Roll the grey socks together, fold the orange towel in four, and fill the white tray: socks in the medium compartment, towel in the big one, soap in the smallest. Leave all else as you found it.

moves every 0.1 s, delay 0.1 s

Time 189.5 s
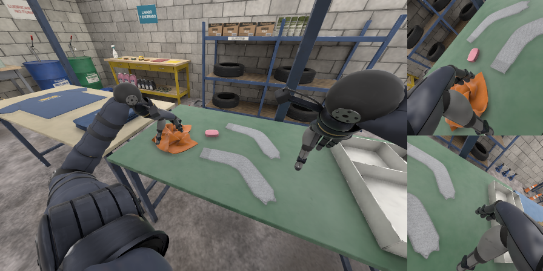C536 R569564316500600500567500575096t515488623i521606624m504606625r487607622l472604602e608533240 L464581361500600500433500425096t515512623i521394624m504394625r487393622l472396602e398586310 E542536

hold
R500498500 L500498500
R500493500e500493500 L500493500e500493500
R500487500e500486500 L500486500e500486500
R500481499e500481500 L500481499e500481500
R500476499e500479500 L500476499e500478502
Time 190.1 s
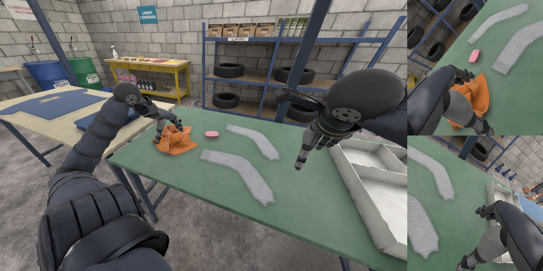C536 R569564316500600500567500575096t515488623i521606624m504606625r487607622l472604602e608534240 L464581361500600500433500425096t515512623i521394624m504394625r487393622l472396602e398586310 E542536

R501474500e499477500 L500474500e500476503
R500479500e500479500 L500478500e500479501
R500480500e500480500 L500480500e500480500
R500480500e500480500 L500481500e500481499
R500479499e500480500 L500480500e500480499
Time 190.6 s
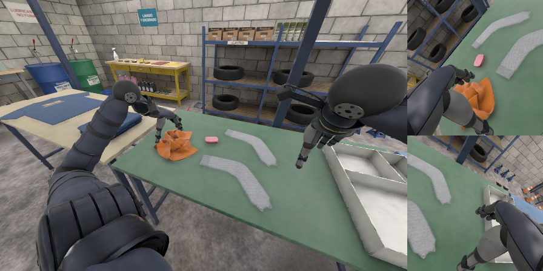C536 R569562316500600500567500575096t515488623i521606624m504606625r487607622l472604602e608533240 L464579361500600500433500425096t515512623i521394624m504394625r487393622l472396602e398585311 E542536

R500480499e500479500 L500480499e500480499
R500480500e500479500 L500479499e500479500
R500480500e500480500 L500480500e500480500
R500479500e500480500 L500479500e500479500
R500479500e500479500 L500479500e500479500
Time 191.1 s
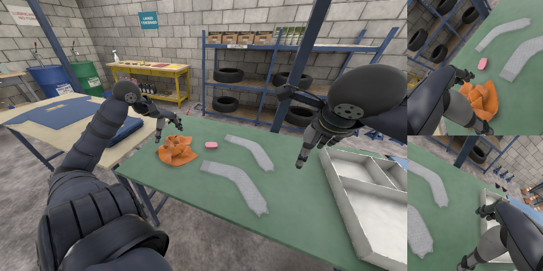C536 R569562316500600500567500575096t515488623i521606624m504606625r487607622l472604602e608533240 L464580361500600500433500425096t515512623i521394624m504394625r487393622l472396602e398586311 E542536

R500479500e500479500 L500479500e500479500
R500479499e500479500 L500480500e500480500
R500482499e501481500 L500482500e500481499
R500488500e501485500 L500487499e500485497
R501494500 L501494499e500492497
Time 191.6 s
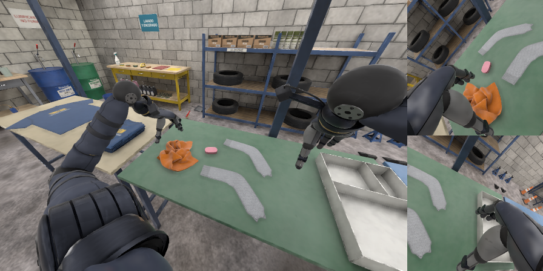C536 R569563316500600500567500575096t515488623i521606624m504606625r487607622l472604602e608533240 L464580361500600500433500425096t515512623i521394624m504394625r487393622l472396602e398586311 E542536

R501498500
hold
hold
hold
hold
B505500506
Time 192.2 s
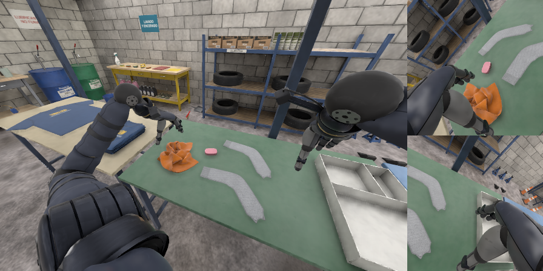C536 R569564316500600500567500575096t515488623i521606624m504606625r487607622l472604602e608533240 L464582361500600500433500425096t515512623i521394624m504394625r487393622l472396602e398586310 E542536

B516500518
B530501532
R502502505 L501502504 B542502545
R502503506 B551503556
R500502504 B558503562
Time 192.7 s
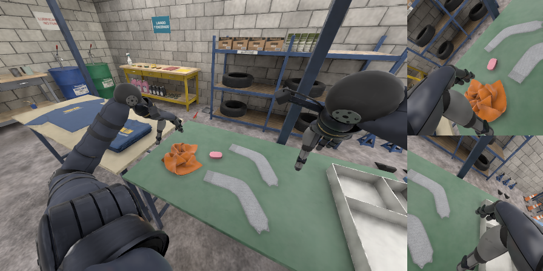C536 R569564316500600500567500575096t515488623i521606624m504606625r487607622l472604602e608533241 L464581361500600500433500425096t515512623i521394624m504394625r487393622l472396602e399586311 E542536

L498500501 B562504566
L498500500 B563504567
B560504564
B554503557
B546502549
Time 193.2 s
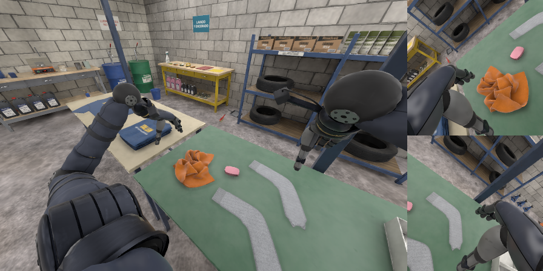C536 R569564316500600500567500575096t515488623i521606624m504606625r487607622l472604602e609533246 L463581361500600500433500425096t515512623i521394624m504394625r487393622l472396602e398586310 E542536

L499499498 B535501536
L499498497 B521501523
R499498496 B508500510
R499497495 L499497496
hold
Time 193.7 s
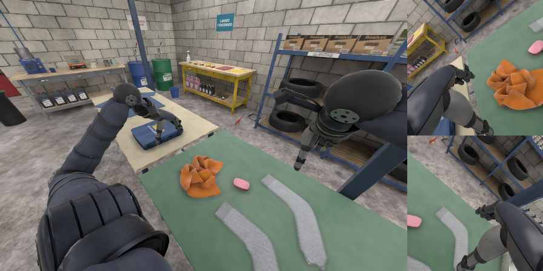C537 R569564316500600499567501575096t515488623i521606624m504606625r487607622l472604602e607533239 L463582361500600499433499425096t515512623i521394624m504394625r487393622l472396602e398586308 E542536

hold
hold
hold
hold
hold
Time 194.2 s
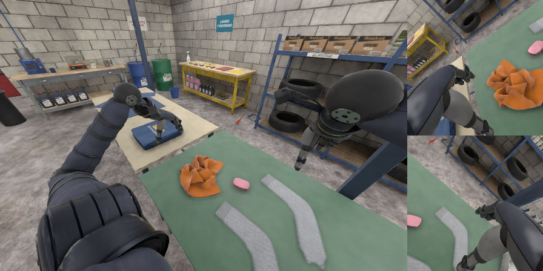C537 R569564316500600500567500575096t515488623i521606624m504606625r487607622l472604602e608533240 L464582361500600500433500425096t515512623i521394624m504394625r487393622l472396602e398586309 E542536

hold
hold
E497501
E481505
E453513
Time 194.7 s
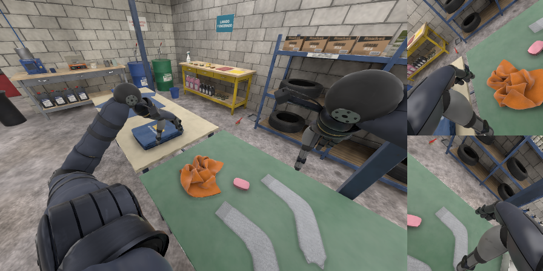C536 R569564316500600500566500575096t515488623i521606624m504606625r487607622l472604602e608533240 L463581361500600500434500425096t515512623i521394624m504394625r487393622l472396602e398586309 E542536

E419523
E389531
E368537
E360539
E365537
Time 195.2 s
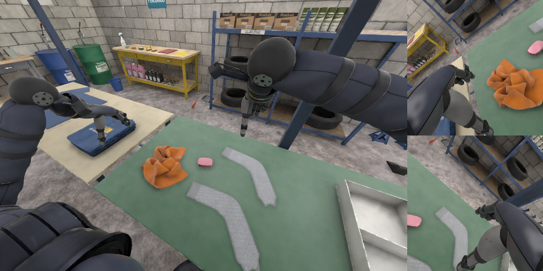C543 R525561338500600500529500596096t515488623i521606624m504606625r487607622l472604602e591530286 L410578335500600500471500404096t515512623i521394624m504394625r487393622l472396602e372583261 E517543

E384532
E415524
hold
hold
hold
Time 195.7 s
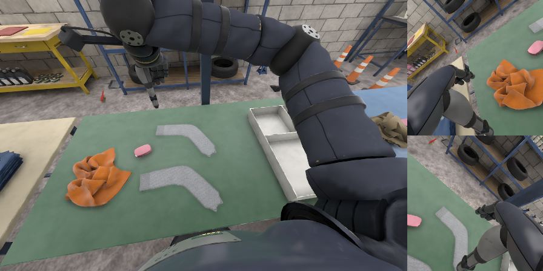C552 R462557337500600500475500597096t515488623i521606624m504606625r487607622l472604602e546527328 L366575274500600500526500403096t515512623i521394624m504394625r487393622l472396602e373579191 E485552

hold
hold
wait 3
R499501499499500501500
R497504496496500503500
R494507493493500505500e503506502
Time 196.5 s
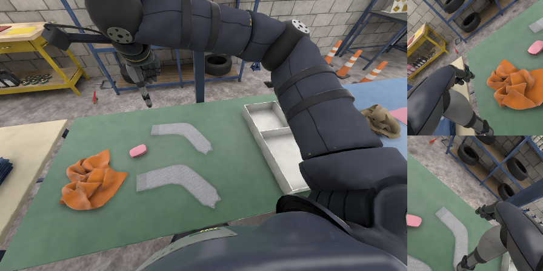C553 R457557335500600499470501595096t515488623i521606624m504606625r487607622l472604602e542527330 L364575268500600500530500405096t515512623i521394624m504394625r487393622l472396602e375579186 E483553

R492510489490501508500e504506502
R489512484486501511500e506510503
R486513480482502513500e506512503
R484511476478503515500e506514503
R484510472474505516500e508520504
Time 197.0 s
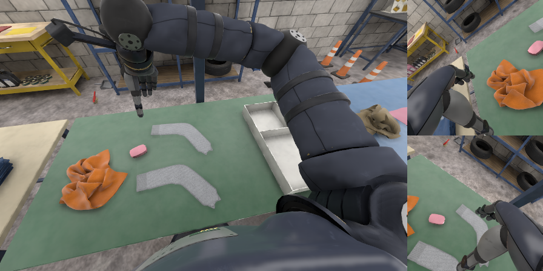C553 R451563327483596478470517594096t515488623i521606624m504606625r487607622l472604602e544531331 L364575268500600500530500405096t515512623i521394624m504394625r487393622l472396602e375579186 E483553

R483506469469507518500e511522504
R483501467465509518500e511521503
R484494467461511518500e511523502
R485487469456514518500e514528502
R486480474451516517500e515529501
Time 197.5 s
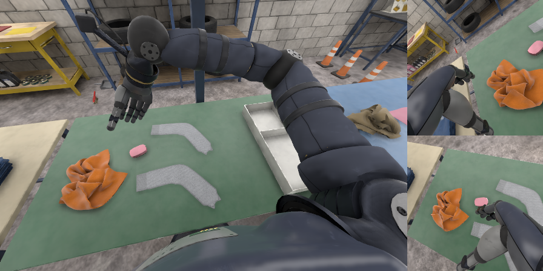C553 R442564311455565439471554579096t515488623i521606624m504606625r487607622l472604602e549542333 L364575268500600500530500405096t515512623i521394624m504394625r487393622l472396602e374579186 E483553

R489473482447517515500e515529499
R493470492443518514500e518530498
R496467505439519512500e517532496
R500469519436519509500e517534494
R504472532433519508500e519530493
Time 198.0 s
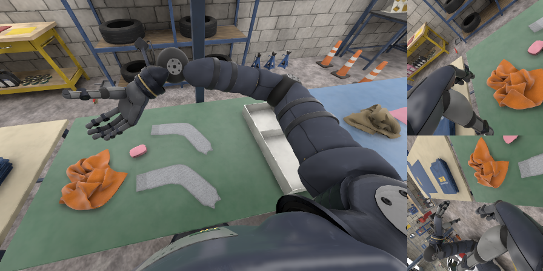C553 R434546302423472442464593503096t515488623i521606624m504606625r487607622l472604602e557557332 L364575268500600500530500405096t515512623i521394624m504394625r487393622l472396602e375579186 E483553

R510482544431519507500e520531491
R514494554430518507500e520532489
R519507560430518507500
R523523562430517507500
R527537561430518507500
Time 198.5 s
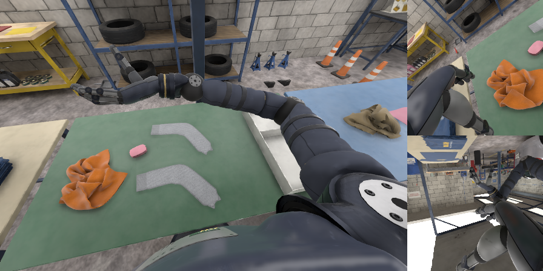C553 R439538330424446535441535427096t515488623i521606624m504606625r487607622l472604602e567572328 L364574268500600500530500405096t515512623i521394624m504394625r487393622l472396602e375579186 E483553

R531550556431518507500e520523484
R535561548434519508500e520522483
R538570537437521508500e519521482
R540575527440522506500
R542575519445523504500
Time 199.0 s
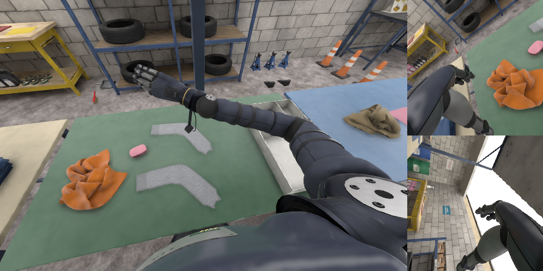C553 R457569359450523583422446468096t515488623i521606624m504606625r487607622l472604602e578585319 L364575268500600500530500405096t515512623i521394624m504394625r487393622l472396602e375579186 E483553

R543573512452524501500
R542566507459522497500
R539558502465519494500e509508489
R535551497470515493500e507509489
R531544491473513493500e506508491
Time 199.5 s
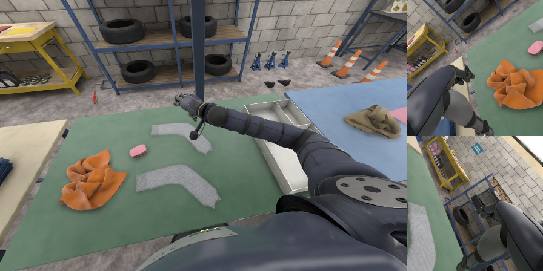C553 R480608364479584551426453548096t515488623i521606624m504606625r487607622l472604602e586592311 L364575268500600500530500405096t515512623i521394624m504394625r487393622l472396602e375579186 E483553

R529537488476511494500e506505493
R525531486479509494500e506504493
R521525485482507495500e505503494
R517519486485505496500e504502495
R513514489489504496500e503502497
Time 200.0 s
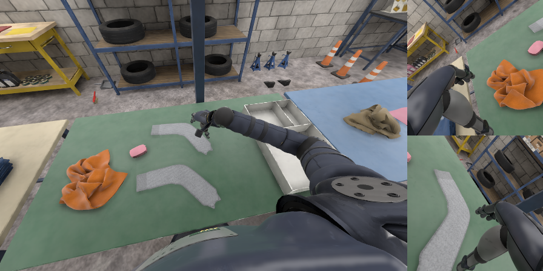C553 R495628356496599513434487574096t515488623i521606624m504606625r487607622l472604602e589595307 L364575268500600500530500405096t515512623i521394624m504394625r487393622l472396602e375579186 E483553

R509510492492503497500e501501498
R505506495e501501499
R502502498498500500500e501500499
hold
R500499501500500500500
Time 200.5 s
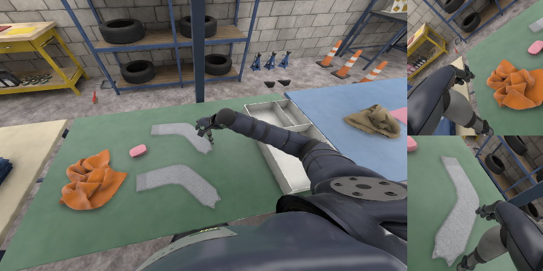C553 R500633352500600500437500578096t515488623i521606624m504606625r487607622l472604602e591595305 L364575268500600500530500405096t515512623i521394624m504394625r487393622l472396602e375579186 E483553

hold
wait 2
L502504503
Rr500497500l500498501 L505509507500501500500r500503500l500502501
Rt500505502i500497501m500498500 L508516513t500495501i500503501m500502500
Rt500503501m500497500r500497500 L511522519500502500500t500497501m500503500r500503500
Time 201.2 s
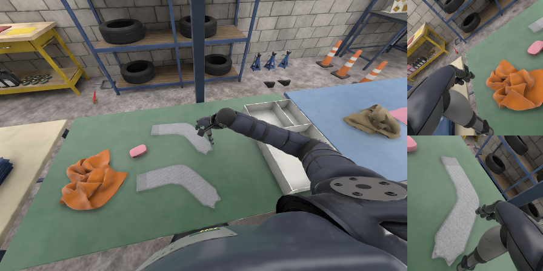C553 R500633352500600500437500578096t515488623i521606624m504606625r487606622l472604603e591595305 L365577270500600500529500404096t515512623i521394624m504394625r487394622l472396603e375579186 E483553

Rt500504501i500496501m500495500r500497500l500498501 L514528524500502500500t500496501i500504501m500505500r500503500l500501501
Rt500508502i500496501r500495500l500496502 L516532527500502500500t500491502i500503501m500502500r500505500l500503502
Rt500503500i500497500m500497500r500497500l500501500 L517534528501503500500t500496500i500503500m500503500r500503500l501500500
Rt500504501i500498501r500495500l500497502 L517535528501503500500t500496501i500502501m500501500r500505500l500504502
Rt500512501i500493501m500496500l500497502 L516534529501503500500t500489501i500507501m500504500l500504502
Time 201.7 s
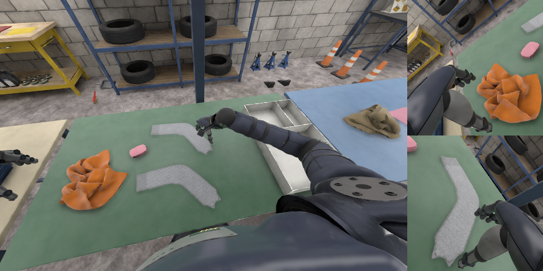C553 R500633352500600500437500578089t515496625i521600626m504601625r488600622l472600604e591595305 L372592282500600499525499403089t515503625i521400626m504398625r488400622l472399604e374577187 E483553

Rt500502499i500496499m500495500r500495500l500498501 L516533529501502500500t500497499i500504499m500505500r500505500l500504502e487477513
Ri500499499m500495500r500496500l501497501 L514528525501502500500t500500499i500502499m500505500r500504500l500503501e486470514
Rt500497499i500500499m500495500l501497501 L512522520t500503499i500500499m500505500
Rt500502500i500498500m500498500r500497500l500495502 L510519517501501500500t500498500i500501500m500502500r500504500l500503501e493490517
R500501499t500512501i500493501m500497500 L511520521501501500500t500488501i500506501m500503500e502530522
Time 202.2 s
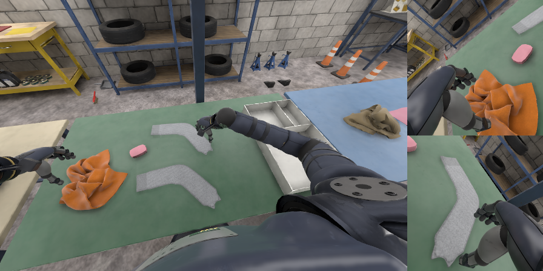C553 R500633352500600500437500578081t515499624i521596625m504595625r488594622l472596606e591595305 L380608296500600499521499402080t515500625i521404625m504405625r488406622l472406607e367564194 E483553

R500502499t500501500i500499500m500499500r500498500l500498501 L516521530501502500500t500499500i500501500m500501500r500502500e510556533
R500503500500500499500t500508500i500496500m500496500r500497500l500498501 L521521537500502500500t500492500i500505500m500504500r500502500l500502501
R500504501t500498499i500498499m500496500 L525518542500502500500t500502499i500502499m500504500
R500505501t500501499m500495500r500497500l500497501 L527516544501502500500t500500499i500503500m500505500r500503500l500503501
R501505500m500499500r500498500 L527515544501502500500t500502500i500500499m500501500
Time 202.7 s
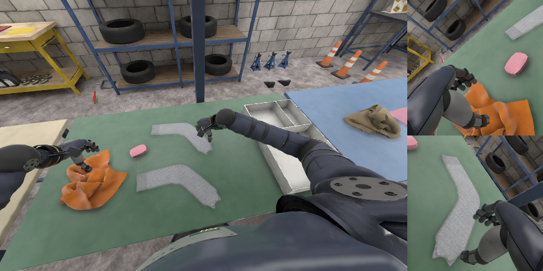C553 R500633352501600500437500578069t515507625i521590626m504591625r488590622l472592608e591596305 L388618310500600499519499402069t515492625i521409626m504408625r488410622l472408608e372586213 E483553

R500505499t500509500i500496500m500497500r500497500l500496501 L526514544500502501500t500492500i500504500m500503500r500504500l500503501
R500505499t500503500i500498500m500499500 L526514544500502501500t500498500i500501500m500501500
R500505500t500509500i500494500m500496500r500496500l500497500 L526515544501502500500t500490500i500505501m500504500r500504500l500503500
R501505500t500499500i500497500 L526515544t500501500i500504500
R500505500t500501500i500496500m500495500r500496500l500497500 L525514544501501500500t500499500i500505500m500505500r500503500l500503500
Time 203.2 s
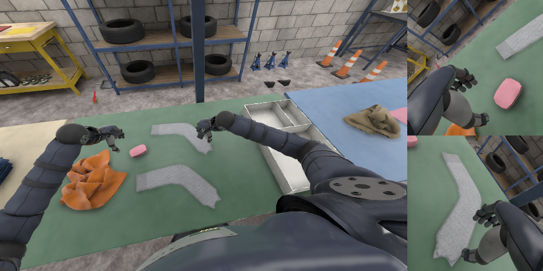C553 R500636352501600500437500578061t515511624i521586625m504587625r488586622l472588609e590597305 L402626334500600499515499401062t515489625i521413625m504412625r488414621l472412609e384599238 E483553

R500505500t500503500i500497500m500499500 L525514544501502500500t500501500i500500499m500501500l500502500
R500505500t500510499i500495500m500498500r500497500l500497500 L525515544501502500500t500491499i500503500m500502500r500503500l500503500
R500505500t500501500i500499500 L525515544t500499500i500503500m500503500
R500505500t500506500i500495500m500496500r500497500l500497500 L525515543501501500500t500498500i500505500m500505500r500504500l500503500
R500505500t500497500i500498500 L524516542501502500500i500501500m500502500
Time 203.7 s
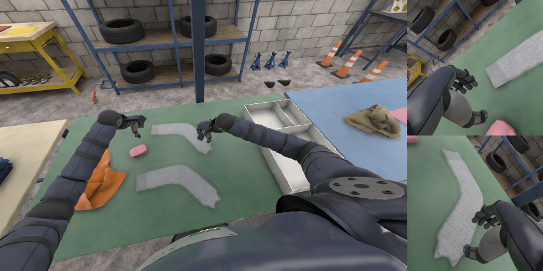C553 R500639352501600500437500578048t515518624i521580625m504583625r488582622l472583609e590597304 L416634358500600499511499401052t515484624i521418625m504416625r488418622l472417609e399601260 E483553

R500508499t500499500i500497500m500495500r500497500l500497500 L521518538t500493499i500503500r500503500l500503500
R500512499t500503500i500498500m500499500 L517520530501501500500t500499500m500503500
R500516500t500499500i500499500m500498500 L511521521t500495499i500503500m500503500
R500517500t500499500 L505521511t500503500i500501500
R500515499 L501518504t500502500m500501500
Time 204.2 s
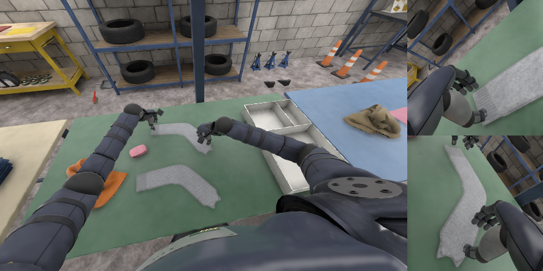C553 R500644352501600500437500578044t515519624i521576625m504578625r488578622l472580609e590599302 L428643378500600499508499400044t515481624i521423625m504421625r488422622l472420609e415596276 E483553

R500511499 L500513501
R500507500 L499508500
hold
hold
hold
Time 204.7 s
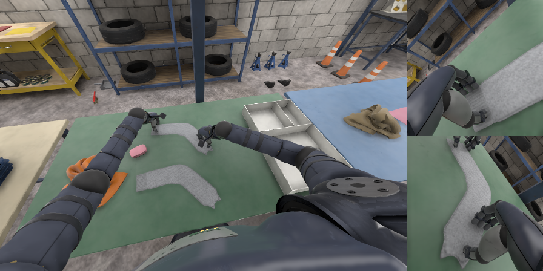C553 R500650352501600500437500578045t515517624i521576625m504577625r488578622l472579609e589601301 L429650380500600500508500400045t515483624i521423625m504423625r488422622l472421609e417597277 E483553

hold
R500500499
L499501500
hold
R499502500 L500502500
R499503500 L501504500
R500504500 L500507500
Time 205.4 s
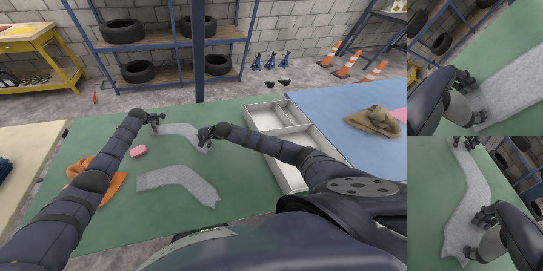C553 R500650352501600500437500578045t515517624i521576625m504577625r488578622l472579609e589601301 L428650380500600500508500400045t515483624i521423625m504423625r488422622l472421609e417597277 E483553

R501504500 L500507500
R500503500 L500508499
R499503500
R499504501
Ri500501500 L499507499
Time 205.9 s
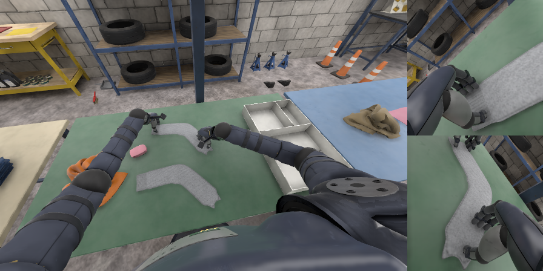C553 R500651352500600501437500578045t515516624i521576625m504577625r488578622l472579609e589602301 L428651381500600500508500400045t514483624i521423625m504423625r488422622l472421609e418597278 E483553

Rt500505500i500496500m500495500r500495500l500495500 L499506499t501495500i500505500m500505500r500505500l500505500
hold
R500503500i500496500r500495500l500495500 L499505500m500505500r500505500l500505500
Rt500504500i500496500m500496500r500495500l500495500 Lt500496500i500505500m500505500r500505500l500505500
Rt500504500i500496500m500496500r500495500l501495500 Lm500505500r500505500l500505500
Ri500496500m500496500r500495500l501495500 Lt500496500i500505500m500504500r500505500l500505500
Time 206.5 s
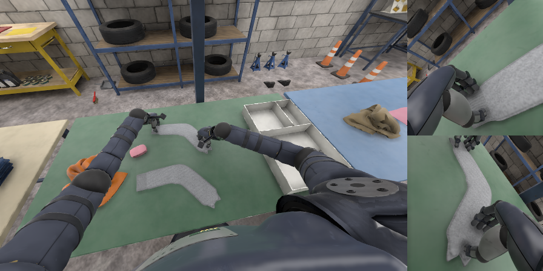C553 R500651352500600501437500578037t515520624i521572625m504572625r488572622l472574609e589602301 L428651381500600500508500400037t515480624i521428625m504428625r488428622l472426609e418597278 E483553

Rt500504500i500496500m500496500r500495500l500495500 Li500505500m500504500r500505500l500505500
Rt500504500i500496500m500496500r500495500l500495500 Lt500496500i500505500m500504500r500505500l500505500
Rt500504500i500496500m500496500r500495500l500495500 Lt500496500i500505500m500504500r500505500l500505500
Rt500505500i500496500m500496500r500495500l500495500 Lt500496500i500505500m500504500r500505500l500506500
Ri500496500m500496500r500495500l500495500 Lt500495500i500505500m500504500r500505500l500506500
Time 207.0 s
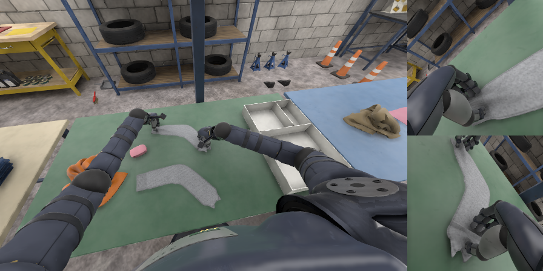C553 R500651352500600500437500578026t515525624i521566625m504567625r488564622l472566609e589602301 L428651381500600500508500400027t515477624i521436625m504435625r488436622l472434609e418597278 E483553

Rt500505500i500496500m500496500r500495500l500495500 Lt500495500i500505500m500504500r500505500l501506500
Rt500505500i501496500m500496500r500495500l500495500 Lt500495500i500505500m500504500r500505500l501506500
Rt500505500i501496500m500496500r500495500l500495500 Lt500495500i500505500m500504500r500505500l500506500
Rt501505500i500496500m500496500r500495500l500495500 Lt500494500i500505500m500504500r500505500l500505500
Rt501505500i500496500m500495500r500495500l500495500 L499505499t500494500i500505500m500504500r500505500l500506500
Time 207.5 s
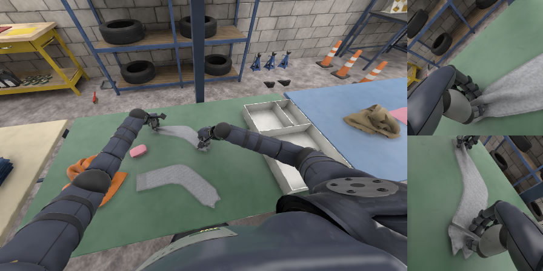C553 R500651352500600500437500578013t514532624i521559625m504561625r488556622l472557609e589602301 L428651381500600500508500400014t515472624i521444626m504442625r488444622l472444609e418597278 E483553

Rt500505500i500496500r500495500l500495500 Lt500494500i500506500m500504500r500505500l500505500
Rt500505500i500496500m500495500r500495500l501495500 Lt500494500i500506499m500504500r500505500
Rt500506500i500495500m500495500r500495500 L499505500t500494500i500505499m500505500r500504500
Rt500507500i500495500m500495500 Lt500493500m500505500
Rt500508499i500494499m500494499 Lt500498499m500505500
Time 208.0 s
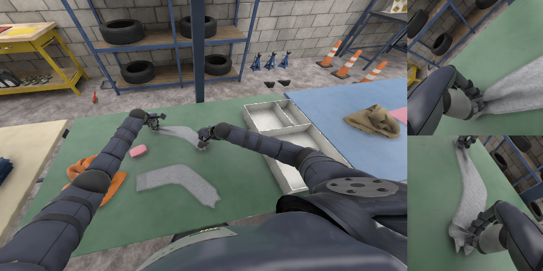C553 R499651352500600501437500578003t515536625i521555626m504555626r488549622l472550609e589602301 L428651381500600501508501400002t515466625i521450626m504448625r488452622l472451609e418597278 E483553

Rt500503499i500493499m500494500 L499505500t500492498i500504499m500502499
R501504501m500494499 Lt501483495i499509497m500504498
Rt501510497i499495498m500498498 Lt502476492i499512495m500505497
R501503500t501520494i499493497m500497497 Lt502474491i498513495
R501503500t502527491i498490496m500495497
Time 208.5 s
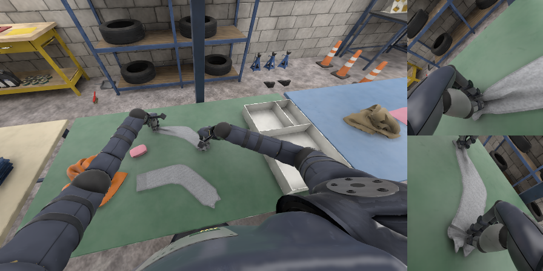C553 R500651352500600501437500578000t515536626i522550626m504550626r488547622l473549609e589602301 L429651381500600500508500400000t515465625i522450626m504450626r488453622l472451609e418597278 E483553

Rt503528490i499489495
Li499514494
Ri499488495
Rt503527490m501494497 Lm501506497
hold
hold
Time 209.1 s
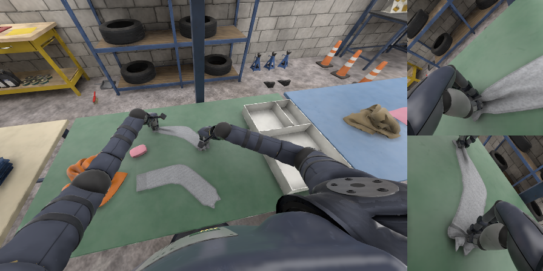C553 R500651352500600500437500578000t515539626i522550625m504550625r488547622l473549609e589602301 L429651381500600501508501400000t513464625i517450625m504450626r488453622l472451609e418597278 E483553

hold
R500498501 L499500499
R499492501 L500493499
R497481501t502525490 L501482500
R497470500i497485494 L503470499
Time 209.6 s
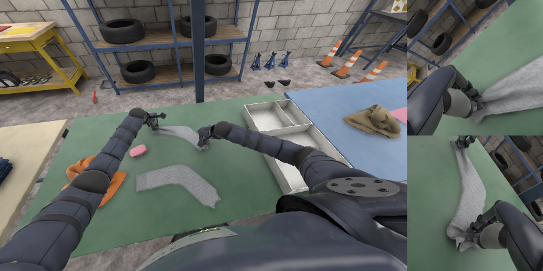C553 R500649352501600500437501578000t515541626i523553626m504551626r488547622l473549609e589601301 L429649380500600500508500400000t513464625i518450625m504450626r488453622l472451609e417597277 E483553

R497463497 L503463494
R497461494 L504461488
R499463487 L504463480
R501466481 L503467471
R503470473 L503471462
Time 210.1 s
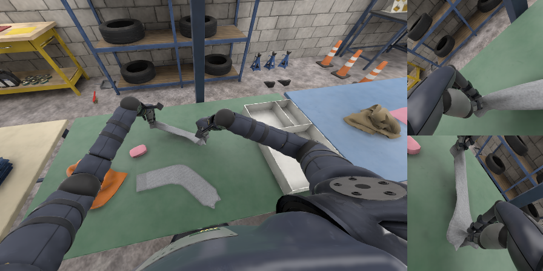C553 R498630348500600500437500578000t515541625i522553626m504551626r488547622l473549609e589597305 L431630374500600501509501400000t513464625i518450625m504450626r488453622l472451609e411597274 E483553

R503473469 L503474455
R504479466498498498500 L503479452499499500500e478508475
R504485465496497497500e502494504 L502484450499497500500
R503492464494495495500 L502492449499495500500
R502497463493494493500 L502497448498494499500
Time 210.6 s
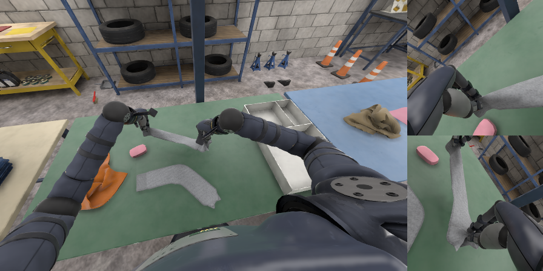C553 R501618331503600497435504576000t515541625i522553626m504551626r488547622l473549609e592594306 L432618349500600501512501401000t513464625i518450625m504450626r488453622l472451609e400601261 E483553

R502501461492493492500 L502502447498493499500
R502504461491493492500 L500504447499492500500
R501509464492493493500 L500509451499493500500
R501514468493494494500 L499514457499495500500
R500520472495496497500 L497520465499496500500
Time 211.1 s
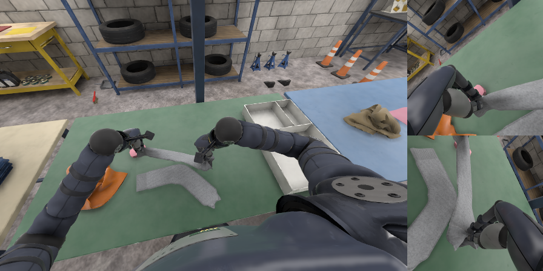C553 R502620311518597485428523565000t515541625i522553626m504551626r488547622l473549609e587595308 L433620323500600501524500403000t513464625i518450625m504450626r488453622l472451609e395608243 E483553

R500524476498498499500 L495525472
R500528478500499501500 L495529478
R499530480502500503500 L495531481
R498530481505500505500 L496530482499500500500e494498471
R498529482506500507500 L496529483e495496473
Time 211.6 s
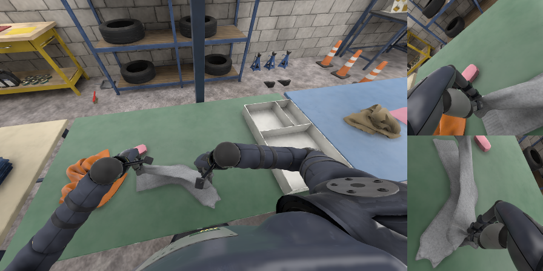C553 R502632299518597484426524563000t515541625i522553626m504551626r488547622l473549609e589602300 L431633310500600500527500404000t513464625i518450625m504450626r488453622l472451609e392610224 E483553

R499527484507500508500 L497528485e497498475
R499526486507500508500 L497526486e498499478
R499522488506500507500 L497522489e499499483
R500518491506500506500 L498517492e500499488
R501513494504500505500t502518494i498489496m500496498r500502500l499502500 L499512495t504480493i502510496m500503497r500498500l500498500
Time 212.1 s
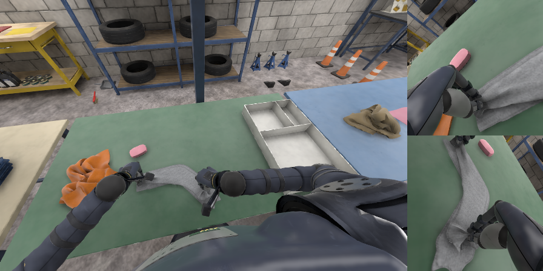C553 R501648291504600496424506565000t515541625i522553626m504551626r488547622l473549609e597606287 L429648302500600499527499404000t512464625i518450625m504450626r488453622l472451609e390609212 E483553

R501508495502500504500t501507497i499496498m500500499r500505500l499505500 L500508497t503490497i502503499m500498499r500494500l499495500
R502504497t501495499i499507500m500507500r500511500l499510500 Lt502500499i502492500m500492500r500489500l500491500
R502502498501500500500t501498499i499500499m500503500r500506500l500505500 Lt502499499i502495499m500495500r500493500l500493500
R502502498t501490499i499510500m500510500r500507499l500507500 L500502500500500500500t502505499i502488499m500490500r500493500l501490500
R502501498t500494499i500503498m500505500r500503500 Lt501504500i502492500l501495500
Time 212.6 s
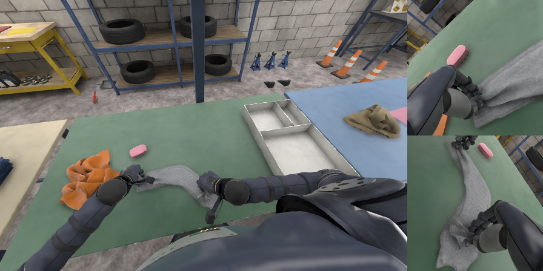C553 R501651289500600500424500565002t515539624i521557626m504555625r488555622l472557609e601605283 L429650301500600499527499404003t515463624i521445625m504444625r488443622l472442609e390609210 E483553

R503501498t500487499i500510497m500513499r500508500l500508500 Lt501510500i501487500m500488500r500492500l500493500
R503501499t500492500i500506498m500508500r500506500 Lt500509500i501490500m500490500l500495500
R502500499t500492501i500510499m500512500r500509500l500508500 L500499500t500512500i500492500m500494500r500493500l500493500
R502500498t500492501i500508501m500512500r500509500l501508500 L500498500t500512500i499497501m500497501r500493500l500493500
R502500498t500492501i500505502m500511500l501507500 L499493500t500511500i499499501m500498501r500494500l500494500
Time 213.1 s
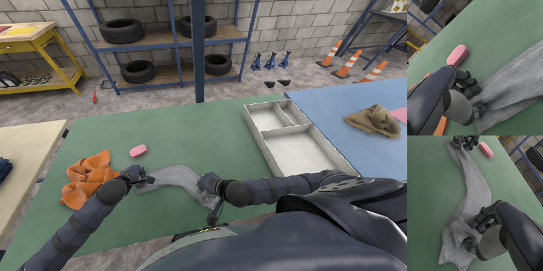C553 R502651288500600500424500565024t515527624i521567623m504567624r488564621l472566609e602605282 L429651301500600499527499404028t515473624i522430625m504431625r488435622l472433609e390609210 E483553

R503500498t500490500i500504502m500510500r500507500l500507500 L498486500i499497500m500496500r500493500l500493500
R503500498t500491500l500505500 L493478500t500501501i500497500
R502500498t500492499i500504500m500505500r500505500l500505500 L487471500t500499501i500496500m500495500r500495500l500495500
R501501499t500499500i500503500 L479465500i500497500m500497500
R501501499i500504500m500498501r500503500l500503500 L473461500t500501500i500496500m500496500r500496500l500496500
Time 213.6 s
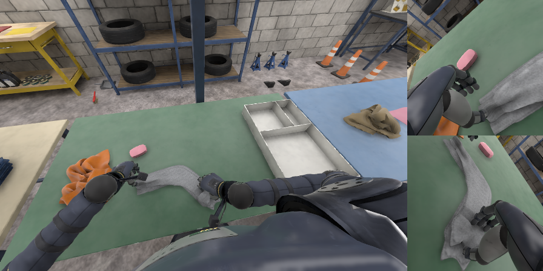C553 R504651287500600500424500565049t515514624i521575625m504581624r488575622l472577609e603604281 L425640301500600500527500404042t515482625i521426625m504425625r488425622l472423609e387606211 E483553

R501500499i500501500m500501501r500499500l500499500 L468460499
R501500499t500504500i500499500m500501501r500497500l500498500 L466459499t500503500i500497500m500497500r500497500l500496500
R501501499t500502500m500500501r500498500l500499500 L464459499t500503500i500498500m500498500r500498500e475462493
R501501499t500499500i500501500m500499500r500503500l500503500 L465460499t500504500i500497500m500497500r500497500l500497500e477461492
R502500499t500496500i500504500m500498500r500506500l500506500 L469464499i500497500m500497500r500497500
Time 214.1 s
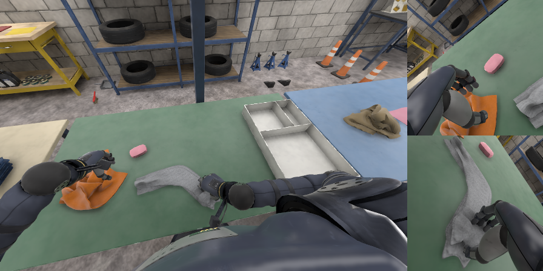C553 R504651287500600500424500565046t515518624i521576625m504582626r488574622l472577609e604604281 L407618300500600500527500404049t515485625i521421625m504421625r488421622l472418610e374590209 E483553

L474470499
R501501499i500503500m500498500 L481478499
Ri500502500 L487486500
Ri500502500 L494493500
hold
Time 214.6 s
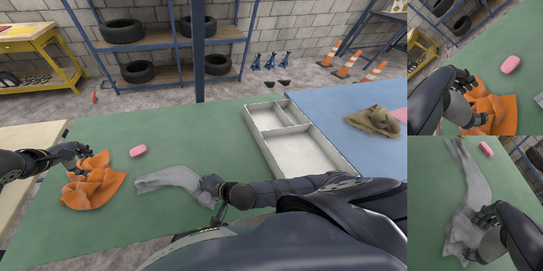C553 R505651286500600500424500565051t515514624i521580625m504580625r488580622l472582609e604603280 L396605300500600500527500404054t515487625i521419625m504419625r488418622l472417610e368576206 E483553

hold
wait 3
R501502500501500501500
R501503500501500502500
R501504500501500502500m500499500 L500500500
hold
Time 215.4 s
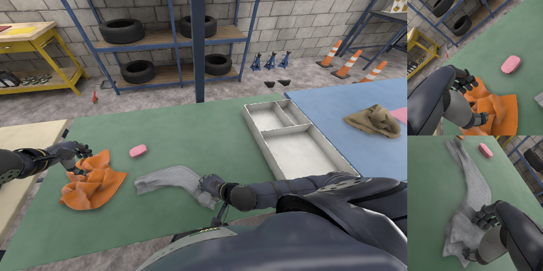C553 R505651286498600502424497565051t515514624i521580625m504580625r488580622l472582609e605603280 L396605299500600500527500404054t515487625i521419625m504419625r488418622l472417610e368576205 E483553

hold
Rt500504500i500496500m500495500r500496500l500497500
Ri500495500r500495500l500496500
Rt500505500i500495500m500495500r500495500
Ri500495500m500495500r500495500l500496500
Rt501504500i500495500m500495500r500495500l500496500
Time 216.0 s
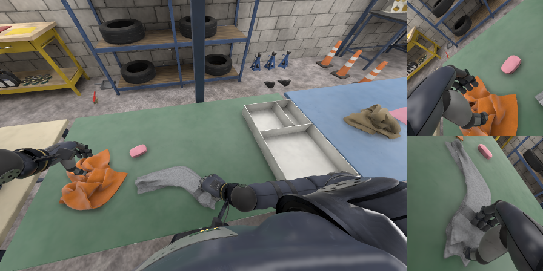C553 R505651286497600502424497565044t514517624i521576625m504575625r488575622l472579609e606603280 L396605300500600500527500404054t515487625i521419625m504419625r488418622l472417610e368576206 E483553

Ri500495500m500495500r500495500l500496500
Rt500504500i500495500m500495500r500495500l500496500
Rt500504500i500495500m500495500r500495500l500496500
Ri500495500m500495500r500495500l500495500
Rt500504500i500495500m500496500r500495500l500495500
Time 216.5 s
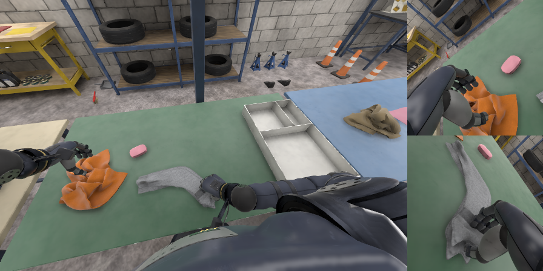C553 R505651286497600502424497565032t515520624i521568625m504568625r488567622l472572609e606603280 L396605300500600500527500404054t515487625i521419625m504419625r488418622l472417610e368576205 E483553

Rt501504500i500495500m500496500r500495500l500495500
Ri500495500m500496500r500495500l500495500
R501504500t500504500i500495500m500496500r500495500l500494500
Rt500504500i500495500m500496500r500495500l501494500
Rt500504500i500495500m500496500r500495500l501494500
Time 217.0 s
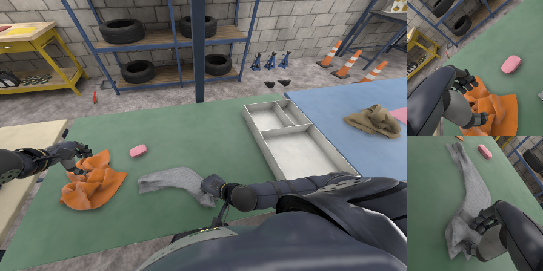C553 R505651286497600502424496565022t515525624i521561625m504562625r488559622l472564609e606603279 L396605299500600500527500404054t515487625i521419625m504419625r488418622l472417610e368576205 E483553

Rt500504501i500495500m500496501r500495500l500494500
Rt500504501i500495500m500496501r500495500l500494500
Rt500506500i500495500m500496500r500495500l500494500
R501504501t501508500i500494500m500495500r500495500l500494500
Rt501508499i500494499m500495500r500494500l500494500
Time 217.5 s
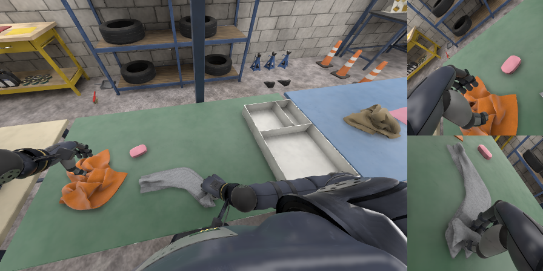C553 R505651286497600502424496565012t514529625i521555626m504556625r488553622l472555610e606603279 L396605300500600500527500404054t515487625i521419625m504419625r488418622l472417610e368576206 E483553

Rt500508499i500493498m500495500
R501503500t500503499m500494500
Ri500499500m500494500
Rt500509498i499497499m500499499
R501504500t501517496i499493498m500498498
Rt502525492i499489495m501496497
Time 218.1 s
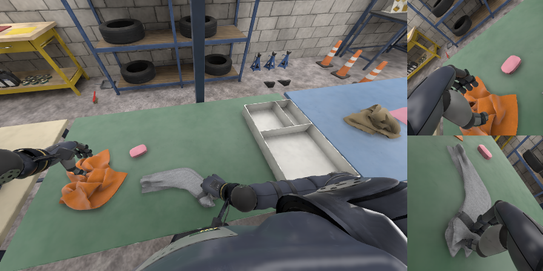C553 R505651286497600502424496565005t515530625i521551626m504549626r488547622l472549610e606603279 L396605299500600499527500404054t515487625i521419625m504419625r488418622l472417610e368576205 E483553

Rt502525491i499488495
Ri498487495
Ri498487495m500494497
hold
Rt502524491
hold
R500500501
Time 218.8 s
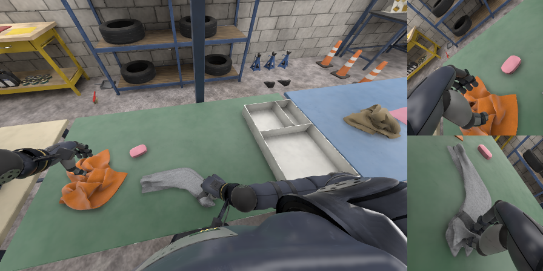C553 R505651286497600502424497565002t515533625i521551626m504551625r488547622l472549610e606603279 L396605300500600500527500404054t515487625i521419625m504419625r488418622l472417610e368576206 E483553

R498498502499500498500
R495496505497501496500
R490490509494501493500
R484483512491500489500
R478481515488499486500
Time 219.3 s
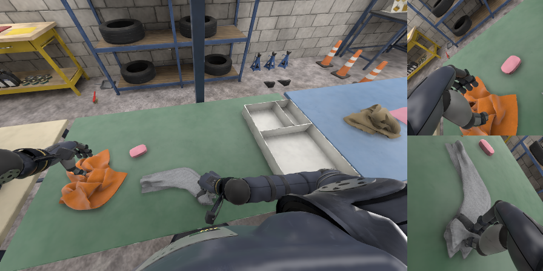C553 R502648288505600495425507565002t515533625i521551626m504551625r488547622l472549610e600605283 L396605299500600500527500404054t515487625i521419625m504419625r488418622l472417610e368576205 E483553

R474482519486500483500
R472487521485500482500
R471493521484500482500e436499533
R472502520484500482500e442489533
R473508519485499483500e450481531
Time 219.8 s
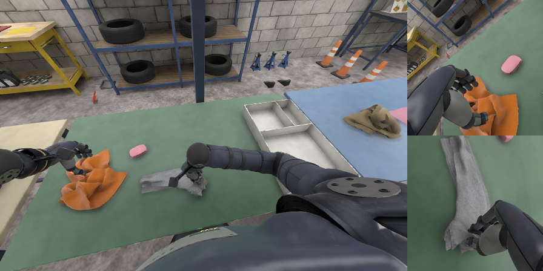C553 R489641298535588470433547558002t515534625i521550626m504551625r488547622l472549610e569610301 L396605299500600499527500404054t515487625i521419625m504419625r488418622l472417610e368576205 E483553

R477511517487499485500e459479525
R482512514490500489500e468482518
R488510510494501493500t502519494i499492497m500497498r500503500l500502500e479488511
R492506506497501496500t501510497i500503500m500503499r500507500l501504499e487491507
R495501504t500501499i500509500m500509500r500511500l501509500e493492506
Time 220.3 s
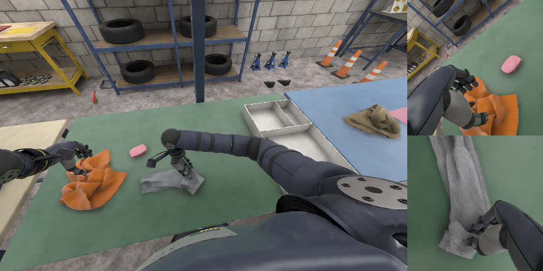C553 R480646304554571454446570546002t515534625i521550626m504551625r488548622l472550610e548601313 L396605299500600499527499404054t515487625i521419625m504419625r488418622l472417610e368576205 E483553

R497499503500500500500t500503500i500505499m500506501r500507500l500510500e497493506
R498498502t500496500i500511498m501510501r500510500l500510500e499495504
R498497502t500498500i500508498m500504500r500505500
R497495502t500493500i500510500m500507500r500508500l500507500
R497492502t500496500i500503501m500502500r500504500e497492506
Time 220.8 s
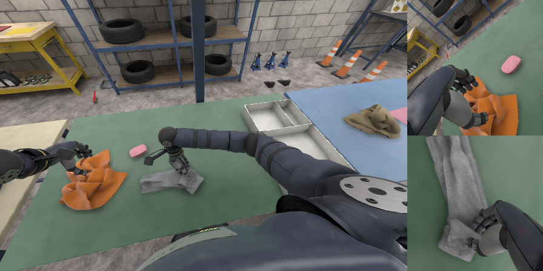C553 R478645306554570454447571546015t515533624i521563624m504562625r488561622l473563609e546598315 L396605299500600499527500404054t515487625i521419625m504419625r488418622l472417610e368576205 E483553

R497487502501500501500t500492500i500505501m500507500r500508500l500508500e500489508
R498484502503500503500t500496500i500501501m500503500r500504500l500504500e504488509
R502483499506500507500t500494500i500504500m500506500r500506500l500506500e513492507
R506484496509500511500t500497500i500502500m500503500r500502500l500503500e522496504
R510488493513500515500t500497500i500503500m500503500r500503500l500503500
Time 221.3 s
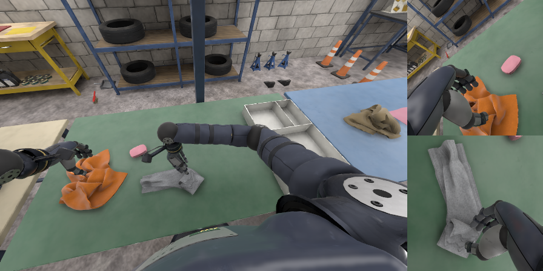C553 R477638306550575458443566549028t515525625i521568626m504568625r488569622l473571609e548593319 L396605299500600499527499404054t515487625i521419625m504419625r488418622l472417610e368576205 E483553

R513491490515500518500t500498500i500503500m500502500r500502500l500502500
R514494489516500519500i500502500
R513496490517500519500
R512501492517500519500
R510504494516500519500
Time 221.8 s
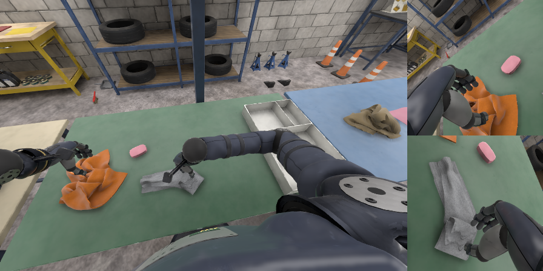C553 R482635303522596482427528563035t514522624i521572626m504572625r488572622l473574609e567595316 L396605299500600499527500404054t515487625i521419625m504419625r488418622l472417610e368576205 E483553

R508507496514500517500
R505508497513500515500
R503507498510500511500
R502505499506500507500
hold
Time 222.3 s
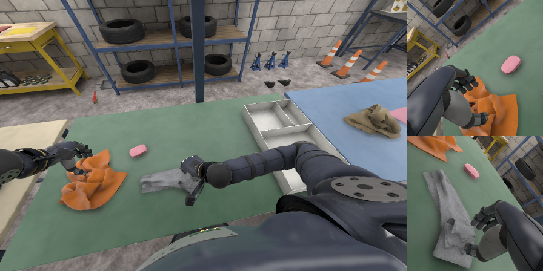C553 R485638301493600507425490565035t514522625i521572626m504572625r488572622l473574609e584599306 L396605299500600499527500404054t515487625i521419625m504419625r488418622l472417610e368576205 E483553

R500501500501500501500
hold
hold
R503503499500499500500
R506505497500498500500
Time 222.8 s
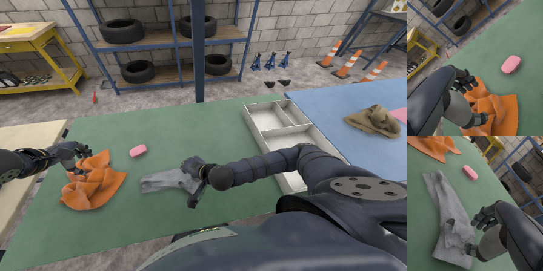C553 R485638301490599509425486565035t514522625i521572626m504572625r488572622l473574609e586600304 L396605299500600499527500404054t515487625i521419625m504419625r488418622l472417610e368576205 E483553

R509509494500497501500
R512512492501496502500
R513515492501495502500
R511516493501496501500e515495493
R507517495
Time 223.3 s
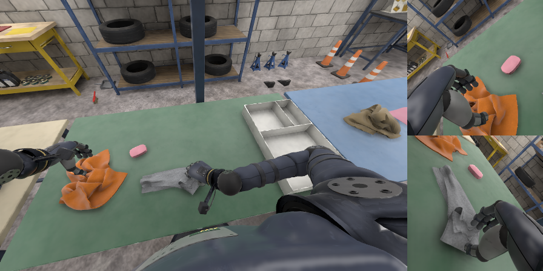C553 R490644298487599510421484559035t514522625i521572626m504572625r488572622l473574609e594598300 L396605299500600500527500404054t515487625i521419625m504419625r488418622l472417610e368576205 E483553

R503515498500499500500
R500511499
R500508500
R500505500
R501503500500500500500t501505500i500496500m500496500r500495500l500496500
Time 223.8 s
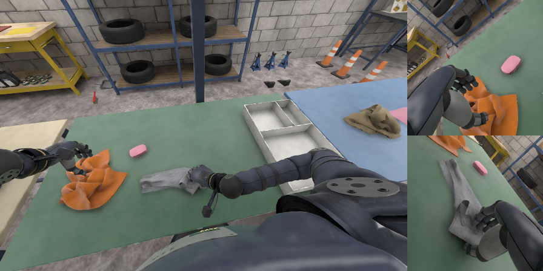C553 R491650297486599510420483558035t514522624i521572625m504572625r488572622l473574609e596598298 L396605299500600500527500404054t515487625i521419625m504419625r488418622l472417610e368576205 E483553

Rt501506500i500495500m500495500r500494500l500495500
R500503500i500495500m500495500r500494500l500495500
Rt500505500i500494500m500495500r500494500l500495500
Rt500504500i500494500m500495500r500494500l500495500
Rt500505500i500493500m500494500r500494500l500495500
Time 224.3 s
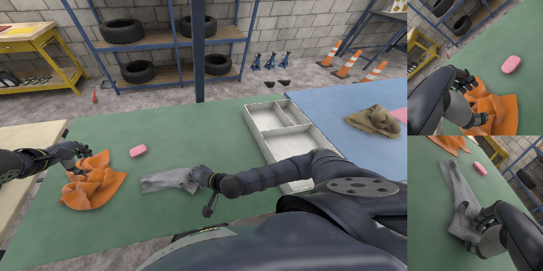C553 R491650297486598510420482558024t515528625i521568626m504567626r488564622l472568609e597598298 L396605299500600499527500404054t515487625i521419625m504419625r488418622l472417610e368576205 E483553

Rt500505500i500493500m500494500r500494500l500495500
Rt500505500i500492500m500494500r500494500l500495500
Rt500505500i500491499m500494499r500494500l500495500
Rt500506500i500496499m500493499r500494500l500495500
Rt500506499m500493499r500494499l500495500
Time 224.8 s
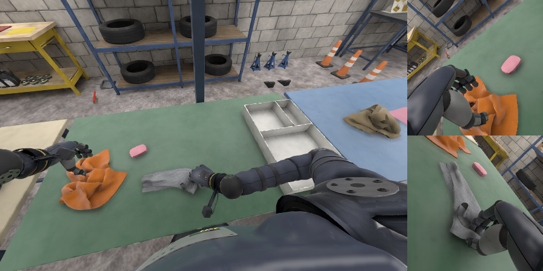C553 R491650297485598510420482558012t515534625i521561627m504560626r488555622l472560609e597598298 L396605300500600500527500404054t515487625i521419625m504419625r488418622l472417610e368576205 E483553

Rt500507499m500494500r500494499l500495500
Rt500507499m500498499r500495500l500494500
Rl500494500
Ri500497499m501497499r500501500
Rt500510497i500493498m501495499r500503500l501501500
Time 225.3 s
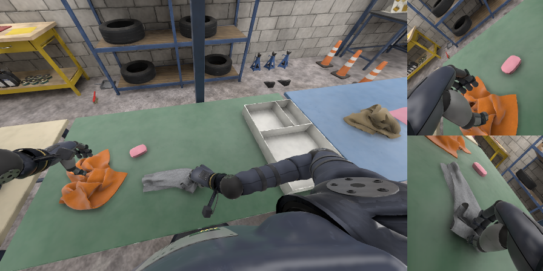C553 R491650297485598510420482557007t515538625i521562626m503558626r487548622l472551609e597598298 L396605300500600500527500404054t515487625i521419625m504419625r488418622l472417610e368576206 E483553

Rt501517494i500489497m501493498
Rt502522491i500486496m500491497
R501504500
R500500500499500498500t502521491
R498495501498499497500
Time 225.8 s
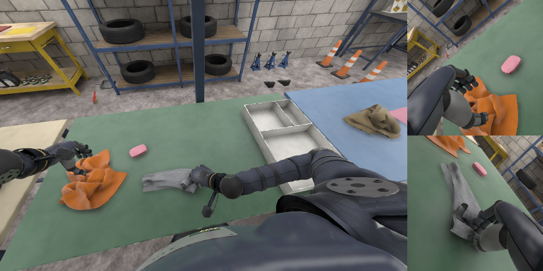C553 R491650297486598510420482558002t515541625i522559626m504557626r487551622l473553609e597598298 L396605300500600500527500404054t515487625i521419625m504419625r488418622l472417610e368576206 E483553

R494486502496498495500r500499499
R490477503495497493500l500499500
R486472505494495490500e471488531
R482470505493493488500m501492496e462484537
R478474506492490485500
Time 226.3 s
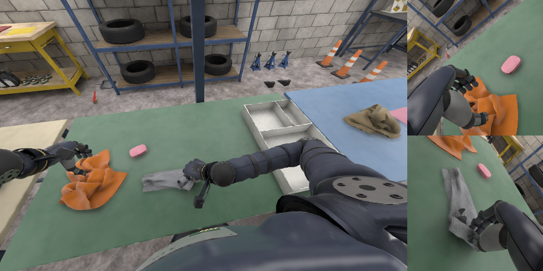C553 R488641298496600503416495554002t515540625i522559626m503557626r487551621l473552609e588595307 L396605299500600500527500404054t515487625i521419625m504419625r488418622l472417610e368576205 E483553

R475480506491488482500
R474488506490487480500
R474497505491486479500
R475508505492486480500
R477516504493486481500
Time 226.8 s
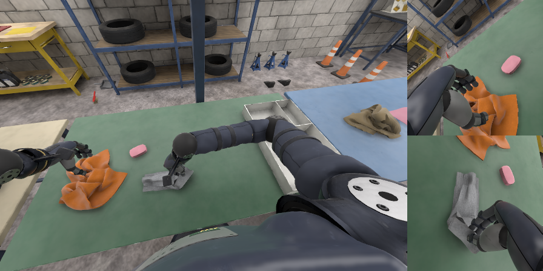C553 R475633301534594490411535530002t516540625i522558626m504556626r487551621l473552609e560586323 L396605299500600499527500404054t515487625i521419625m504419625r488418622l472417610e368576205 E483553

R480521504495488483500
R483522503496490486500
R486519502498493489500t500515494i499491497m500494498r500501500l500502500
R489515502499496493500t499503498i499496499m500499499r500506500l500505500
R493508502500498497500t499496500i499500500m500502500r500508500l500507500
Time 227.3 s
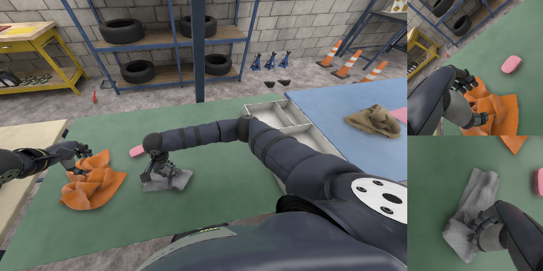C553 R467642303558581491420559511002t516540625i522559626m504556626r487551621l473552609e536585322 L396605299500600499527500404054t515487625i521419625m504419625r488418622l472417610e368576205 E483553

R496503501500499499500t499495500m501503500l499507500
R497500501t499493500i500503500m501506500r500506500l500506500
R497498500i500502499m500503499r500503500l500504500
R496496500500500500500t500494500i500505500m500505500r500506500l500506500
R496495501t500498500i500503500m500502500r500503500l500504500
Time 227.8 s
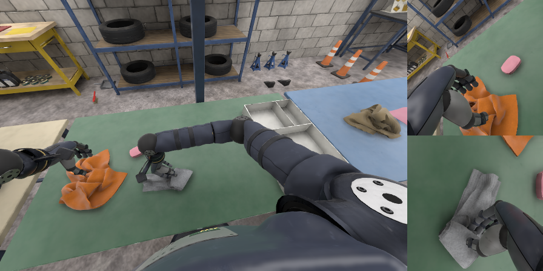C553 R464644304561579492422562509014t515532625i521560625m504561625r487561621l472562609e532585321 L396605299500600499527500404054t515487625i521419625m504419625r488418622l472417610e368576205 E483553

R496491501t500495500i500506500m500506500r500507500l500507500
R497487501500501502500t500498500i500503500m500503500r500503500l500503500
R500483500501502506500t500493500i500507500m500507500r500507500l500507500
R505482499502503509500t500497500i500503500m500503500r500503500l500503500
R511485498504505514500t500495500i500505500m500505500r500504500l500505500
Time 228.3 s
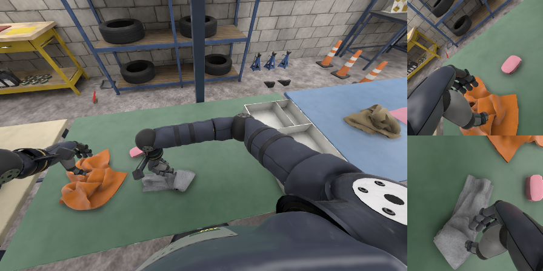C553 R463637304557582492419557511027t515526625i521568626m504568625r487569621l472571610e532583322 L396605299500600499527499404054t515487625i521419625m504419625r488418622l472417610e368576205 E483553

R516488497504507519500i500502500
R519492497505509522500t500497500i500503500m500503500r500503500l500503500
R519496497506509524500
R516500498506510524500e555513488
R513504498507510523500
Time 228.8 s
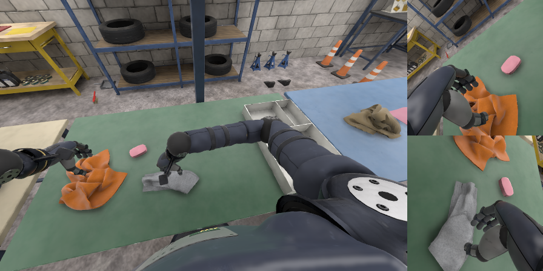C553 R469633303521598495406521528035t515522625i521572625m504572625r487573621l472575610e556587323 L396605299500600499527499404054t515487625i521419625m504419625r488418622l472417610e368576205 E483553

R510507499507509520500
R508508500506508517500
R505507500505506512500
R503505500503504507500
R501502500501502504500
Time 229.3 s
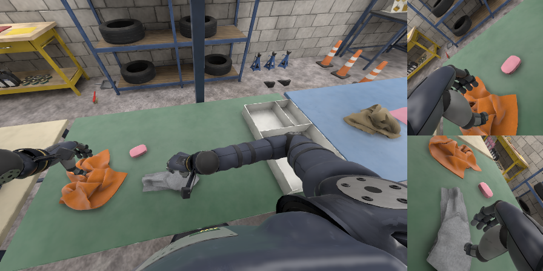C553 R472636303490599505410489542036t515522625i521572625m504573625r487573621l472575609e577595313 L396605299500600499527500404054t515487625i521419625m504419625r488418622l472417610e368576205 E483553

hold
hold
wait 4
R504502499
R508505497501501500500
R515509494501502501500
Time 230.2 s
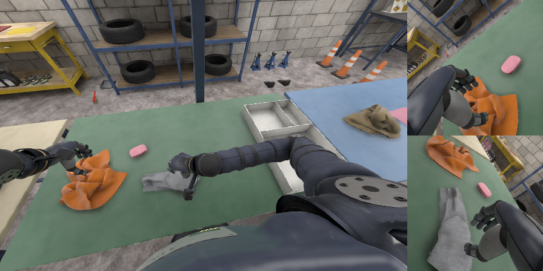C553 R474637303488599506411486543036t515522625i521572625m504573625r487573621l472575609e580597311 L396605299500600499527500404054t515487625i521419625m504419625r488418622l472417610e368576205 E483553

R520512493501503501500
R522516493501504501500
R521518492501504501500
R516519494501502501500
R510518496501501501500e511501490
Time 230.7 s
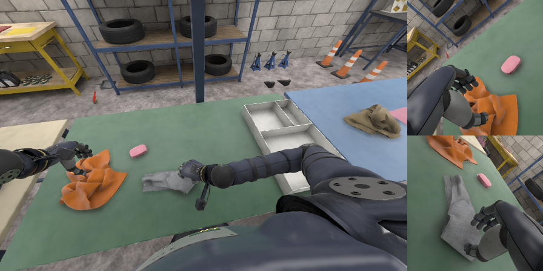C553 R484645299486599508414484548036t515522625i521572625m504573625r487573621l472575609e590599303 L396605299500600499527500404054t515487625i521419625m504419625r488418622l472417610e368576205 E483553

R505515498
R502511500
R500507501
R500503500t500505500i500495500m500496500r500496500l500497500
Rt501506500m500495500l500496500
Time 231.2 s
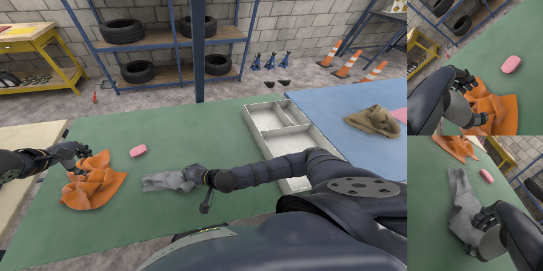C553 R485650299485598509414483548036t514521624i521572625m504573625r487573621l472575609e593600299 L396605299500600500527500404054t515487625i521419625m504419625r488418622l472417610e368576205 E483553

Ri500495500m500495500r500496500l500496500
Rt500505500i500494500m500495500r500496500l500495500
Rt500505500i500494500m500495500r500496500l500495500
Ri500494500m500495500r500496500l501494500
Rt500505500i500493500m500495500r500496500l501494500
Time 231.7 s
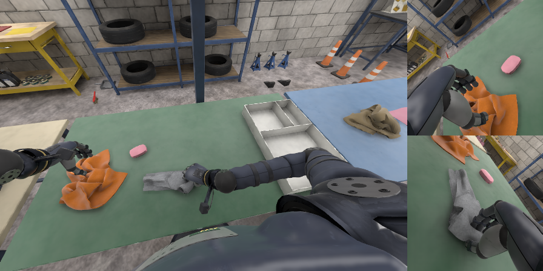C553 R485650299485598509414482548021t515529625i521565626m504565625r487566621l472567610e593600299 L396605299500600499527500404054t515487625i521419625m504419625r488418622l472417610e368576205 E483553

Rt500505500i500493500m500495500r500496500l500494500
Rt500506500i500492499m500495500r500496500l500494500
Rt500506500i500491499m500494500r500495500l500494500
Rt501507499i500497499m500494499r500495500l500494500
Rt501509499m500494499r500495500l500494500
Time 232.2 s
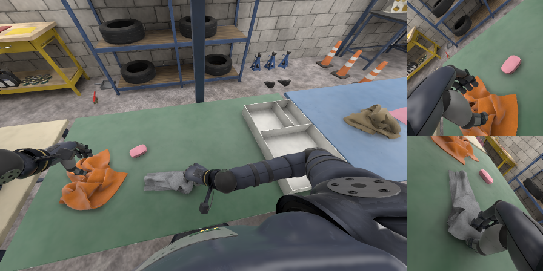C553 R485650299484598509414482548012t514532626i521559627m504560626r487560621l472558610e593600299 L396605299500600500527500404054t515487625i521419625m504419625r488418622l472417610e368576205 E483553

Rt501504499m500493499r500495500l500494500
Rt501507498i500493499m500497499r500494500l500498500
Rt502515495i499488497m500495498r500494500l500499499
Rt503523491i499485495m500494496
R501503500t503524491i499485494m501493497
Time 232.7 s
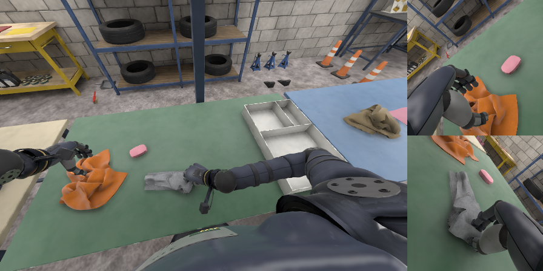C553 R485650299485598509414482548008t515535625i521558627m504558626r487552622l472552609e593600299 L396605299500600500527500404054t515487625i521419625m504419625r488418622l472417610e368576205 E483553

R499500500499500497500
R497495501498498496500
R492488501496495493500m500493497
R487482502495493490500
R483478502495490487500
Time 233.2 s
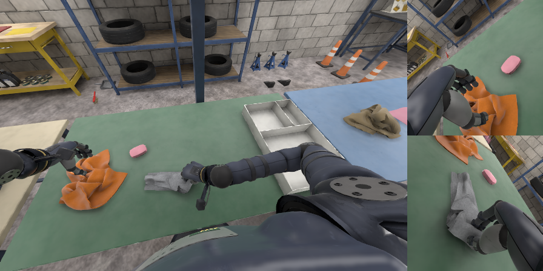C553 R483647299492600505411491545006t515537625i522557626m504559626r487551622l472552609e589598303 L396605299500600499527500404054t515487625i521419625m504419625r488418622l472417610e368576205 E483553

R480479503495486485500
R479483503494484484500
R479487503495483483500
R479492502496481483500
R480497501497481483500
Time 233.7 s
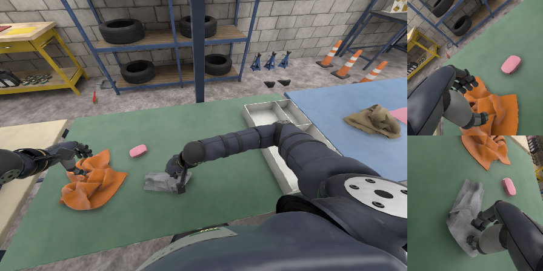C553 R474638300521598498404520519006t516536625i522557626m504558626r487551622l472552609e567589320 L396605299500600499527500404054t515487625i521419625m504419625r488418622l472417610e368576205 E483553

R481502500498481482500e448483512
R481505500500481482500e448485507
R481509500501482483500e450489500
R482512500501483485500i498487495
R485512500502486487500t500517494i498490496m500494498r500501500l500501501
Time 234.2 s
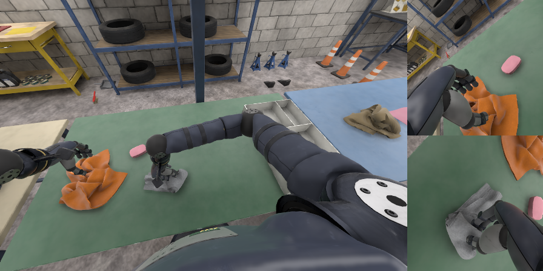C553 R465640301550586510415551486006t516537625i522557626m504558626r487550622l472552609e539581325 L396605299500600499527500404054t515487625i521419625m504419625r488418622l472417610e368576205 E483553

R488510500502489490500t499507498i499496499m500498499r500506500l500505501
R491506500501493494500t499500499i500500499m500500499r500508500l501507500
R494503499501497497500t499498499i501502499m500502499r500508500
R496500500t499497499i500503499m501503500r500506500l500506500
R496498500t499497499i500504499m501504500r500504500l500506500
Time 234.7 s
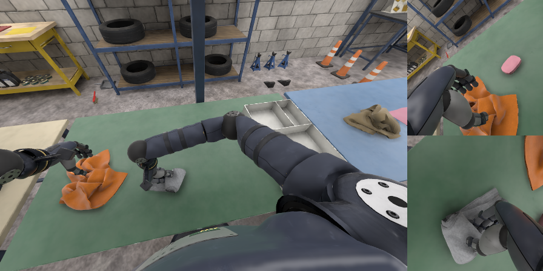C553 R460644301559578519426562476011t516533625i521559625m504559625r487559622l473559609e524580321 L396605299500600499527500404054t515487625i521419625m504419625r488418622l472417610e368576205 E483553

R497497500t499496500i500505500m500505500r500505500l500506500
R497497499t499495500i500505500m500504500r500505500l500506500
R496493499t500496500m500504500r500505500l500505500
R495489500500500501500t500496500i500504500m500504500r500505500l500505500e498501499
R497485500499501503500t500495500i500505500m500505500r500506500l500506500
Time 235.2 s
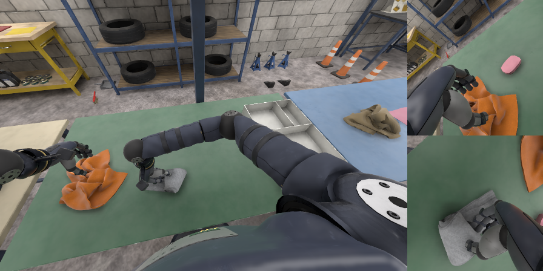C553 R458642301559578519426562476022t515528624i521565625m504565625r487565622l472567609e522579321 L396605299500600499527500404054t515487625i521419625m504419625r488418622l472417610e368576205 E483553

R501484500499503506500l500504500
R506484500498506510500i500503500m500503500l500503500
R511486501497509514500t501498500i500502500m500502500r500502500l500502500
R516490501497511518500m500502500
R518493501497513521500t500498500i500501500
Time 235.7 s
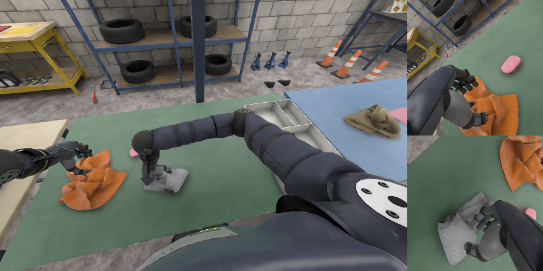C553 R459634301548587513415550481033t515523624i521571625m504571625r487571622l472573609e532580324 L396605299500600500527500404054t515487625i521419625m504419625r488418622l472417610e368576205 E483553

R517496501497513521500l500501500
R515499500498514521500
R511503500500514521500
R508505500501514520500
R506506500501513518500
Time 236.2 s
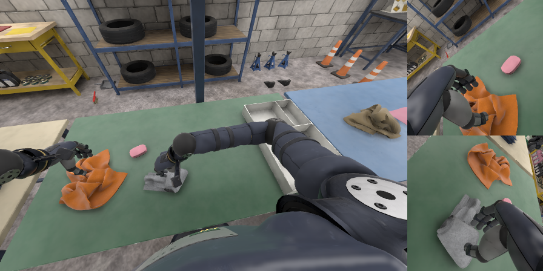C553 R465633301512599502401512503035t515521624i521572625m504572625r487572622l472575609e560588322 L396605299500600499527500404054t515487625i521419625m504419625r488418622l472417610e368576205 E483553

R505507500501512515500
R504506500501509511500
R502503500501505507500
R501501500
R500501500500501501500
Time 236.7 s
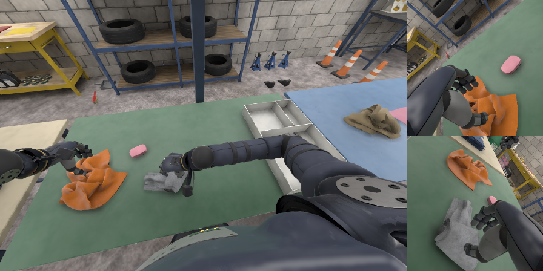C553 R467635301488599504403487522035t515521624i521572625m504572625r487572622l472575609e574597312 L396605299500600499527500404054t515487625i521419625m504419625r488418622l472417610e368576205 E483553

hold
hold
R503503500500502500500
R505506500500504501500
R509511501501507502500
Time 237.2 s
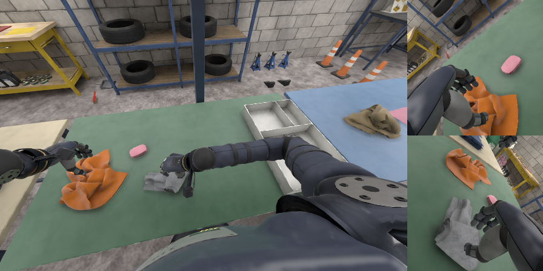C553 R467637301487599503404487524035t515521624i521572625m504572625r487572622l472575609e575598311 L396605299500600499527500404054t515487625i521419625m504419625r488418622l472417610e368576205 E483553

R513516501501510502500
R514519500501510502500
R512521500501509502500
R508520501500507501500
R504517500500504500500e504505492
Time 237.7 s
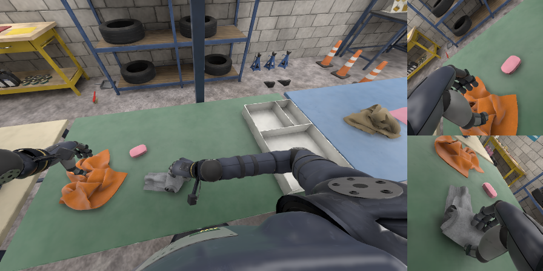C553 R473646301484598507410483539036t515521624i521572625m504572625r487572622l472575609e582604302 L396605299500600499527500404054t515487625i521419625m504419625r488418622l472417610e368576205 E483553

R502513500
R501510500
hold
R501505501t500504500i500497500m500496500r500496500l500496500
Rt500505500r500495500l500495500
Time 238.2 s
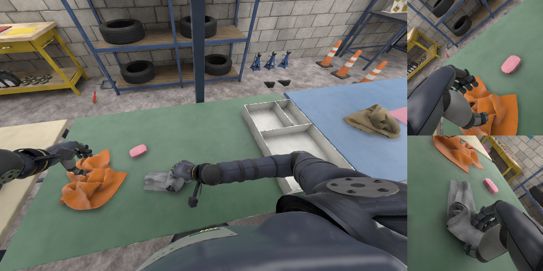C553 R474650302483598508411482541036t515521624i521572625m504572625r487572622l472575609e584606300 L396605300500600500527500404054t515487625i521419625m504419625r488418622l472417610e368576206 E483553

Ri500496500m500496500r500495500l500495500
R502505500t500504500i500496500m500495500r500495500l500495500
Rt500504500r500495500l500495500
Ri500496500m500495500r500495500l500495500
Rt500504500i500496500m500495500r500495500l500495500
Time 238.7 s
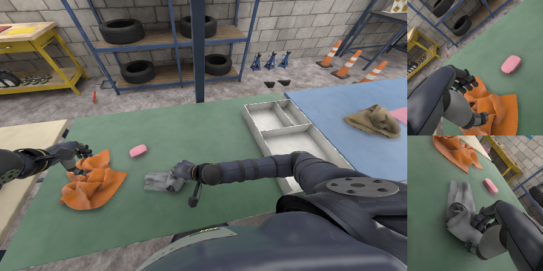C553 R474650302483598508411481541027t515527624i521570625m504568625r487565622l472567609e584606300 L396605300500600500527500404054t515487625i521419625m504419625r488418622l472417610e368576206 E483553

Rt500504500i500496500m500495500r500495500l500495500
R502506500t500505500i500495500m500499500r500495500l500495500
Rt500505500i500495500r500495500l501494500
Rt500506500i500499500r500494500l501494500
Rt500507500r501494500l500494500
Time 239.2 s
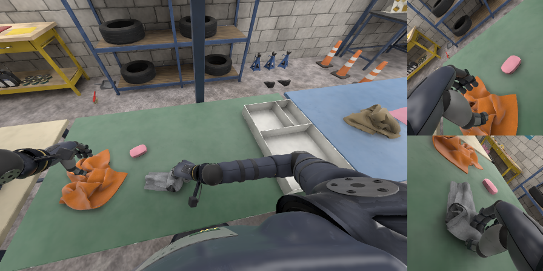C553 R473649302483598508411481541022t515530625i521568626m504567626r487558622l472559609e584606300 L396605300500600500527500404054t515487625i521419625m504419625r488418622l472417610e368576206 E483553

Rt500507499r501493499l500495500
Rt500508499r501493499l500495500
Rt500509499r500493499l500495500
Rt499505499r500497499l500498500
Rt500511497i500493499m500496499r500509499l500512500
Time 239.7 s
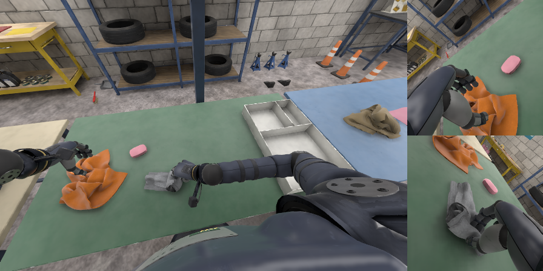C553 R473649302483598508411481541018t516535626i521569626m504567626r487551623l472551610e584606300 L396605300500600500527500404054t515487625i521419625m504419625r488418622l472417610e368576206 E483553

Rt501518493i499489497m500493498l501512500
R501506500t502523491i499486497m500492498
R500502500499499497500
R498497500498498496500
R494490500497496494500
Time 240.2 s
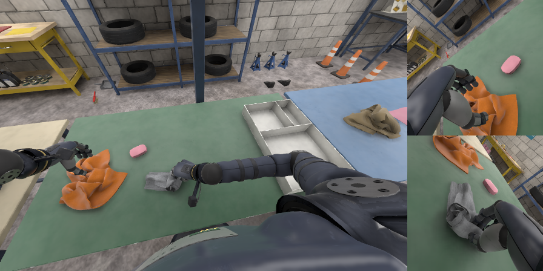C553 R473649302484598508410483540008t516543623i521567626m504565625r487560622l473561610e583605300 L396605300500600500527500404054t515487625i521419625m504419625r488418622l472417610e368576206 E483553

R489482500496493491500r500499500
R484477500496490489500
R481476500497487487500m500494498
R480479499497484486500
R480483499497481486500
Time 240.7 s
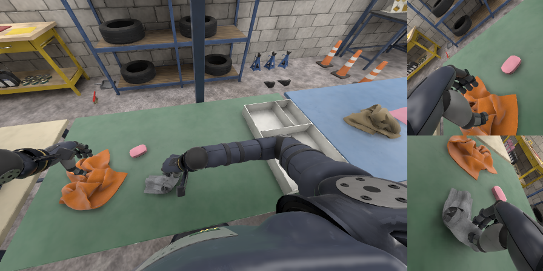C553 R467639301502600501403502524007t516543623i521565626m504564625r487559622l473562610e570599312 L396605299500600499527500404054t515487625i521419625m504419625r488418622l472417610e368576205 E483553

R479487499498480485500l500499500
R479491498499480485500i500489497
R480496497500480485500
R481500498502480486500
R483504498503479486500
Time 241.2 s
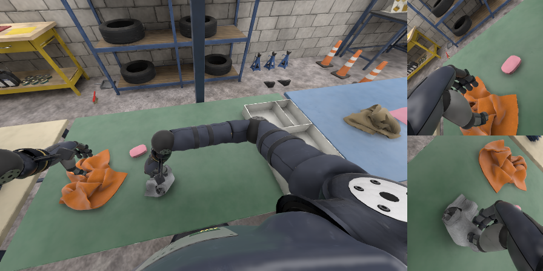C553 R457634301529596505405529488006t517543623i521565626m503563625r487559622l473561610e545587322 L396605299500600499527500404054t515487625i521419625m504419625r488418622l472417610e368576205 E483553

R483507497503479486500
R483511497504480486500
R483513497505481487500
R484514497505483489500
R486514498505485491500t499516493
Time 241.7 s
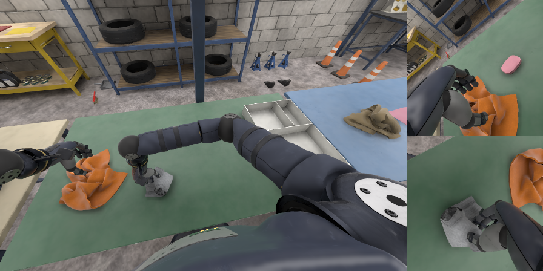C553 R449638300546586524424552461006t518543623i521565626m503563625r487559622l473561610e521581319 L396605299500600499527499404054t515487625i521419625m504419625r488418622l472417610e368576205 E483553

R489511498504490494500t499514494i500490497
R492506498503494497500i500491497
R495502498501497499500t498508497i500492498m501496499
R497499499t497497499i500495499m501498499r500502500l500503500
R497498499500500500500t497489501i500497500m500499500r500504500l500504500
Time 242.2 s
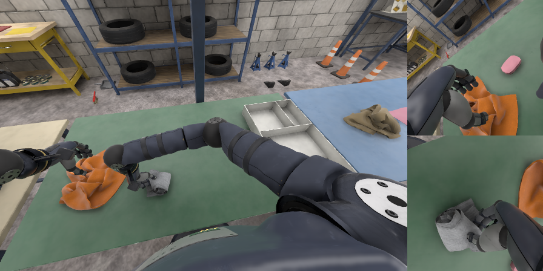C553 R444643300549579537437562452006t518542624i521565625m504563625r487559622l473561610e509580314 L396605299500600499527500404054t515487625i521419625m504419625r488418622l472417610e368576205 E483553

R497498499t497488501i500499500m500501500r500505500l500505500
R497496498t498488500i500502500m500503500r500505500l500505500
R496492498t499491500i500503500m500503500
R496488499500500501500t500493500i500506500m500505500r500505500l500505500
R498485499499502502500t500497500i500504500
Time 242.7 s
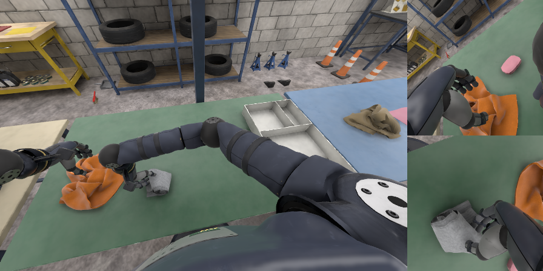C553 R442640299549579537437562453024t515526624i521565625m504565625r487566622l473568610e508579313 L396605299500600499527500404054t515487625i521419625m504419625r488418622l472417610e368576205 E483553

R502484500497505506500t500498500i500505500m500505500r500505500l500505500
R506484502496508509500t500498500r500504500l500504500
R511487504494511513500
R514491504492513516500i500502500m500502500l500502500
R517494504491514517500
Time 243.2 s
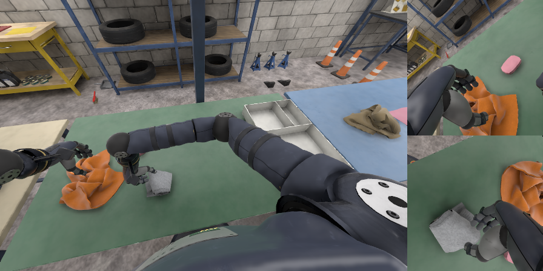C553 R443633299541587527425550457033t515522624i521571625m504571625r487572622l473574610e517579318 L396605299500600500527500404054t515487625i521419625m504419625r488418622l472417610e368576205 E483553

R517495504491515517500
R515498504493516518500
R513501503494517518500
R511504502496517518500
R509506501497517517500
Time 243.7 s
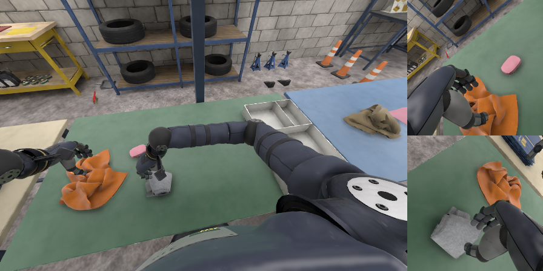C553 R451632300511599504403512480035t515522624i521572625m504572625r487572622l473574610e543589321 L396605299500600499527500404054t515487625i521419625m504419625r488418622l472417610e368576205 E483553

R507506500498515516500
R505506501498513513500
R504505501499510509500
R502503500499506506500
R501501500500503503500
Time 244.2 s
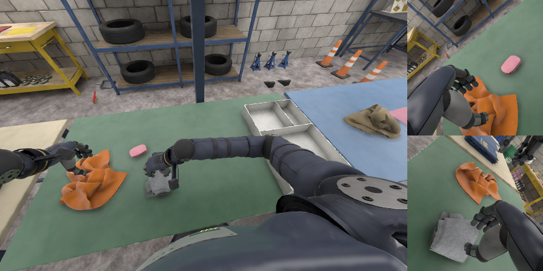C553 R453634300488599501401488504035t515522624i521572625m504572625r487572622l473574610e560600314 L396605299500600499527500404054t515487625i521419625m504419625r488418622l472417610e368576205 E483553

hold
R500500500500500500500
hold
R501501499
R502504499500499500500
R504507498500498501500
R508513497500497502500
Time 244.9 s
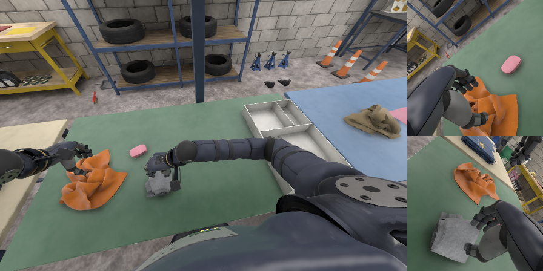C553 R453635300486599501401486505035t515522624i521572625m504572625r487572622l473574610e562601312 L396605299500600499527500404054t515487625i521419625m504419625r488418622l472417610e368576205 E483553

R511518496500496502500
R511521496500496502500
R510522496500497501500
R507521498500498501500
R504518499
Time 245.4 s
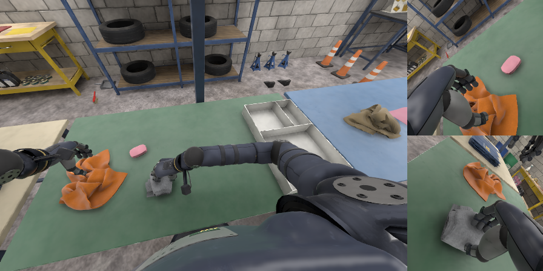C553 R458644298483599500401483499035t515522624i521572625m504572625r487572622l473574610e569603309 L396605299500600499527500404054t515487625i521419625m504419625r488418622l472417610e368576205 E483553

R502514499
R501511499i500499500
R502510500
R502509500t500504500i500496500m500497501r500495500l500497500
Rt500505500i500495500m500496501
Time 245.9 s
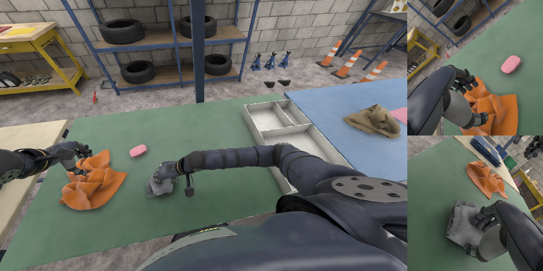C553 R458649298481598500402481498036t515522624i521573625m504573625r487572622l473574610e570604307 L396605300500600500527500404054t515487625i521419625m504419625r488418622l472417610e368576206 E483553

Rr500494500l500496500
Rt501505500i500499500m500495500r500494500l500496500
R502509500499500497500m500495500r500494500l500495500
Rt500504500m500499500r500494500l500495500
Rt500505500r500494500l500494500
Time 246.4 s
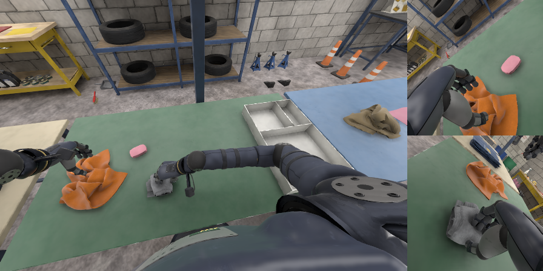C553 R458649298480598500402480498029t515527624i521572625m504570625r487564622l472569610e571604307 L396605300500600500527500404054t515487625i521419625m504419625r488418622l472417610e368576206 E483553

Rr500494500l500494500
Rt500505500i500499500m501500500r500494500l500494500
Rt500506500i500499500r500494500l500494500
Rt500506499i500499500r500494500l500494500
Rt500507499i500500501m500501500r500494499l500494499
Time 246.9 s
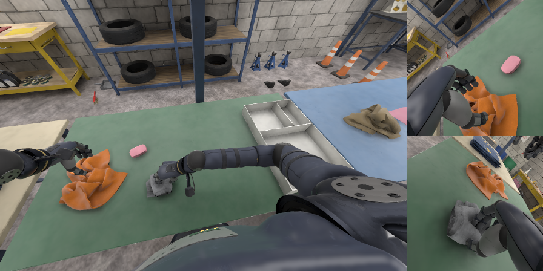C553 R458649299480598500402480498026t515531625i521573625m504571625r487554622l472559610e571604307 L396605300500600500527500404054t515487625i521419625m504419625r488418622l472417610e368576206 E483553

Rt500507499i500500501r501494499l500494499
Ri500499500l500494500
Rt500507500m500501501
Rr500499500l501497500
Rt501507497i500495499m500499500r500519500l499511501
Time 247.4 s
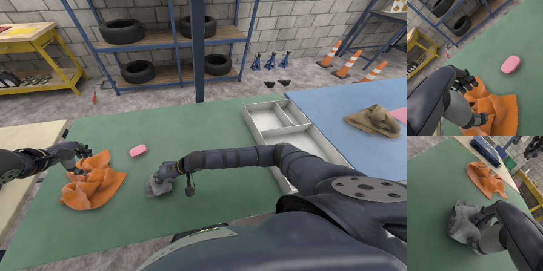C553 R458649299480598500402480498023t515535625i521574626m504573625r488548622l472551609e571604308 L396605300500600500527500404054t515487625i521419625m504419625r488418622l472417610e367576206 E483553

Rt502515495i500490499m500496500r500518500l500518500
Rt502522491i500486498m500494499
Rm500494499
R502508500
R501505499500500496500
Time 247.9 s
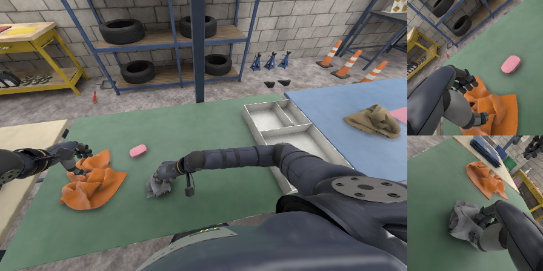C553 R458649298480598500402480498010t516546622i521572625m504572624r488565622l472567610e571604307 L396605300500600500527500404054t515487625i521419625m504419625r488418622l472417610e368576206 E483553

R498500499500500494500
R493492499500499491500
R488483499500499489500
R481476498500499487500
R475473498500498484500
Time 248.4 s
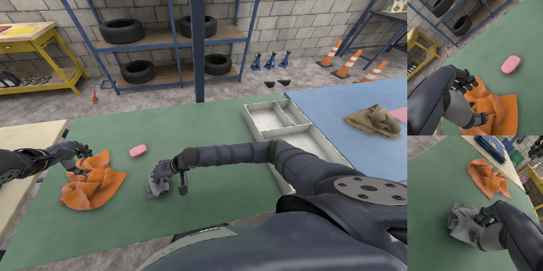C553 R456645298490600500401490497008t516547622i522570625m504570624r488566622l472568609e563602311 L396605299500600499527500404054t515487625i521419625m504419625r488418622l472417610e368576205 E483553

R470478497501497481500i499490497
R467485496501497480500
R466495496502497479500
R467503496502496478500e430471495
R470510496502496479500e436470490
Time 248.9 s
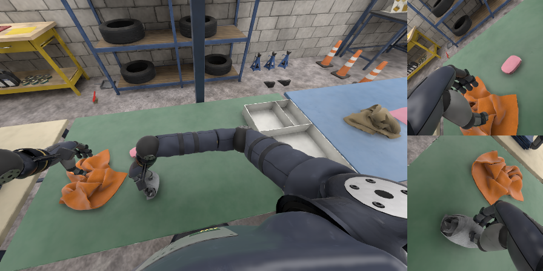C553 R443636297520598501402520493008t515546622i521569625m504570624r488566622l472568609e530592317 L396605299500600499527499404054t515487625i521419625m504419625r488418622l472417610e368576205 E483553

R474514498502497483500e445478483
R480514499502498488500
R486510499501499492500
R492505499501500496500
R496501499t501511495i500492498
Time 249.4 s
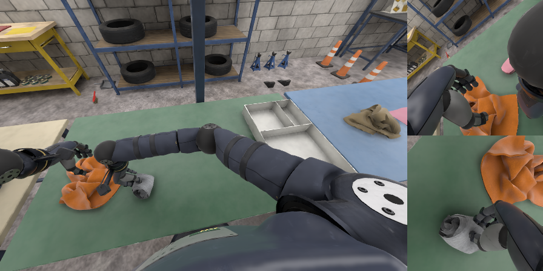C553 R430641295551585506415552489007t516547622i521568625m504569624r488566622l472568609e504582308 L396605299500600499527500404054t515487625i521419625m504419625r488418622l472417610e368576205 E483553

R497499500t501509497i500493499m500498500
R497498500t501507497i500494499
R498499500500500500500t501506497m500499500e497492502
Rt501505498r500499500l501499500e497487505
Rt500504499i500495499e498485506
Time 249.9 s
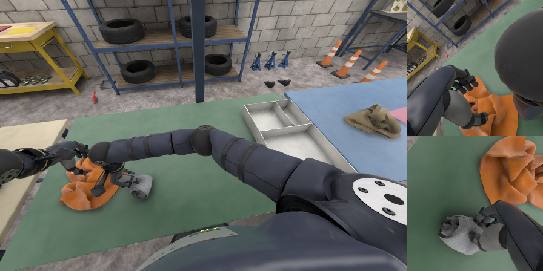C553 R428641295552585507416553489008t516546622i521568625m504569625r488566622l472568609e501580307 L396605299500600499527500404054t515487625i521419625m504419625r488418622l472417610e368576205 E483553

R499498500t500501500m500498500
R497496500t500491501i500497500r500501500l500501500
R496491500t500483501i500499500r500503500l500503500
R496487499500499501500i500498501m500497501r500501500l500501500
R498482499499498505500t499482500i500506500m500504500r500506500l500507500
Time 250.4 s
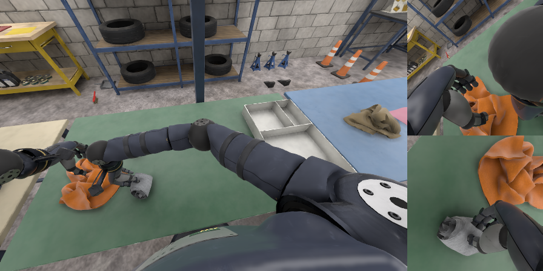C553 R427639295553585507416553489016t516536624i521566625m504568625r488566622l473568609e499575308 L396605299500600499527500404054t515487625i521419625m504419625r488418622l472417610e368576205 E483553

R501480500499498508500t500493500i500502500m500501500r500502500l500502500
R507483503498498512500t500490500i500510500m500510500r500510500l500510500
R513487505498498514500t500498500i500503500m500503500r500503500l500503500
R519491507498500514500t500491500i500510500m500511500r500510500l500510500
R522494509498501512500t500498500i500502500m500502500r500502500l500502499
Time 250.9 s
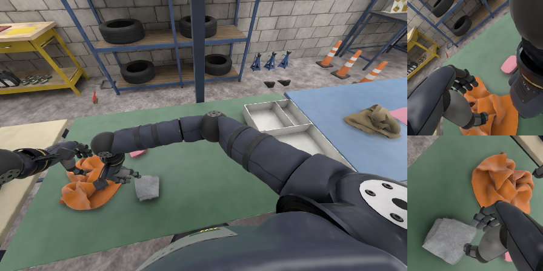C553 R428631296537593507409538485039t515519624i521574626m504574625r488575622l473577610e510575316 L396605299500600500527500404054t515487625i521419625m504419625r488418622l472417610e368576205 E483553

R524497510498503511500t500491500i500510500m500509500r500509500l500509499
R524498511499505510500t500498500i500502500m500502500r500502500l500502500e541505514
R525499511499506508500t500490500i500510500m500510500r500510500l500510500
R525499512499505508500t500498500i500502500m500502500r500502500l500503500
R525499512499505509500t500490500i500509500m500509500r500509500l500507498
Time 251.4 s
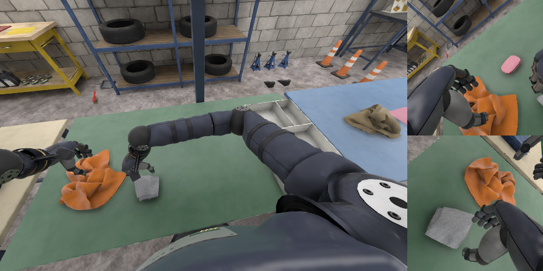C553 R440629301518598503402518491055t515512624i521582626m504582625r487583622l472586610e532578325 L396605299500600499527499404054t515487625i521419625m504419625r488418622l472417610e368576205 E483553

R525499511499505509500t500497500i500502500m500502500r500502500l500501500
R523499510499505507500t500489500i500510500m500510500r500510500l500509497
R519499509499504506500t500489500i500511500m500511500r500511499l500508497
R514499506499503505500l500508496
R509500504500502503500l500506497
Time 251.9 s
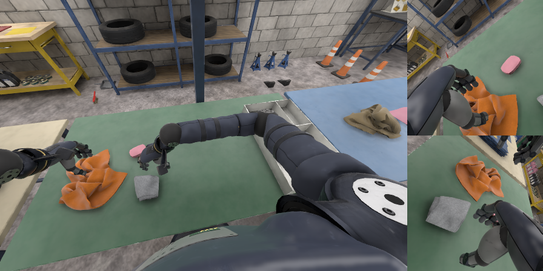C553 R451628307503600500400503499081t515499625i521595626m504594626r487595622l473594607e552582325 L396605299500600499527500404054t515487625i521419625m504419625r488418622l472417610e368576205 E483553

R504500502
R501500500500500500500
Rl499503499
hold
B500500501
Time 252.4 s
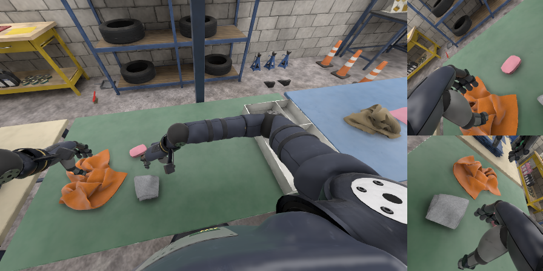C553 R454628308500600500400500501090t515494624i521600626m504599625r487600621l473598606e557583325 L396605299500600499527500404054t515487625i521419625m504419625r488418622l472417610e368576205 E483553

B500500510
B500500526
L499500499 B500500544
B500500554
R498500499 L498500498 B500500555
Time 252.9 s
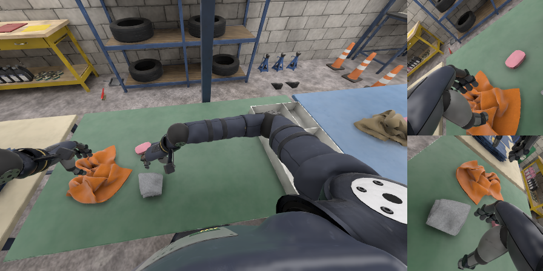C553 R454628308500600500400500501090t515494624i521600626m504599625r487600621l472600605e556583325 L396605299500600499527499404054t515487625i521419625m504419625r488418622l472417610e367576205 E483553

B500500546
B500500529
R502500501 L502500501
R503500501 L502500502
R502500501
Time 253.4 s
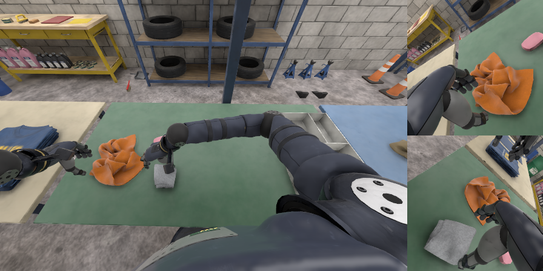C553 R454628308500600500400500501090t515494624i521600626m504599625r487600621l472600605e556583325 L396605299500600500527500404054t515487625i521419625m504419625r488418622l472417610e368576205 E483553

hold
hold
R500501499
R501504498500499500500t500498500i500502500m500503500r500503500l500502499
R501507496500498500500
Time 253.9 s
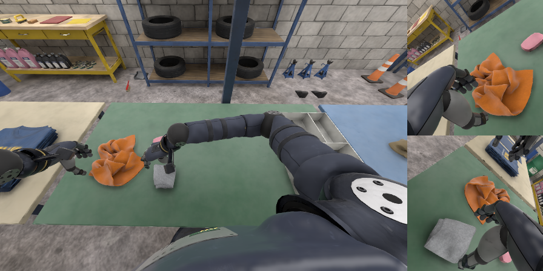C553 R454628308500600500400500501090t515494624i521600626m504599625r487600621l472600605e557583325 L396605299500600499527500404054t515487625i521419625m504419625r488418622l472417610e368576205 E483553

R501510495500497500500t500496499i500504499m500504500r500504500l500503498
R500513493500497500500m500503500r500503500
R500516493500497500500t500497499i499503499m500503500r500503500l500502499
R500518494500497500500
R501520496i500501500
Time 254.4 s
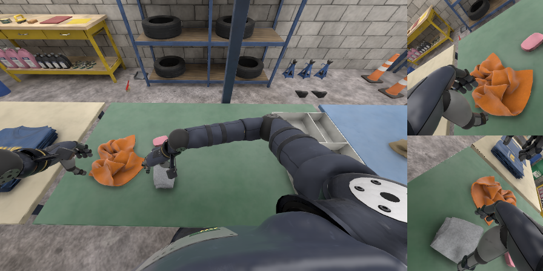C553 R454634305500600500400500496096t515490623i521604625m504604626r487605621l473600604e557586323 L396605299500600499527500404054t515487625i521419625m504419625r488418622l472417610e368576205 E483553

R501523497
R500524498
R500522500
R500519500
R500514500
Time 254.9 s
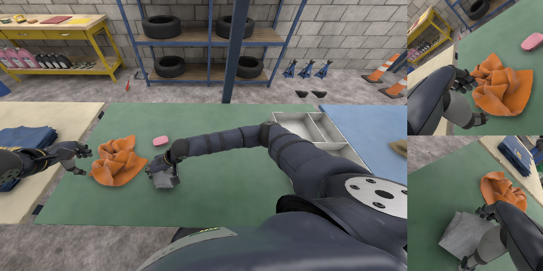C553 R454646304500600500400500494096t515489623i521605624m503605626r487606621l472603603e557591320 L396605299500600499527500404054t515487625i521419625m504419625r488418622l472417610e368576205 E483553

R500508500
R501504500
hold
R500500500
Rt500508501i500493501m501496500r500495500l500497502
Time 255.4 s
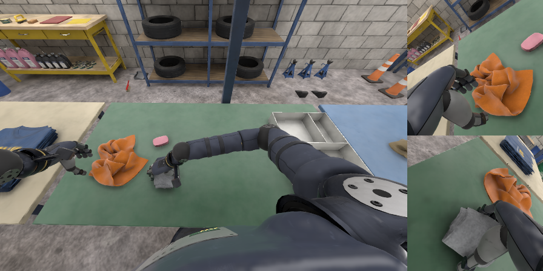C553 R454651304500600500400500494096t515489623i521605624m503605626r487606621l472603603e557593319 L396605299500600499527500404054t515487625i521419625m504419625r488418622l472417610e368576205 E483553

Rt500516501i500485501m501489500r500487500l500491504
Rm500489500r500487500l500491504
Rt500512500i500489500m500489500r500487500l500493503
Rt500512500i500489500m500488500r500487500l500492503
Rt500514500i500489500m500488500r500487500l501485502
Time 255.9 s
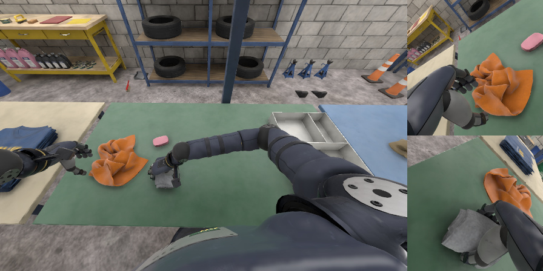C553 R454651304500600500400500494069t515506624i521588626m504592625r487590621l472593607e557593319 L396605299500600499527500404054t515487625i521419625m504419625r488418622l472417610e368576205 E483553

Rt500513500i500489500m500488500r500488500l501484501
Rt500510500i500488500m500488500r500488500l500488500
Rt500507500i500495500m500488500r500495500l500496500
Rt500502500i500494500m500494500r500495500l500496500
Rt500503500m500496500
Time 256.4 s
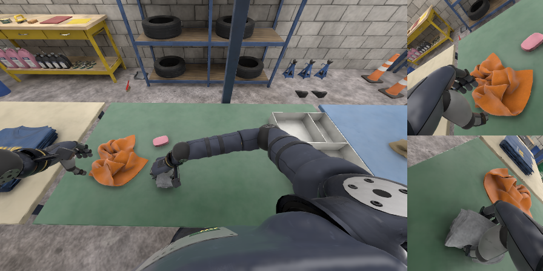C553 R454650304500600500400500494039t515520625i521573626m504575626r487573621l472576609e557593319 L396605299500600499527500404054t515487625i521419625m504419625r488418622l472417610e368576205 E483553

Rt500504499i500496499m500498499r500493500l500493500
Rt501512498i500493499m500495499r500493500l500494500
Rt501517496i500490498m500494498l500494500
Rt501513497i500493499r500497500
Rt500506499m500497500r500497500l500497500
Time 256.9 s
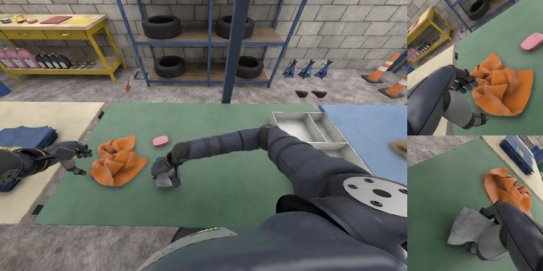C553 R454650304500600500400500494024t516528623i521566625m504569625r487566621l472568609e557593319 L396605299500600499527500404054t515487625i521419625m504419625r488418622l472417610e368576205 E483553

Rt500500501r500497500l500497500
R500497500t500498501i500499500r500497500l500497500
R500494500t500498501m500498500r500497500l500497500
R500491500
R500487500t499499500r500498500l500498500
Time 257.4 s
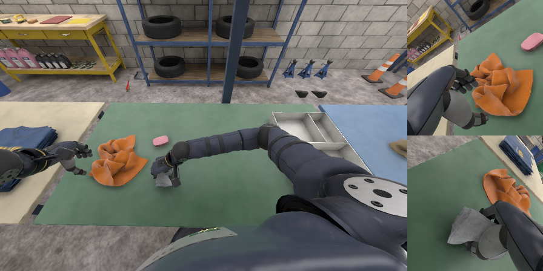C553 R454649304500600500400500494021t516529624i521564625m504567625r487561622l472563609e557593319 L396605299500600499527500404054t515487625i521419625m504419625r488418622l472417610e368576205 E483553

R500485500i500500501
R500485500
R501489500r500499500
R500493500m500499500
R500497500
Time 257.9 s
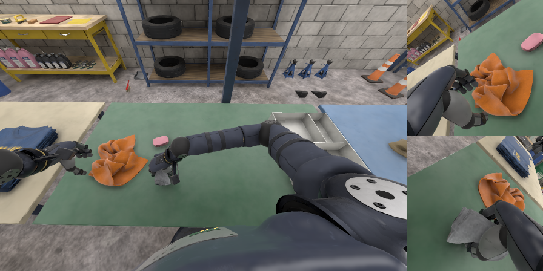C553 R454643304500600500400500494023t515527624i521564626m504566625r487560622l472562609e557590321 L396605299500600499527500404054t515487625i521419625m504419625r488418622l472417610e368576205 E483553

hold
Rl500499500
Rt500500501
R501499501
R505498504t500501500m500499500r500499500
R511498509500502500500i500498500m500498500r500498500l500499500e511493503
R520497516500504500500
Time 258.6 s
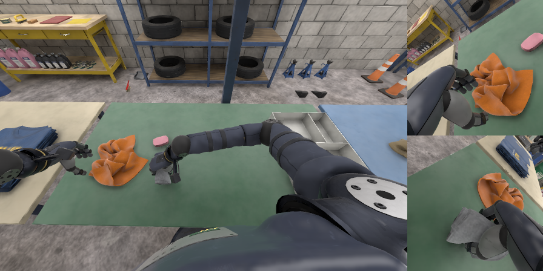C553 R456641305500600500400500495023t515526625i521564626m504566625r487559622l472561609e558589321 L396605299500600499527500404054t515487625i521419625m504419625r488418622l472417610e368576205 E483553

R528495522500506500500t500502500
R535493528500508500500
R540493532500509500500
R543493534500509500500t500503500m500498500r500499500l500499500
R543492534500508500500
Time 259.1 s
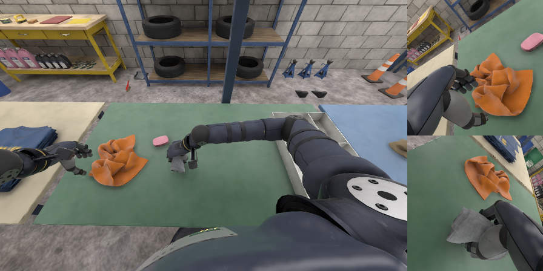C553 R473638319500600500400500508022t515527625i521563626m504565626r487558622l472560609e574584321 L396605299500600499527500404054t515487625i521419625m504419625r488418622l472417610e368576205 E483553

R542492534500509500500i500498499
R542492534500509500500t500503499m500498499r500498500l501499500
R542493534500509500500e532480489
R542493535500509500500i500499500l500499500
R542494534500509499500
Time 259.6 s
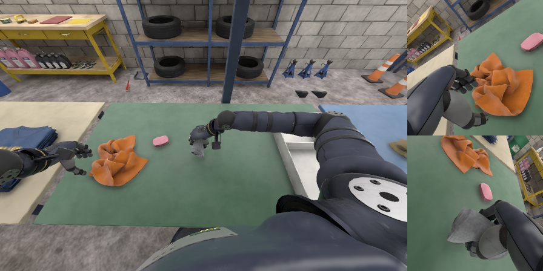C553 R496634338499600500403499525019t515528624i521561625m504563625r487556622l473559609e595575315 L396605299500600500527500404054t515487625i521419625m504419625r488418622l472417610e368576205 E483553

R542495534500509499500
R543497534500509500500
R543500534500509500500
R542503534500509500500
R542506534500510500500
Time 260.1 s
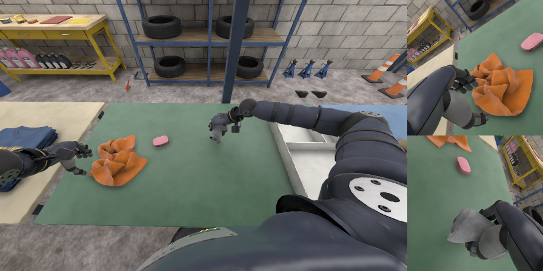C553 R519633356500600500409500540019t515528624i521562625m504563625r487556622l472558609e607568308 L396605299500600499527500404054t515487625i521419625m504419625r488418622l472417610e368576205 E483553

R542506534500510500500
R542506534500509499500
R542507534500509499500e503497498
R542507534500509500500e502497499
R543506534501509500500
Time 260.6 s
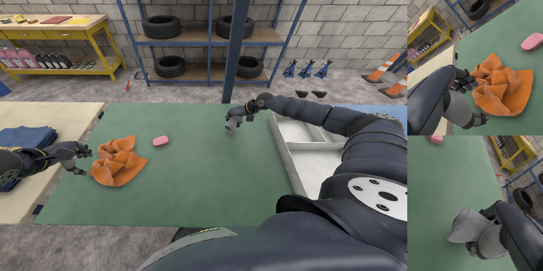C553 R541636375500600500417500556019t515528624i521562625m504563625r487556622l472558609e611566305 L396605299500600499527500404054t515487625i521419625m504419625r488418622l472417610e368576205 E483553

R543506533500509500500
R541507532500509500500
R537509531501508500500
R530513525501507499500
R522517518500505499500
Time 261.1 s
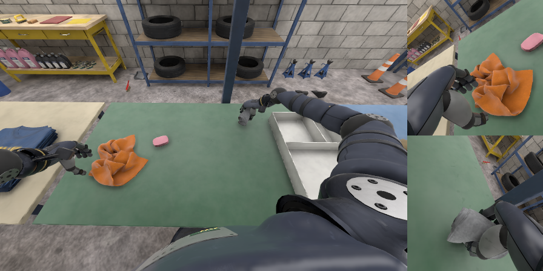C553 R561640391499600500426499567019t515528624i521562625m504563625r487556622l472558609e609568306 L396605299500600500527500404054t515487625i521419625m504419625r488418622l472417610e368576205 E483553

R513518511500503499500
R506517505500502500500
R502514502t501500500i500502500m500501500r500504500l500504500
R501509500t500499500i500504500m500503500r500508500l500508500
R500505499t500491500i500512500m500511500r501513500l500514500
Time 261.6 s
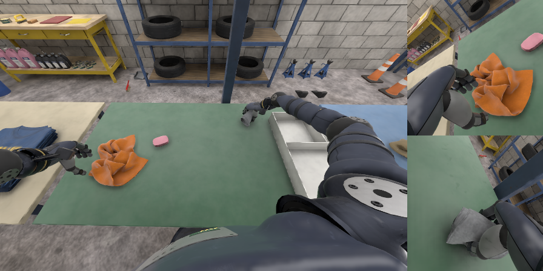C553 R568648396500600500430500571019t515528624i521562625m504563625r487557622l472559609e604574309 L396605299500600499527500404054t515487625i521419625m504419625r488418622l472417610e368576205 E483553

Rt500491500i500512500m500511500
Rt500491500r500509500l501511500
Rt500497500i500503500m500503500r500508500
hold
Rt500499500i500502500m500502500r500505500l500503500
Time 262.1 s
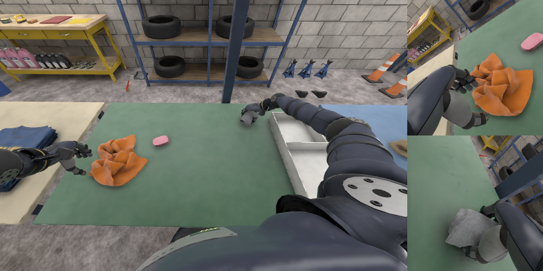C553 R568650396500600500430500571042t515518624i521575625m504575625r488574622l473577609e603574309 L396605299500600499527500404054t515487625i521419625m504419625r488418622l472417610e368576205 E483553

hold
hold
hold
Rt500498500i500502500m500502500r500502500l500503500
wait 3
Rt500497500i500503500m500502500r500503500l500502500
hold
Rm500502500
hold
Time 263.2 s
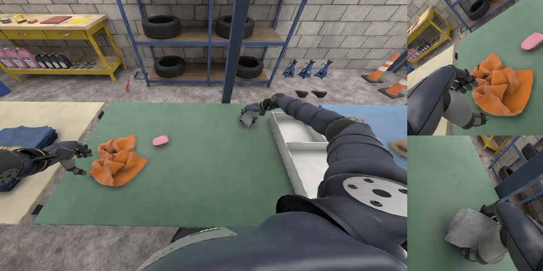C553 R568650396500600500430500571052t515513624i521581625m504580625r488581622l472583609e603574309 L396605299500600499527500404054t515487625i521419625m504419625r488418622l472417610e368576205 E483553

Rt500498500i500502500m500503500r500502500l500502500
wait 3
R500499500t500497500i500503500m500502500r500503500l500502500
R500495500
R500489500t500497500i500503500m500503500r500503500l500503500
R499480500 L500500500
R498472499t500498500i500502500m500502500r500502500l500502500e509483498 L500501502
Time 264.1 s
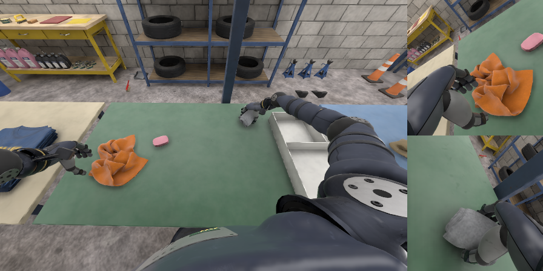C553 R568648396500600500430500571061t515509624i521585625m504585625r488586622l472588609e604573309 L396605299500600499527499404054t515487625i521419625m504419625r488418622l472417610e368576205 E483553

R494468496500499500500 L500503508
R488469492500498500500 L500506516500501500500
R478476486500497500500 L500511527500502500500
R471482482500496500500t501501500i499499500r500496500l500498500 L499515537500502500500
R465486478500496500500m500499500r500499500l500500499 L499518545500503500500
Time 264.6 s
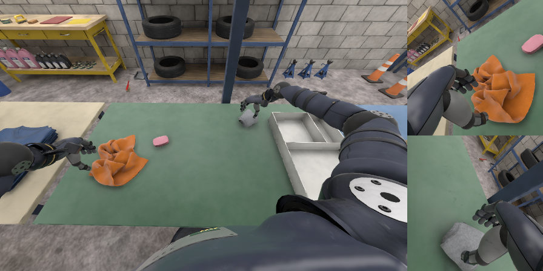C553 R564634394500600500429500570065t514507625i522587625m504587625r488588622l472588610e610566307 L396607305500600499526499403054t515487625i521419625m504419625r488418622l472417610e370582213 E483553

R461489476500495500500r500499500 L500520549501503500500
R460491474499495501500t500505500i500497500m500498500 L500520550501503500500
R460490474499495501500t499500500i501500500m500499500r500499500l499503499e499494503 L499520550501503501500
R460490474500495500500t500504500i500498500m500498500e497494505 L499520550501503501500
R460491474500495500500t500501500i500499500m500499500l499502499e495498506 L500520548501503500500
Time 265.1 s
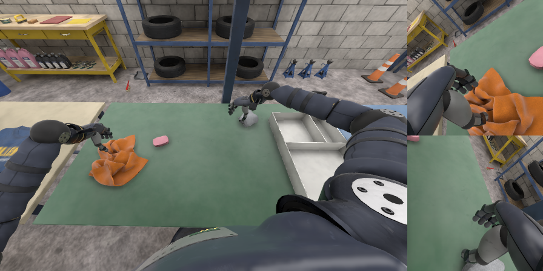C553 R542627380500600500422500563060t515510625i521585625m504585625r488586622l473585610e611563306 L395618332500600499520499402054t515487625i521419625m504419625r488418622l472417610e378593235 E483553

R459493473500495500500t501500500m500499500e492504507 L500519541501502500500
R458495473500494500500t500499500r500498500e490504509 L500517532501502500500
R456498472499494500500t500504500i500498500m500498500l499502498 L500515521
R455500471499494501500t500502500i500497500m500497500r500497500l499504498 L500513512
R454502470500494501500t500505500m500498500l500500499 L500512506
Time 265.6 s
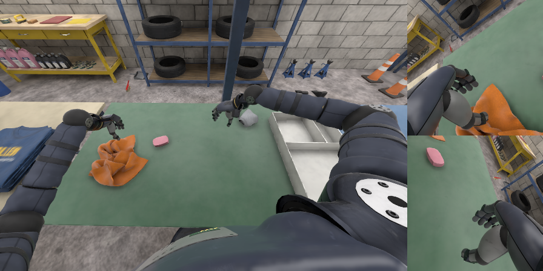C553 R522624367500600501417500556059t515510625i521584625m504584625r488584622l473583611e606564310 L395627351500600499516499401054t515487625i521419625m504419625r488418622l472417610e387596250 E483553

R454502470500494500500t500501500i500498500m500497500r500497500 L501511503
R454502470500495500500t500504500i500498500m500499500l500497500 L502511501
R454503470500495500500t500501500i500497500m500497500r500497500 L502511501
R454503470500494500500t500504500m500499500l500497500e469510516 L502512501
R454502470500494500500t500501500i500498500m500497500r500498500l500498500e466509516 L502511502
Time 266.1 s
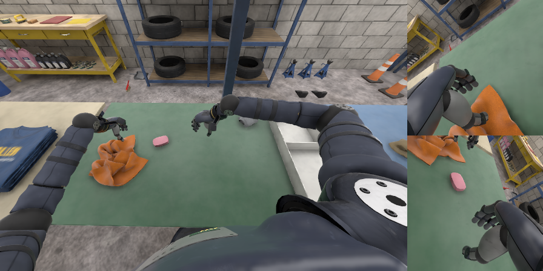C553 R495625349500600500411500546050t515515625i521580625m504581626r488580622l472583609e594570318 L396634354500600499516499401054t515487625i521419625m504419625r488418622l472417610e389598251 E483553

R454502471500494500500t500504500i500498500m500499500l500497500e464511514 L501511502
R455503471500494501500t499501500i500498500m500496500r500497500e462511512 L501510501
R459502474500495501500t500504500i500498500m500499500l500498500 L502509501
R466501478500496500500t500499500m500498500 L502508501
R475501484500497500500t500499500 L501506501
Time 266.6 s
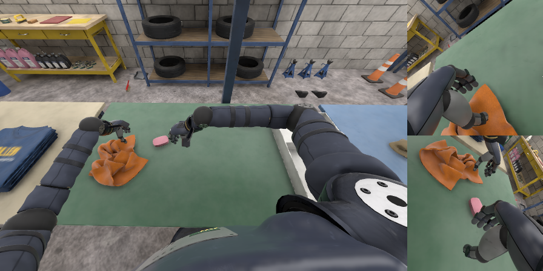C553 R471626333500600500407500536043t515519625i521576625m504577626r488577622l472579609e575575325 L397640355500600500516500401054t515487625i521419625m504419625r488418622l472417610e391599252 E483553

R484501489500498500500 L501504500
R493501495
L501500500
hold
hold
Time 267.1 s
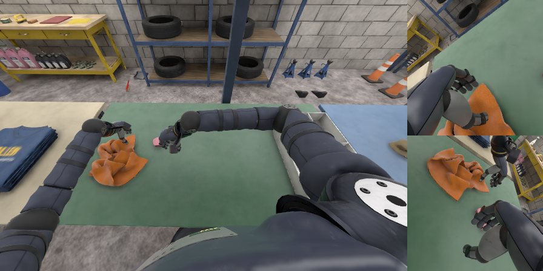C553 R463627328500600500406500533043t515518625i521576625m504576626r488576622l472579609e567577326 L397642355500600500516500401054t515487625i521419625m504419625r488418622l472417610e391600252 E483553

L500503500
L499506500
L499511499500501500500
L500514499
L500515500501501501500
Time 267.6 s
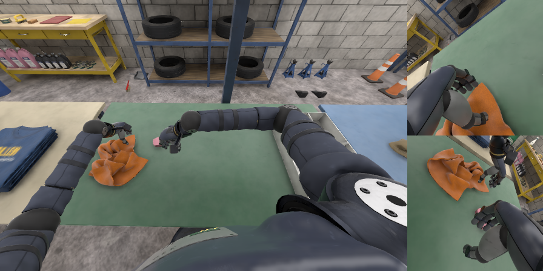C553 R463627329500600500406500533043t515518625i521576625m504576626r488576622l472579609e567577326 L397644355500600500515500401054t515487625i521419625m504419625r488418622l472417610e392601252 E483553

L500514500
L500511500
L500506500
hold
L500502499
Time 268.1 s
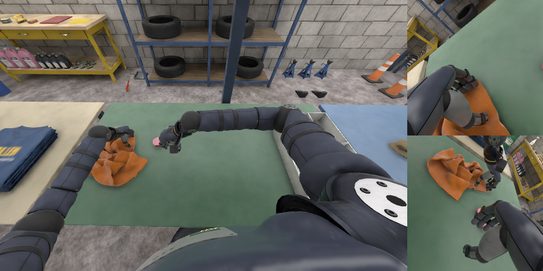C553 R463627329500600500406500533043t515518625i521576625m504576626r488576622l472579609e567577326 L397650355499600501514501401054t515488625i521419625m504419625r488418622l472417610e393602251 E483553

Lt500495500i500504500m500504500r500504500l500503500
Lt500494500i500505500r500505500l500504500
Li500505500m500505500r500505500
Lt500495500i500505500m500505500r500505500l500504500
Lt500496500i500505500r500505500l500504500
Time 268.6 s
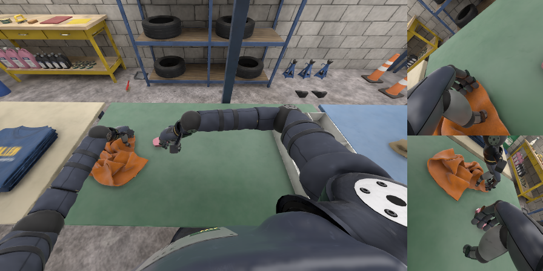C553 R463627329500600500406500533043t515518625i521576625m504576626r488576622l472579609e567577326 L397650355499600501514501401046t515483625i521423625m504422625r488423622l472420610e393603251 E483553

Lt500496500i500505500m500504500r500505500
Lt500496500i500505500m500504500r500505500l501504500
Lt500495500i500505500m500504501r500505500l501504500
Lt500495500i500505500m500504501r500505500l500504500
Lt500495500i500505500m500504500r500505500l500504500
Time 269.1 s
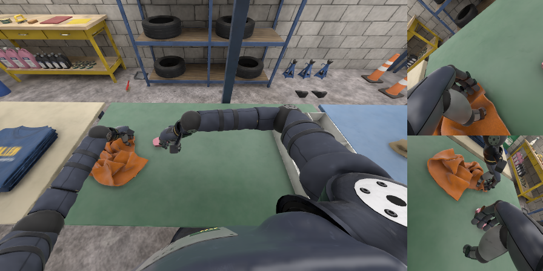C553 R463627329500600500406500533043t515518625i521576625m504576626r488576622l472579609e567577326 L397650355499600501514501401033t515478625i521431625m504430625r488431622l473427610e393603251 E483553

Lt500494500i500505500m500505500r500505500l500504500
Lt500494500i500505500m500505500r500505500l500505500
Lt500494500i500505500m500505500r500505500l500505500
Lt500494500i500505500m500505500r500505500l500506500
Lt500494499i500505500m500505500r500506500l500506500
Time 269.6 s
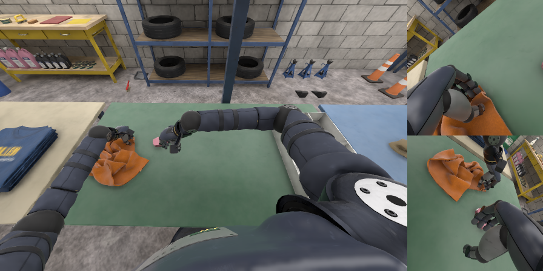C553 R463627329500600500406500533043t515518625i521576625m504576626r488576622l472579609e567577326 L397650355499600501514501401018t515470625i521438625m504437625r488439622l472434610e393603251 E483553

Lt500494499i500505500m500504500r500506500l500506500
Lt500494500i500505500m500505500r500506500l500506500
Li500505500m500504500r500506500l500506500
Lt500495500i500506500m500504500r500506500l500506500
Lt500493499i500507499m500505500r500506500l500506500
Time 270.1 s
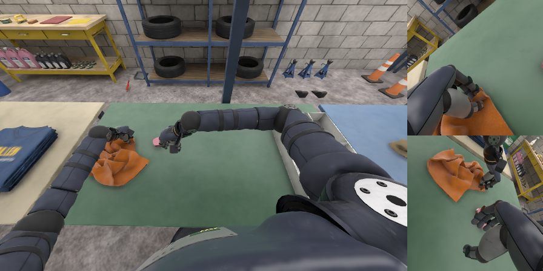C553 R463627329500600500406500533043t515518625i521576625m504576626r488576622l472579609e567577326 L397650355499600501515501401006t515465625i521444626m504443625r488448622l472443610e393603251 E483553

Li500508498m500506499l501506499
Lt500496499i500503499m500506500l501505499
Li499503499m500507499
Lt500490497i499505498m500503498
Lt501481494i499509497m501504497
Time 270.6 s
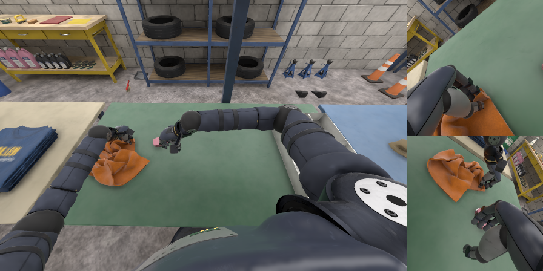C553 R463627329500600500406500533043t515518625i521576625m504576626r488576622l472579609e567577326 L397650355499600501515501401005t515466626i522446626m504447627r488453622l473451609e393603251 E483553

Lt502474491i499513495m501505496
L499501500t502473490i499514495
L499497500
L500490500m500507497
L500479500
R498500499 L500469500
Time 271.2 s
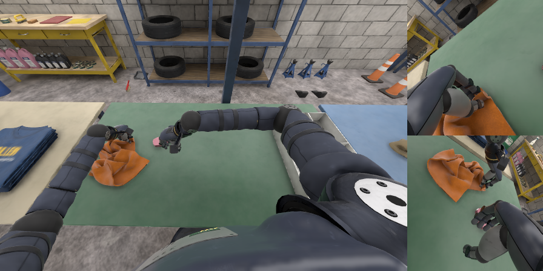C553 R463627328500600500406500533043t515518625i521576625m504576626r488576622l472579609e567577326 L397647355499600500515501401002t516464625i523447627m504446626r488453622l473451609e393602251 E483553

R492500499 L498463500
R484502499 L496459500
R473504498 L493460500
R462505497 L491462500
R453506497 L488465500
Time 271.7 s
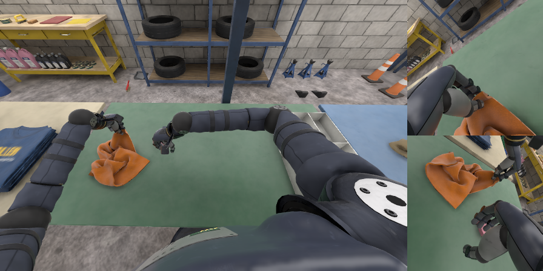C553 R454628328500600500406500533043t515518625i521576625m504576626r488576622l472579609e560579326 L395627355499600501515501401002t516464625i523447627m504446626r488453622l473451609e388596252 E483553

R448507497e450503497 L486467500
R450510497e451502494 L488472500
R454512497e455503491 L491477500
R460515498 L494484500
R465516499 L497489500
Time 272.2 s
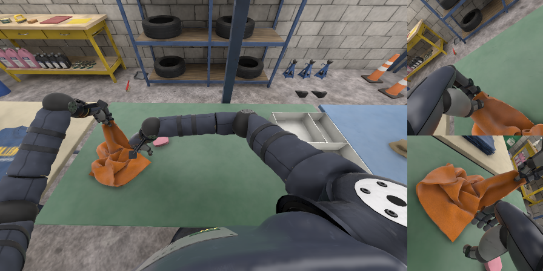C553 R429633326501600500406501533043t515518625i521576625m504576626r488576622l472579609e534581324 L389612355499600501515501401002t516464625i523447627m504446626r488453622l473451609e385590255 E483553

R473517500 L499495500
R479516500
R486512500 L500500500
R491507500
R496504500
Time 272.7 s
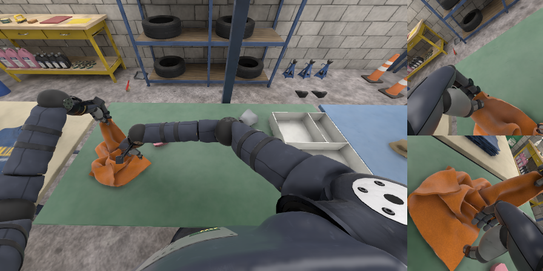C553 R417641326500600500406500533043t515518625i521576625m504576626r488576622l472579609e520583318 L388610355499600500515501401002t516464625i523447627m504446626r488453622l473451609e384588256 E483553

hold
hold
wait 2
R502501500500502501500
R504503500500504501500
R507505501500508500500
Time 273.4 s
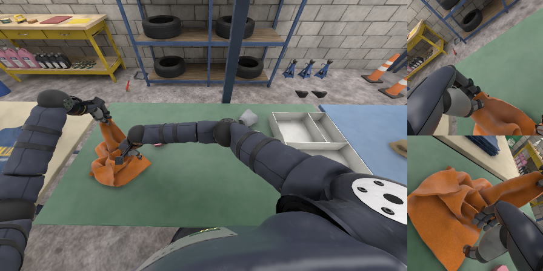C553 R416641326500600500406500533043t515518625i521576625m504576626r488576622l472579609e519584317 L388610355499600501515501401002t516464625i523447627m504446626r488453622l473451609e384588255 E483553

R509507501500511500500
R510509500500513500500
R511511499500513500500
R509512500500511500500
R506513500500508500500
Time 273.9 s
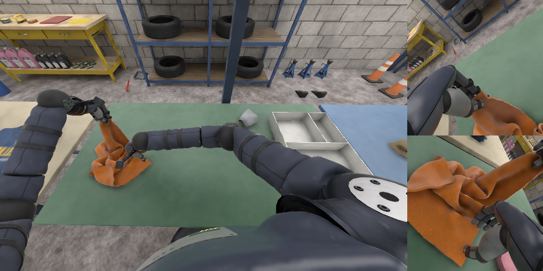C553 R421646326499600500415499552043t515518625i521576625m504576626r488576622l472579609e522589316 L388610355499600501515501401002t516464625i523447627m504446626r488453622l473451609e384588256 E483553

R503510500500504500500e500503498
R501508500
hold
hold
hold
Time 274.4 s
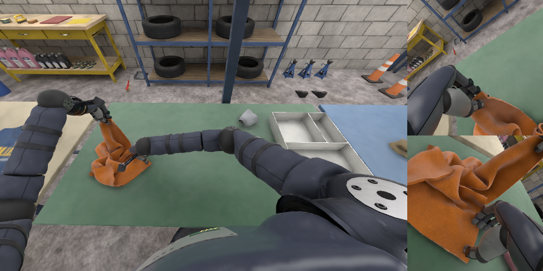C553 R422650327499600500419499558043t515517625i521576625m504576625r488576622l472579609e523591315 L388610355499600501515501401002t516464625i523447627m504446626r488453622l473451609e384588256 E483553

R500502500t500505500i500495500m500495500r500494500l500496500
hold
Rt500505500i500495500m500495500r500494500l500496500
Rt500505500i500495500m500495500r500494500l500496500
Rt500505500i500495500m500495500r500494500l500496500
Rt500505500i500495500m500495500r500494500l500495500
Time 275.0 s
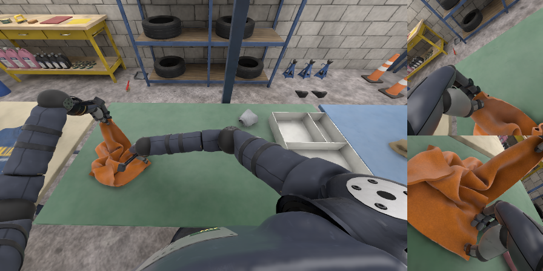C553 R422650327499600500419499558033t515522625i521570625m504570625r488569622l472574609e523591315 L388610355499600501515501401002t516464625i523447627m504446626r488453622l473451609e384588256 E483553

Rt500506500i500494500m500495500r500494500l500495500
Rt500506500i500494500m500495500r500494500l500495500
Rt500506500i500494500m500495500r500494500l500494500
Rt500506500i500494500m500495500r500494499l500494500
Rt500506500i500494500m500495500r500494499l500494500
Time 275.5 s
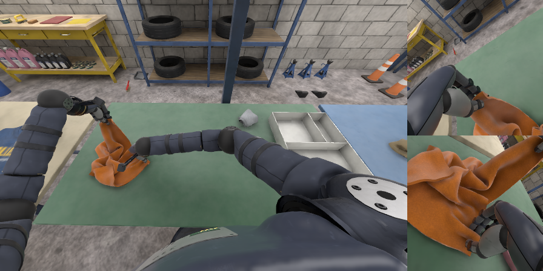C553 R422650327499600500419499558017t515529625i521561626m504562625r488559622l472566609e523591315 L388610355499600501515501401002t516464625i523447627m504446626r488453622l473451609e384588256 E483553

Rt500506500i500494500m500495500r500494500l500494500
Rt500507499i500493499m500495500l500494500
Rt500503499i500492499m500494500r500495500l500494500
Ri500491499m500494500r500495500l501494500
Ri500491498m500493499l501494500
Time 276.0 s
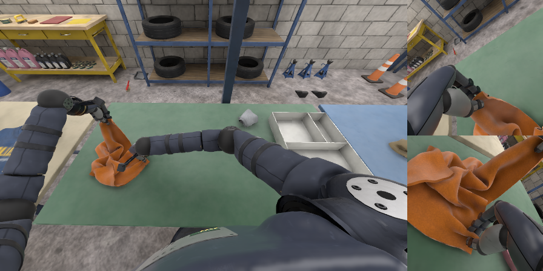C553 R422650327499600500419499558008t515533625i521556627m504556626r488551622l472556610e523591315 L388610355499600501515501401002t516464625i523447627m504446626r488453622l473451609e384588256 E483553

Rm500493499l501494500
Rt500508498m500497498
Rt501516495i499492497m500496497
Rt501523492i498489495m501494496
R501500500t501524492i498487495m501493497
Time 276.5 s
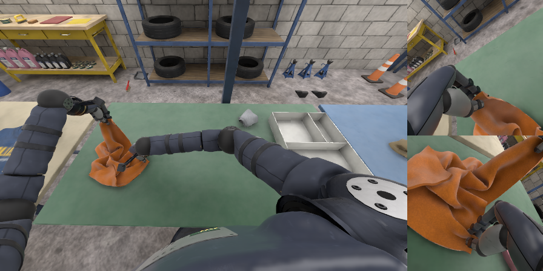C553 R422650327499600500419499558003t516533625i521550626m504552626r488547622l473549610e523591315 L388610355499600501515501401002t516464625i523447627m504446626r488453622l473451609e384588256 E483553

R501495500
R501490500
R500486500
R500485500t502522492
R500487500
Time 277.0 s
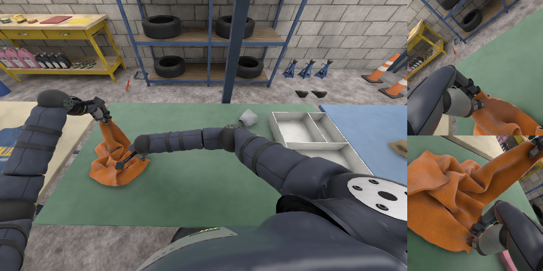C553 R422646326499600500419499558002t515535625i519551626m504552626r488547622l473548610e523590315 L388610355499600500515501401002t516464625i523447627m504446626r488453622l473451609e384588255 E483553

R500492500
R500496499
hold
hold
hold
R502494501 L500496500500499500500
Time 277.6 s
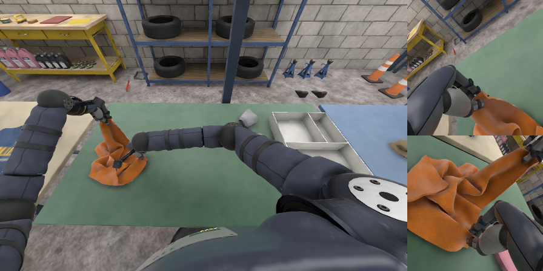C553 R422643326499600500418499558002t515535625i519551626m504552626r488547622l473548610e524588316 L388610355499600501515501401002t516464625i523447627m504446626r488453622l473451609e384588255 E483553

R503487502 L500491500500498500500
R505476503501501499500 L501483500501496500500
R508466504502500498500e504481512 L501477499502494500500
R510457505502500498500e506476514 L501472499502492500500
R511451506502500498500e506475514 L500468500502491501500
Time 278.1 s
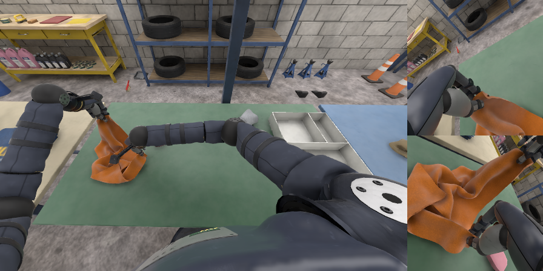C553 R424633328500600501419500558002t515535625i519551626m504552626r488547622l473548610e525584320 L389604355499600502520502402002t516464625i523447627m504446626r488453622l473451609e384587257 E483553

R512449506502500498500e505474513 L501466500503491501500e497487508
R513449506502500497500e505473512 L500467500503491501500
R515451507502499497500e507473511 L502468499502490500500
R518454509503498498500e512474511 L504470499502490500500
R524459513503496498500 L508472500503489499500
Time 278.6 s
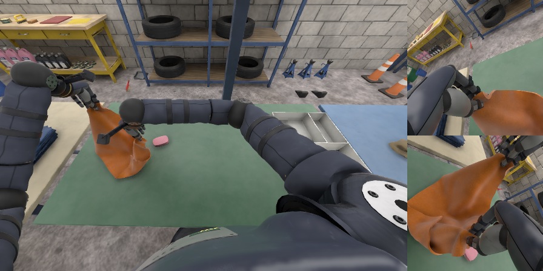C553 R431607331504600506418500558002t515535625i519551626m504552626r488547622l473548610e529570327 L389587355498600507537507407002t515463625i523447627m504446626r488453622l473451609e383580261 E483553

R530463516503495498500 L511475501503488499500
R535466518503494498500 L513478501503487498500
R537469519503493497500 L515479500504487498500
R538470519504492497500 L515480500504487498500
R538469519504492498500 L515480500503486498500
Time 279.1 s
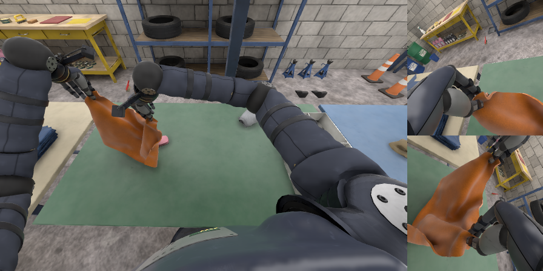C553 R448587340507599513413500550002t515535625i519551626m504552626r488547622l473548610e543560332 L394574355498599513557511419002t515463625i523447627m504446626r488453622l473451609e386576268 E483553

R538469519503492498500 L515480500503486497500
R539470520503493498500 L516480500503487498500
R539471520503493498500e534485498 L516481500503487498500
R539473520503492498500e534486496 L517483500503487497500e512487515
R540479521502492498500 L521487501502486497500e504477511
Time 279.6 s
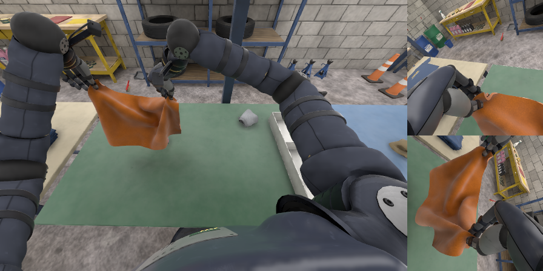C553 R468571351508598520407500537002t516535625i519551626m504552626r488547622l473548610e562552332 L402563356499598519576513437002t514463625i523447626m504446626r488453622l473451609e393572277 E483553

R542486521501492499500 L525493501502486497500e491457505
R544494523500491500500 L527500501501485497500e489449502
R546500524499491500500 L529506501500485496500e498451505
R547504525499491500500e520503493 L532509501499485495500e507455509
R548505525499491499500e528507488 L533509501499485495500e514461511
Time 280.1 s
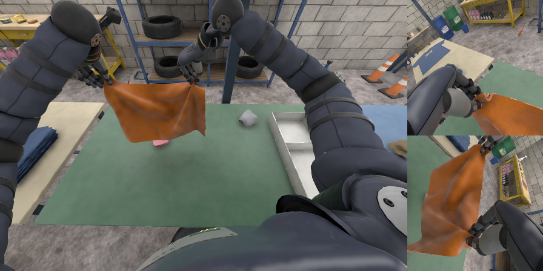C553 R489565362505597523403500523001t516535625i519551626m504552626r488547622l473548610e581552328 L414561356498598522590511457002t514463625i523447626m504446626r488453622l473451609e392552281 E483553

R548505525498491500500e526504488 L533509502499484495500e521467513
R546504524498491500500 L533509501499485495500e526470514
R541504521499492500500 L529508501500486496500e525477512
R535504518499493500500 L524506501500488497500e523483510
R525503513499495500500 L517505500500492497500e516491507
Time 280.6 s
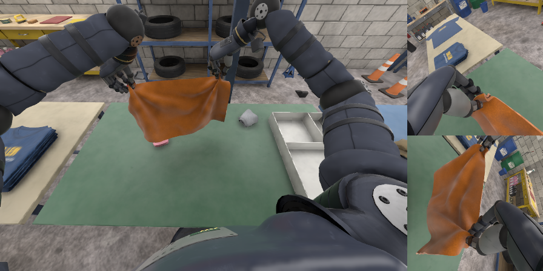C553 R513567375502598521400500507001t517535625i519551626m504551626r488547622l473548610e592553322 L432566357500598520599503484002t513463625i523447626m504445626r488453622l473451609e403534287 E483553

R515502508500497499500 L511503500500495498500e511496505
R507501503500498499500 Le506498503
L501500499
R500499500
hold
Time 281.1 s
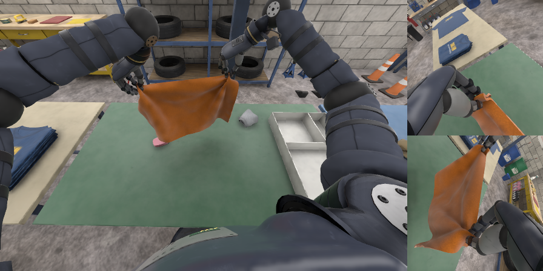C553 R523568380500598520400500499001t517535625i519551626m504551626r488547622l473548610e594554321 L439568358501598521600500495002t513463625i523447626m504445626r488453622l473451609e408531289 E483553

hold
B500500499
B500500490
B500500474
B500500456
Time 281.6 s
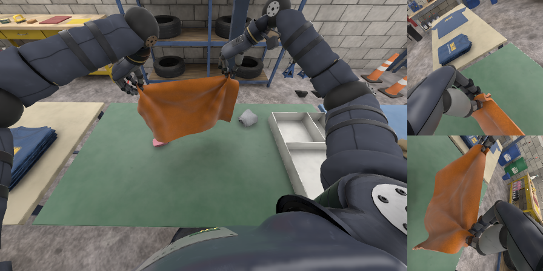C553 R523568381500598520400500499001t517535625i519551626m504551626r488547622l473548610e595554320 L439568357501598521600500495002t513463625i523447626m504445626r488453622l473451609e409531290 E483553

R504500500 L504499501 B500500443
R505500500 B500500437
B500500439
B500500447
B500500461
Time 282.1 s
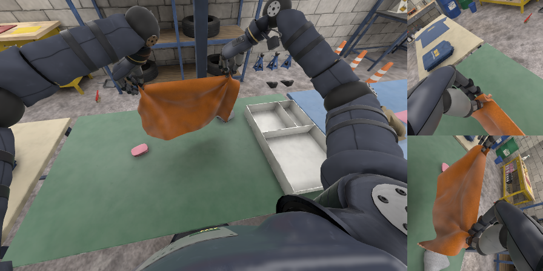C553 R524568381500598520400500499001t516535625i519551626m504552626r488547622l473548610e594554321 L439568358501598521600500495002t514463625i523447626m504445626r488453622l473451609e408531289 E483553

R497499499 B500500480
L497500499
R496500500
hold
hold
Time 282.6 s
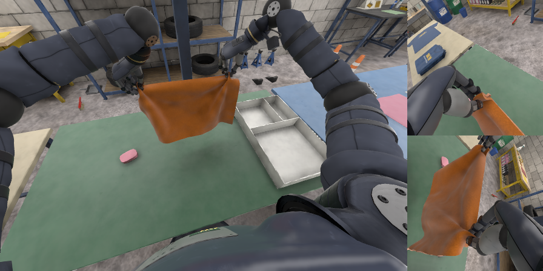C553 R523568381500598521400500499001t516535625i519551626m504552626r488547622l473548610e594554321 L439568358501598521600500495002t514463625i523447626m504445626r488453622l473451609e408531289 E483553

hold
hold
hold
hold
hold
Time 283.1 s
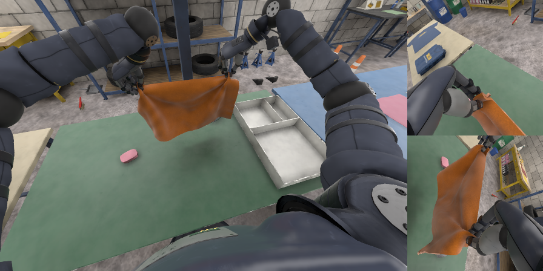C553 R523568381500598520400500499001t516535625i519551626m504552626r488547622l473548610e594554321 L439568358501598521600500495002t514463625i523447626m504445626r488453622l473451609e408531289 E483553

R500505499 L500505499
R500511498499499500500 L501511498499500500500e499499499
R501520497498498500500 L501520496e498495498
R501527495498497500500 L501526494498500501500e499493498
R502532491498497500500 L501532489497501501500e498495498
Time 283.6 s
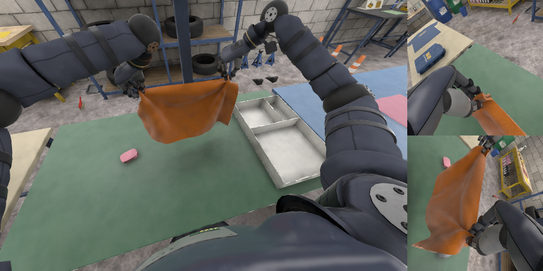C553 R523573380500598519400500498001t516535625i519551626m504552626r488547622l473548610e595556320 L439572357501598520600500495002t514463625i523447626m504445626r488453622l473451609e408531289 E483553

R503533486497497500500 L503533485496501500500e499493498
R506530478496498500500 L506530477496501500500e497491496
R508526470496499500500 L508525469496502500500e496489495
R510522462496500500500 L510521462496503500500e496487494
R512518456496500500500 L512518456495504500500e497487494
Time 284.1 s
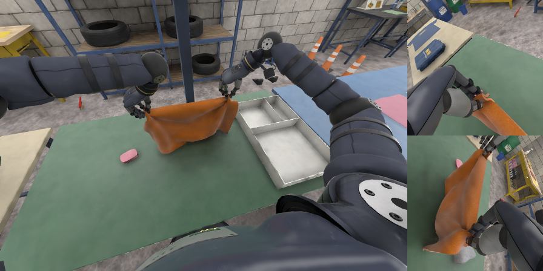C553 R525588372499599514400500494001t516535625i519551626m504551626r488547622l473548610e602562314 L441588348500599515600501494002t514463625i523447626m504445626r488453622l473451609e407527287 E483553

R513517453496500500500t501522492m500493497 L513517453495504500500e497493496
R513518453496500500500 L513517453496504500500e499493497
R512520455495500500500 L512520455496504501500e504493500
R512523458496500500500i501485494 L512523458495504501500e506499503
R511526461496500500500 L511526461495503500500e506509506
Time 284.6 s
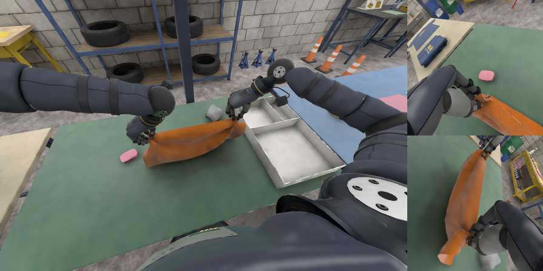C553 R532600346500600507400500494001t516535625i519551626m503551626r488547622l473548610e617560299 L448600322500600507599501486002t514463625i523447626m504445626r488453622l473451609e406522286 E483553

R510529464496500500500t500523492 L510529464496503500500e505518508
R509532469497499500500i493488495 L508532468497503500500e506527510
R507535473497499500500 L507535473497502500500
R505533479498500500500m501493496 L505533480498501500500e504534508
R504529485i497486494 L504529485499501500500e494549503
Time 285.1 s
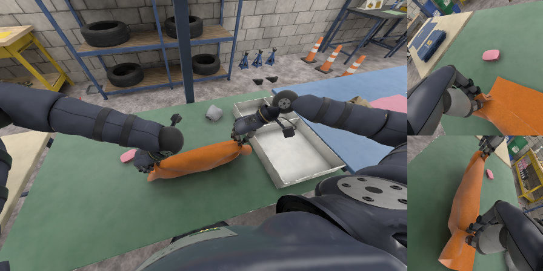C553 R537616327500600501400500493000t517536625i523550626m503551626r488547622l473548610e625556287 L453616304500600501598500481002t514463625i523447626m504445626r488453622l473451609e409532290 E483553

R503521491 L503521490e491547500
R501514494e501501498 L501514494e494533498
R500507497t500522491 L500507498e496516498
Le498506499
L500500500
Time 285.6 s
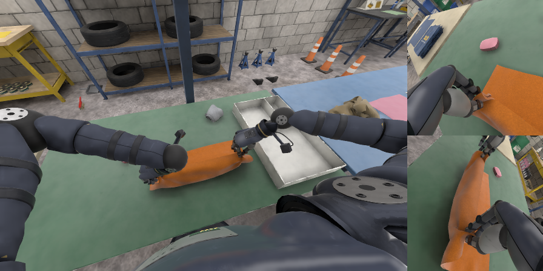C553 R539627322500600500400500494000t518536625i527550626m503551626r488547622l473548610e626556285 L455626299500600500598500480002t514463625i523447626m504445626r488453622l473451609e407551290 E483553

hold
hold
hold
hold
hold
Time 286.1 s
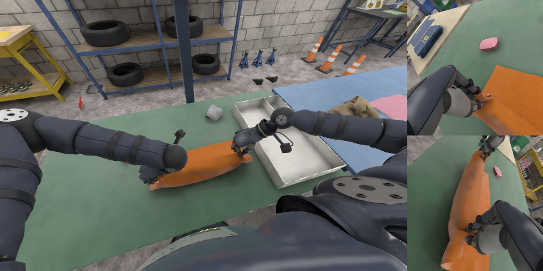C553 R539626322500600500400500494000t518536625i527550626m503551626r488547622l473548610e626556285 L455626299500600500598500480002t514463625i523447626m504445626r488453622l473451609e407551290 E483553

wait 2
R498500505500498498500 L499501504500500502500
R496501510500497495500 L498502509501499504500
R493504518501495491500 L497504516502498507500
R490507525503493488500 L496507522503496509500
R487510530505492487500 L496511526505495511500
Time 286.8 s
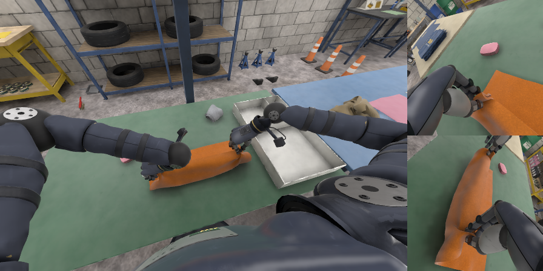C553 R537627328509600502401509488000t518536625i527550626m503551626r488547622l473548610e623561290 L453627304492600502598508482002t514463625i523447626m504445626r488453622l473451609e409551292 E483553

R486514531507493486500 L495515527506494511500
R487518529508494487500 L495519525507494510500
R489521526508495490500 L495522523507495509500e518522503
R491523523506495492500 L496524521504495507500
R492524520502495493500 L496524518501495505500
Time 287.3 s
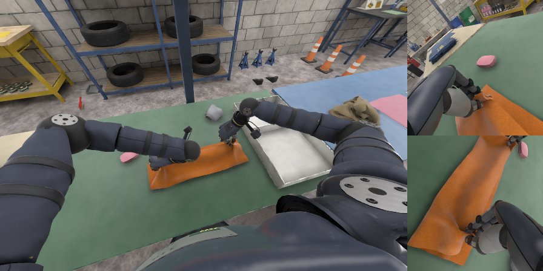C553 R531637344529594516408532479000t518536625i527549625m503551625r488547622l473548610e608574305 L450637318473596510596527494002t514463625i523447626m503445627r488453622l473451609e420559295 E483553

R494523516497495497500 L497523515498495501500
R497521512494496501500 L497521511495495497500
R500517509492497507500 L496516507495495493500
R502512506492498512500t499522492i493488495 L495512504497494489500
R504507504493499516500t498518494i494491496m501496498r500502500l499503500 L495508501498493486500t503481493i497510496m501506497r500498500l499498501
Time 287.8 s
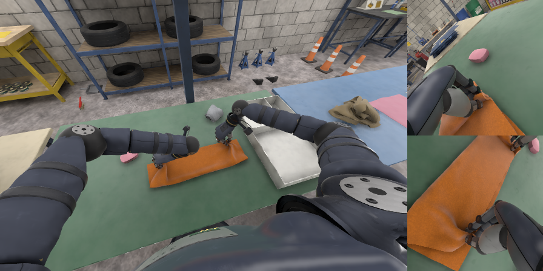C553 R529648351526596509409528470000t518536625i526549625m503551625r488547622l473548610e598580310 L448648324477597502597523502002t513463625i523447626m503445627r488453622l473451609e424567294 E483553

R505504503494500517500t498508497i496498498m501501499r500506500l499507501e509502491 L495506499500493485500t502491497i498502498m501502498r500494500l499494501
R506504502496500515500t499501500i499507501m501506500r500509500l499508500 L495504499501494487500t502500499i499493501m500498499r500495498l499491500
R505504502497500511500t499502500i499506500l500505499 L495504499500496490500i499496499m500499498r500492500l500493500
R504504501498500506500t499499500i498506498m501508500r500508500l500506499 L496503499500497494500t503504499i499493499m500495499r500492500l500493500
R504503501t499500499i498508497m501505500r500503500 L496503499t502502499i499496498m500496499l501495500e495497499
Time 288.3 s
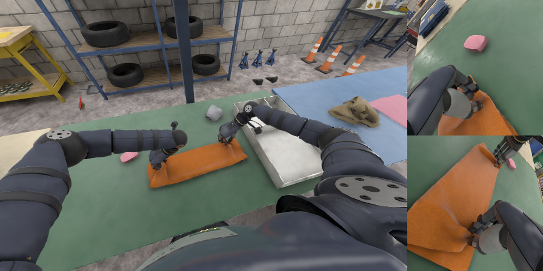C553 R530650353501600501405501468004t515536625i522555627m504556625r488556622l472556609e602582307 L447650324499600500599501513006t514464624i521443626m504443625r488445621l472443609e413567291 E483553

R504503501499500500500t499495500i498511497m501508500r500506500l500507500 L496502499500499500500t502507500i500491499m500491501r500493500l500493500
R504503501t500493500i499510498m500506500 L495501499500499500500t502507500i500492499m500491501r500494500l500494500
R504502501t500489500i500510499m500507500r500505500l501506500 L495501499500498500500t502509500i500490500m500493501r500493500l500493500
R504502501t500486500i500509500m500508500r500505500l500506500 L496501499t502509500i500494501m500496500r500494500l500494500
R504502501t500486501i501503502r500504500l500505500 L497501498500499500500t501508500i500497501m500497500r500495500l500495500
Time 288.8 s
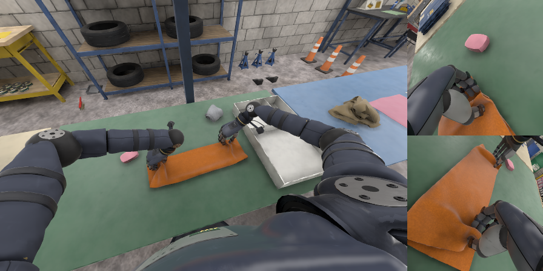C553 R532650353500600500405500468019t515533623i520569623m505566625r488563622l473565609e602582306 L445650324500600500599500516026t515473624i521431624m504433625r488435621l472433609e411566290 E483553

R504501501t499486501m499507500r500505500l500505500 L497501498500499500500t501509500i500498501m500496500r500494500l500494500
R504501501t500500501i501504502m499501501r500502500l500501500 L497501499t500508500
R504502501t500509499i500501500m500497500 L497501499499499501500t500509500i500496500m500495500r500494500l500494500
R504502501t501515498i500498500m500495500 L496501499499498501500t500507500
R504502501t501510498i500497500 L497501499t500508500i500494500m500494500r500495500l500495500
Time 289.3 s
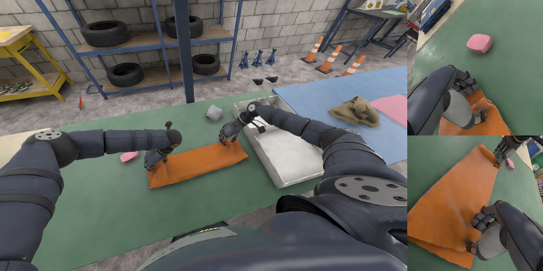C553 R534650353500600500405500468029t515528623i521573625m504571625r488568622l472569609e603582306 L443650323500600500598500517039t516483623i521428625m504428625r488427622l472425609e409566289 E483553

R504502501t500502500i500498500m500499500r500501500l500502500 L497501498500499500500
R504501500t499490502i501500500m500503500r500504500l500505500 L496501498500499500500t500507500i500494500m500494500r500495500l500495500
R504501500t499482502i500503500m500507500r500508500l500508500 L496501499500499500500t499505501
R504501501t499485502i500501501m500505501r500504500l500504500 L496500499500499500500t499505501i500495500m500495500r500495500l500495500
R504498501t500482501i500505501m500508501r500506500l500506500 L497497498500499501500m500496500r500496500
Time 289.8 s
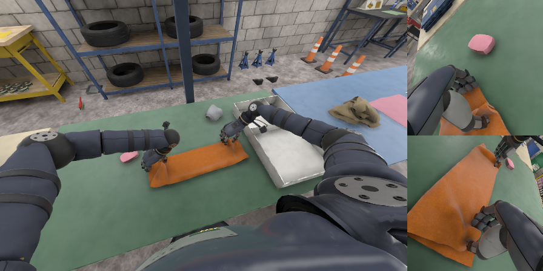C553 R535650354500600500405500468031t515527623i521574625m504572625r488573622l472575609e603582305 L441650322501600500598499520058t516493624i521420625m504420625r488420622l472418609e408566289 E483553

R503493501r500503500l500503500 L497492498t499503500i500496500m500495500r500495500l500496500
R502486500t500485500i500506500m500509500r500505500l500505500 L497485498t499500500r500497500
R501479499t500490500i500503500m500503500 L496478499500501500500i500497500m500497500r500497500l501498500
R497475497t500498500i500503500m500502500r500504500l500504500 L495472498500505500500t500497500l501498500
R491475495t500502501i500502500m500501500r500504500l500504500 L493468497500510500500t500497500e486476496
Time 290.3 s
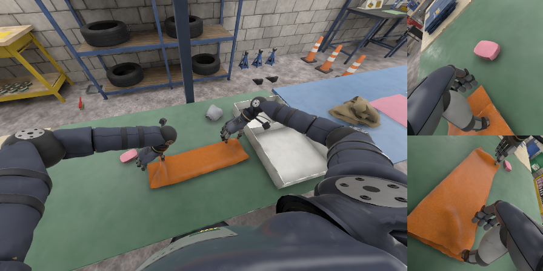C553 R537644354500600500405500468057t515509624i521580626m504581626r488579622l472581609e605579304 L439644321500600500598500520066t515496624i521415625m504415625r488415622l472413609e404563287 E483553

R485478492t500504500 L490466497500515500500e482471493
R481480490t500502500i500502500m500502500r500503500l501502500 L489465497500519500500e480469490
R478482488 L487466495500521500500
R475484486t500498500i500502500m500502500r500502500l500502500 L486466494499523500500
R472488483e495498506 L483469492499523500500
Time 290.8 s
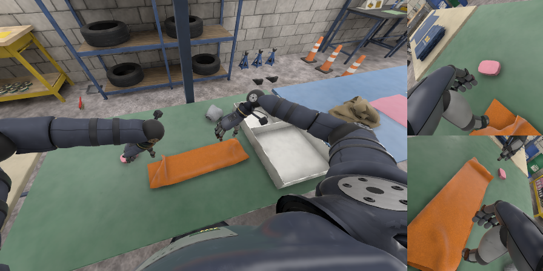C553 R529633349500600500405500468056t515511624i521582626m504583626r487583622l473585609e606576306 L434626319500600501600500491064t515493624i521414625m504414625r487414622l473411609e394548283 E483553

R468492480t500498500i500502500m500502500r500502500l500502500 L479473490500523500500
R465497477 L475478488500523500500
R462502473t500498500i500502500m500502500r500502500l500501500 L473481486500523500500e467481457
R460504471l500501500 L471483484500523500500e466484449
R461504472t500497500i500503500m500502500r500502500l500502500 L471484483500522500500e470490445
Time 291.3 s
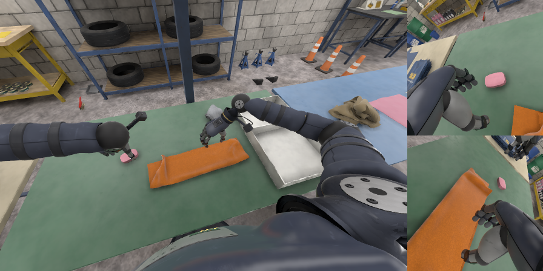C553 R511629338501600500405501468061t515509624i521585626m504585626r487586622l472588609e600578309 L422612314500600500587500450064t515493624i521414625m504414625r488414622l473411609e378536265 E483553

R465504475m500502500 L474485485500520500500
R470504478 L479487487500517500500
R479503484 L485491491500513500500
R487502491 L491495495500508500500
R494501496 L496498498500504500500
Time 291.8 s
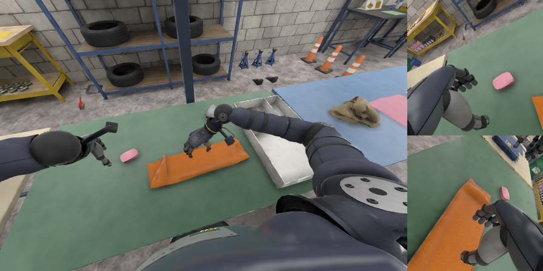C553 R494631325501600500405501468066t515506624i521587626m504587625r487587622l472590609e591584314 L410604306500600500563500423064t515493624i521414625m504414625r488414622l473411609e366534238 E483553

hold
hold
R500503499
R500508499
R499515499
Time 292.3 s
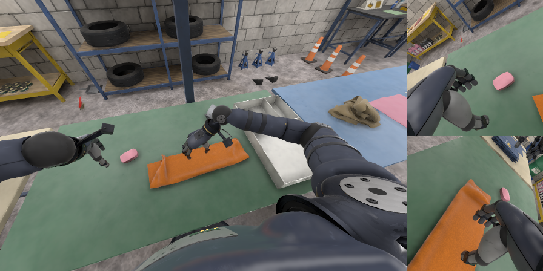C553 R492632324500600500405500468066t515506624i521587626m504587625r487587622l472590609e590585313 L409604306500600500562500421064t515493624i521414625m504414625r488414622l473411609e365534235 E483553

R499520499
R499524498501501501500
R499526497
R499523498
R499519499500501500500
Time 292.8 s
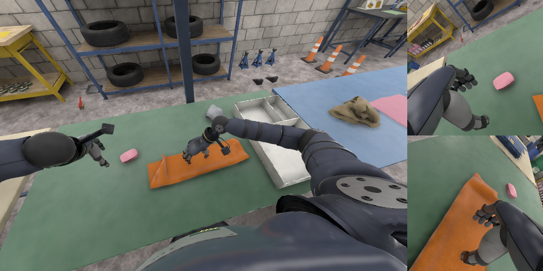C553 R492644323500600500405500469066t515506624i521587626m504587625r487587622l472590609e589589311 L409604306500600500562500421064t515493624i521414625m504414625r488414622l473411609e365534235 E483553

R499514500
R500509500
hold
R500501500
R500501500t500504500i500498500m500496500r500496500l500497500
Rt500505500i500497500m500495500r500495500l500496500
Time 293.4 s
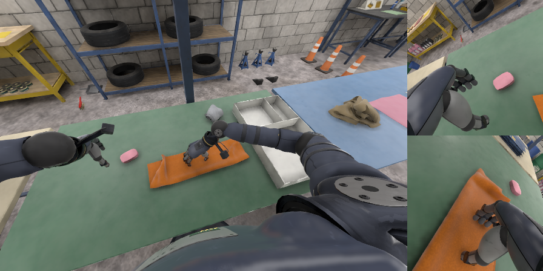C553 R491649323500600500405500470066t515506624i521587626m504587625r487587622l472590609e588592310 L409604306500600500562500421064t515493624i521414625m504414625r488414622l473411609e365534235 E483553

Rm500495500l500496500
Rt500505500i500497500m500495500r500495500l500496500
Ri500497500m500495500r500495500l500495500
Rt500504500i500496500m500495500r500495500
Rt500504500i500496500m500495500r500495500l500496500
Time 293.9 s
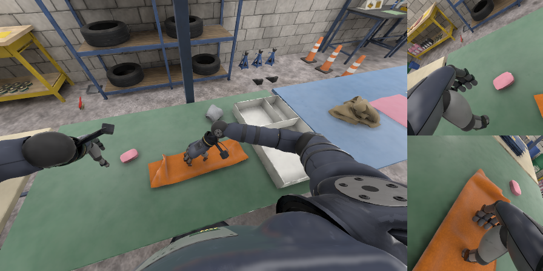C553 R491649323500600500405500470057t515511624i521584626m504582626r487581622l472583609e588592310 L409604306500600500562500421064t515493624i521414625m504414625r488414622l473411609e365534235 E483553

Rt500504500i500496500m500494500r500495500l500496500
Rt500504500i500495500m500494500r500495500l500495500
Rt500504500i500495500m500494500r500495500l500496500
Rt500505500i500494500m500494500r500494500l500495500
Rt500505500i500494500m500494500r500494500l500495500
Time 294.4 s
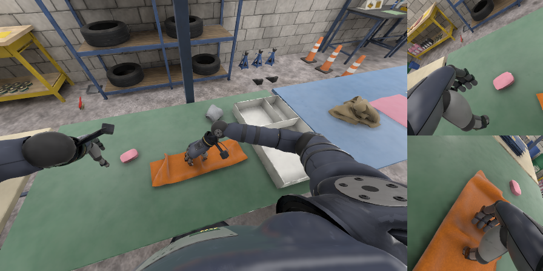C553 R491649323500600500405500470045t515515625i521577626m504574626r487573622l472576609e588592310 L409604306500600500562500421064t515493624i521414625m504414625r488414622l473411609e365534235 E483553

Rt500505500i500494500m500494500r500494500l500495500
Rt500505500i500494500m500494500r500494500l500495500
Rt500505500i500493500m500494500r500494500l500495500
Rt500506500i500493500m500494500r500494500l500495500
Rt500506500i500493500m500494500r500494500l500495500
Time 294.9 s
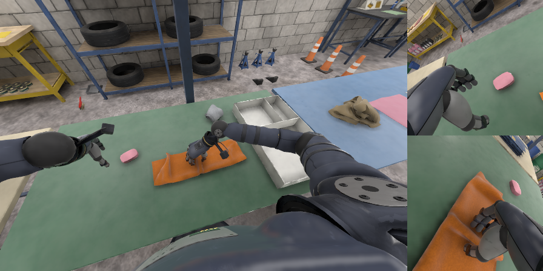C553 R491649323500600500405500470031t515521625i521567626m504566626r487563622l472568609e588592310 L409604306500600500562500421064t515493624i521414625m504414625r488414622l473411609e365534235 E483553

Rt500507499i500493499m500494499r500494500l500494500
Rt500507499i500493499m500494499r500494500l500494500
Rt500506500i500493500m500494500r500494500l500494500
Rt500505500i500495500m500495500r500494499l500494500
Rt500506500i500494500m500495500r500494499l501494500
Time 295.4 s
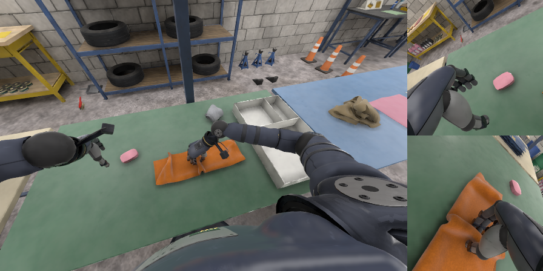C553 R491649323500600500405500470015t515528624i521558626m504557626r487554622l472559609e588592310 L409604306500600500562500421064t515493624i521414625m504414625r488414622l473411609e365534235 E483553

Rt500508499i500492499m500494499r500494500l501494500
Rt500504499i500492499m500494499r500496500l500494500
Ri500492498m500493499
Rt501506499i500495498m500496499
Rt501515497i499494498m501498498
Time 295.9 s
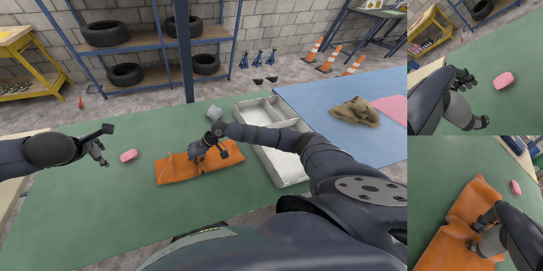C553 R491649323500600500405500470009t514527625i521551626m504552626r487548622l472550610e588592310 L409604306500600500562500421064t515493624i521414625m504414625r488414622l473411609e365534235 E483553

Rt502523494i499491496m501496497
Rt503529491i498488495m501494496
hold
hold
hold
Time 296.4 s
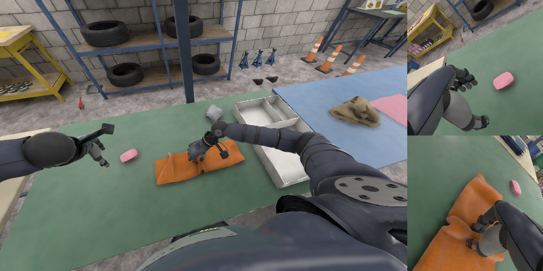C553 R491649323500600500405500470006t514531625i520551626m504552626r487548622l472549609e588592310 L409604306500600500562500421064t515493624i521414625m504414625r488414622l473411609e365534235 E483553

R498496500m500493497
R495489499
R491478497i501486494e496492508
R487469496
R484461495
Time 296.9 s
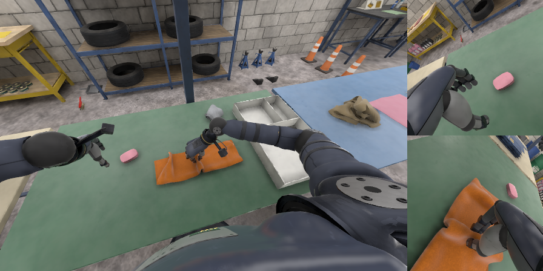C553 R489645323500600500405500470005t514531625i519551626m503552626r487548622l472549609e587590311 L409604306500600500562500421064t515493624i521414625m504414625r488414622l473411609e365534235 E483553

R482456494
R480453494
R478453493
R476453492
R474454492
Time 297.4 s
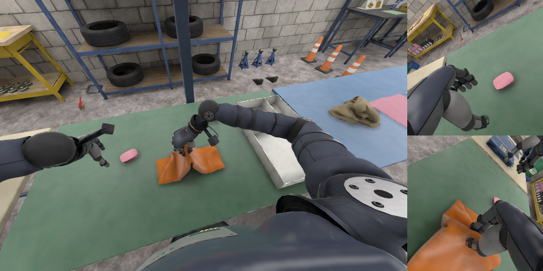C553 R478619319500600500405500469005t515531625i522551626m503552626r487548622l472549609e579584319 L409604306500600500562500421064t515493624i521414625m504414625r488414622l473411609e365534235 E483553

R472454492
R472455491e467478517
R474459491499500501500
R479465493
R491478497499500502500
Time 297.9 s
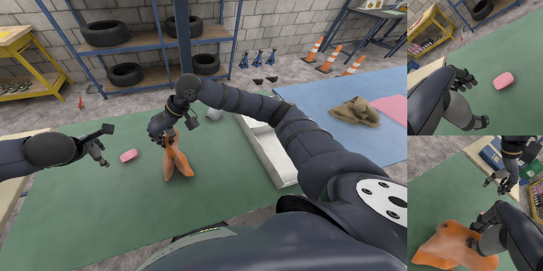C553 R464596314499600499405499469005t515531625i522551626m503552626r487548622l472549609e563574328 L409604306500600500562500421064t515493624i521414625m504414625r488414622l473411609e365534235 E483553

R505491502499500504500
R521506507498500506500 L501499500
R534516511498500507500m501492496
R544521513498500507500
R548522514498500506500
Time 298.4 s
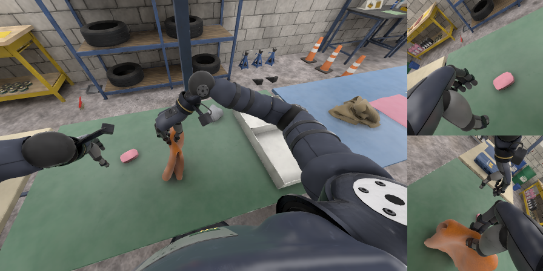C553 R470595317492600497405491470005t515532625i522552626m503552626r487548622l472549609e570576326 L409604306500600500562500421064t515493624i521414625m504414625r488414622l473411609e365534235 E483553

R548523515498500506500
R547524515498500507500
R547527514497500507500
R546529514497500507500
R543530514498500507500
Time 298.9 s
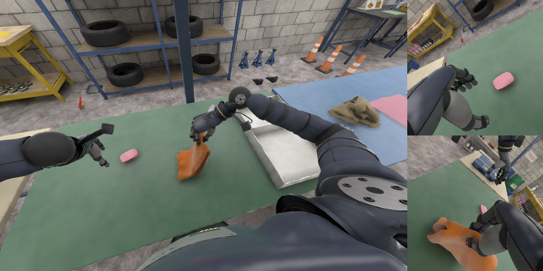C553 R495608324479598493407478470005t515532625i522552626m503552626r487548622l472549609e599581309 L409604306500600500562500421064t515493624i521414625m504414625r488414622l473411609e365534235 E483553

R541532513498499507500
R538534511498499506500e519499478
R534535511498500506500e514501482
R531535510498500506500e508505485
R529535509498500507500e503509488
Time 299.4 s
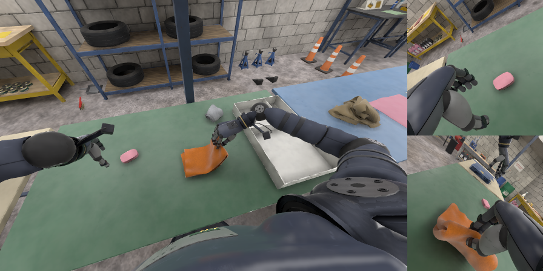C553 R517627332465593489411464472004t515532625i522552626m503552626r487548622l472549609e612581296 L409604306500600500562500421064t515493624i521414625m504414625r488414622l473411609e365534235 E483553

R526533508498500507500
R523532507498500506500
R520528506498500506500
R517524505498500505500i498485494m502492496
R512517504499500503500t502519494i498490496m502495497r500502500l500502500
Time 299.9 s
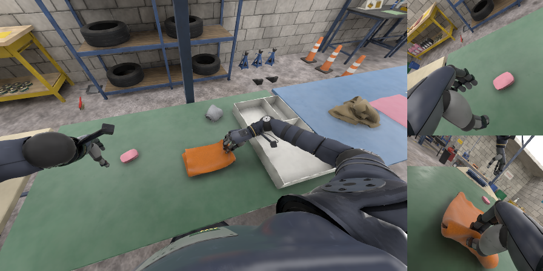C553 R530644336454587485417452474004t515533625i522552626m503552626r487548622l472549609e612588291 L409604306500600500562500421064t515493624i521414625m504414625r488414622l473411609e365534235 E483553

R507511502t501510498i498499499m501501499r500507500l500506500
R504505501500499500500t500502499i499506499m500507499r500509500l500509500
Rt500503499i499508500m500505499r501508500l500506500
R502500501500500500500t500498499i500511499m500509499r501510499l500507500
Rt500499499i499506498m500505499r500505499l500506500
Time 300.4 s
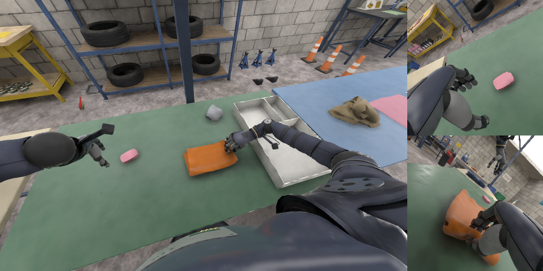C553 R533648337452586484418450473009t515534625i522558626m504558625r487556622l472557609e610591290 L409604306500600500562500421064t515493624i521414625m504414625r488414622l473411609e365534235 E483553

R502500500t500494500i499507498m500509499r500507500l500507500
R502500500i500502500m500504500l500507500
R502498501t500494501i500503501m500504501r500506500l501508500
R503496501t500495500i500503501m500503501r500505500l501507500
R505492502
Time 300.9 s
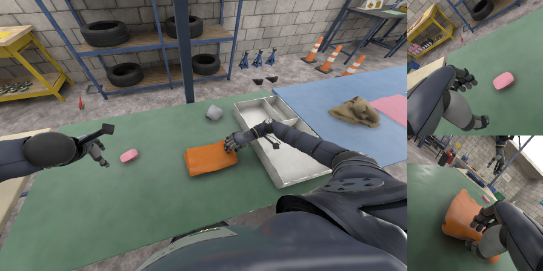C553 R534647337452586484418450474025t515527625i521567625m504568625r488567622l472569609e610590290 L409604306500600500562500421064t515493624i521414625m504414625r488414622l473411609e365534235 E483553

R507487503500501499500t500497500i500502500r500503500
R505479504500503498500
R502474505501505495500t500496500i500504500m500504500r500504500l500504500
R496471507502508491500t500496500
R490469510502511489500r500503500e513473502
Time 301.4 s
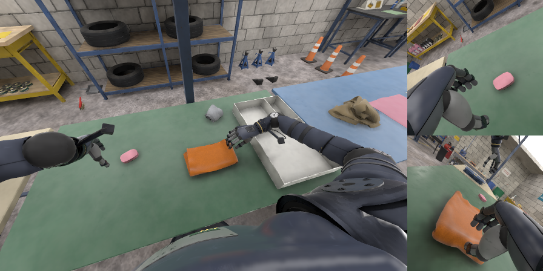C553 R536637339456589488414455478034t515522624i521572625m504572626r488572622l473574610e614585289 L409604306500600500562500421064t515493624i521414625m504414625r488414622l473411609e365534235 E483553

R485473514502514488500t500495500i500505500m500505500r500505500l500505500
R483478519501515487500i500503500m500503500r500504500
R484484528501515489500t500493500i500507500m500507500r500507500l500507500
R486490536500514491500t500497500i500503500m500503500r500503500l500503500
R489497541499513493500t500493500i500507500m500507500r500507500l500505500
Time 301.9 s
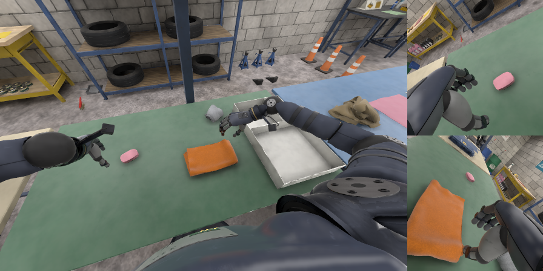C553 R530626349474597498403474498046t515516624i521577625m504577626r488578622l473580610e616576294 L409604306500600500562500421064t515493624i521414625m504414625r488414622l473411609e365534235 E483553

R490501545499513494500t500497500i500503500m500503500r500503500l500503500
R490502547499512494500t500492500i500508500m500508500r500508500l500505500
R490502547499512494500t500497500i500503500m500503500r500502500
R491501547499512494500t500491500i500508500m500508500r500508500l500508498e470500527
R491502547499512494500t500497500i500503500m500503500r500503500l500503499e468497527
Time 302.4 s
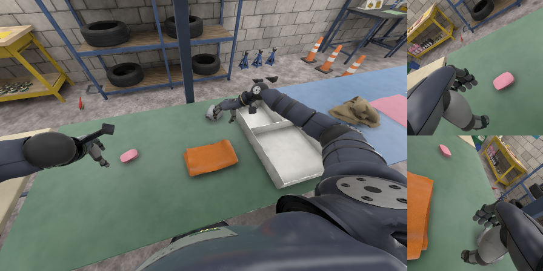C553 R524626375487599500404487524063t515508624i521586625m504586626r487586622l473588610e602580307 L409604306500600500562500421064t515493624i521414625m504414625r488414622l473411609e365534235 E483553

R491502547500513494500t500491500i500509500m500509500r500509500l500508497
R491502546500512494500t500496500i500504500m500504500r500504500l500503499
R492502542499511495500t500491500i500509500m500509500r500509500l500508497
R493502535499509496500
R495502525500507497500i500504500
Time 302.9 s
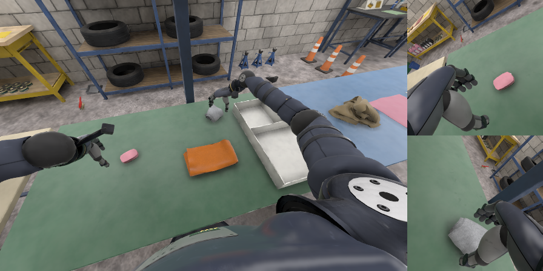C553 R520627399497600499410497544085t514497625i521597626m504597626r487597622l473597606e583578321 L409604306500600500562500421064t515493624i521414625m504414625r488414622l473411609e365534235 E483553

R497501516501504497500
R499501508
hold
hold
hold
R500502500
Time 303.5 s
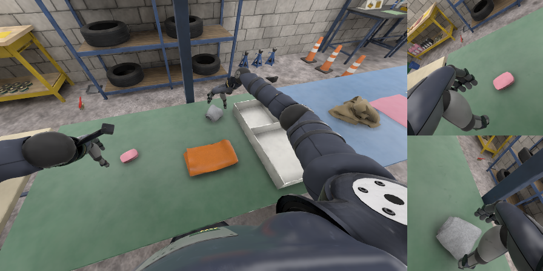C553 R518627405500600500412500548090t515494625i521600626m504599626r487600622l473598606e574576325 L409604306500600500562500421064t515493624i521414625m504414625r488414622l473411609e365534235 E483553

R499504501500501500500t500497500i500503500m500503500r500503500l499504498
R497507502
R496510502t501496499i500504499m500505499r500505500l499504498
R496513503t501497499l500503498
R496515503t500496499i500503499m500504500r500504500l500503498
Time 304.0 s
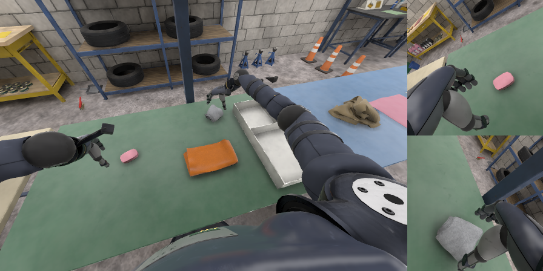C553 R518630406500600500413500549095t514492624i521602625m504602626r487602622l472601604e572577325 L409604306500600500562500421064t515493624i521414625m504414625r488414622l473411609e365534235 E483553

R496518503
R497521502
R498524501
R500525501
R500523501
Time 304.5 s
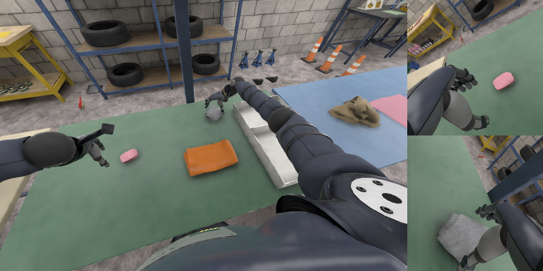C553 R516641407500600500413500549096t515488623i521606624m504607626r487607622l473601604e565580325 L409604306500600500562500421064t515493624i521414625m504414625r488414622l473411609e365534235 E483553

R499520500
R500515500
R500510499
hold
R500501500
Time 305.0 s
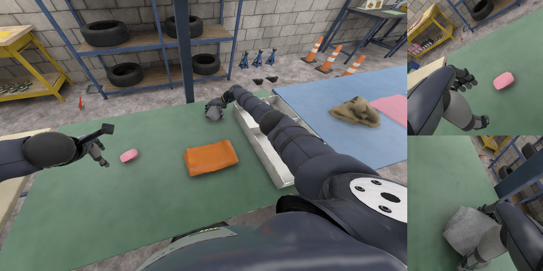C553 R516650408500600500413500549096t515488623i521606624m504607626r487607622l473601604e559582325 L409604306500600500562500421064t515493624i521414625m504414625r488414622l473411609e365534235 E483553

hold
Rt500505501i500493501m500496499r500495500l500496502
Rt500513501i500485501m500488499r500488500l500489505
Rt500514501i500486501m500488500l500489505
Rt501512501i500488500m500487501r500489500l500488503
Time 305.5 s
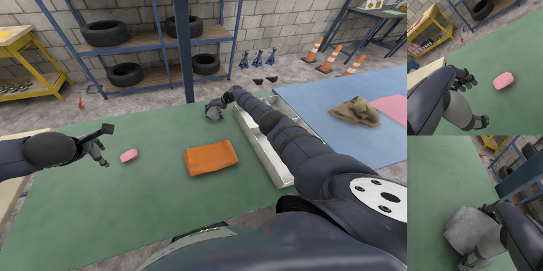C553 R516651408500600500413500549093t514492624i521598625m504602625r487602622l473596607e558582325 L409604306500600500562500421064t515493624i521414625m504414625r488414622l473411609e365534235 E483553

Ri500488500m500487500r500489500l500488501
Rt500504498i500489500m500488500r500489500l500489500
Rt500508499i500489500m500488500r500489500l500491499
Rt500510500i500488500m500488500r500488500l500497500
Rt500512500i500495500m500489500r500488500l500496500
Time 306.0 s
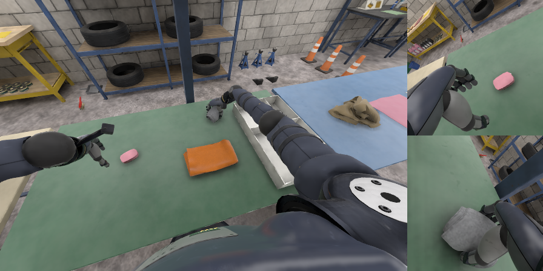C553 R516651408500600500413500549059t515507624i521579626m504582625r487584622l473577609e558582325 L409604306500600500562500421064t515493624i521414625m504414625r488414622l473411609e365534235 E483553

Rt500511500i500495500m500495500r500495500
Rt500506500i500499500r500494500l500496500
Rt500506499i500493499m500497499r500491500l500493500
Rt501513498i500488498m500494499r500490500l500493500
Rt501519496i500486497m500492498l500494500
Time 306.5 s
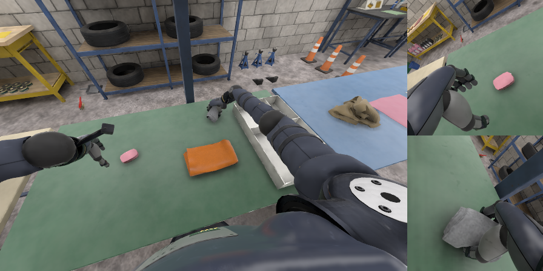C553 R516650408500600500413500549038t515519624i521571626m504572625r487570622l473571609e558582325 L409604306500600500562500421064t515493624i521414625m504414625r488414622l473411609e365534235 E483553

Ri500489498m500493499r500495499l500496500
Rt500508498m500495499r500495499l500495500
Rt500501500i500496500m500497500r500495500l500495500
R500497500t500499501i500497500m500498501r500495500l500496500
R500493500t500498501i500498500l500497500
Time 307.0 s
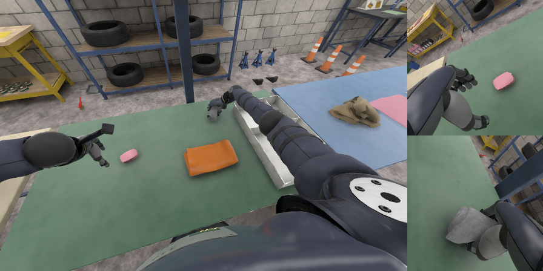C553 R516650408500600500413500549016t516531622i521560624m504564624r487562621l472563609e558582325 L409604306500600500562500421064t515493624i521414625m504414625r488414622l473411609e365534235 E483553

R500488500i500498500m500498500r500496500l500497500
R500483500m500498500l500497500
R501480500t500501500e515492500
R500481500t499500500r500498499
R500486500i500498500l500499500
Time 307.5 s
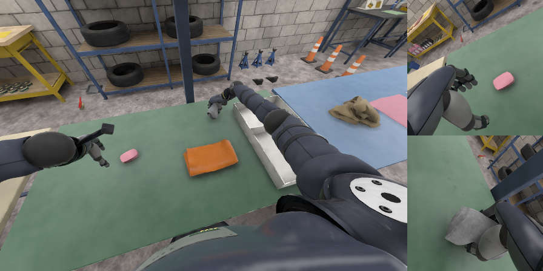C553 R516644408500600500413500549020t515526624i521560625m504562625r487557622l472558609e563580325 L409604306500600500562500421064t515493624i521414625m504414625r488414622l473411609e365534235 E483553

R500491500t500501500
R501495500t500501500
Rm500499500r500499500l500499500
hold
hold
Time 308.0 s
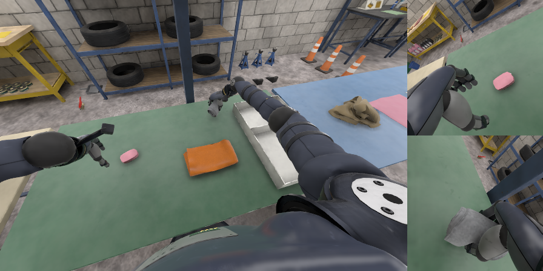C553 R516639408500600500413500549021t515524624i521559625m504562625r487555621l472557609e566579326 L409604306500600500562500421064t515493624i521414625m504414625r488414622l473411609e365534235 E483553

R502495499r500499500
R506487499
R513477498
R519470497
R527468496
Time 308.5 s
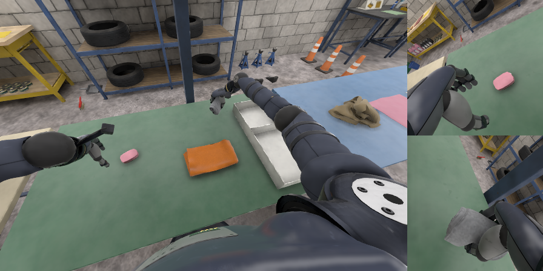C553 R519634407500600500413500549021t515524624i521559625m504561625r487555622l472556610e570577325 L409604306500600500562500421064t515493624i521414625m504414625r488414622l473411609e365534235 E483553

R534470495
R541478495
R547487494
R551495493
R554499493e528494486
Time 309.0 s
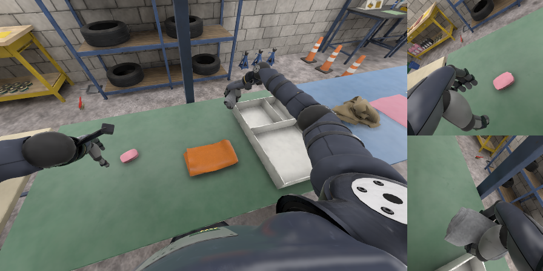C553 R541621404500600500413500549021t515524624i521559625m504561625r487555622l472556610e586573321 L409604306500600500562500421064t515493624i521414625m504414625r488414622l473411609e365534235 E483553

R554500493
R554500492
R553501492
R552502493
R544507494
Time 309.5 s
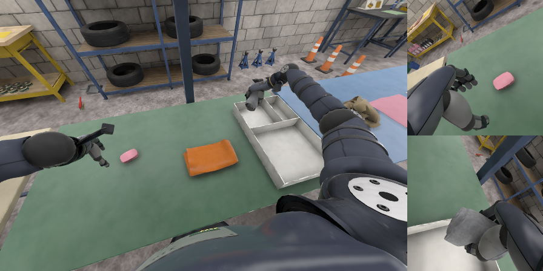C553 R569621401500600500413500549021t515524624i521559625m504561625r487555622l472556610e599571314 L409604306500600500562500421064t515493624i521414625m504414625r488414622l473411609e365534235 E483553

R534513495
R522521498
R512529499
R504533499
R501535500
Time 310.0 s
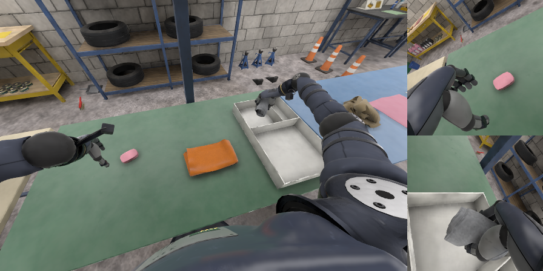C553 R583632399500600500413500549021t515524624i521559625m504561625r487555622l472556610e600573313 L409604306500600500562500421064t515493624i521414625m504414625r488414622l473411609e365534235 E483553

R500534500
R499531500
R500524500t500501500i500502500m500502500r500503500l500504500
R500517500t500502500i500506500m500504500r500509500l499509500
R500509500t500496500i500514500m500512500r501517500l500518500
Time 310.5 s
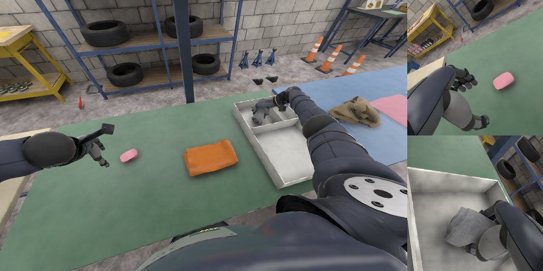C553 R583648399500600500413500549022t515524624i521560625m504562625r487557622l472558610e591578316 L409604306500600500562500421064t515493624i521414625m504414625r488414622l473411609e365534235 E483553

R500504500t500501500i500507500m500505500r501511500l501510500
Rt500493500i500511500m500510500r501512500l501511500
Rr500507500l501507499
Rt500494500i500505500
Rt500498500
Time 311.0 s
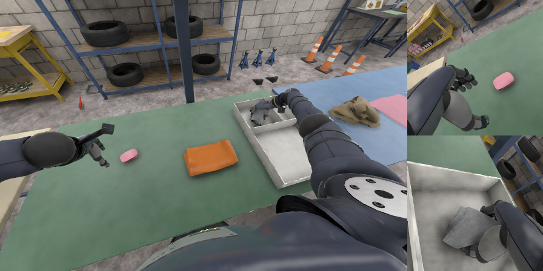C553 R583649399500600500413500549042t515518624i521576626m504575625r488575622l473577609e588579317 L409604306500600500562500421064t515493624i521414625m504414625r488414622l473411609e365534235 E483553

Rl500501500
Rt500499500i500502500m500502500r500503500l500503500
hold
Rr500502500
Rt500499500
Rt500497500i500502500m500502500r500502500l500502500
hold
hold
hold
Rt500498500i500503500m500502500r500502500l500502500
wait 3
Rt500497500i500502500m501503500r500503500l500502500
hold
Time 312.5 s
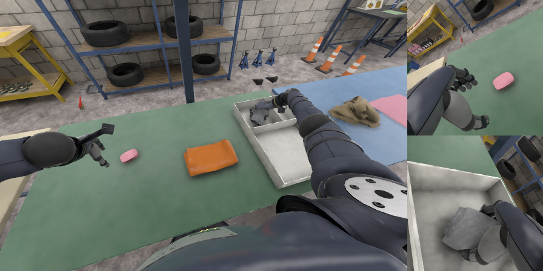C553 R583649399500600500413500549055t515512624i521582625m504582625r488582622l473584609e589579317 L409604306500600500562500421064t515493624i521414625m504414625r488414622l473411609e365534235 E483553

Rm500502500
hold
Rt500498500i500502500m500502500r500502500l500502500
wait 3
Rt500497500i499503500m500503500r500502500l500502500
R500498500
R500496500t500497500i500503500m500503500r500503500l500503500
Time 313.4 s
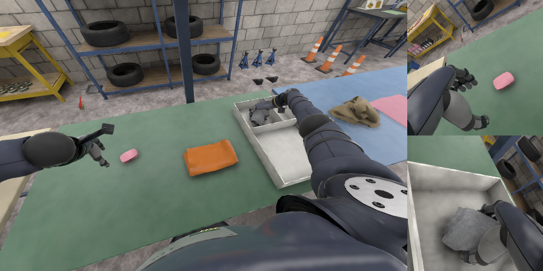C553 R583649399500600500413500549064t515507624i521586626m504586625r487587622l472589609e589579317 L409604306500600500562500421064t515493624i521414625m504414625r488414622l473411609e365534235 E483553

R500489500
R500481500
R500470499e522489491
R500462499
R499459498
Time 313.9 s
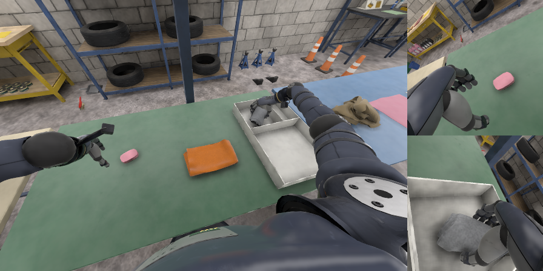C553 R583641399500600500413500549069t515505624i521589626m504589625r487589622l473590609e595577314 L409604306500600500562500421064t515493624i521414625m504414625r488414622l473411609e365534235 E483553

R496460495500499501500l500501500
R491466488500496502500
R485475480501493502500t500501500r500499500
R478485471501491503500t501505500i500498500m500499500
R472492463501489504500t500502500m500498500r500498500l500499500
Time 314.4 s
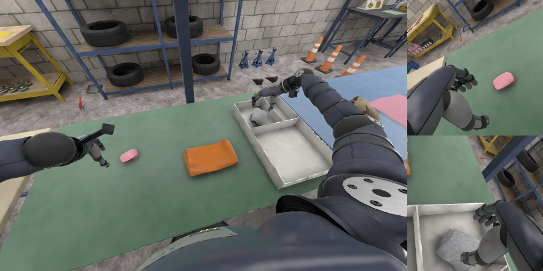C553 R578622392498600501410498543069t515505624i521589626m504589625r487589622l473591609e606571308 L409604306500600500562500421064t515493624i521414625m504414625r488414622l473411609e365534235 E483553

R469496458500487504500t500504500i500498500
R467498457500486504500t500501500i500498500m500497500r500498500l500498500e519492479
R466499457501486505500t500504500m500499500r500498500
R467500458501486505500t500501500i500498500m500498500r500497500l500498500
R468502459500486505500t500503500r500498500
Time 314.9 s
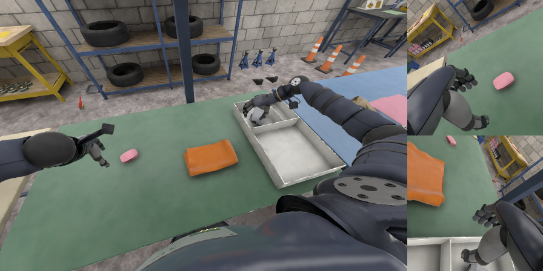C553 R563620372492600502403492522062t515509625i521586625m504586625r487587622l473588609e618568296 L409604306500600500562500421064t515493624i521414625m504414625r488414622l473411609e365534235 E483553

R470505462500487504500t500499500i500498500m500498500l500499500
R473511466500488504500t500504500i500498500m500499500
R477516470500488504500t500499500i499500500r500499500l500499500
R480521474500488504500i500499500m500499500
R482525477500489504500t500499500r500499500l500499500
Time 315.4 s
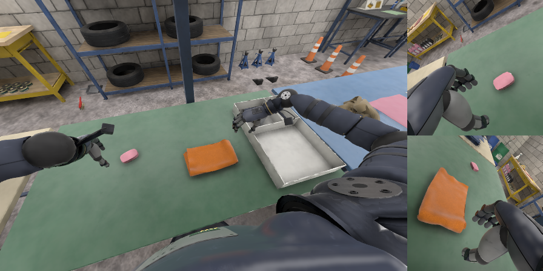C553 R546625351484599499401484496058t515511625i521584626m504585625r488585622l473586609e621568291 L409604306500600500562500421064t515493624i521414625m504414625r488414622l473411609e365534235 E483553

R483527478499489503500m500498500r500499500
R483526479499489503500m500499500r500499500l500499500
R485524481500490503500t500505500i500497500m500499500
R488520484500492502500t500500499i500500499
R491514488500494501500t500500499i500499500
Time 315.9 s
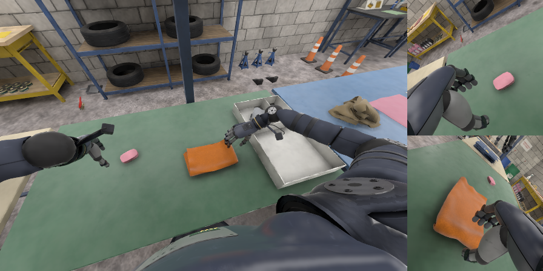C553 R537639340479598495405478477055t515513625i521582625m504583625r488583622l473585609e617576291 L409604306500600500562500421064t515493624i521414625m504414625r488414622l473411609e365534235 E483553

R494509493500496501500t500498500i500501500
R497505496
hold
hold
hold
R500502500
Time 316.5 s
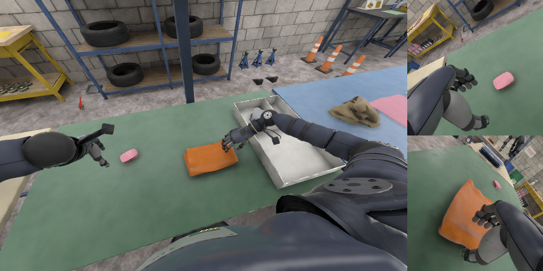C553 R535642337478597494406477473056t515511624i521582625m504583625r488583622l473585609e616580292 L409604306500600500562500421064t515493624i521414625m504414625r488414622l473411609e365534235 E483553

R499504500
R498508500e498502502
R498512499499500500500e497503502
R498513499
R498513499500501500500
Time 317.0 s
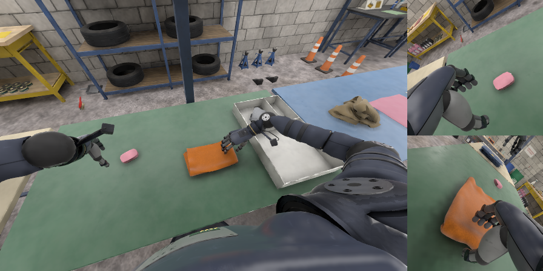C553 R534646337478597493406477473056t515511624i521582625m504583625r488583622l473585609e615581292 L409604306500600500562500421064t515493624i521414625m504414625r488414622l473411609e365534235 E483553

R499510500
R499506500
hold
hold
R500503500
Rt500505500i500495500m500495500r500495500l500494500
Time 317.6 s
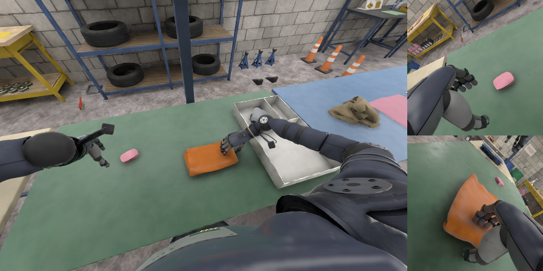C553 R534649337478597494406478474056t515511624i521582625m504583625r488583622l473585609e613583293 L409604306500600500562500421064t515493624i521414625m504414625r488414622l473411609e365534235 E483553

hold
Ri500495500m500495500r500495500l500494500
Rt500505500i500495500m500495500r500495500l500494500
Ri500495500m500495500r500495500l500494500
Rt500504500i500495500m500495500r500495500l500495500
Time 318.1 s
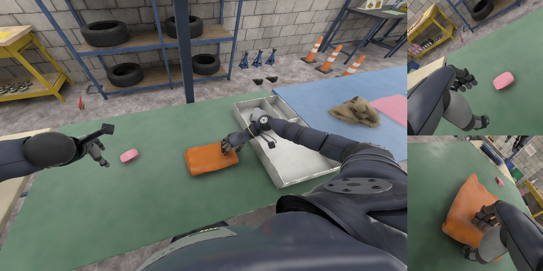C553 R534649337478597494406478474047t515515624i521577625m504578625r488578622l473577609e614583293 L409604306500600500562500421064t515493624i521414625m504414625r488414622l473411609e365534235 E483553

Rt500504500i500495500m500495500r500494500l500495500
Rt500504500i500495500m500495500r500494500l500495500
Rt500504500i500495500m500495500r500494500l500495500 L500500500
Rt499504500i500495500m500495500r500494500l500495500
Rt499504500i500494500m500495500r500494499l500495500
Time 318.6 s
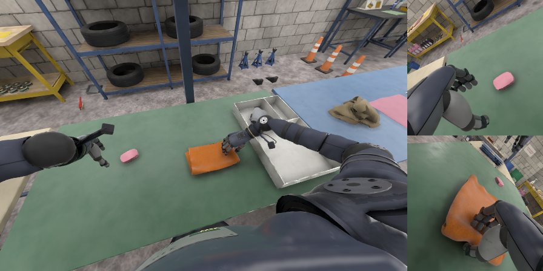C553 R534650337478597494406477474034t516521624i521570626m504570625r488569622l472568609e613583292 L409604306500600500562500421064t515493624i521414625m504414625r488414622l473411609e365534235 E483553

Rt500504500i500494500m500495500r500494499l500495500
Rt500505500i500494500m500494500r500494500l500495500
Rt500505500i500493500m500494500r500495500l500495500
Rt500505500i500493499m500494499r500495500l500495500
Rt500506500i500492499m500494499r500494500l500495500
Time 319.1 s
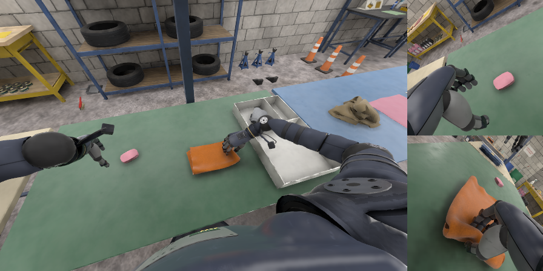C553 R534649337478597494406477474024t515526625i521565626m504565626r487562622l472561609e614583292 L409604306500600500562500421064t515493624i521414625m504414625r488414622l473411609e365534235 E483553

Rt500506500i500492499m500494500r500494500l500495500
Rt500507500r500494500l500495500
Rt500503499i500498499m500494499r500493499l500495500
Rm500495499r500493499l500495500
Rt501513497i499491498m500496498r500497499l501500500
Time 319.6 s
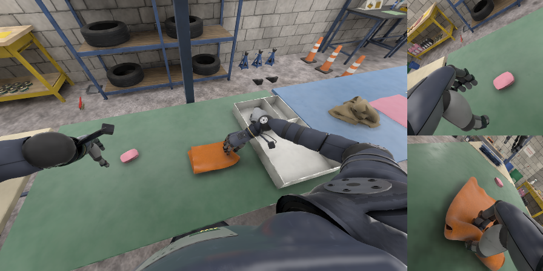C553 R534649337477597494406477474017t515528625i522561626m504559626r487553622l472552609e614583293 L409604306500600500562500421064t515493624i521414625m504414625r488414622l473411609e365534235 E483553

Rt502521494i499487496m500494497
Rt503526492i499485495m500493497
R501503500t503523492
R501502500
R501499500
R501495500
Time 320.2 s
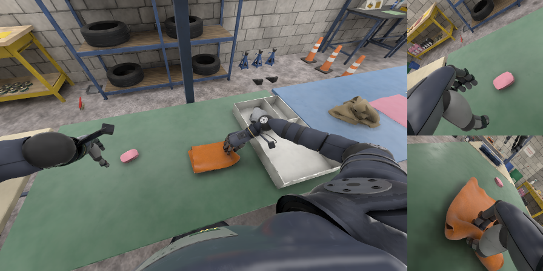C553 R534649337478597494406477474009t514533624i521558626m504558626r487552622l473553609e614583293 L409604306500600500562500421064t515493624i521414625m504414625r488414622l473411609e365534235 E483553

R501492500
R500490500
R500490500
R500493500i499487495
hold
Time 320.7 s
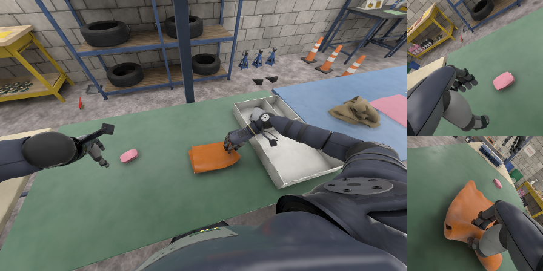C553 R534645337478597494406477474008t514534624i521557626m504558626r487553622l473553609e615581292 L409604306500600500562500421064t515493624i521414625m504414625r488414622l473411609e365534235 E483553

hold
hold
R501494501
R503486501
R505475502
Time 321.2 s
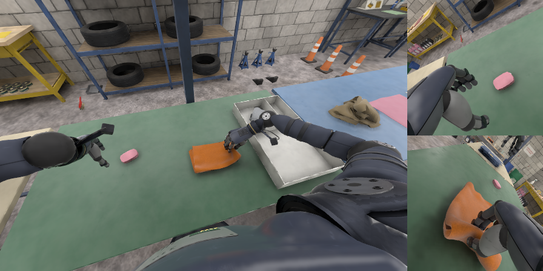C553 R534643337478597494406477474008t514534624i521557626m504558626r487553622l473553609e615580292 L409604306500600500562500421064t515493624i521414625m504414625r488414622l473411609e365534235 E483553

R506465503
R507455505
R509450505
R510448506499501500500
R509451506499502500500
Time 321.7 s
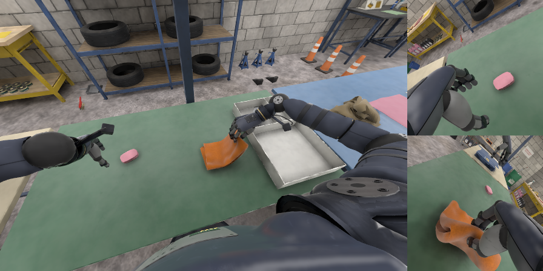C553 R538621339478597494406477474008t514534624i522557626m504558626r487553622l473553609e619571292 L409604306500600500562500421064t515493624i521414625m504414625r488414622l473411609e365534235 E483553

R510457506500506499500
R511464506500511499500t503520493
R513472506499516499500
R514479507499520499500r501498500l500499500
R514483507499522499500
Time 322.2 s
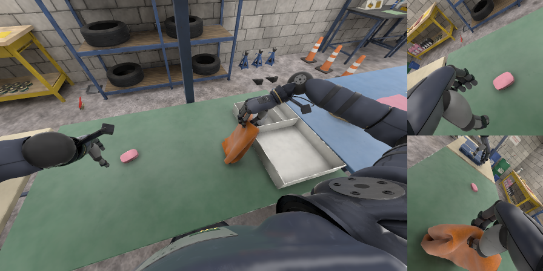C553 R544601343479598497403479493008t513534624i522557626m504558626r487553622l473553609e624560288 L409604306500600500562500421064t515493624i521414625m504414625r488414622l473411609e365534235 E483553

R513484507499523499500
R513485507500524499500m501493497
R514485508500524499500
R514485507500523499500e504474482
R514485507499523499500m500493497
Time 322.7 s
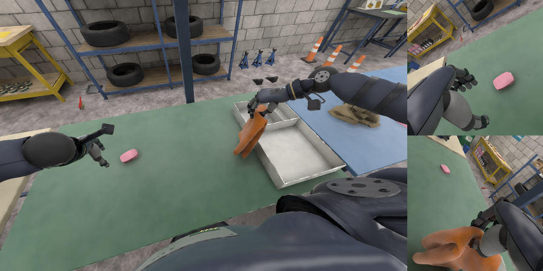C553 R552593347482598505408481535008t511534624i522556625m505558626r488553623l473552609e630543277 L409604306500600500562500421064t515493624i521414625m504414625r488414622l473411609e365534235 E483553

R514484508499524499500
R513484508500524498500
R513484507500523498500t507521493
R513484507499523499500
R513484508499524499500
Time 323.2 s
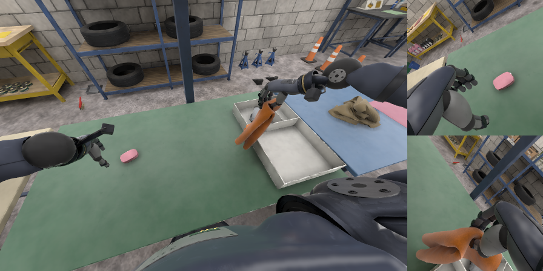C553 R559584351488599510431484570008t509534624i522555625m504558626r488554623l473552609e630530268 L409604306500600500562500421064t515493624i521414625m504414625r488414622l473411609e365534235 E483553

R513485508500524499500e492470493
R515485508500523499500e491472495
R517486509499521499500r500496498e493479497
R524488511499518499500
R531492513499514499500
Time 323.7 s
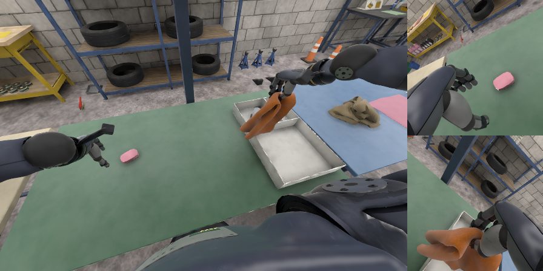C553 R568577356494599513464486592007t508534624i521554625m504558626r487553623l473552609e627517265 L409604306500600500562500421064t515493624i521414625m504414625r488414622l473411609e365534235 E483553

R540495516498508499500
R546498518498504499500
R549499519498501499500
R548502518498500499500
R542508514498500499500
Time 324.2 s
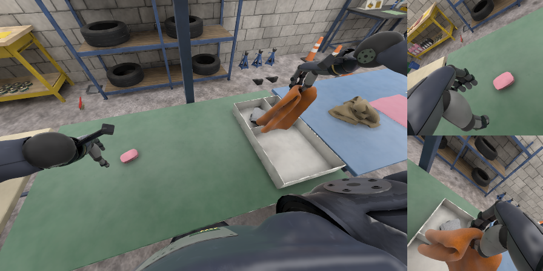C553 R591575365497599510474490596007t508534624i521554625m504558626r487553623l473552609e628518264 L409604306500600500562500421064t515493624i521414625m504414625r488414622l473411609e365534235 E483553

R533515510
R522523505
R514530499
R508534489
R506535480501501500500
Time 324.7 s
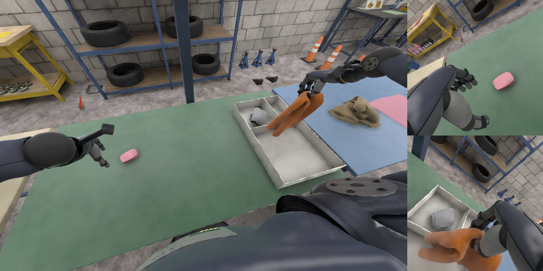C553 R604587368498600509474491596007t508533624i521554625m504558626r487553623l473552609e630525265 L409604306500600500562500421064t515493624i521414625m504414625r488414622l473411609e365534235 E483553

R507532471502501501500
R509529463503500501500
R511528458504500501500
R512529456504500501500
R512531457504500501500
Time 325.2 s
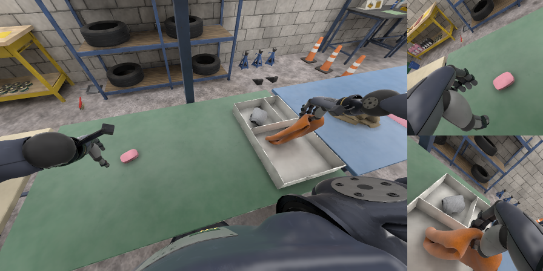C553 R609604351496599514474486596007t508534624i521554625m504558626r487553623l473552609e630520255 L409604306500600500562500421064t515493624i521414625m504414625r488414622l473411609e365534235 E483553

R512534459504500501500
R511537462504501501500
R510538465504501501500
R508538469504500501500
R507538473504500502500
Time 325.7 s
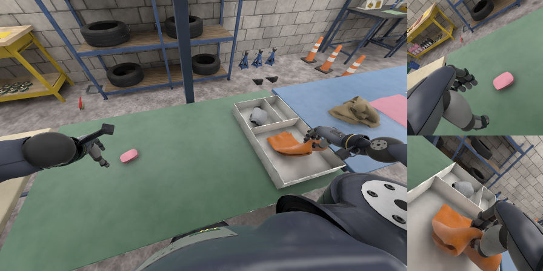C553 R615623331495597523475477594007t508534623i521554625m504558626r487553623l473552609e632536234 L409604306500600500562500421064t515493624i521414625m504414625r488414622l473411609e365534235 E483553

R506537478504500502500
R504535482504500501500
R502531487504500501500
R501526491504500501500
R501518495503500501500
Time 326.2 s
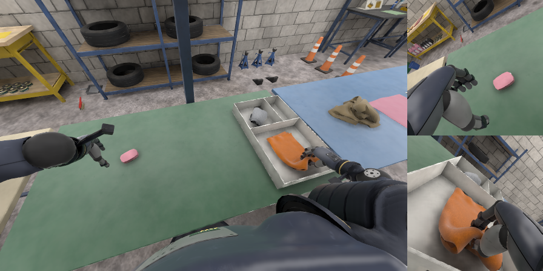C553 R617641321492595530476469592007t508534623i521555625m504559626r487553623l473552609e624566215 L409604306500600500562500421064t515493624i521414625m504414625r488414622l473411609e365534235 E483553

R501511497
R501505499501500500500
hold
hold
hold
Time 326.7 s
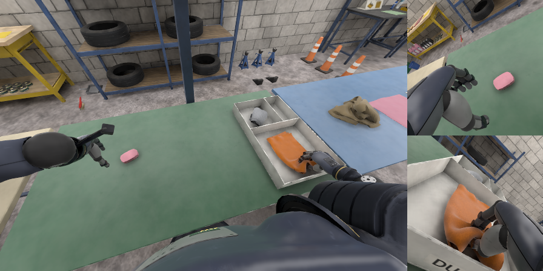C553 R618645320491594533476466591007t508535623i521555625m504559626r487553623l473552609e620575212 L409604306500600500562500421064t515493624i521414625m504414625r488414622l473411609e365534235 E483553

hold
R500501500i499489496
Rt508516495i499492497m500494497r501499499l499502500
Rt507506499i499500499m500499498r500504499l500506500
R500501501t506500501i499505500m500501499r500507499l500509500
Rt507499501i499505500m500501499r500507499
Rt506499501l500506500
Rt505498500i500504500m499503499r500505500l500506500
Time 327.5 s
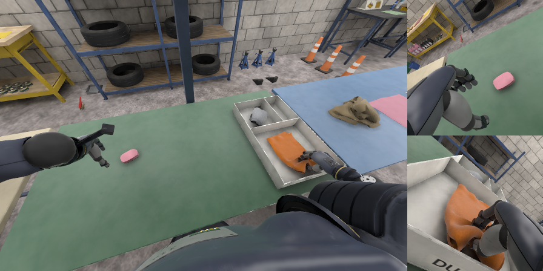C553 R618645320492594533476466591013t512532624i521560626m504561626r487560622l473560609e620575213 L409604306500600500562500421064t515493624i521414625m504414625r488414622l473411609e365534235 E483553

Rt504498500i500504500r500503500
hold
Rt501499499m500502500
Rt500496500i500502500m500503501r500503500l500503500
Rt499497500
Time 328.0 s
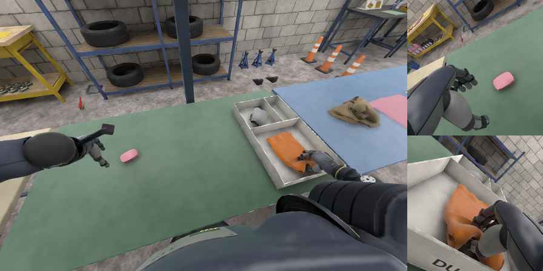C553 R618645320492594533476466591020t517530624i521565625m504564625r487564622l473566609e620575212 L409604306500600500562500421064t515493624i521414625m504414625r488414622l473411609e365534235 E483553

R500500501t498496500i500504500m500504501r500505500l500505500
R499497501t498497500m501504500l500504500e503495501
R499492501e505490501
R500483501499500500500e508480502
R500475502497500499500t500497500i500503500m500503500r500503500l500503500
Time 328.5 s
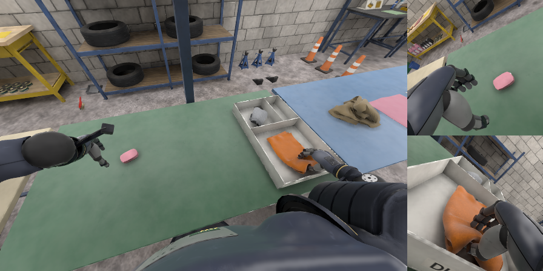C553 R617643321492594532476467591029t515525625i521569625m504569625r487569622l473572609e621573213 L409604306500600500562500421064t515493624i521414625m504414625r488414622l473411609e365534235 E483553

R498469506494500498500
R496466509492500498500t499500500i501500500m499500500r500501500l499500500
R491468514490500498500t500495500i500504500m500504500r500505500l500504500e518433539 L498500500
R487472519489499498500i500504500m500504500e513437547 L497500499
R483476522489499498500t500498500i500502500m500502500r500502500l501502500e507448549 L496499498
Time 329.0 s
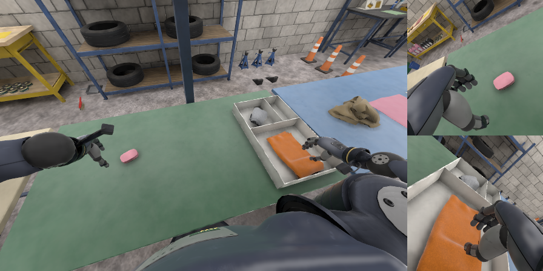C553 R615626325495598519474480595037t515521625i521573626m504573625r487574622l472575609e630545224 L408604306500600500562500421064t515493624i521414625m504414625r488414622l473411609e365534235 E483553

R476481527491498498500t500497500i500503500m500503500r500503500l500503500e503465548 L493498496
R469486533493498498500e503486545 L490498493500501500500
R464491536495498498500t500496500i500504500m500504500r500504500l500504500 L488498491
R463494539497498499500t500498500m500502500r500502500 L487497491500501500500
R462496539497497499500t500497500i500503500m500503500r500503500l500503500 L486497491500501500500
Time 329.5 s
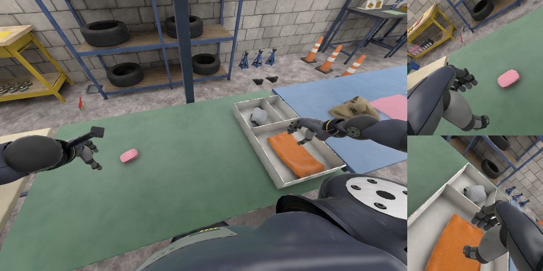C553 R600618341499600505470495595046t515516625i521577626m504578625r487578622l472580609e633531249 L404603303500600500561500421064t515493624i521414625m504414625r488414622l473411609e363536228 E483553

R461497539498496499500 L486497491500502501500
R460497536498497499500t500497500i500503500m500503500r500503500l500503500 L486498491
R458498532498497500500t500497500 L487498491500501500500
R455499523499497500500t500497500i500503500m500503500r500502500l500503500 L489498492
R452501513t500497500r501502500 L490499493500501500500
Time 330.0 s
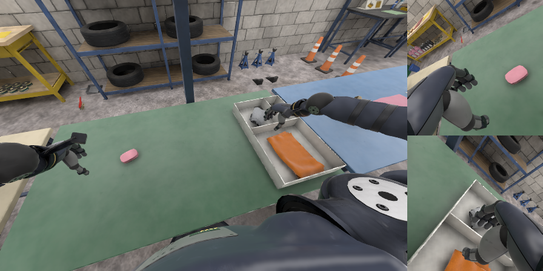C553 R578617360499600500464500593053t515513625i521581626m504581625r487582622l472584609e631544272 L397602298500600500559500419064t515493624i521414625m504414625r488414622l473411609e362540215 E483553

R449502503500499499500i500502500m500502500l500502500 L491499494
R447503496500498500500t500497500i500503500m500502500r500503500l500502500 L492499495500501500500
R446503493i500502500m500502500 L493499495
R445505492500499500500t500498500i500502500m500503500r500503500l500502500e483515531 L493500495500501500500
R445505491500499500500m500502500e478517533 L493500495
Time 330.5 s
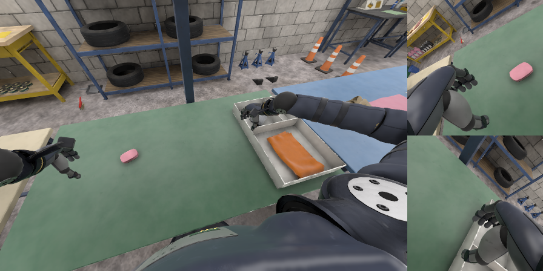C553 R550619360499600500461500592060t515509625i521585626m504584625r487585622l472588609e625554289 L392601295500600500558500418064t515493624i521414625m504414625r488414622l473411609e362543207 E483553

R445504492501498500500t500498500i500502500m500502500r500502500l500501500e475519533 L492500495499501500500
R446505491 L492499495
R445504492500499500500t500497500i500502500m500502500r500502500l500502500 L493499495500501500500
R445504492500499500500i500502500 L493499495
R445504492500498500500i500502500m500502500r500502500l501502499 L493500495500501500500
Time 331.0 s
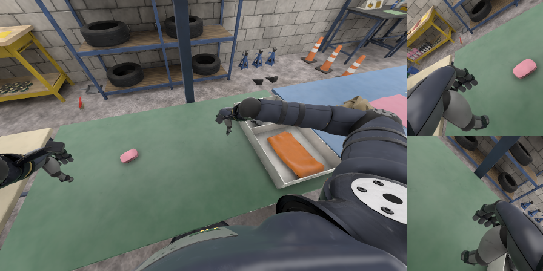C553 R523621355500600500459500591065t515507625i521587626m504587625r487588622l472590609e610565306 L389601292500600500556500417064t515493624i521414625m504414625r488414622l473411609e363546201 E483553

R445504492i500502500e457517528 L493499496500501500500
R446504492500499500500t500498500i500502500m500502500r500502500l500503499e453514526 L493499496500501500500
R446504492500498500500e451514522 L493500495500501500500
R445504491t500497500i500502500m500502500r500502500l499504499e450513519 L493500495500501500500
R445504491e448511516 L493499495
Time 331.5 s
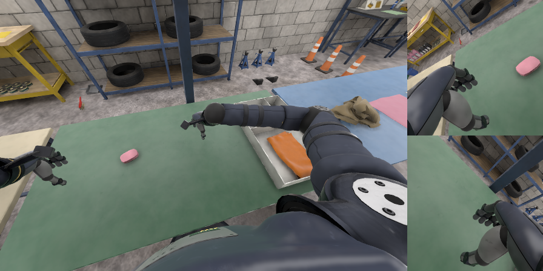C553 R491624351500600500456500590070t514504625i521590626m504590625r488590622l473591608e586574321 L385601290499600500554500416064t515493624i521414625m504414625r488414622l473411609e365548195 E483553

R445504492500499500500t501498500i500502500m500502500r500502500l500502499 L493499495500501500500
R446504492500498500500m500502500 L492499495
R446504491t500498500i500502500m500503500r500502500l500502499 L493499495500501500500
R446504492501499500500m500502500e447505501 L493500495
R445505492501499501500t500498500i500502500m500502500r500502500e447502498 L493500495500501500500
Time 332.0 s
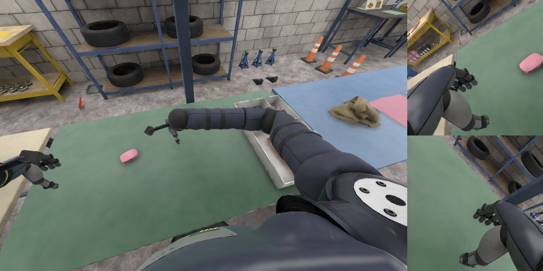C553 R461626346500600499455501589076t515501625i521592626m504593625r487593622l472594607e557579326 L381601287499600500553500415064t515493624i521414625m504414625r488414622l473411609e366551190 E483553

R445504492501498501500e448501495 L493499495
R446504492t500498500i500502500m500502500r500502500l500501500e448500491 L493499495500501500500
R452503492500499500500e453499489 L494499496e504508492
R459502493l500501499e460497489 L495500496
R470502496500499501500e471493493 L497500497500501500500
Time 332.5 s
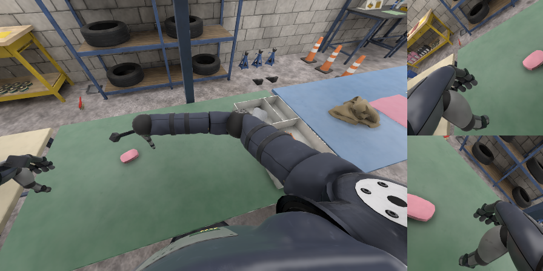C553 R435628342500600500453501588081t515499625i521595626m504595625r487595622l472596607e529580323 L377601285500600500552500414064t515493624i521414625m504414625r488414622l473411609e368554186 E483553

R481501498e481489497 L498500498
R491500499e491490500
Re497497500
R500500500
hold
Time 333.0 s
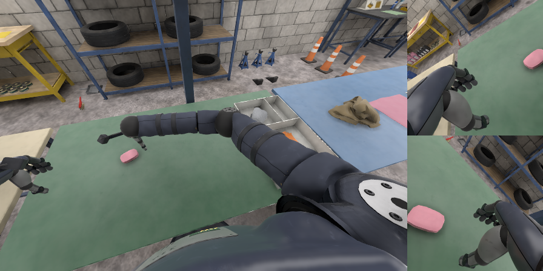C553 R426629341500600500452500588081t515498625i521595626m504595625r487595622l473593608e519576321 L376601284500600500551500414064t515493624i521414625m504414625r488414622l473411609e369555184 E483553

hold
B500500510
B500500527
L499500498 B500500543
R498500498 L498500497 B500500549
B500500544
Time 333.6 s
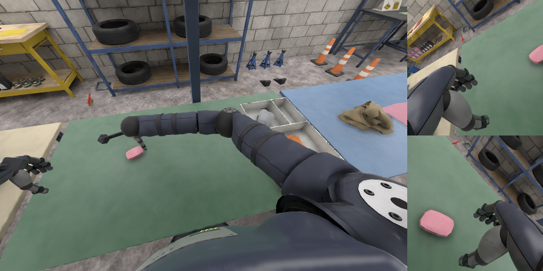C553 R425629340499600499452500588081t515498625i521595626m504595625r487595622l473593608e517576321 L376600284499600499551500414064t515493624i521414625m504414625r488414622l473411609e369555181 E483553

B500500528
hold
R503500502 L503499503
hold
hold
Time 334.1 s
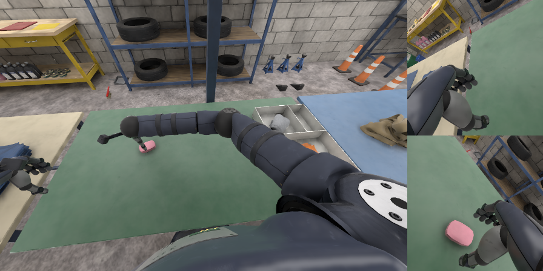C553 R426629341500600500452500588081t515498625i521595626m504595625r487595622l473593608e519576321 L376600284500600500551500414064t515493624i521414625m504414625r488414622l473411609e369556184 E483553

hold
R498504501
R498509503
R496517505
R494523506
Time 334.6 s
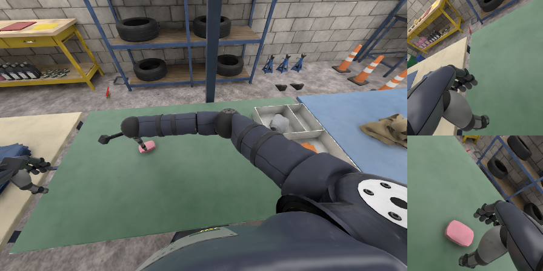C553 R425631341500600500452500588081t515498625i521595626m504595625r487595622l473593608e519577320 L376601284500600500551500414064t515493624i521414625m504414625r488414622l473411609e369555184 E483553

R493528507501499499500
R493530506
R495528504
R498524502
R500517501
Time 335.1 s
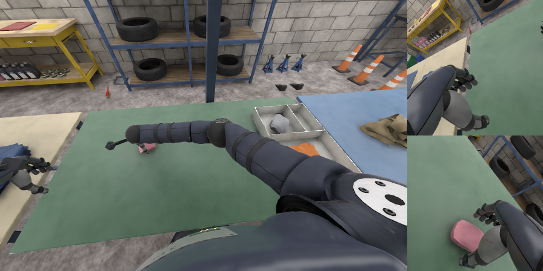C553 R422644344501600500451500587081t515498625i521595626m504595625r487595622l473593608e514583315 L376601284500600500551500414064t515493624i521414625m504414625r488414622l473411609e369555184 E483553

R500510500
R500504500
R500501500
hold
Rt500503500i500497500m500496500r500496500l499495501
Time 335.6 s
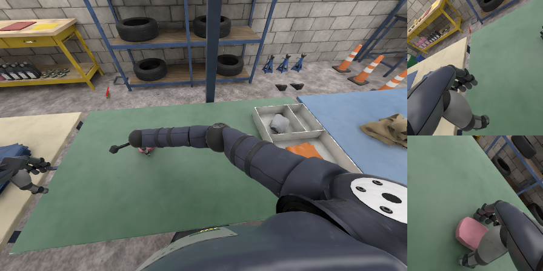C553 R422650344501600500451500587081t515498625i521595626m504595625r487595622l473593608e512585313 L376601284500600500551500414064t515493624i521414625m504414625r488414622l473411609e369555184 E483553

Rt500511500i500489500m500488500r500488500l499487501
Rt500511500m500488500l500488501
Rt500510500i500490500m500488500r500488500l500492499
Rt500510500i500489500m500488500r500488500
Rt500510500i500489500m500490500r500490500l500496500
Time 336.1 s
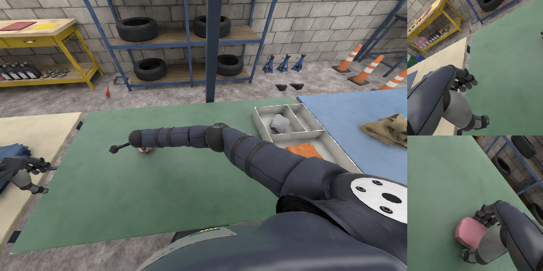C553 R422650345500600500451500587056t515510625i521582626m504581625r487581622l473578609e512585313 L376601284500600500551500414064t515493624i521414625m504414625r488414622l473411609e369555184 E483553

Rt500504500i500495500m500502500r500495500
Rt500503499m500499499r500499500l500496500
Rt500511499i499495499m500497499r500499500l500498500
Rt501519497i499491498m500493499r500498499
Rt501521497i499490498r500497499
Rt501522496i500488498m501493499l500498500
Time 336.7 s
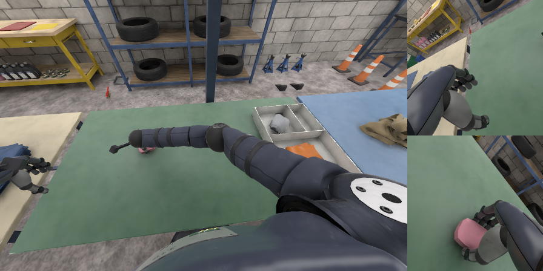C553 R422650345500600500451500587050t515512625i521577626m504577625r487575622l473574609e512585313 L376601284500600500551500414064t515493624i521414625m504414625r488414622l473411609e369555184 E483553

Rm501492498
Rt500522496l500498500
hold
R500499500
R500494500e501495503
R500488500e502492506
R500479500e503490507
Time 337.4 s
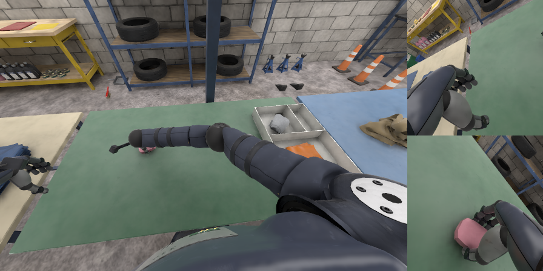C553 R422650345500600500451500587048t516513624i521577625m504577625r487575622l473572609e513584313 L376601284500600500551500414064t515493624i521414625m504414625r488414622l473411609e369555184 E483553

R502471500e505488509
R505466501e510486512
R512467503e516488514
R523473505t499521497e525489517
R533481507
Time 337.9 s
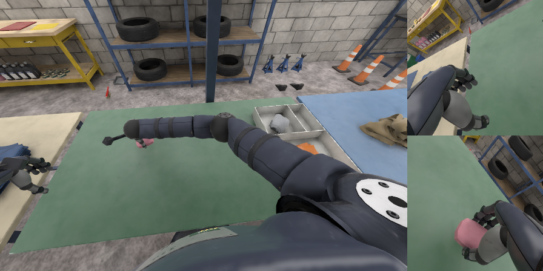C553 R423637345500600501451500587048t516514624i521576625m504577625r487575621l473572609e517578319 L376601284500600500551500414064t515493624i521414625m504414625r488414622l473411609e369555184 E483553

R543489508
R550494509
R553497509e552498512
R553497509e552497508
R552497509e552497504
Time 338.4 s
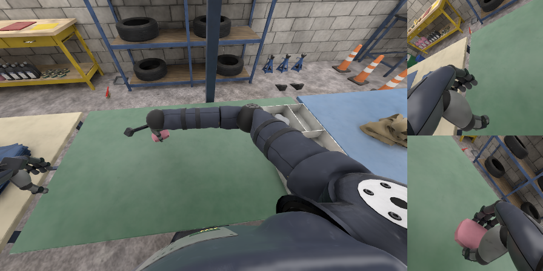C553 R447629349500600501451499587048t515513624i521576625m504577625r487575621l473572609e540576327 L376600284500600500551500414064t515493624i521414625m504414625r488414622l473411609e369555184 E483553

R552497509e552495501
R553497509e551493498
R553497510e551492495
R552497510e549492492
R552497509e548492488
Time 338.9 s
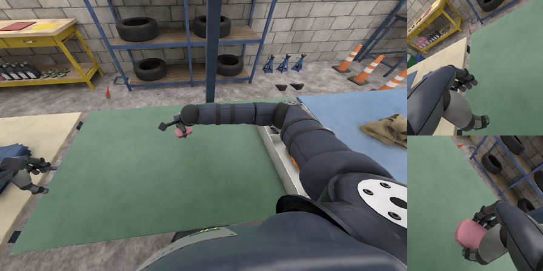C553 R475627355500600501451500587048t515513624i521576625m504577625r487575621l473572609e568574327 L376601284500600500551500414064t515493624i521414625m504414625r488414622l473411609e369555184 E483553

R552498509500502500500e547491485
R552500509500503500500e545489483
R552500509499503500500
R552500509499503500500
R553500510500504500500
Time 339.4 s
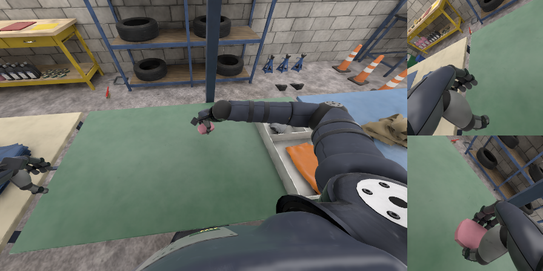C553 R503627360500600500454500589048t515513624i521576625m504577625r487575621l473572609e593569319 L376601284500600500551500414064t515493624i521414625m504414625r488414622l473411609e369555184 E483553

R553500510500504499500
R552500509500504499500
R552501509500504500500
R552501509500504500500
R553500509500504500500e524484475
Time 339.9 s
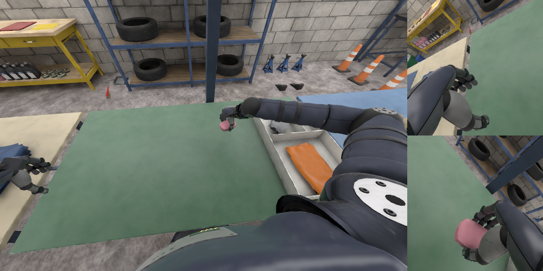C553 R531627365500600500461500592048t515513624i521576625m504577625r487575621l473572609e611563305 L376601284500600500551500414064t515493624i521414625m504414625r488414622l473411609e369555184 E483553

R552500509500504500500e521484476
R552500510500504500500e518486477
R552501510500504500500
R552500509500504500500
R552501509500504500500
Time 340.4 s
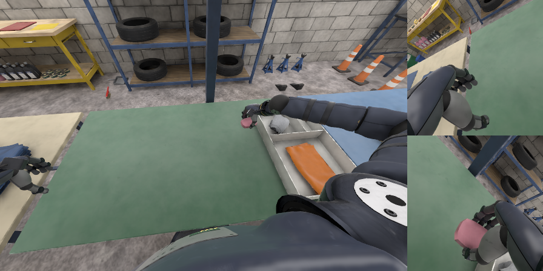C553 R559628370500600500467500595048t515513624i521576625m504577625r487575621l473572609e622556293 L376601284500600500551500414064t515493624i521414625m504414625r488414622l473411609e369555184 E483553

R553500509500504499500
R553500509500504499500
R552500509500503500500
R552500509500503500500
R552500510500504500500
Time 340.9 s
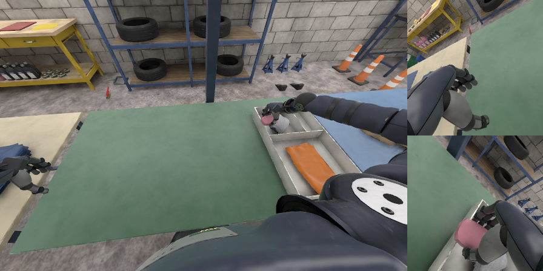C553 R588628375500600500474500597048t515513624i521576625m504577625r487575621l473572609e627552284 L376601284500600500551500414064t515493624i521414625m504414625r488414622l473411609e369555184 E483553

R552500510500504500500
R552501509500504500500
R552501508500504500500
R552500509500504499500
R552500510500504499500t501522496m500493498r501498500
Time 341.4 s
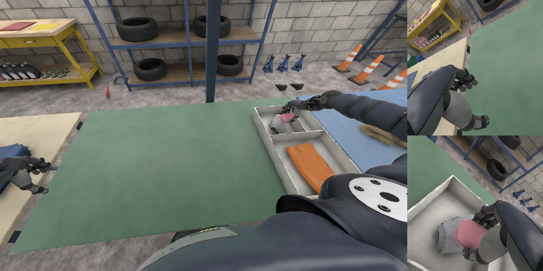C553 R616629380499600500481500598048t515513624i521576625m504577625r487575621l473572609e627551283 L376601284500600500551500414064t515493624i521414625m504414625r488414622l473411609e369555184 E483553

R551501509500503500500
R546500508501503500500
R539500506501503499500
R528500505500502499500
R518500503
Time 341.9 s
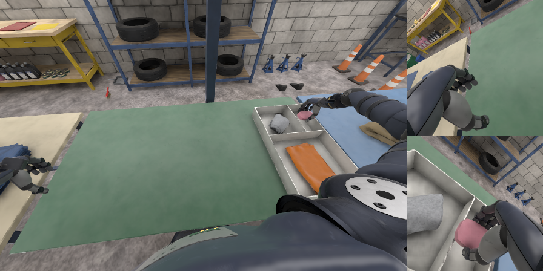C553 R641629385499600500487500599048t515513624i521576625m504577625r488575622l473572609e624556290 L376601284499600500551500414064t515493624i521414625m504414625r488414622l473411609e369555184 E483553

R508499502500501500500e496500507
hold
R500499500
R500500499500500499500
hold
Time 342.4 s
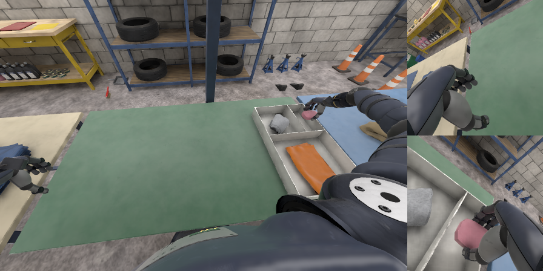C553 R646629386499600500489500599048t515513624i521576625m504577625r488575622l473572609e622558293 L376601284500600500551500414064t515493624i521414625m504414625r488414622l473411609e369555184 E483553

hold
R500502500
R499505499
R498511499
R498517499
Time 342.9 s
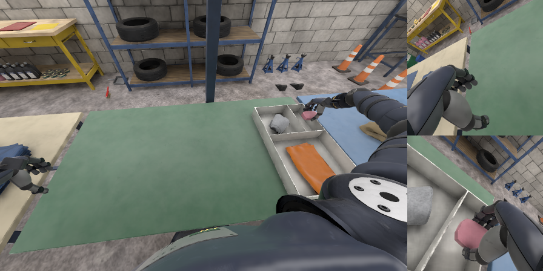C553 R646630386500600500489500599048t515513624i521576625m504577625r488575622l473572609e622558293 L376601284499600500551500414064t515493624i521414625m504414625r488414622l473411609e369555184 E483553

R499522499
R500524499
R499524499
R500522499
R500518500
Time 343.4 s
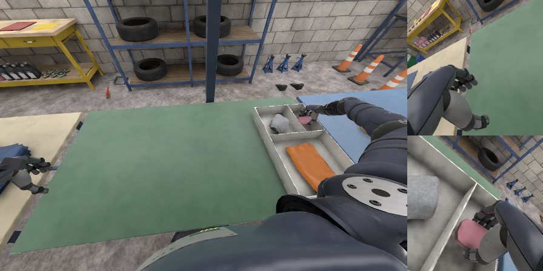C553 R645642385500600500489500599048t515513624i521576625m504577625r488575622l473572609e618564296 L376601284499600500551500414064t515493624i521414625m504414625r488414622l473411609e369555184 E483553

R500514500
R500510500
R500506500
hold
hold
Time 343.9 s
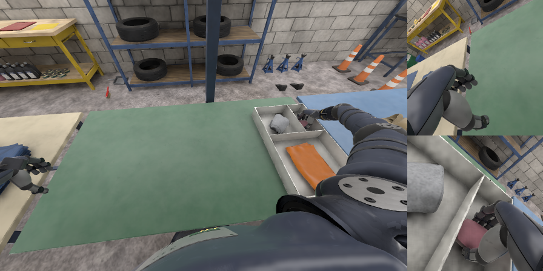C553 R645649386500600500489500599048t515513624i521576625m504577625r488575622l473572609e614570299 L376601284499600500551500414064t515493624i521414625m504414625r488414622l473411609e369555184 E483553

hold
R500501500t501516498i500491499m500494499
Rt500505500i500497500m500498500r500499500
Rt500499500i500501500m500501500r500501500l500501500
Rt500498500i500502500m500502500r500502500l500503500
Rt500497500i500503500m500503500r500504500l500504500
hold
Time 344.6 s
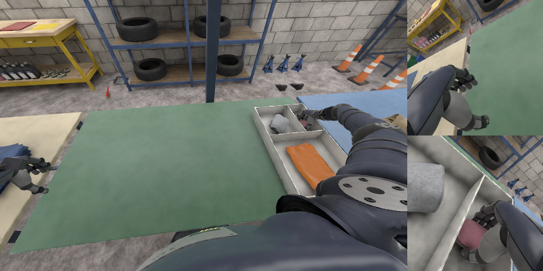C553 R646649386500600500489500599052t515511624i521578626m504578626r488577622l473573609e614570299 L376601284500600500551500414064t515493624i521414625m504414625r488414622l473411609e369555184 E483553

R500499500t500496500i500505500m500504500r500505500l500505500
R500497500i500506500m500506500r500507500l500513500
R500493500t500499500m500505500
R500485500t500499500i499504500m500504500r500505500l500508499
R500477500
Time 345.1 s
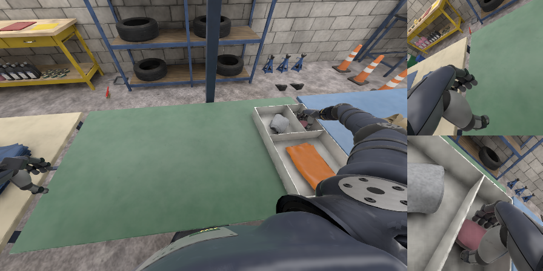C553 R645648386500600500489500599062t515507624i522585626m504585626r488585622l472587610e615569299 L376601284500600500551500414064t515493624i521414625m504414625r488414622l473411609e369555184 E483553

R501468499l500501500
R501462499l500501500
R504458497
R506457495
R511456492l500502499
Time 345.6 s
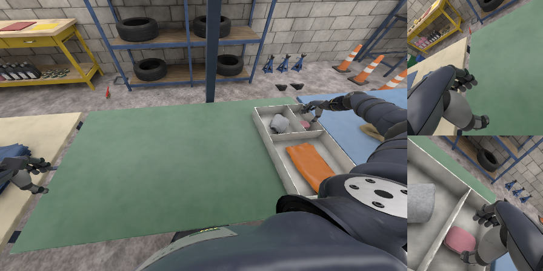C553 R646633385500600500489500599065t515507624i521587626m504587626r488587622l472589609e622558292 L376601284499600500551500414064t515493624i521414625m504414625r488414622l473411609e369555184 E483553

R514456490
R514460490
R512467491l499503499
R509476493l499503499
R507484495
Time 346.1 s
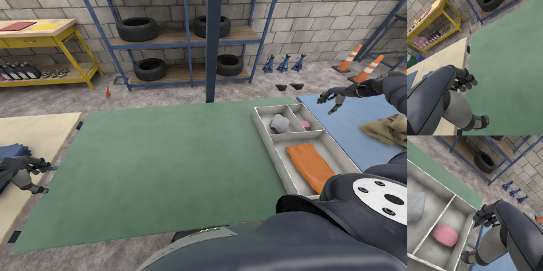C553 R653609381500600500489500599065t515507624i521587626m504587626r488587622l473587610e627551285 L376601284499600500551500414064t515493624i521414625m504414625r488414622l473411609e369555184 E483553

R503493498
hold
hold
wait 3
R499499500
hold
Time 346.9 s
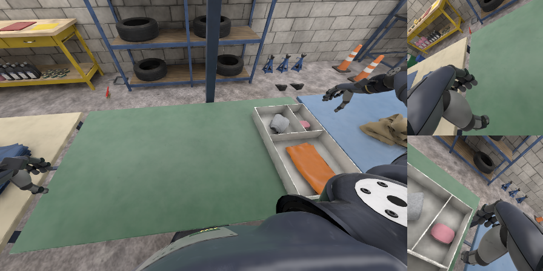C553 R654605379500600500489500599065t515507624i521587626m504587626r488587622l473587610e627550284 L376601284500600500551500414064t515493624i521414625m504414625r488414622l473411609e369555184 E483553

hold
R500500500
hold
hold
hold
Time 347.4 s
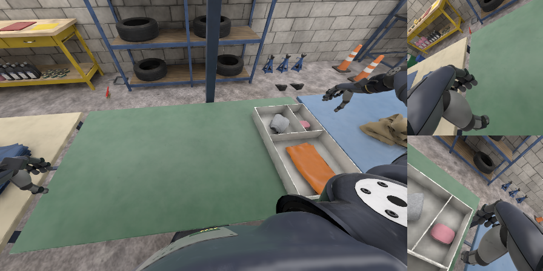C553 R654605379500600500489500599065t515507624i521587626m504587626r488587622l473587610e627550284 L376601284500600500551500414064t515493624i521414625m504414625r488414622l473411609e369555184 E483553

hold
hold
hold
hold
hold
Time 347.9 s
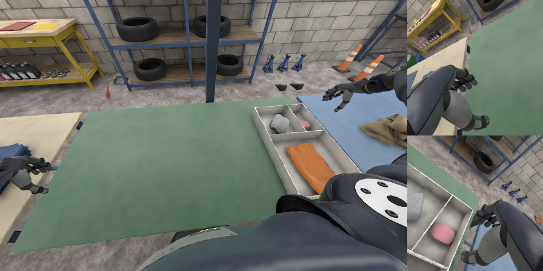C553 R654605379500600500489500599065t515507624i521587626m504587626r488587622l473587610e627550284 L376601284499600500551500414064t515493624i521414625m504414625r488414622l473411609e369555184 E483553

done
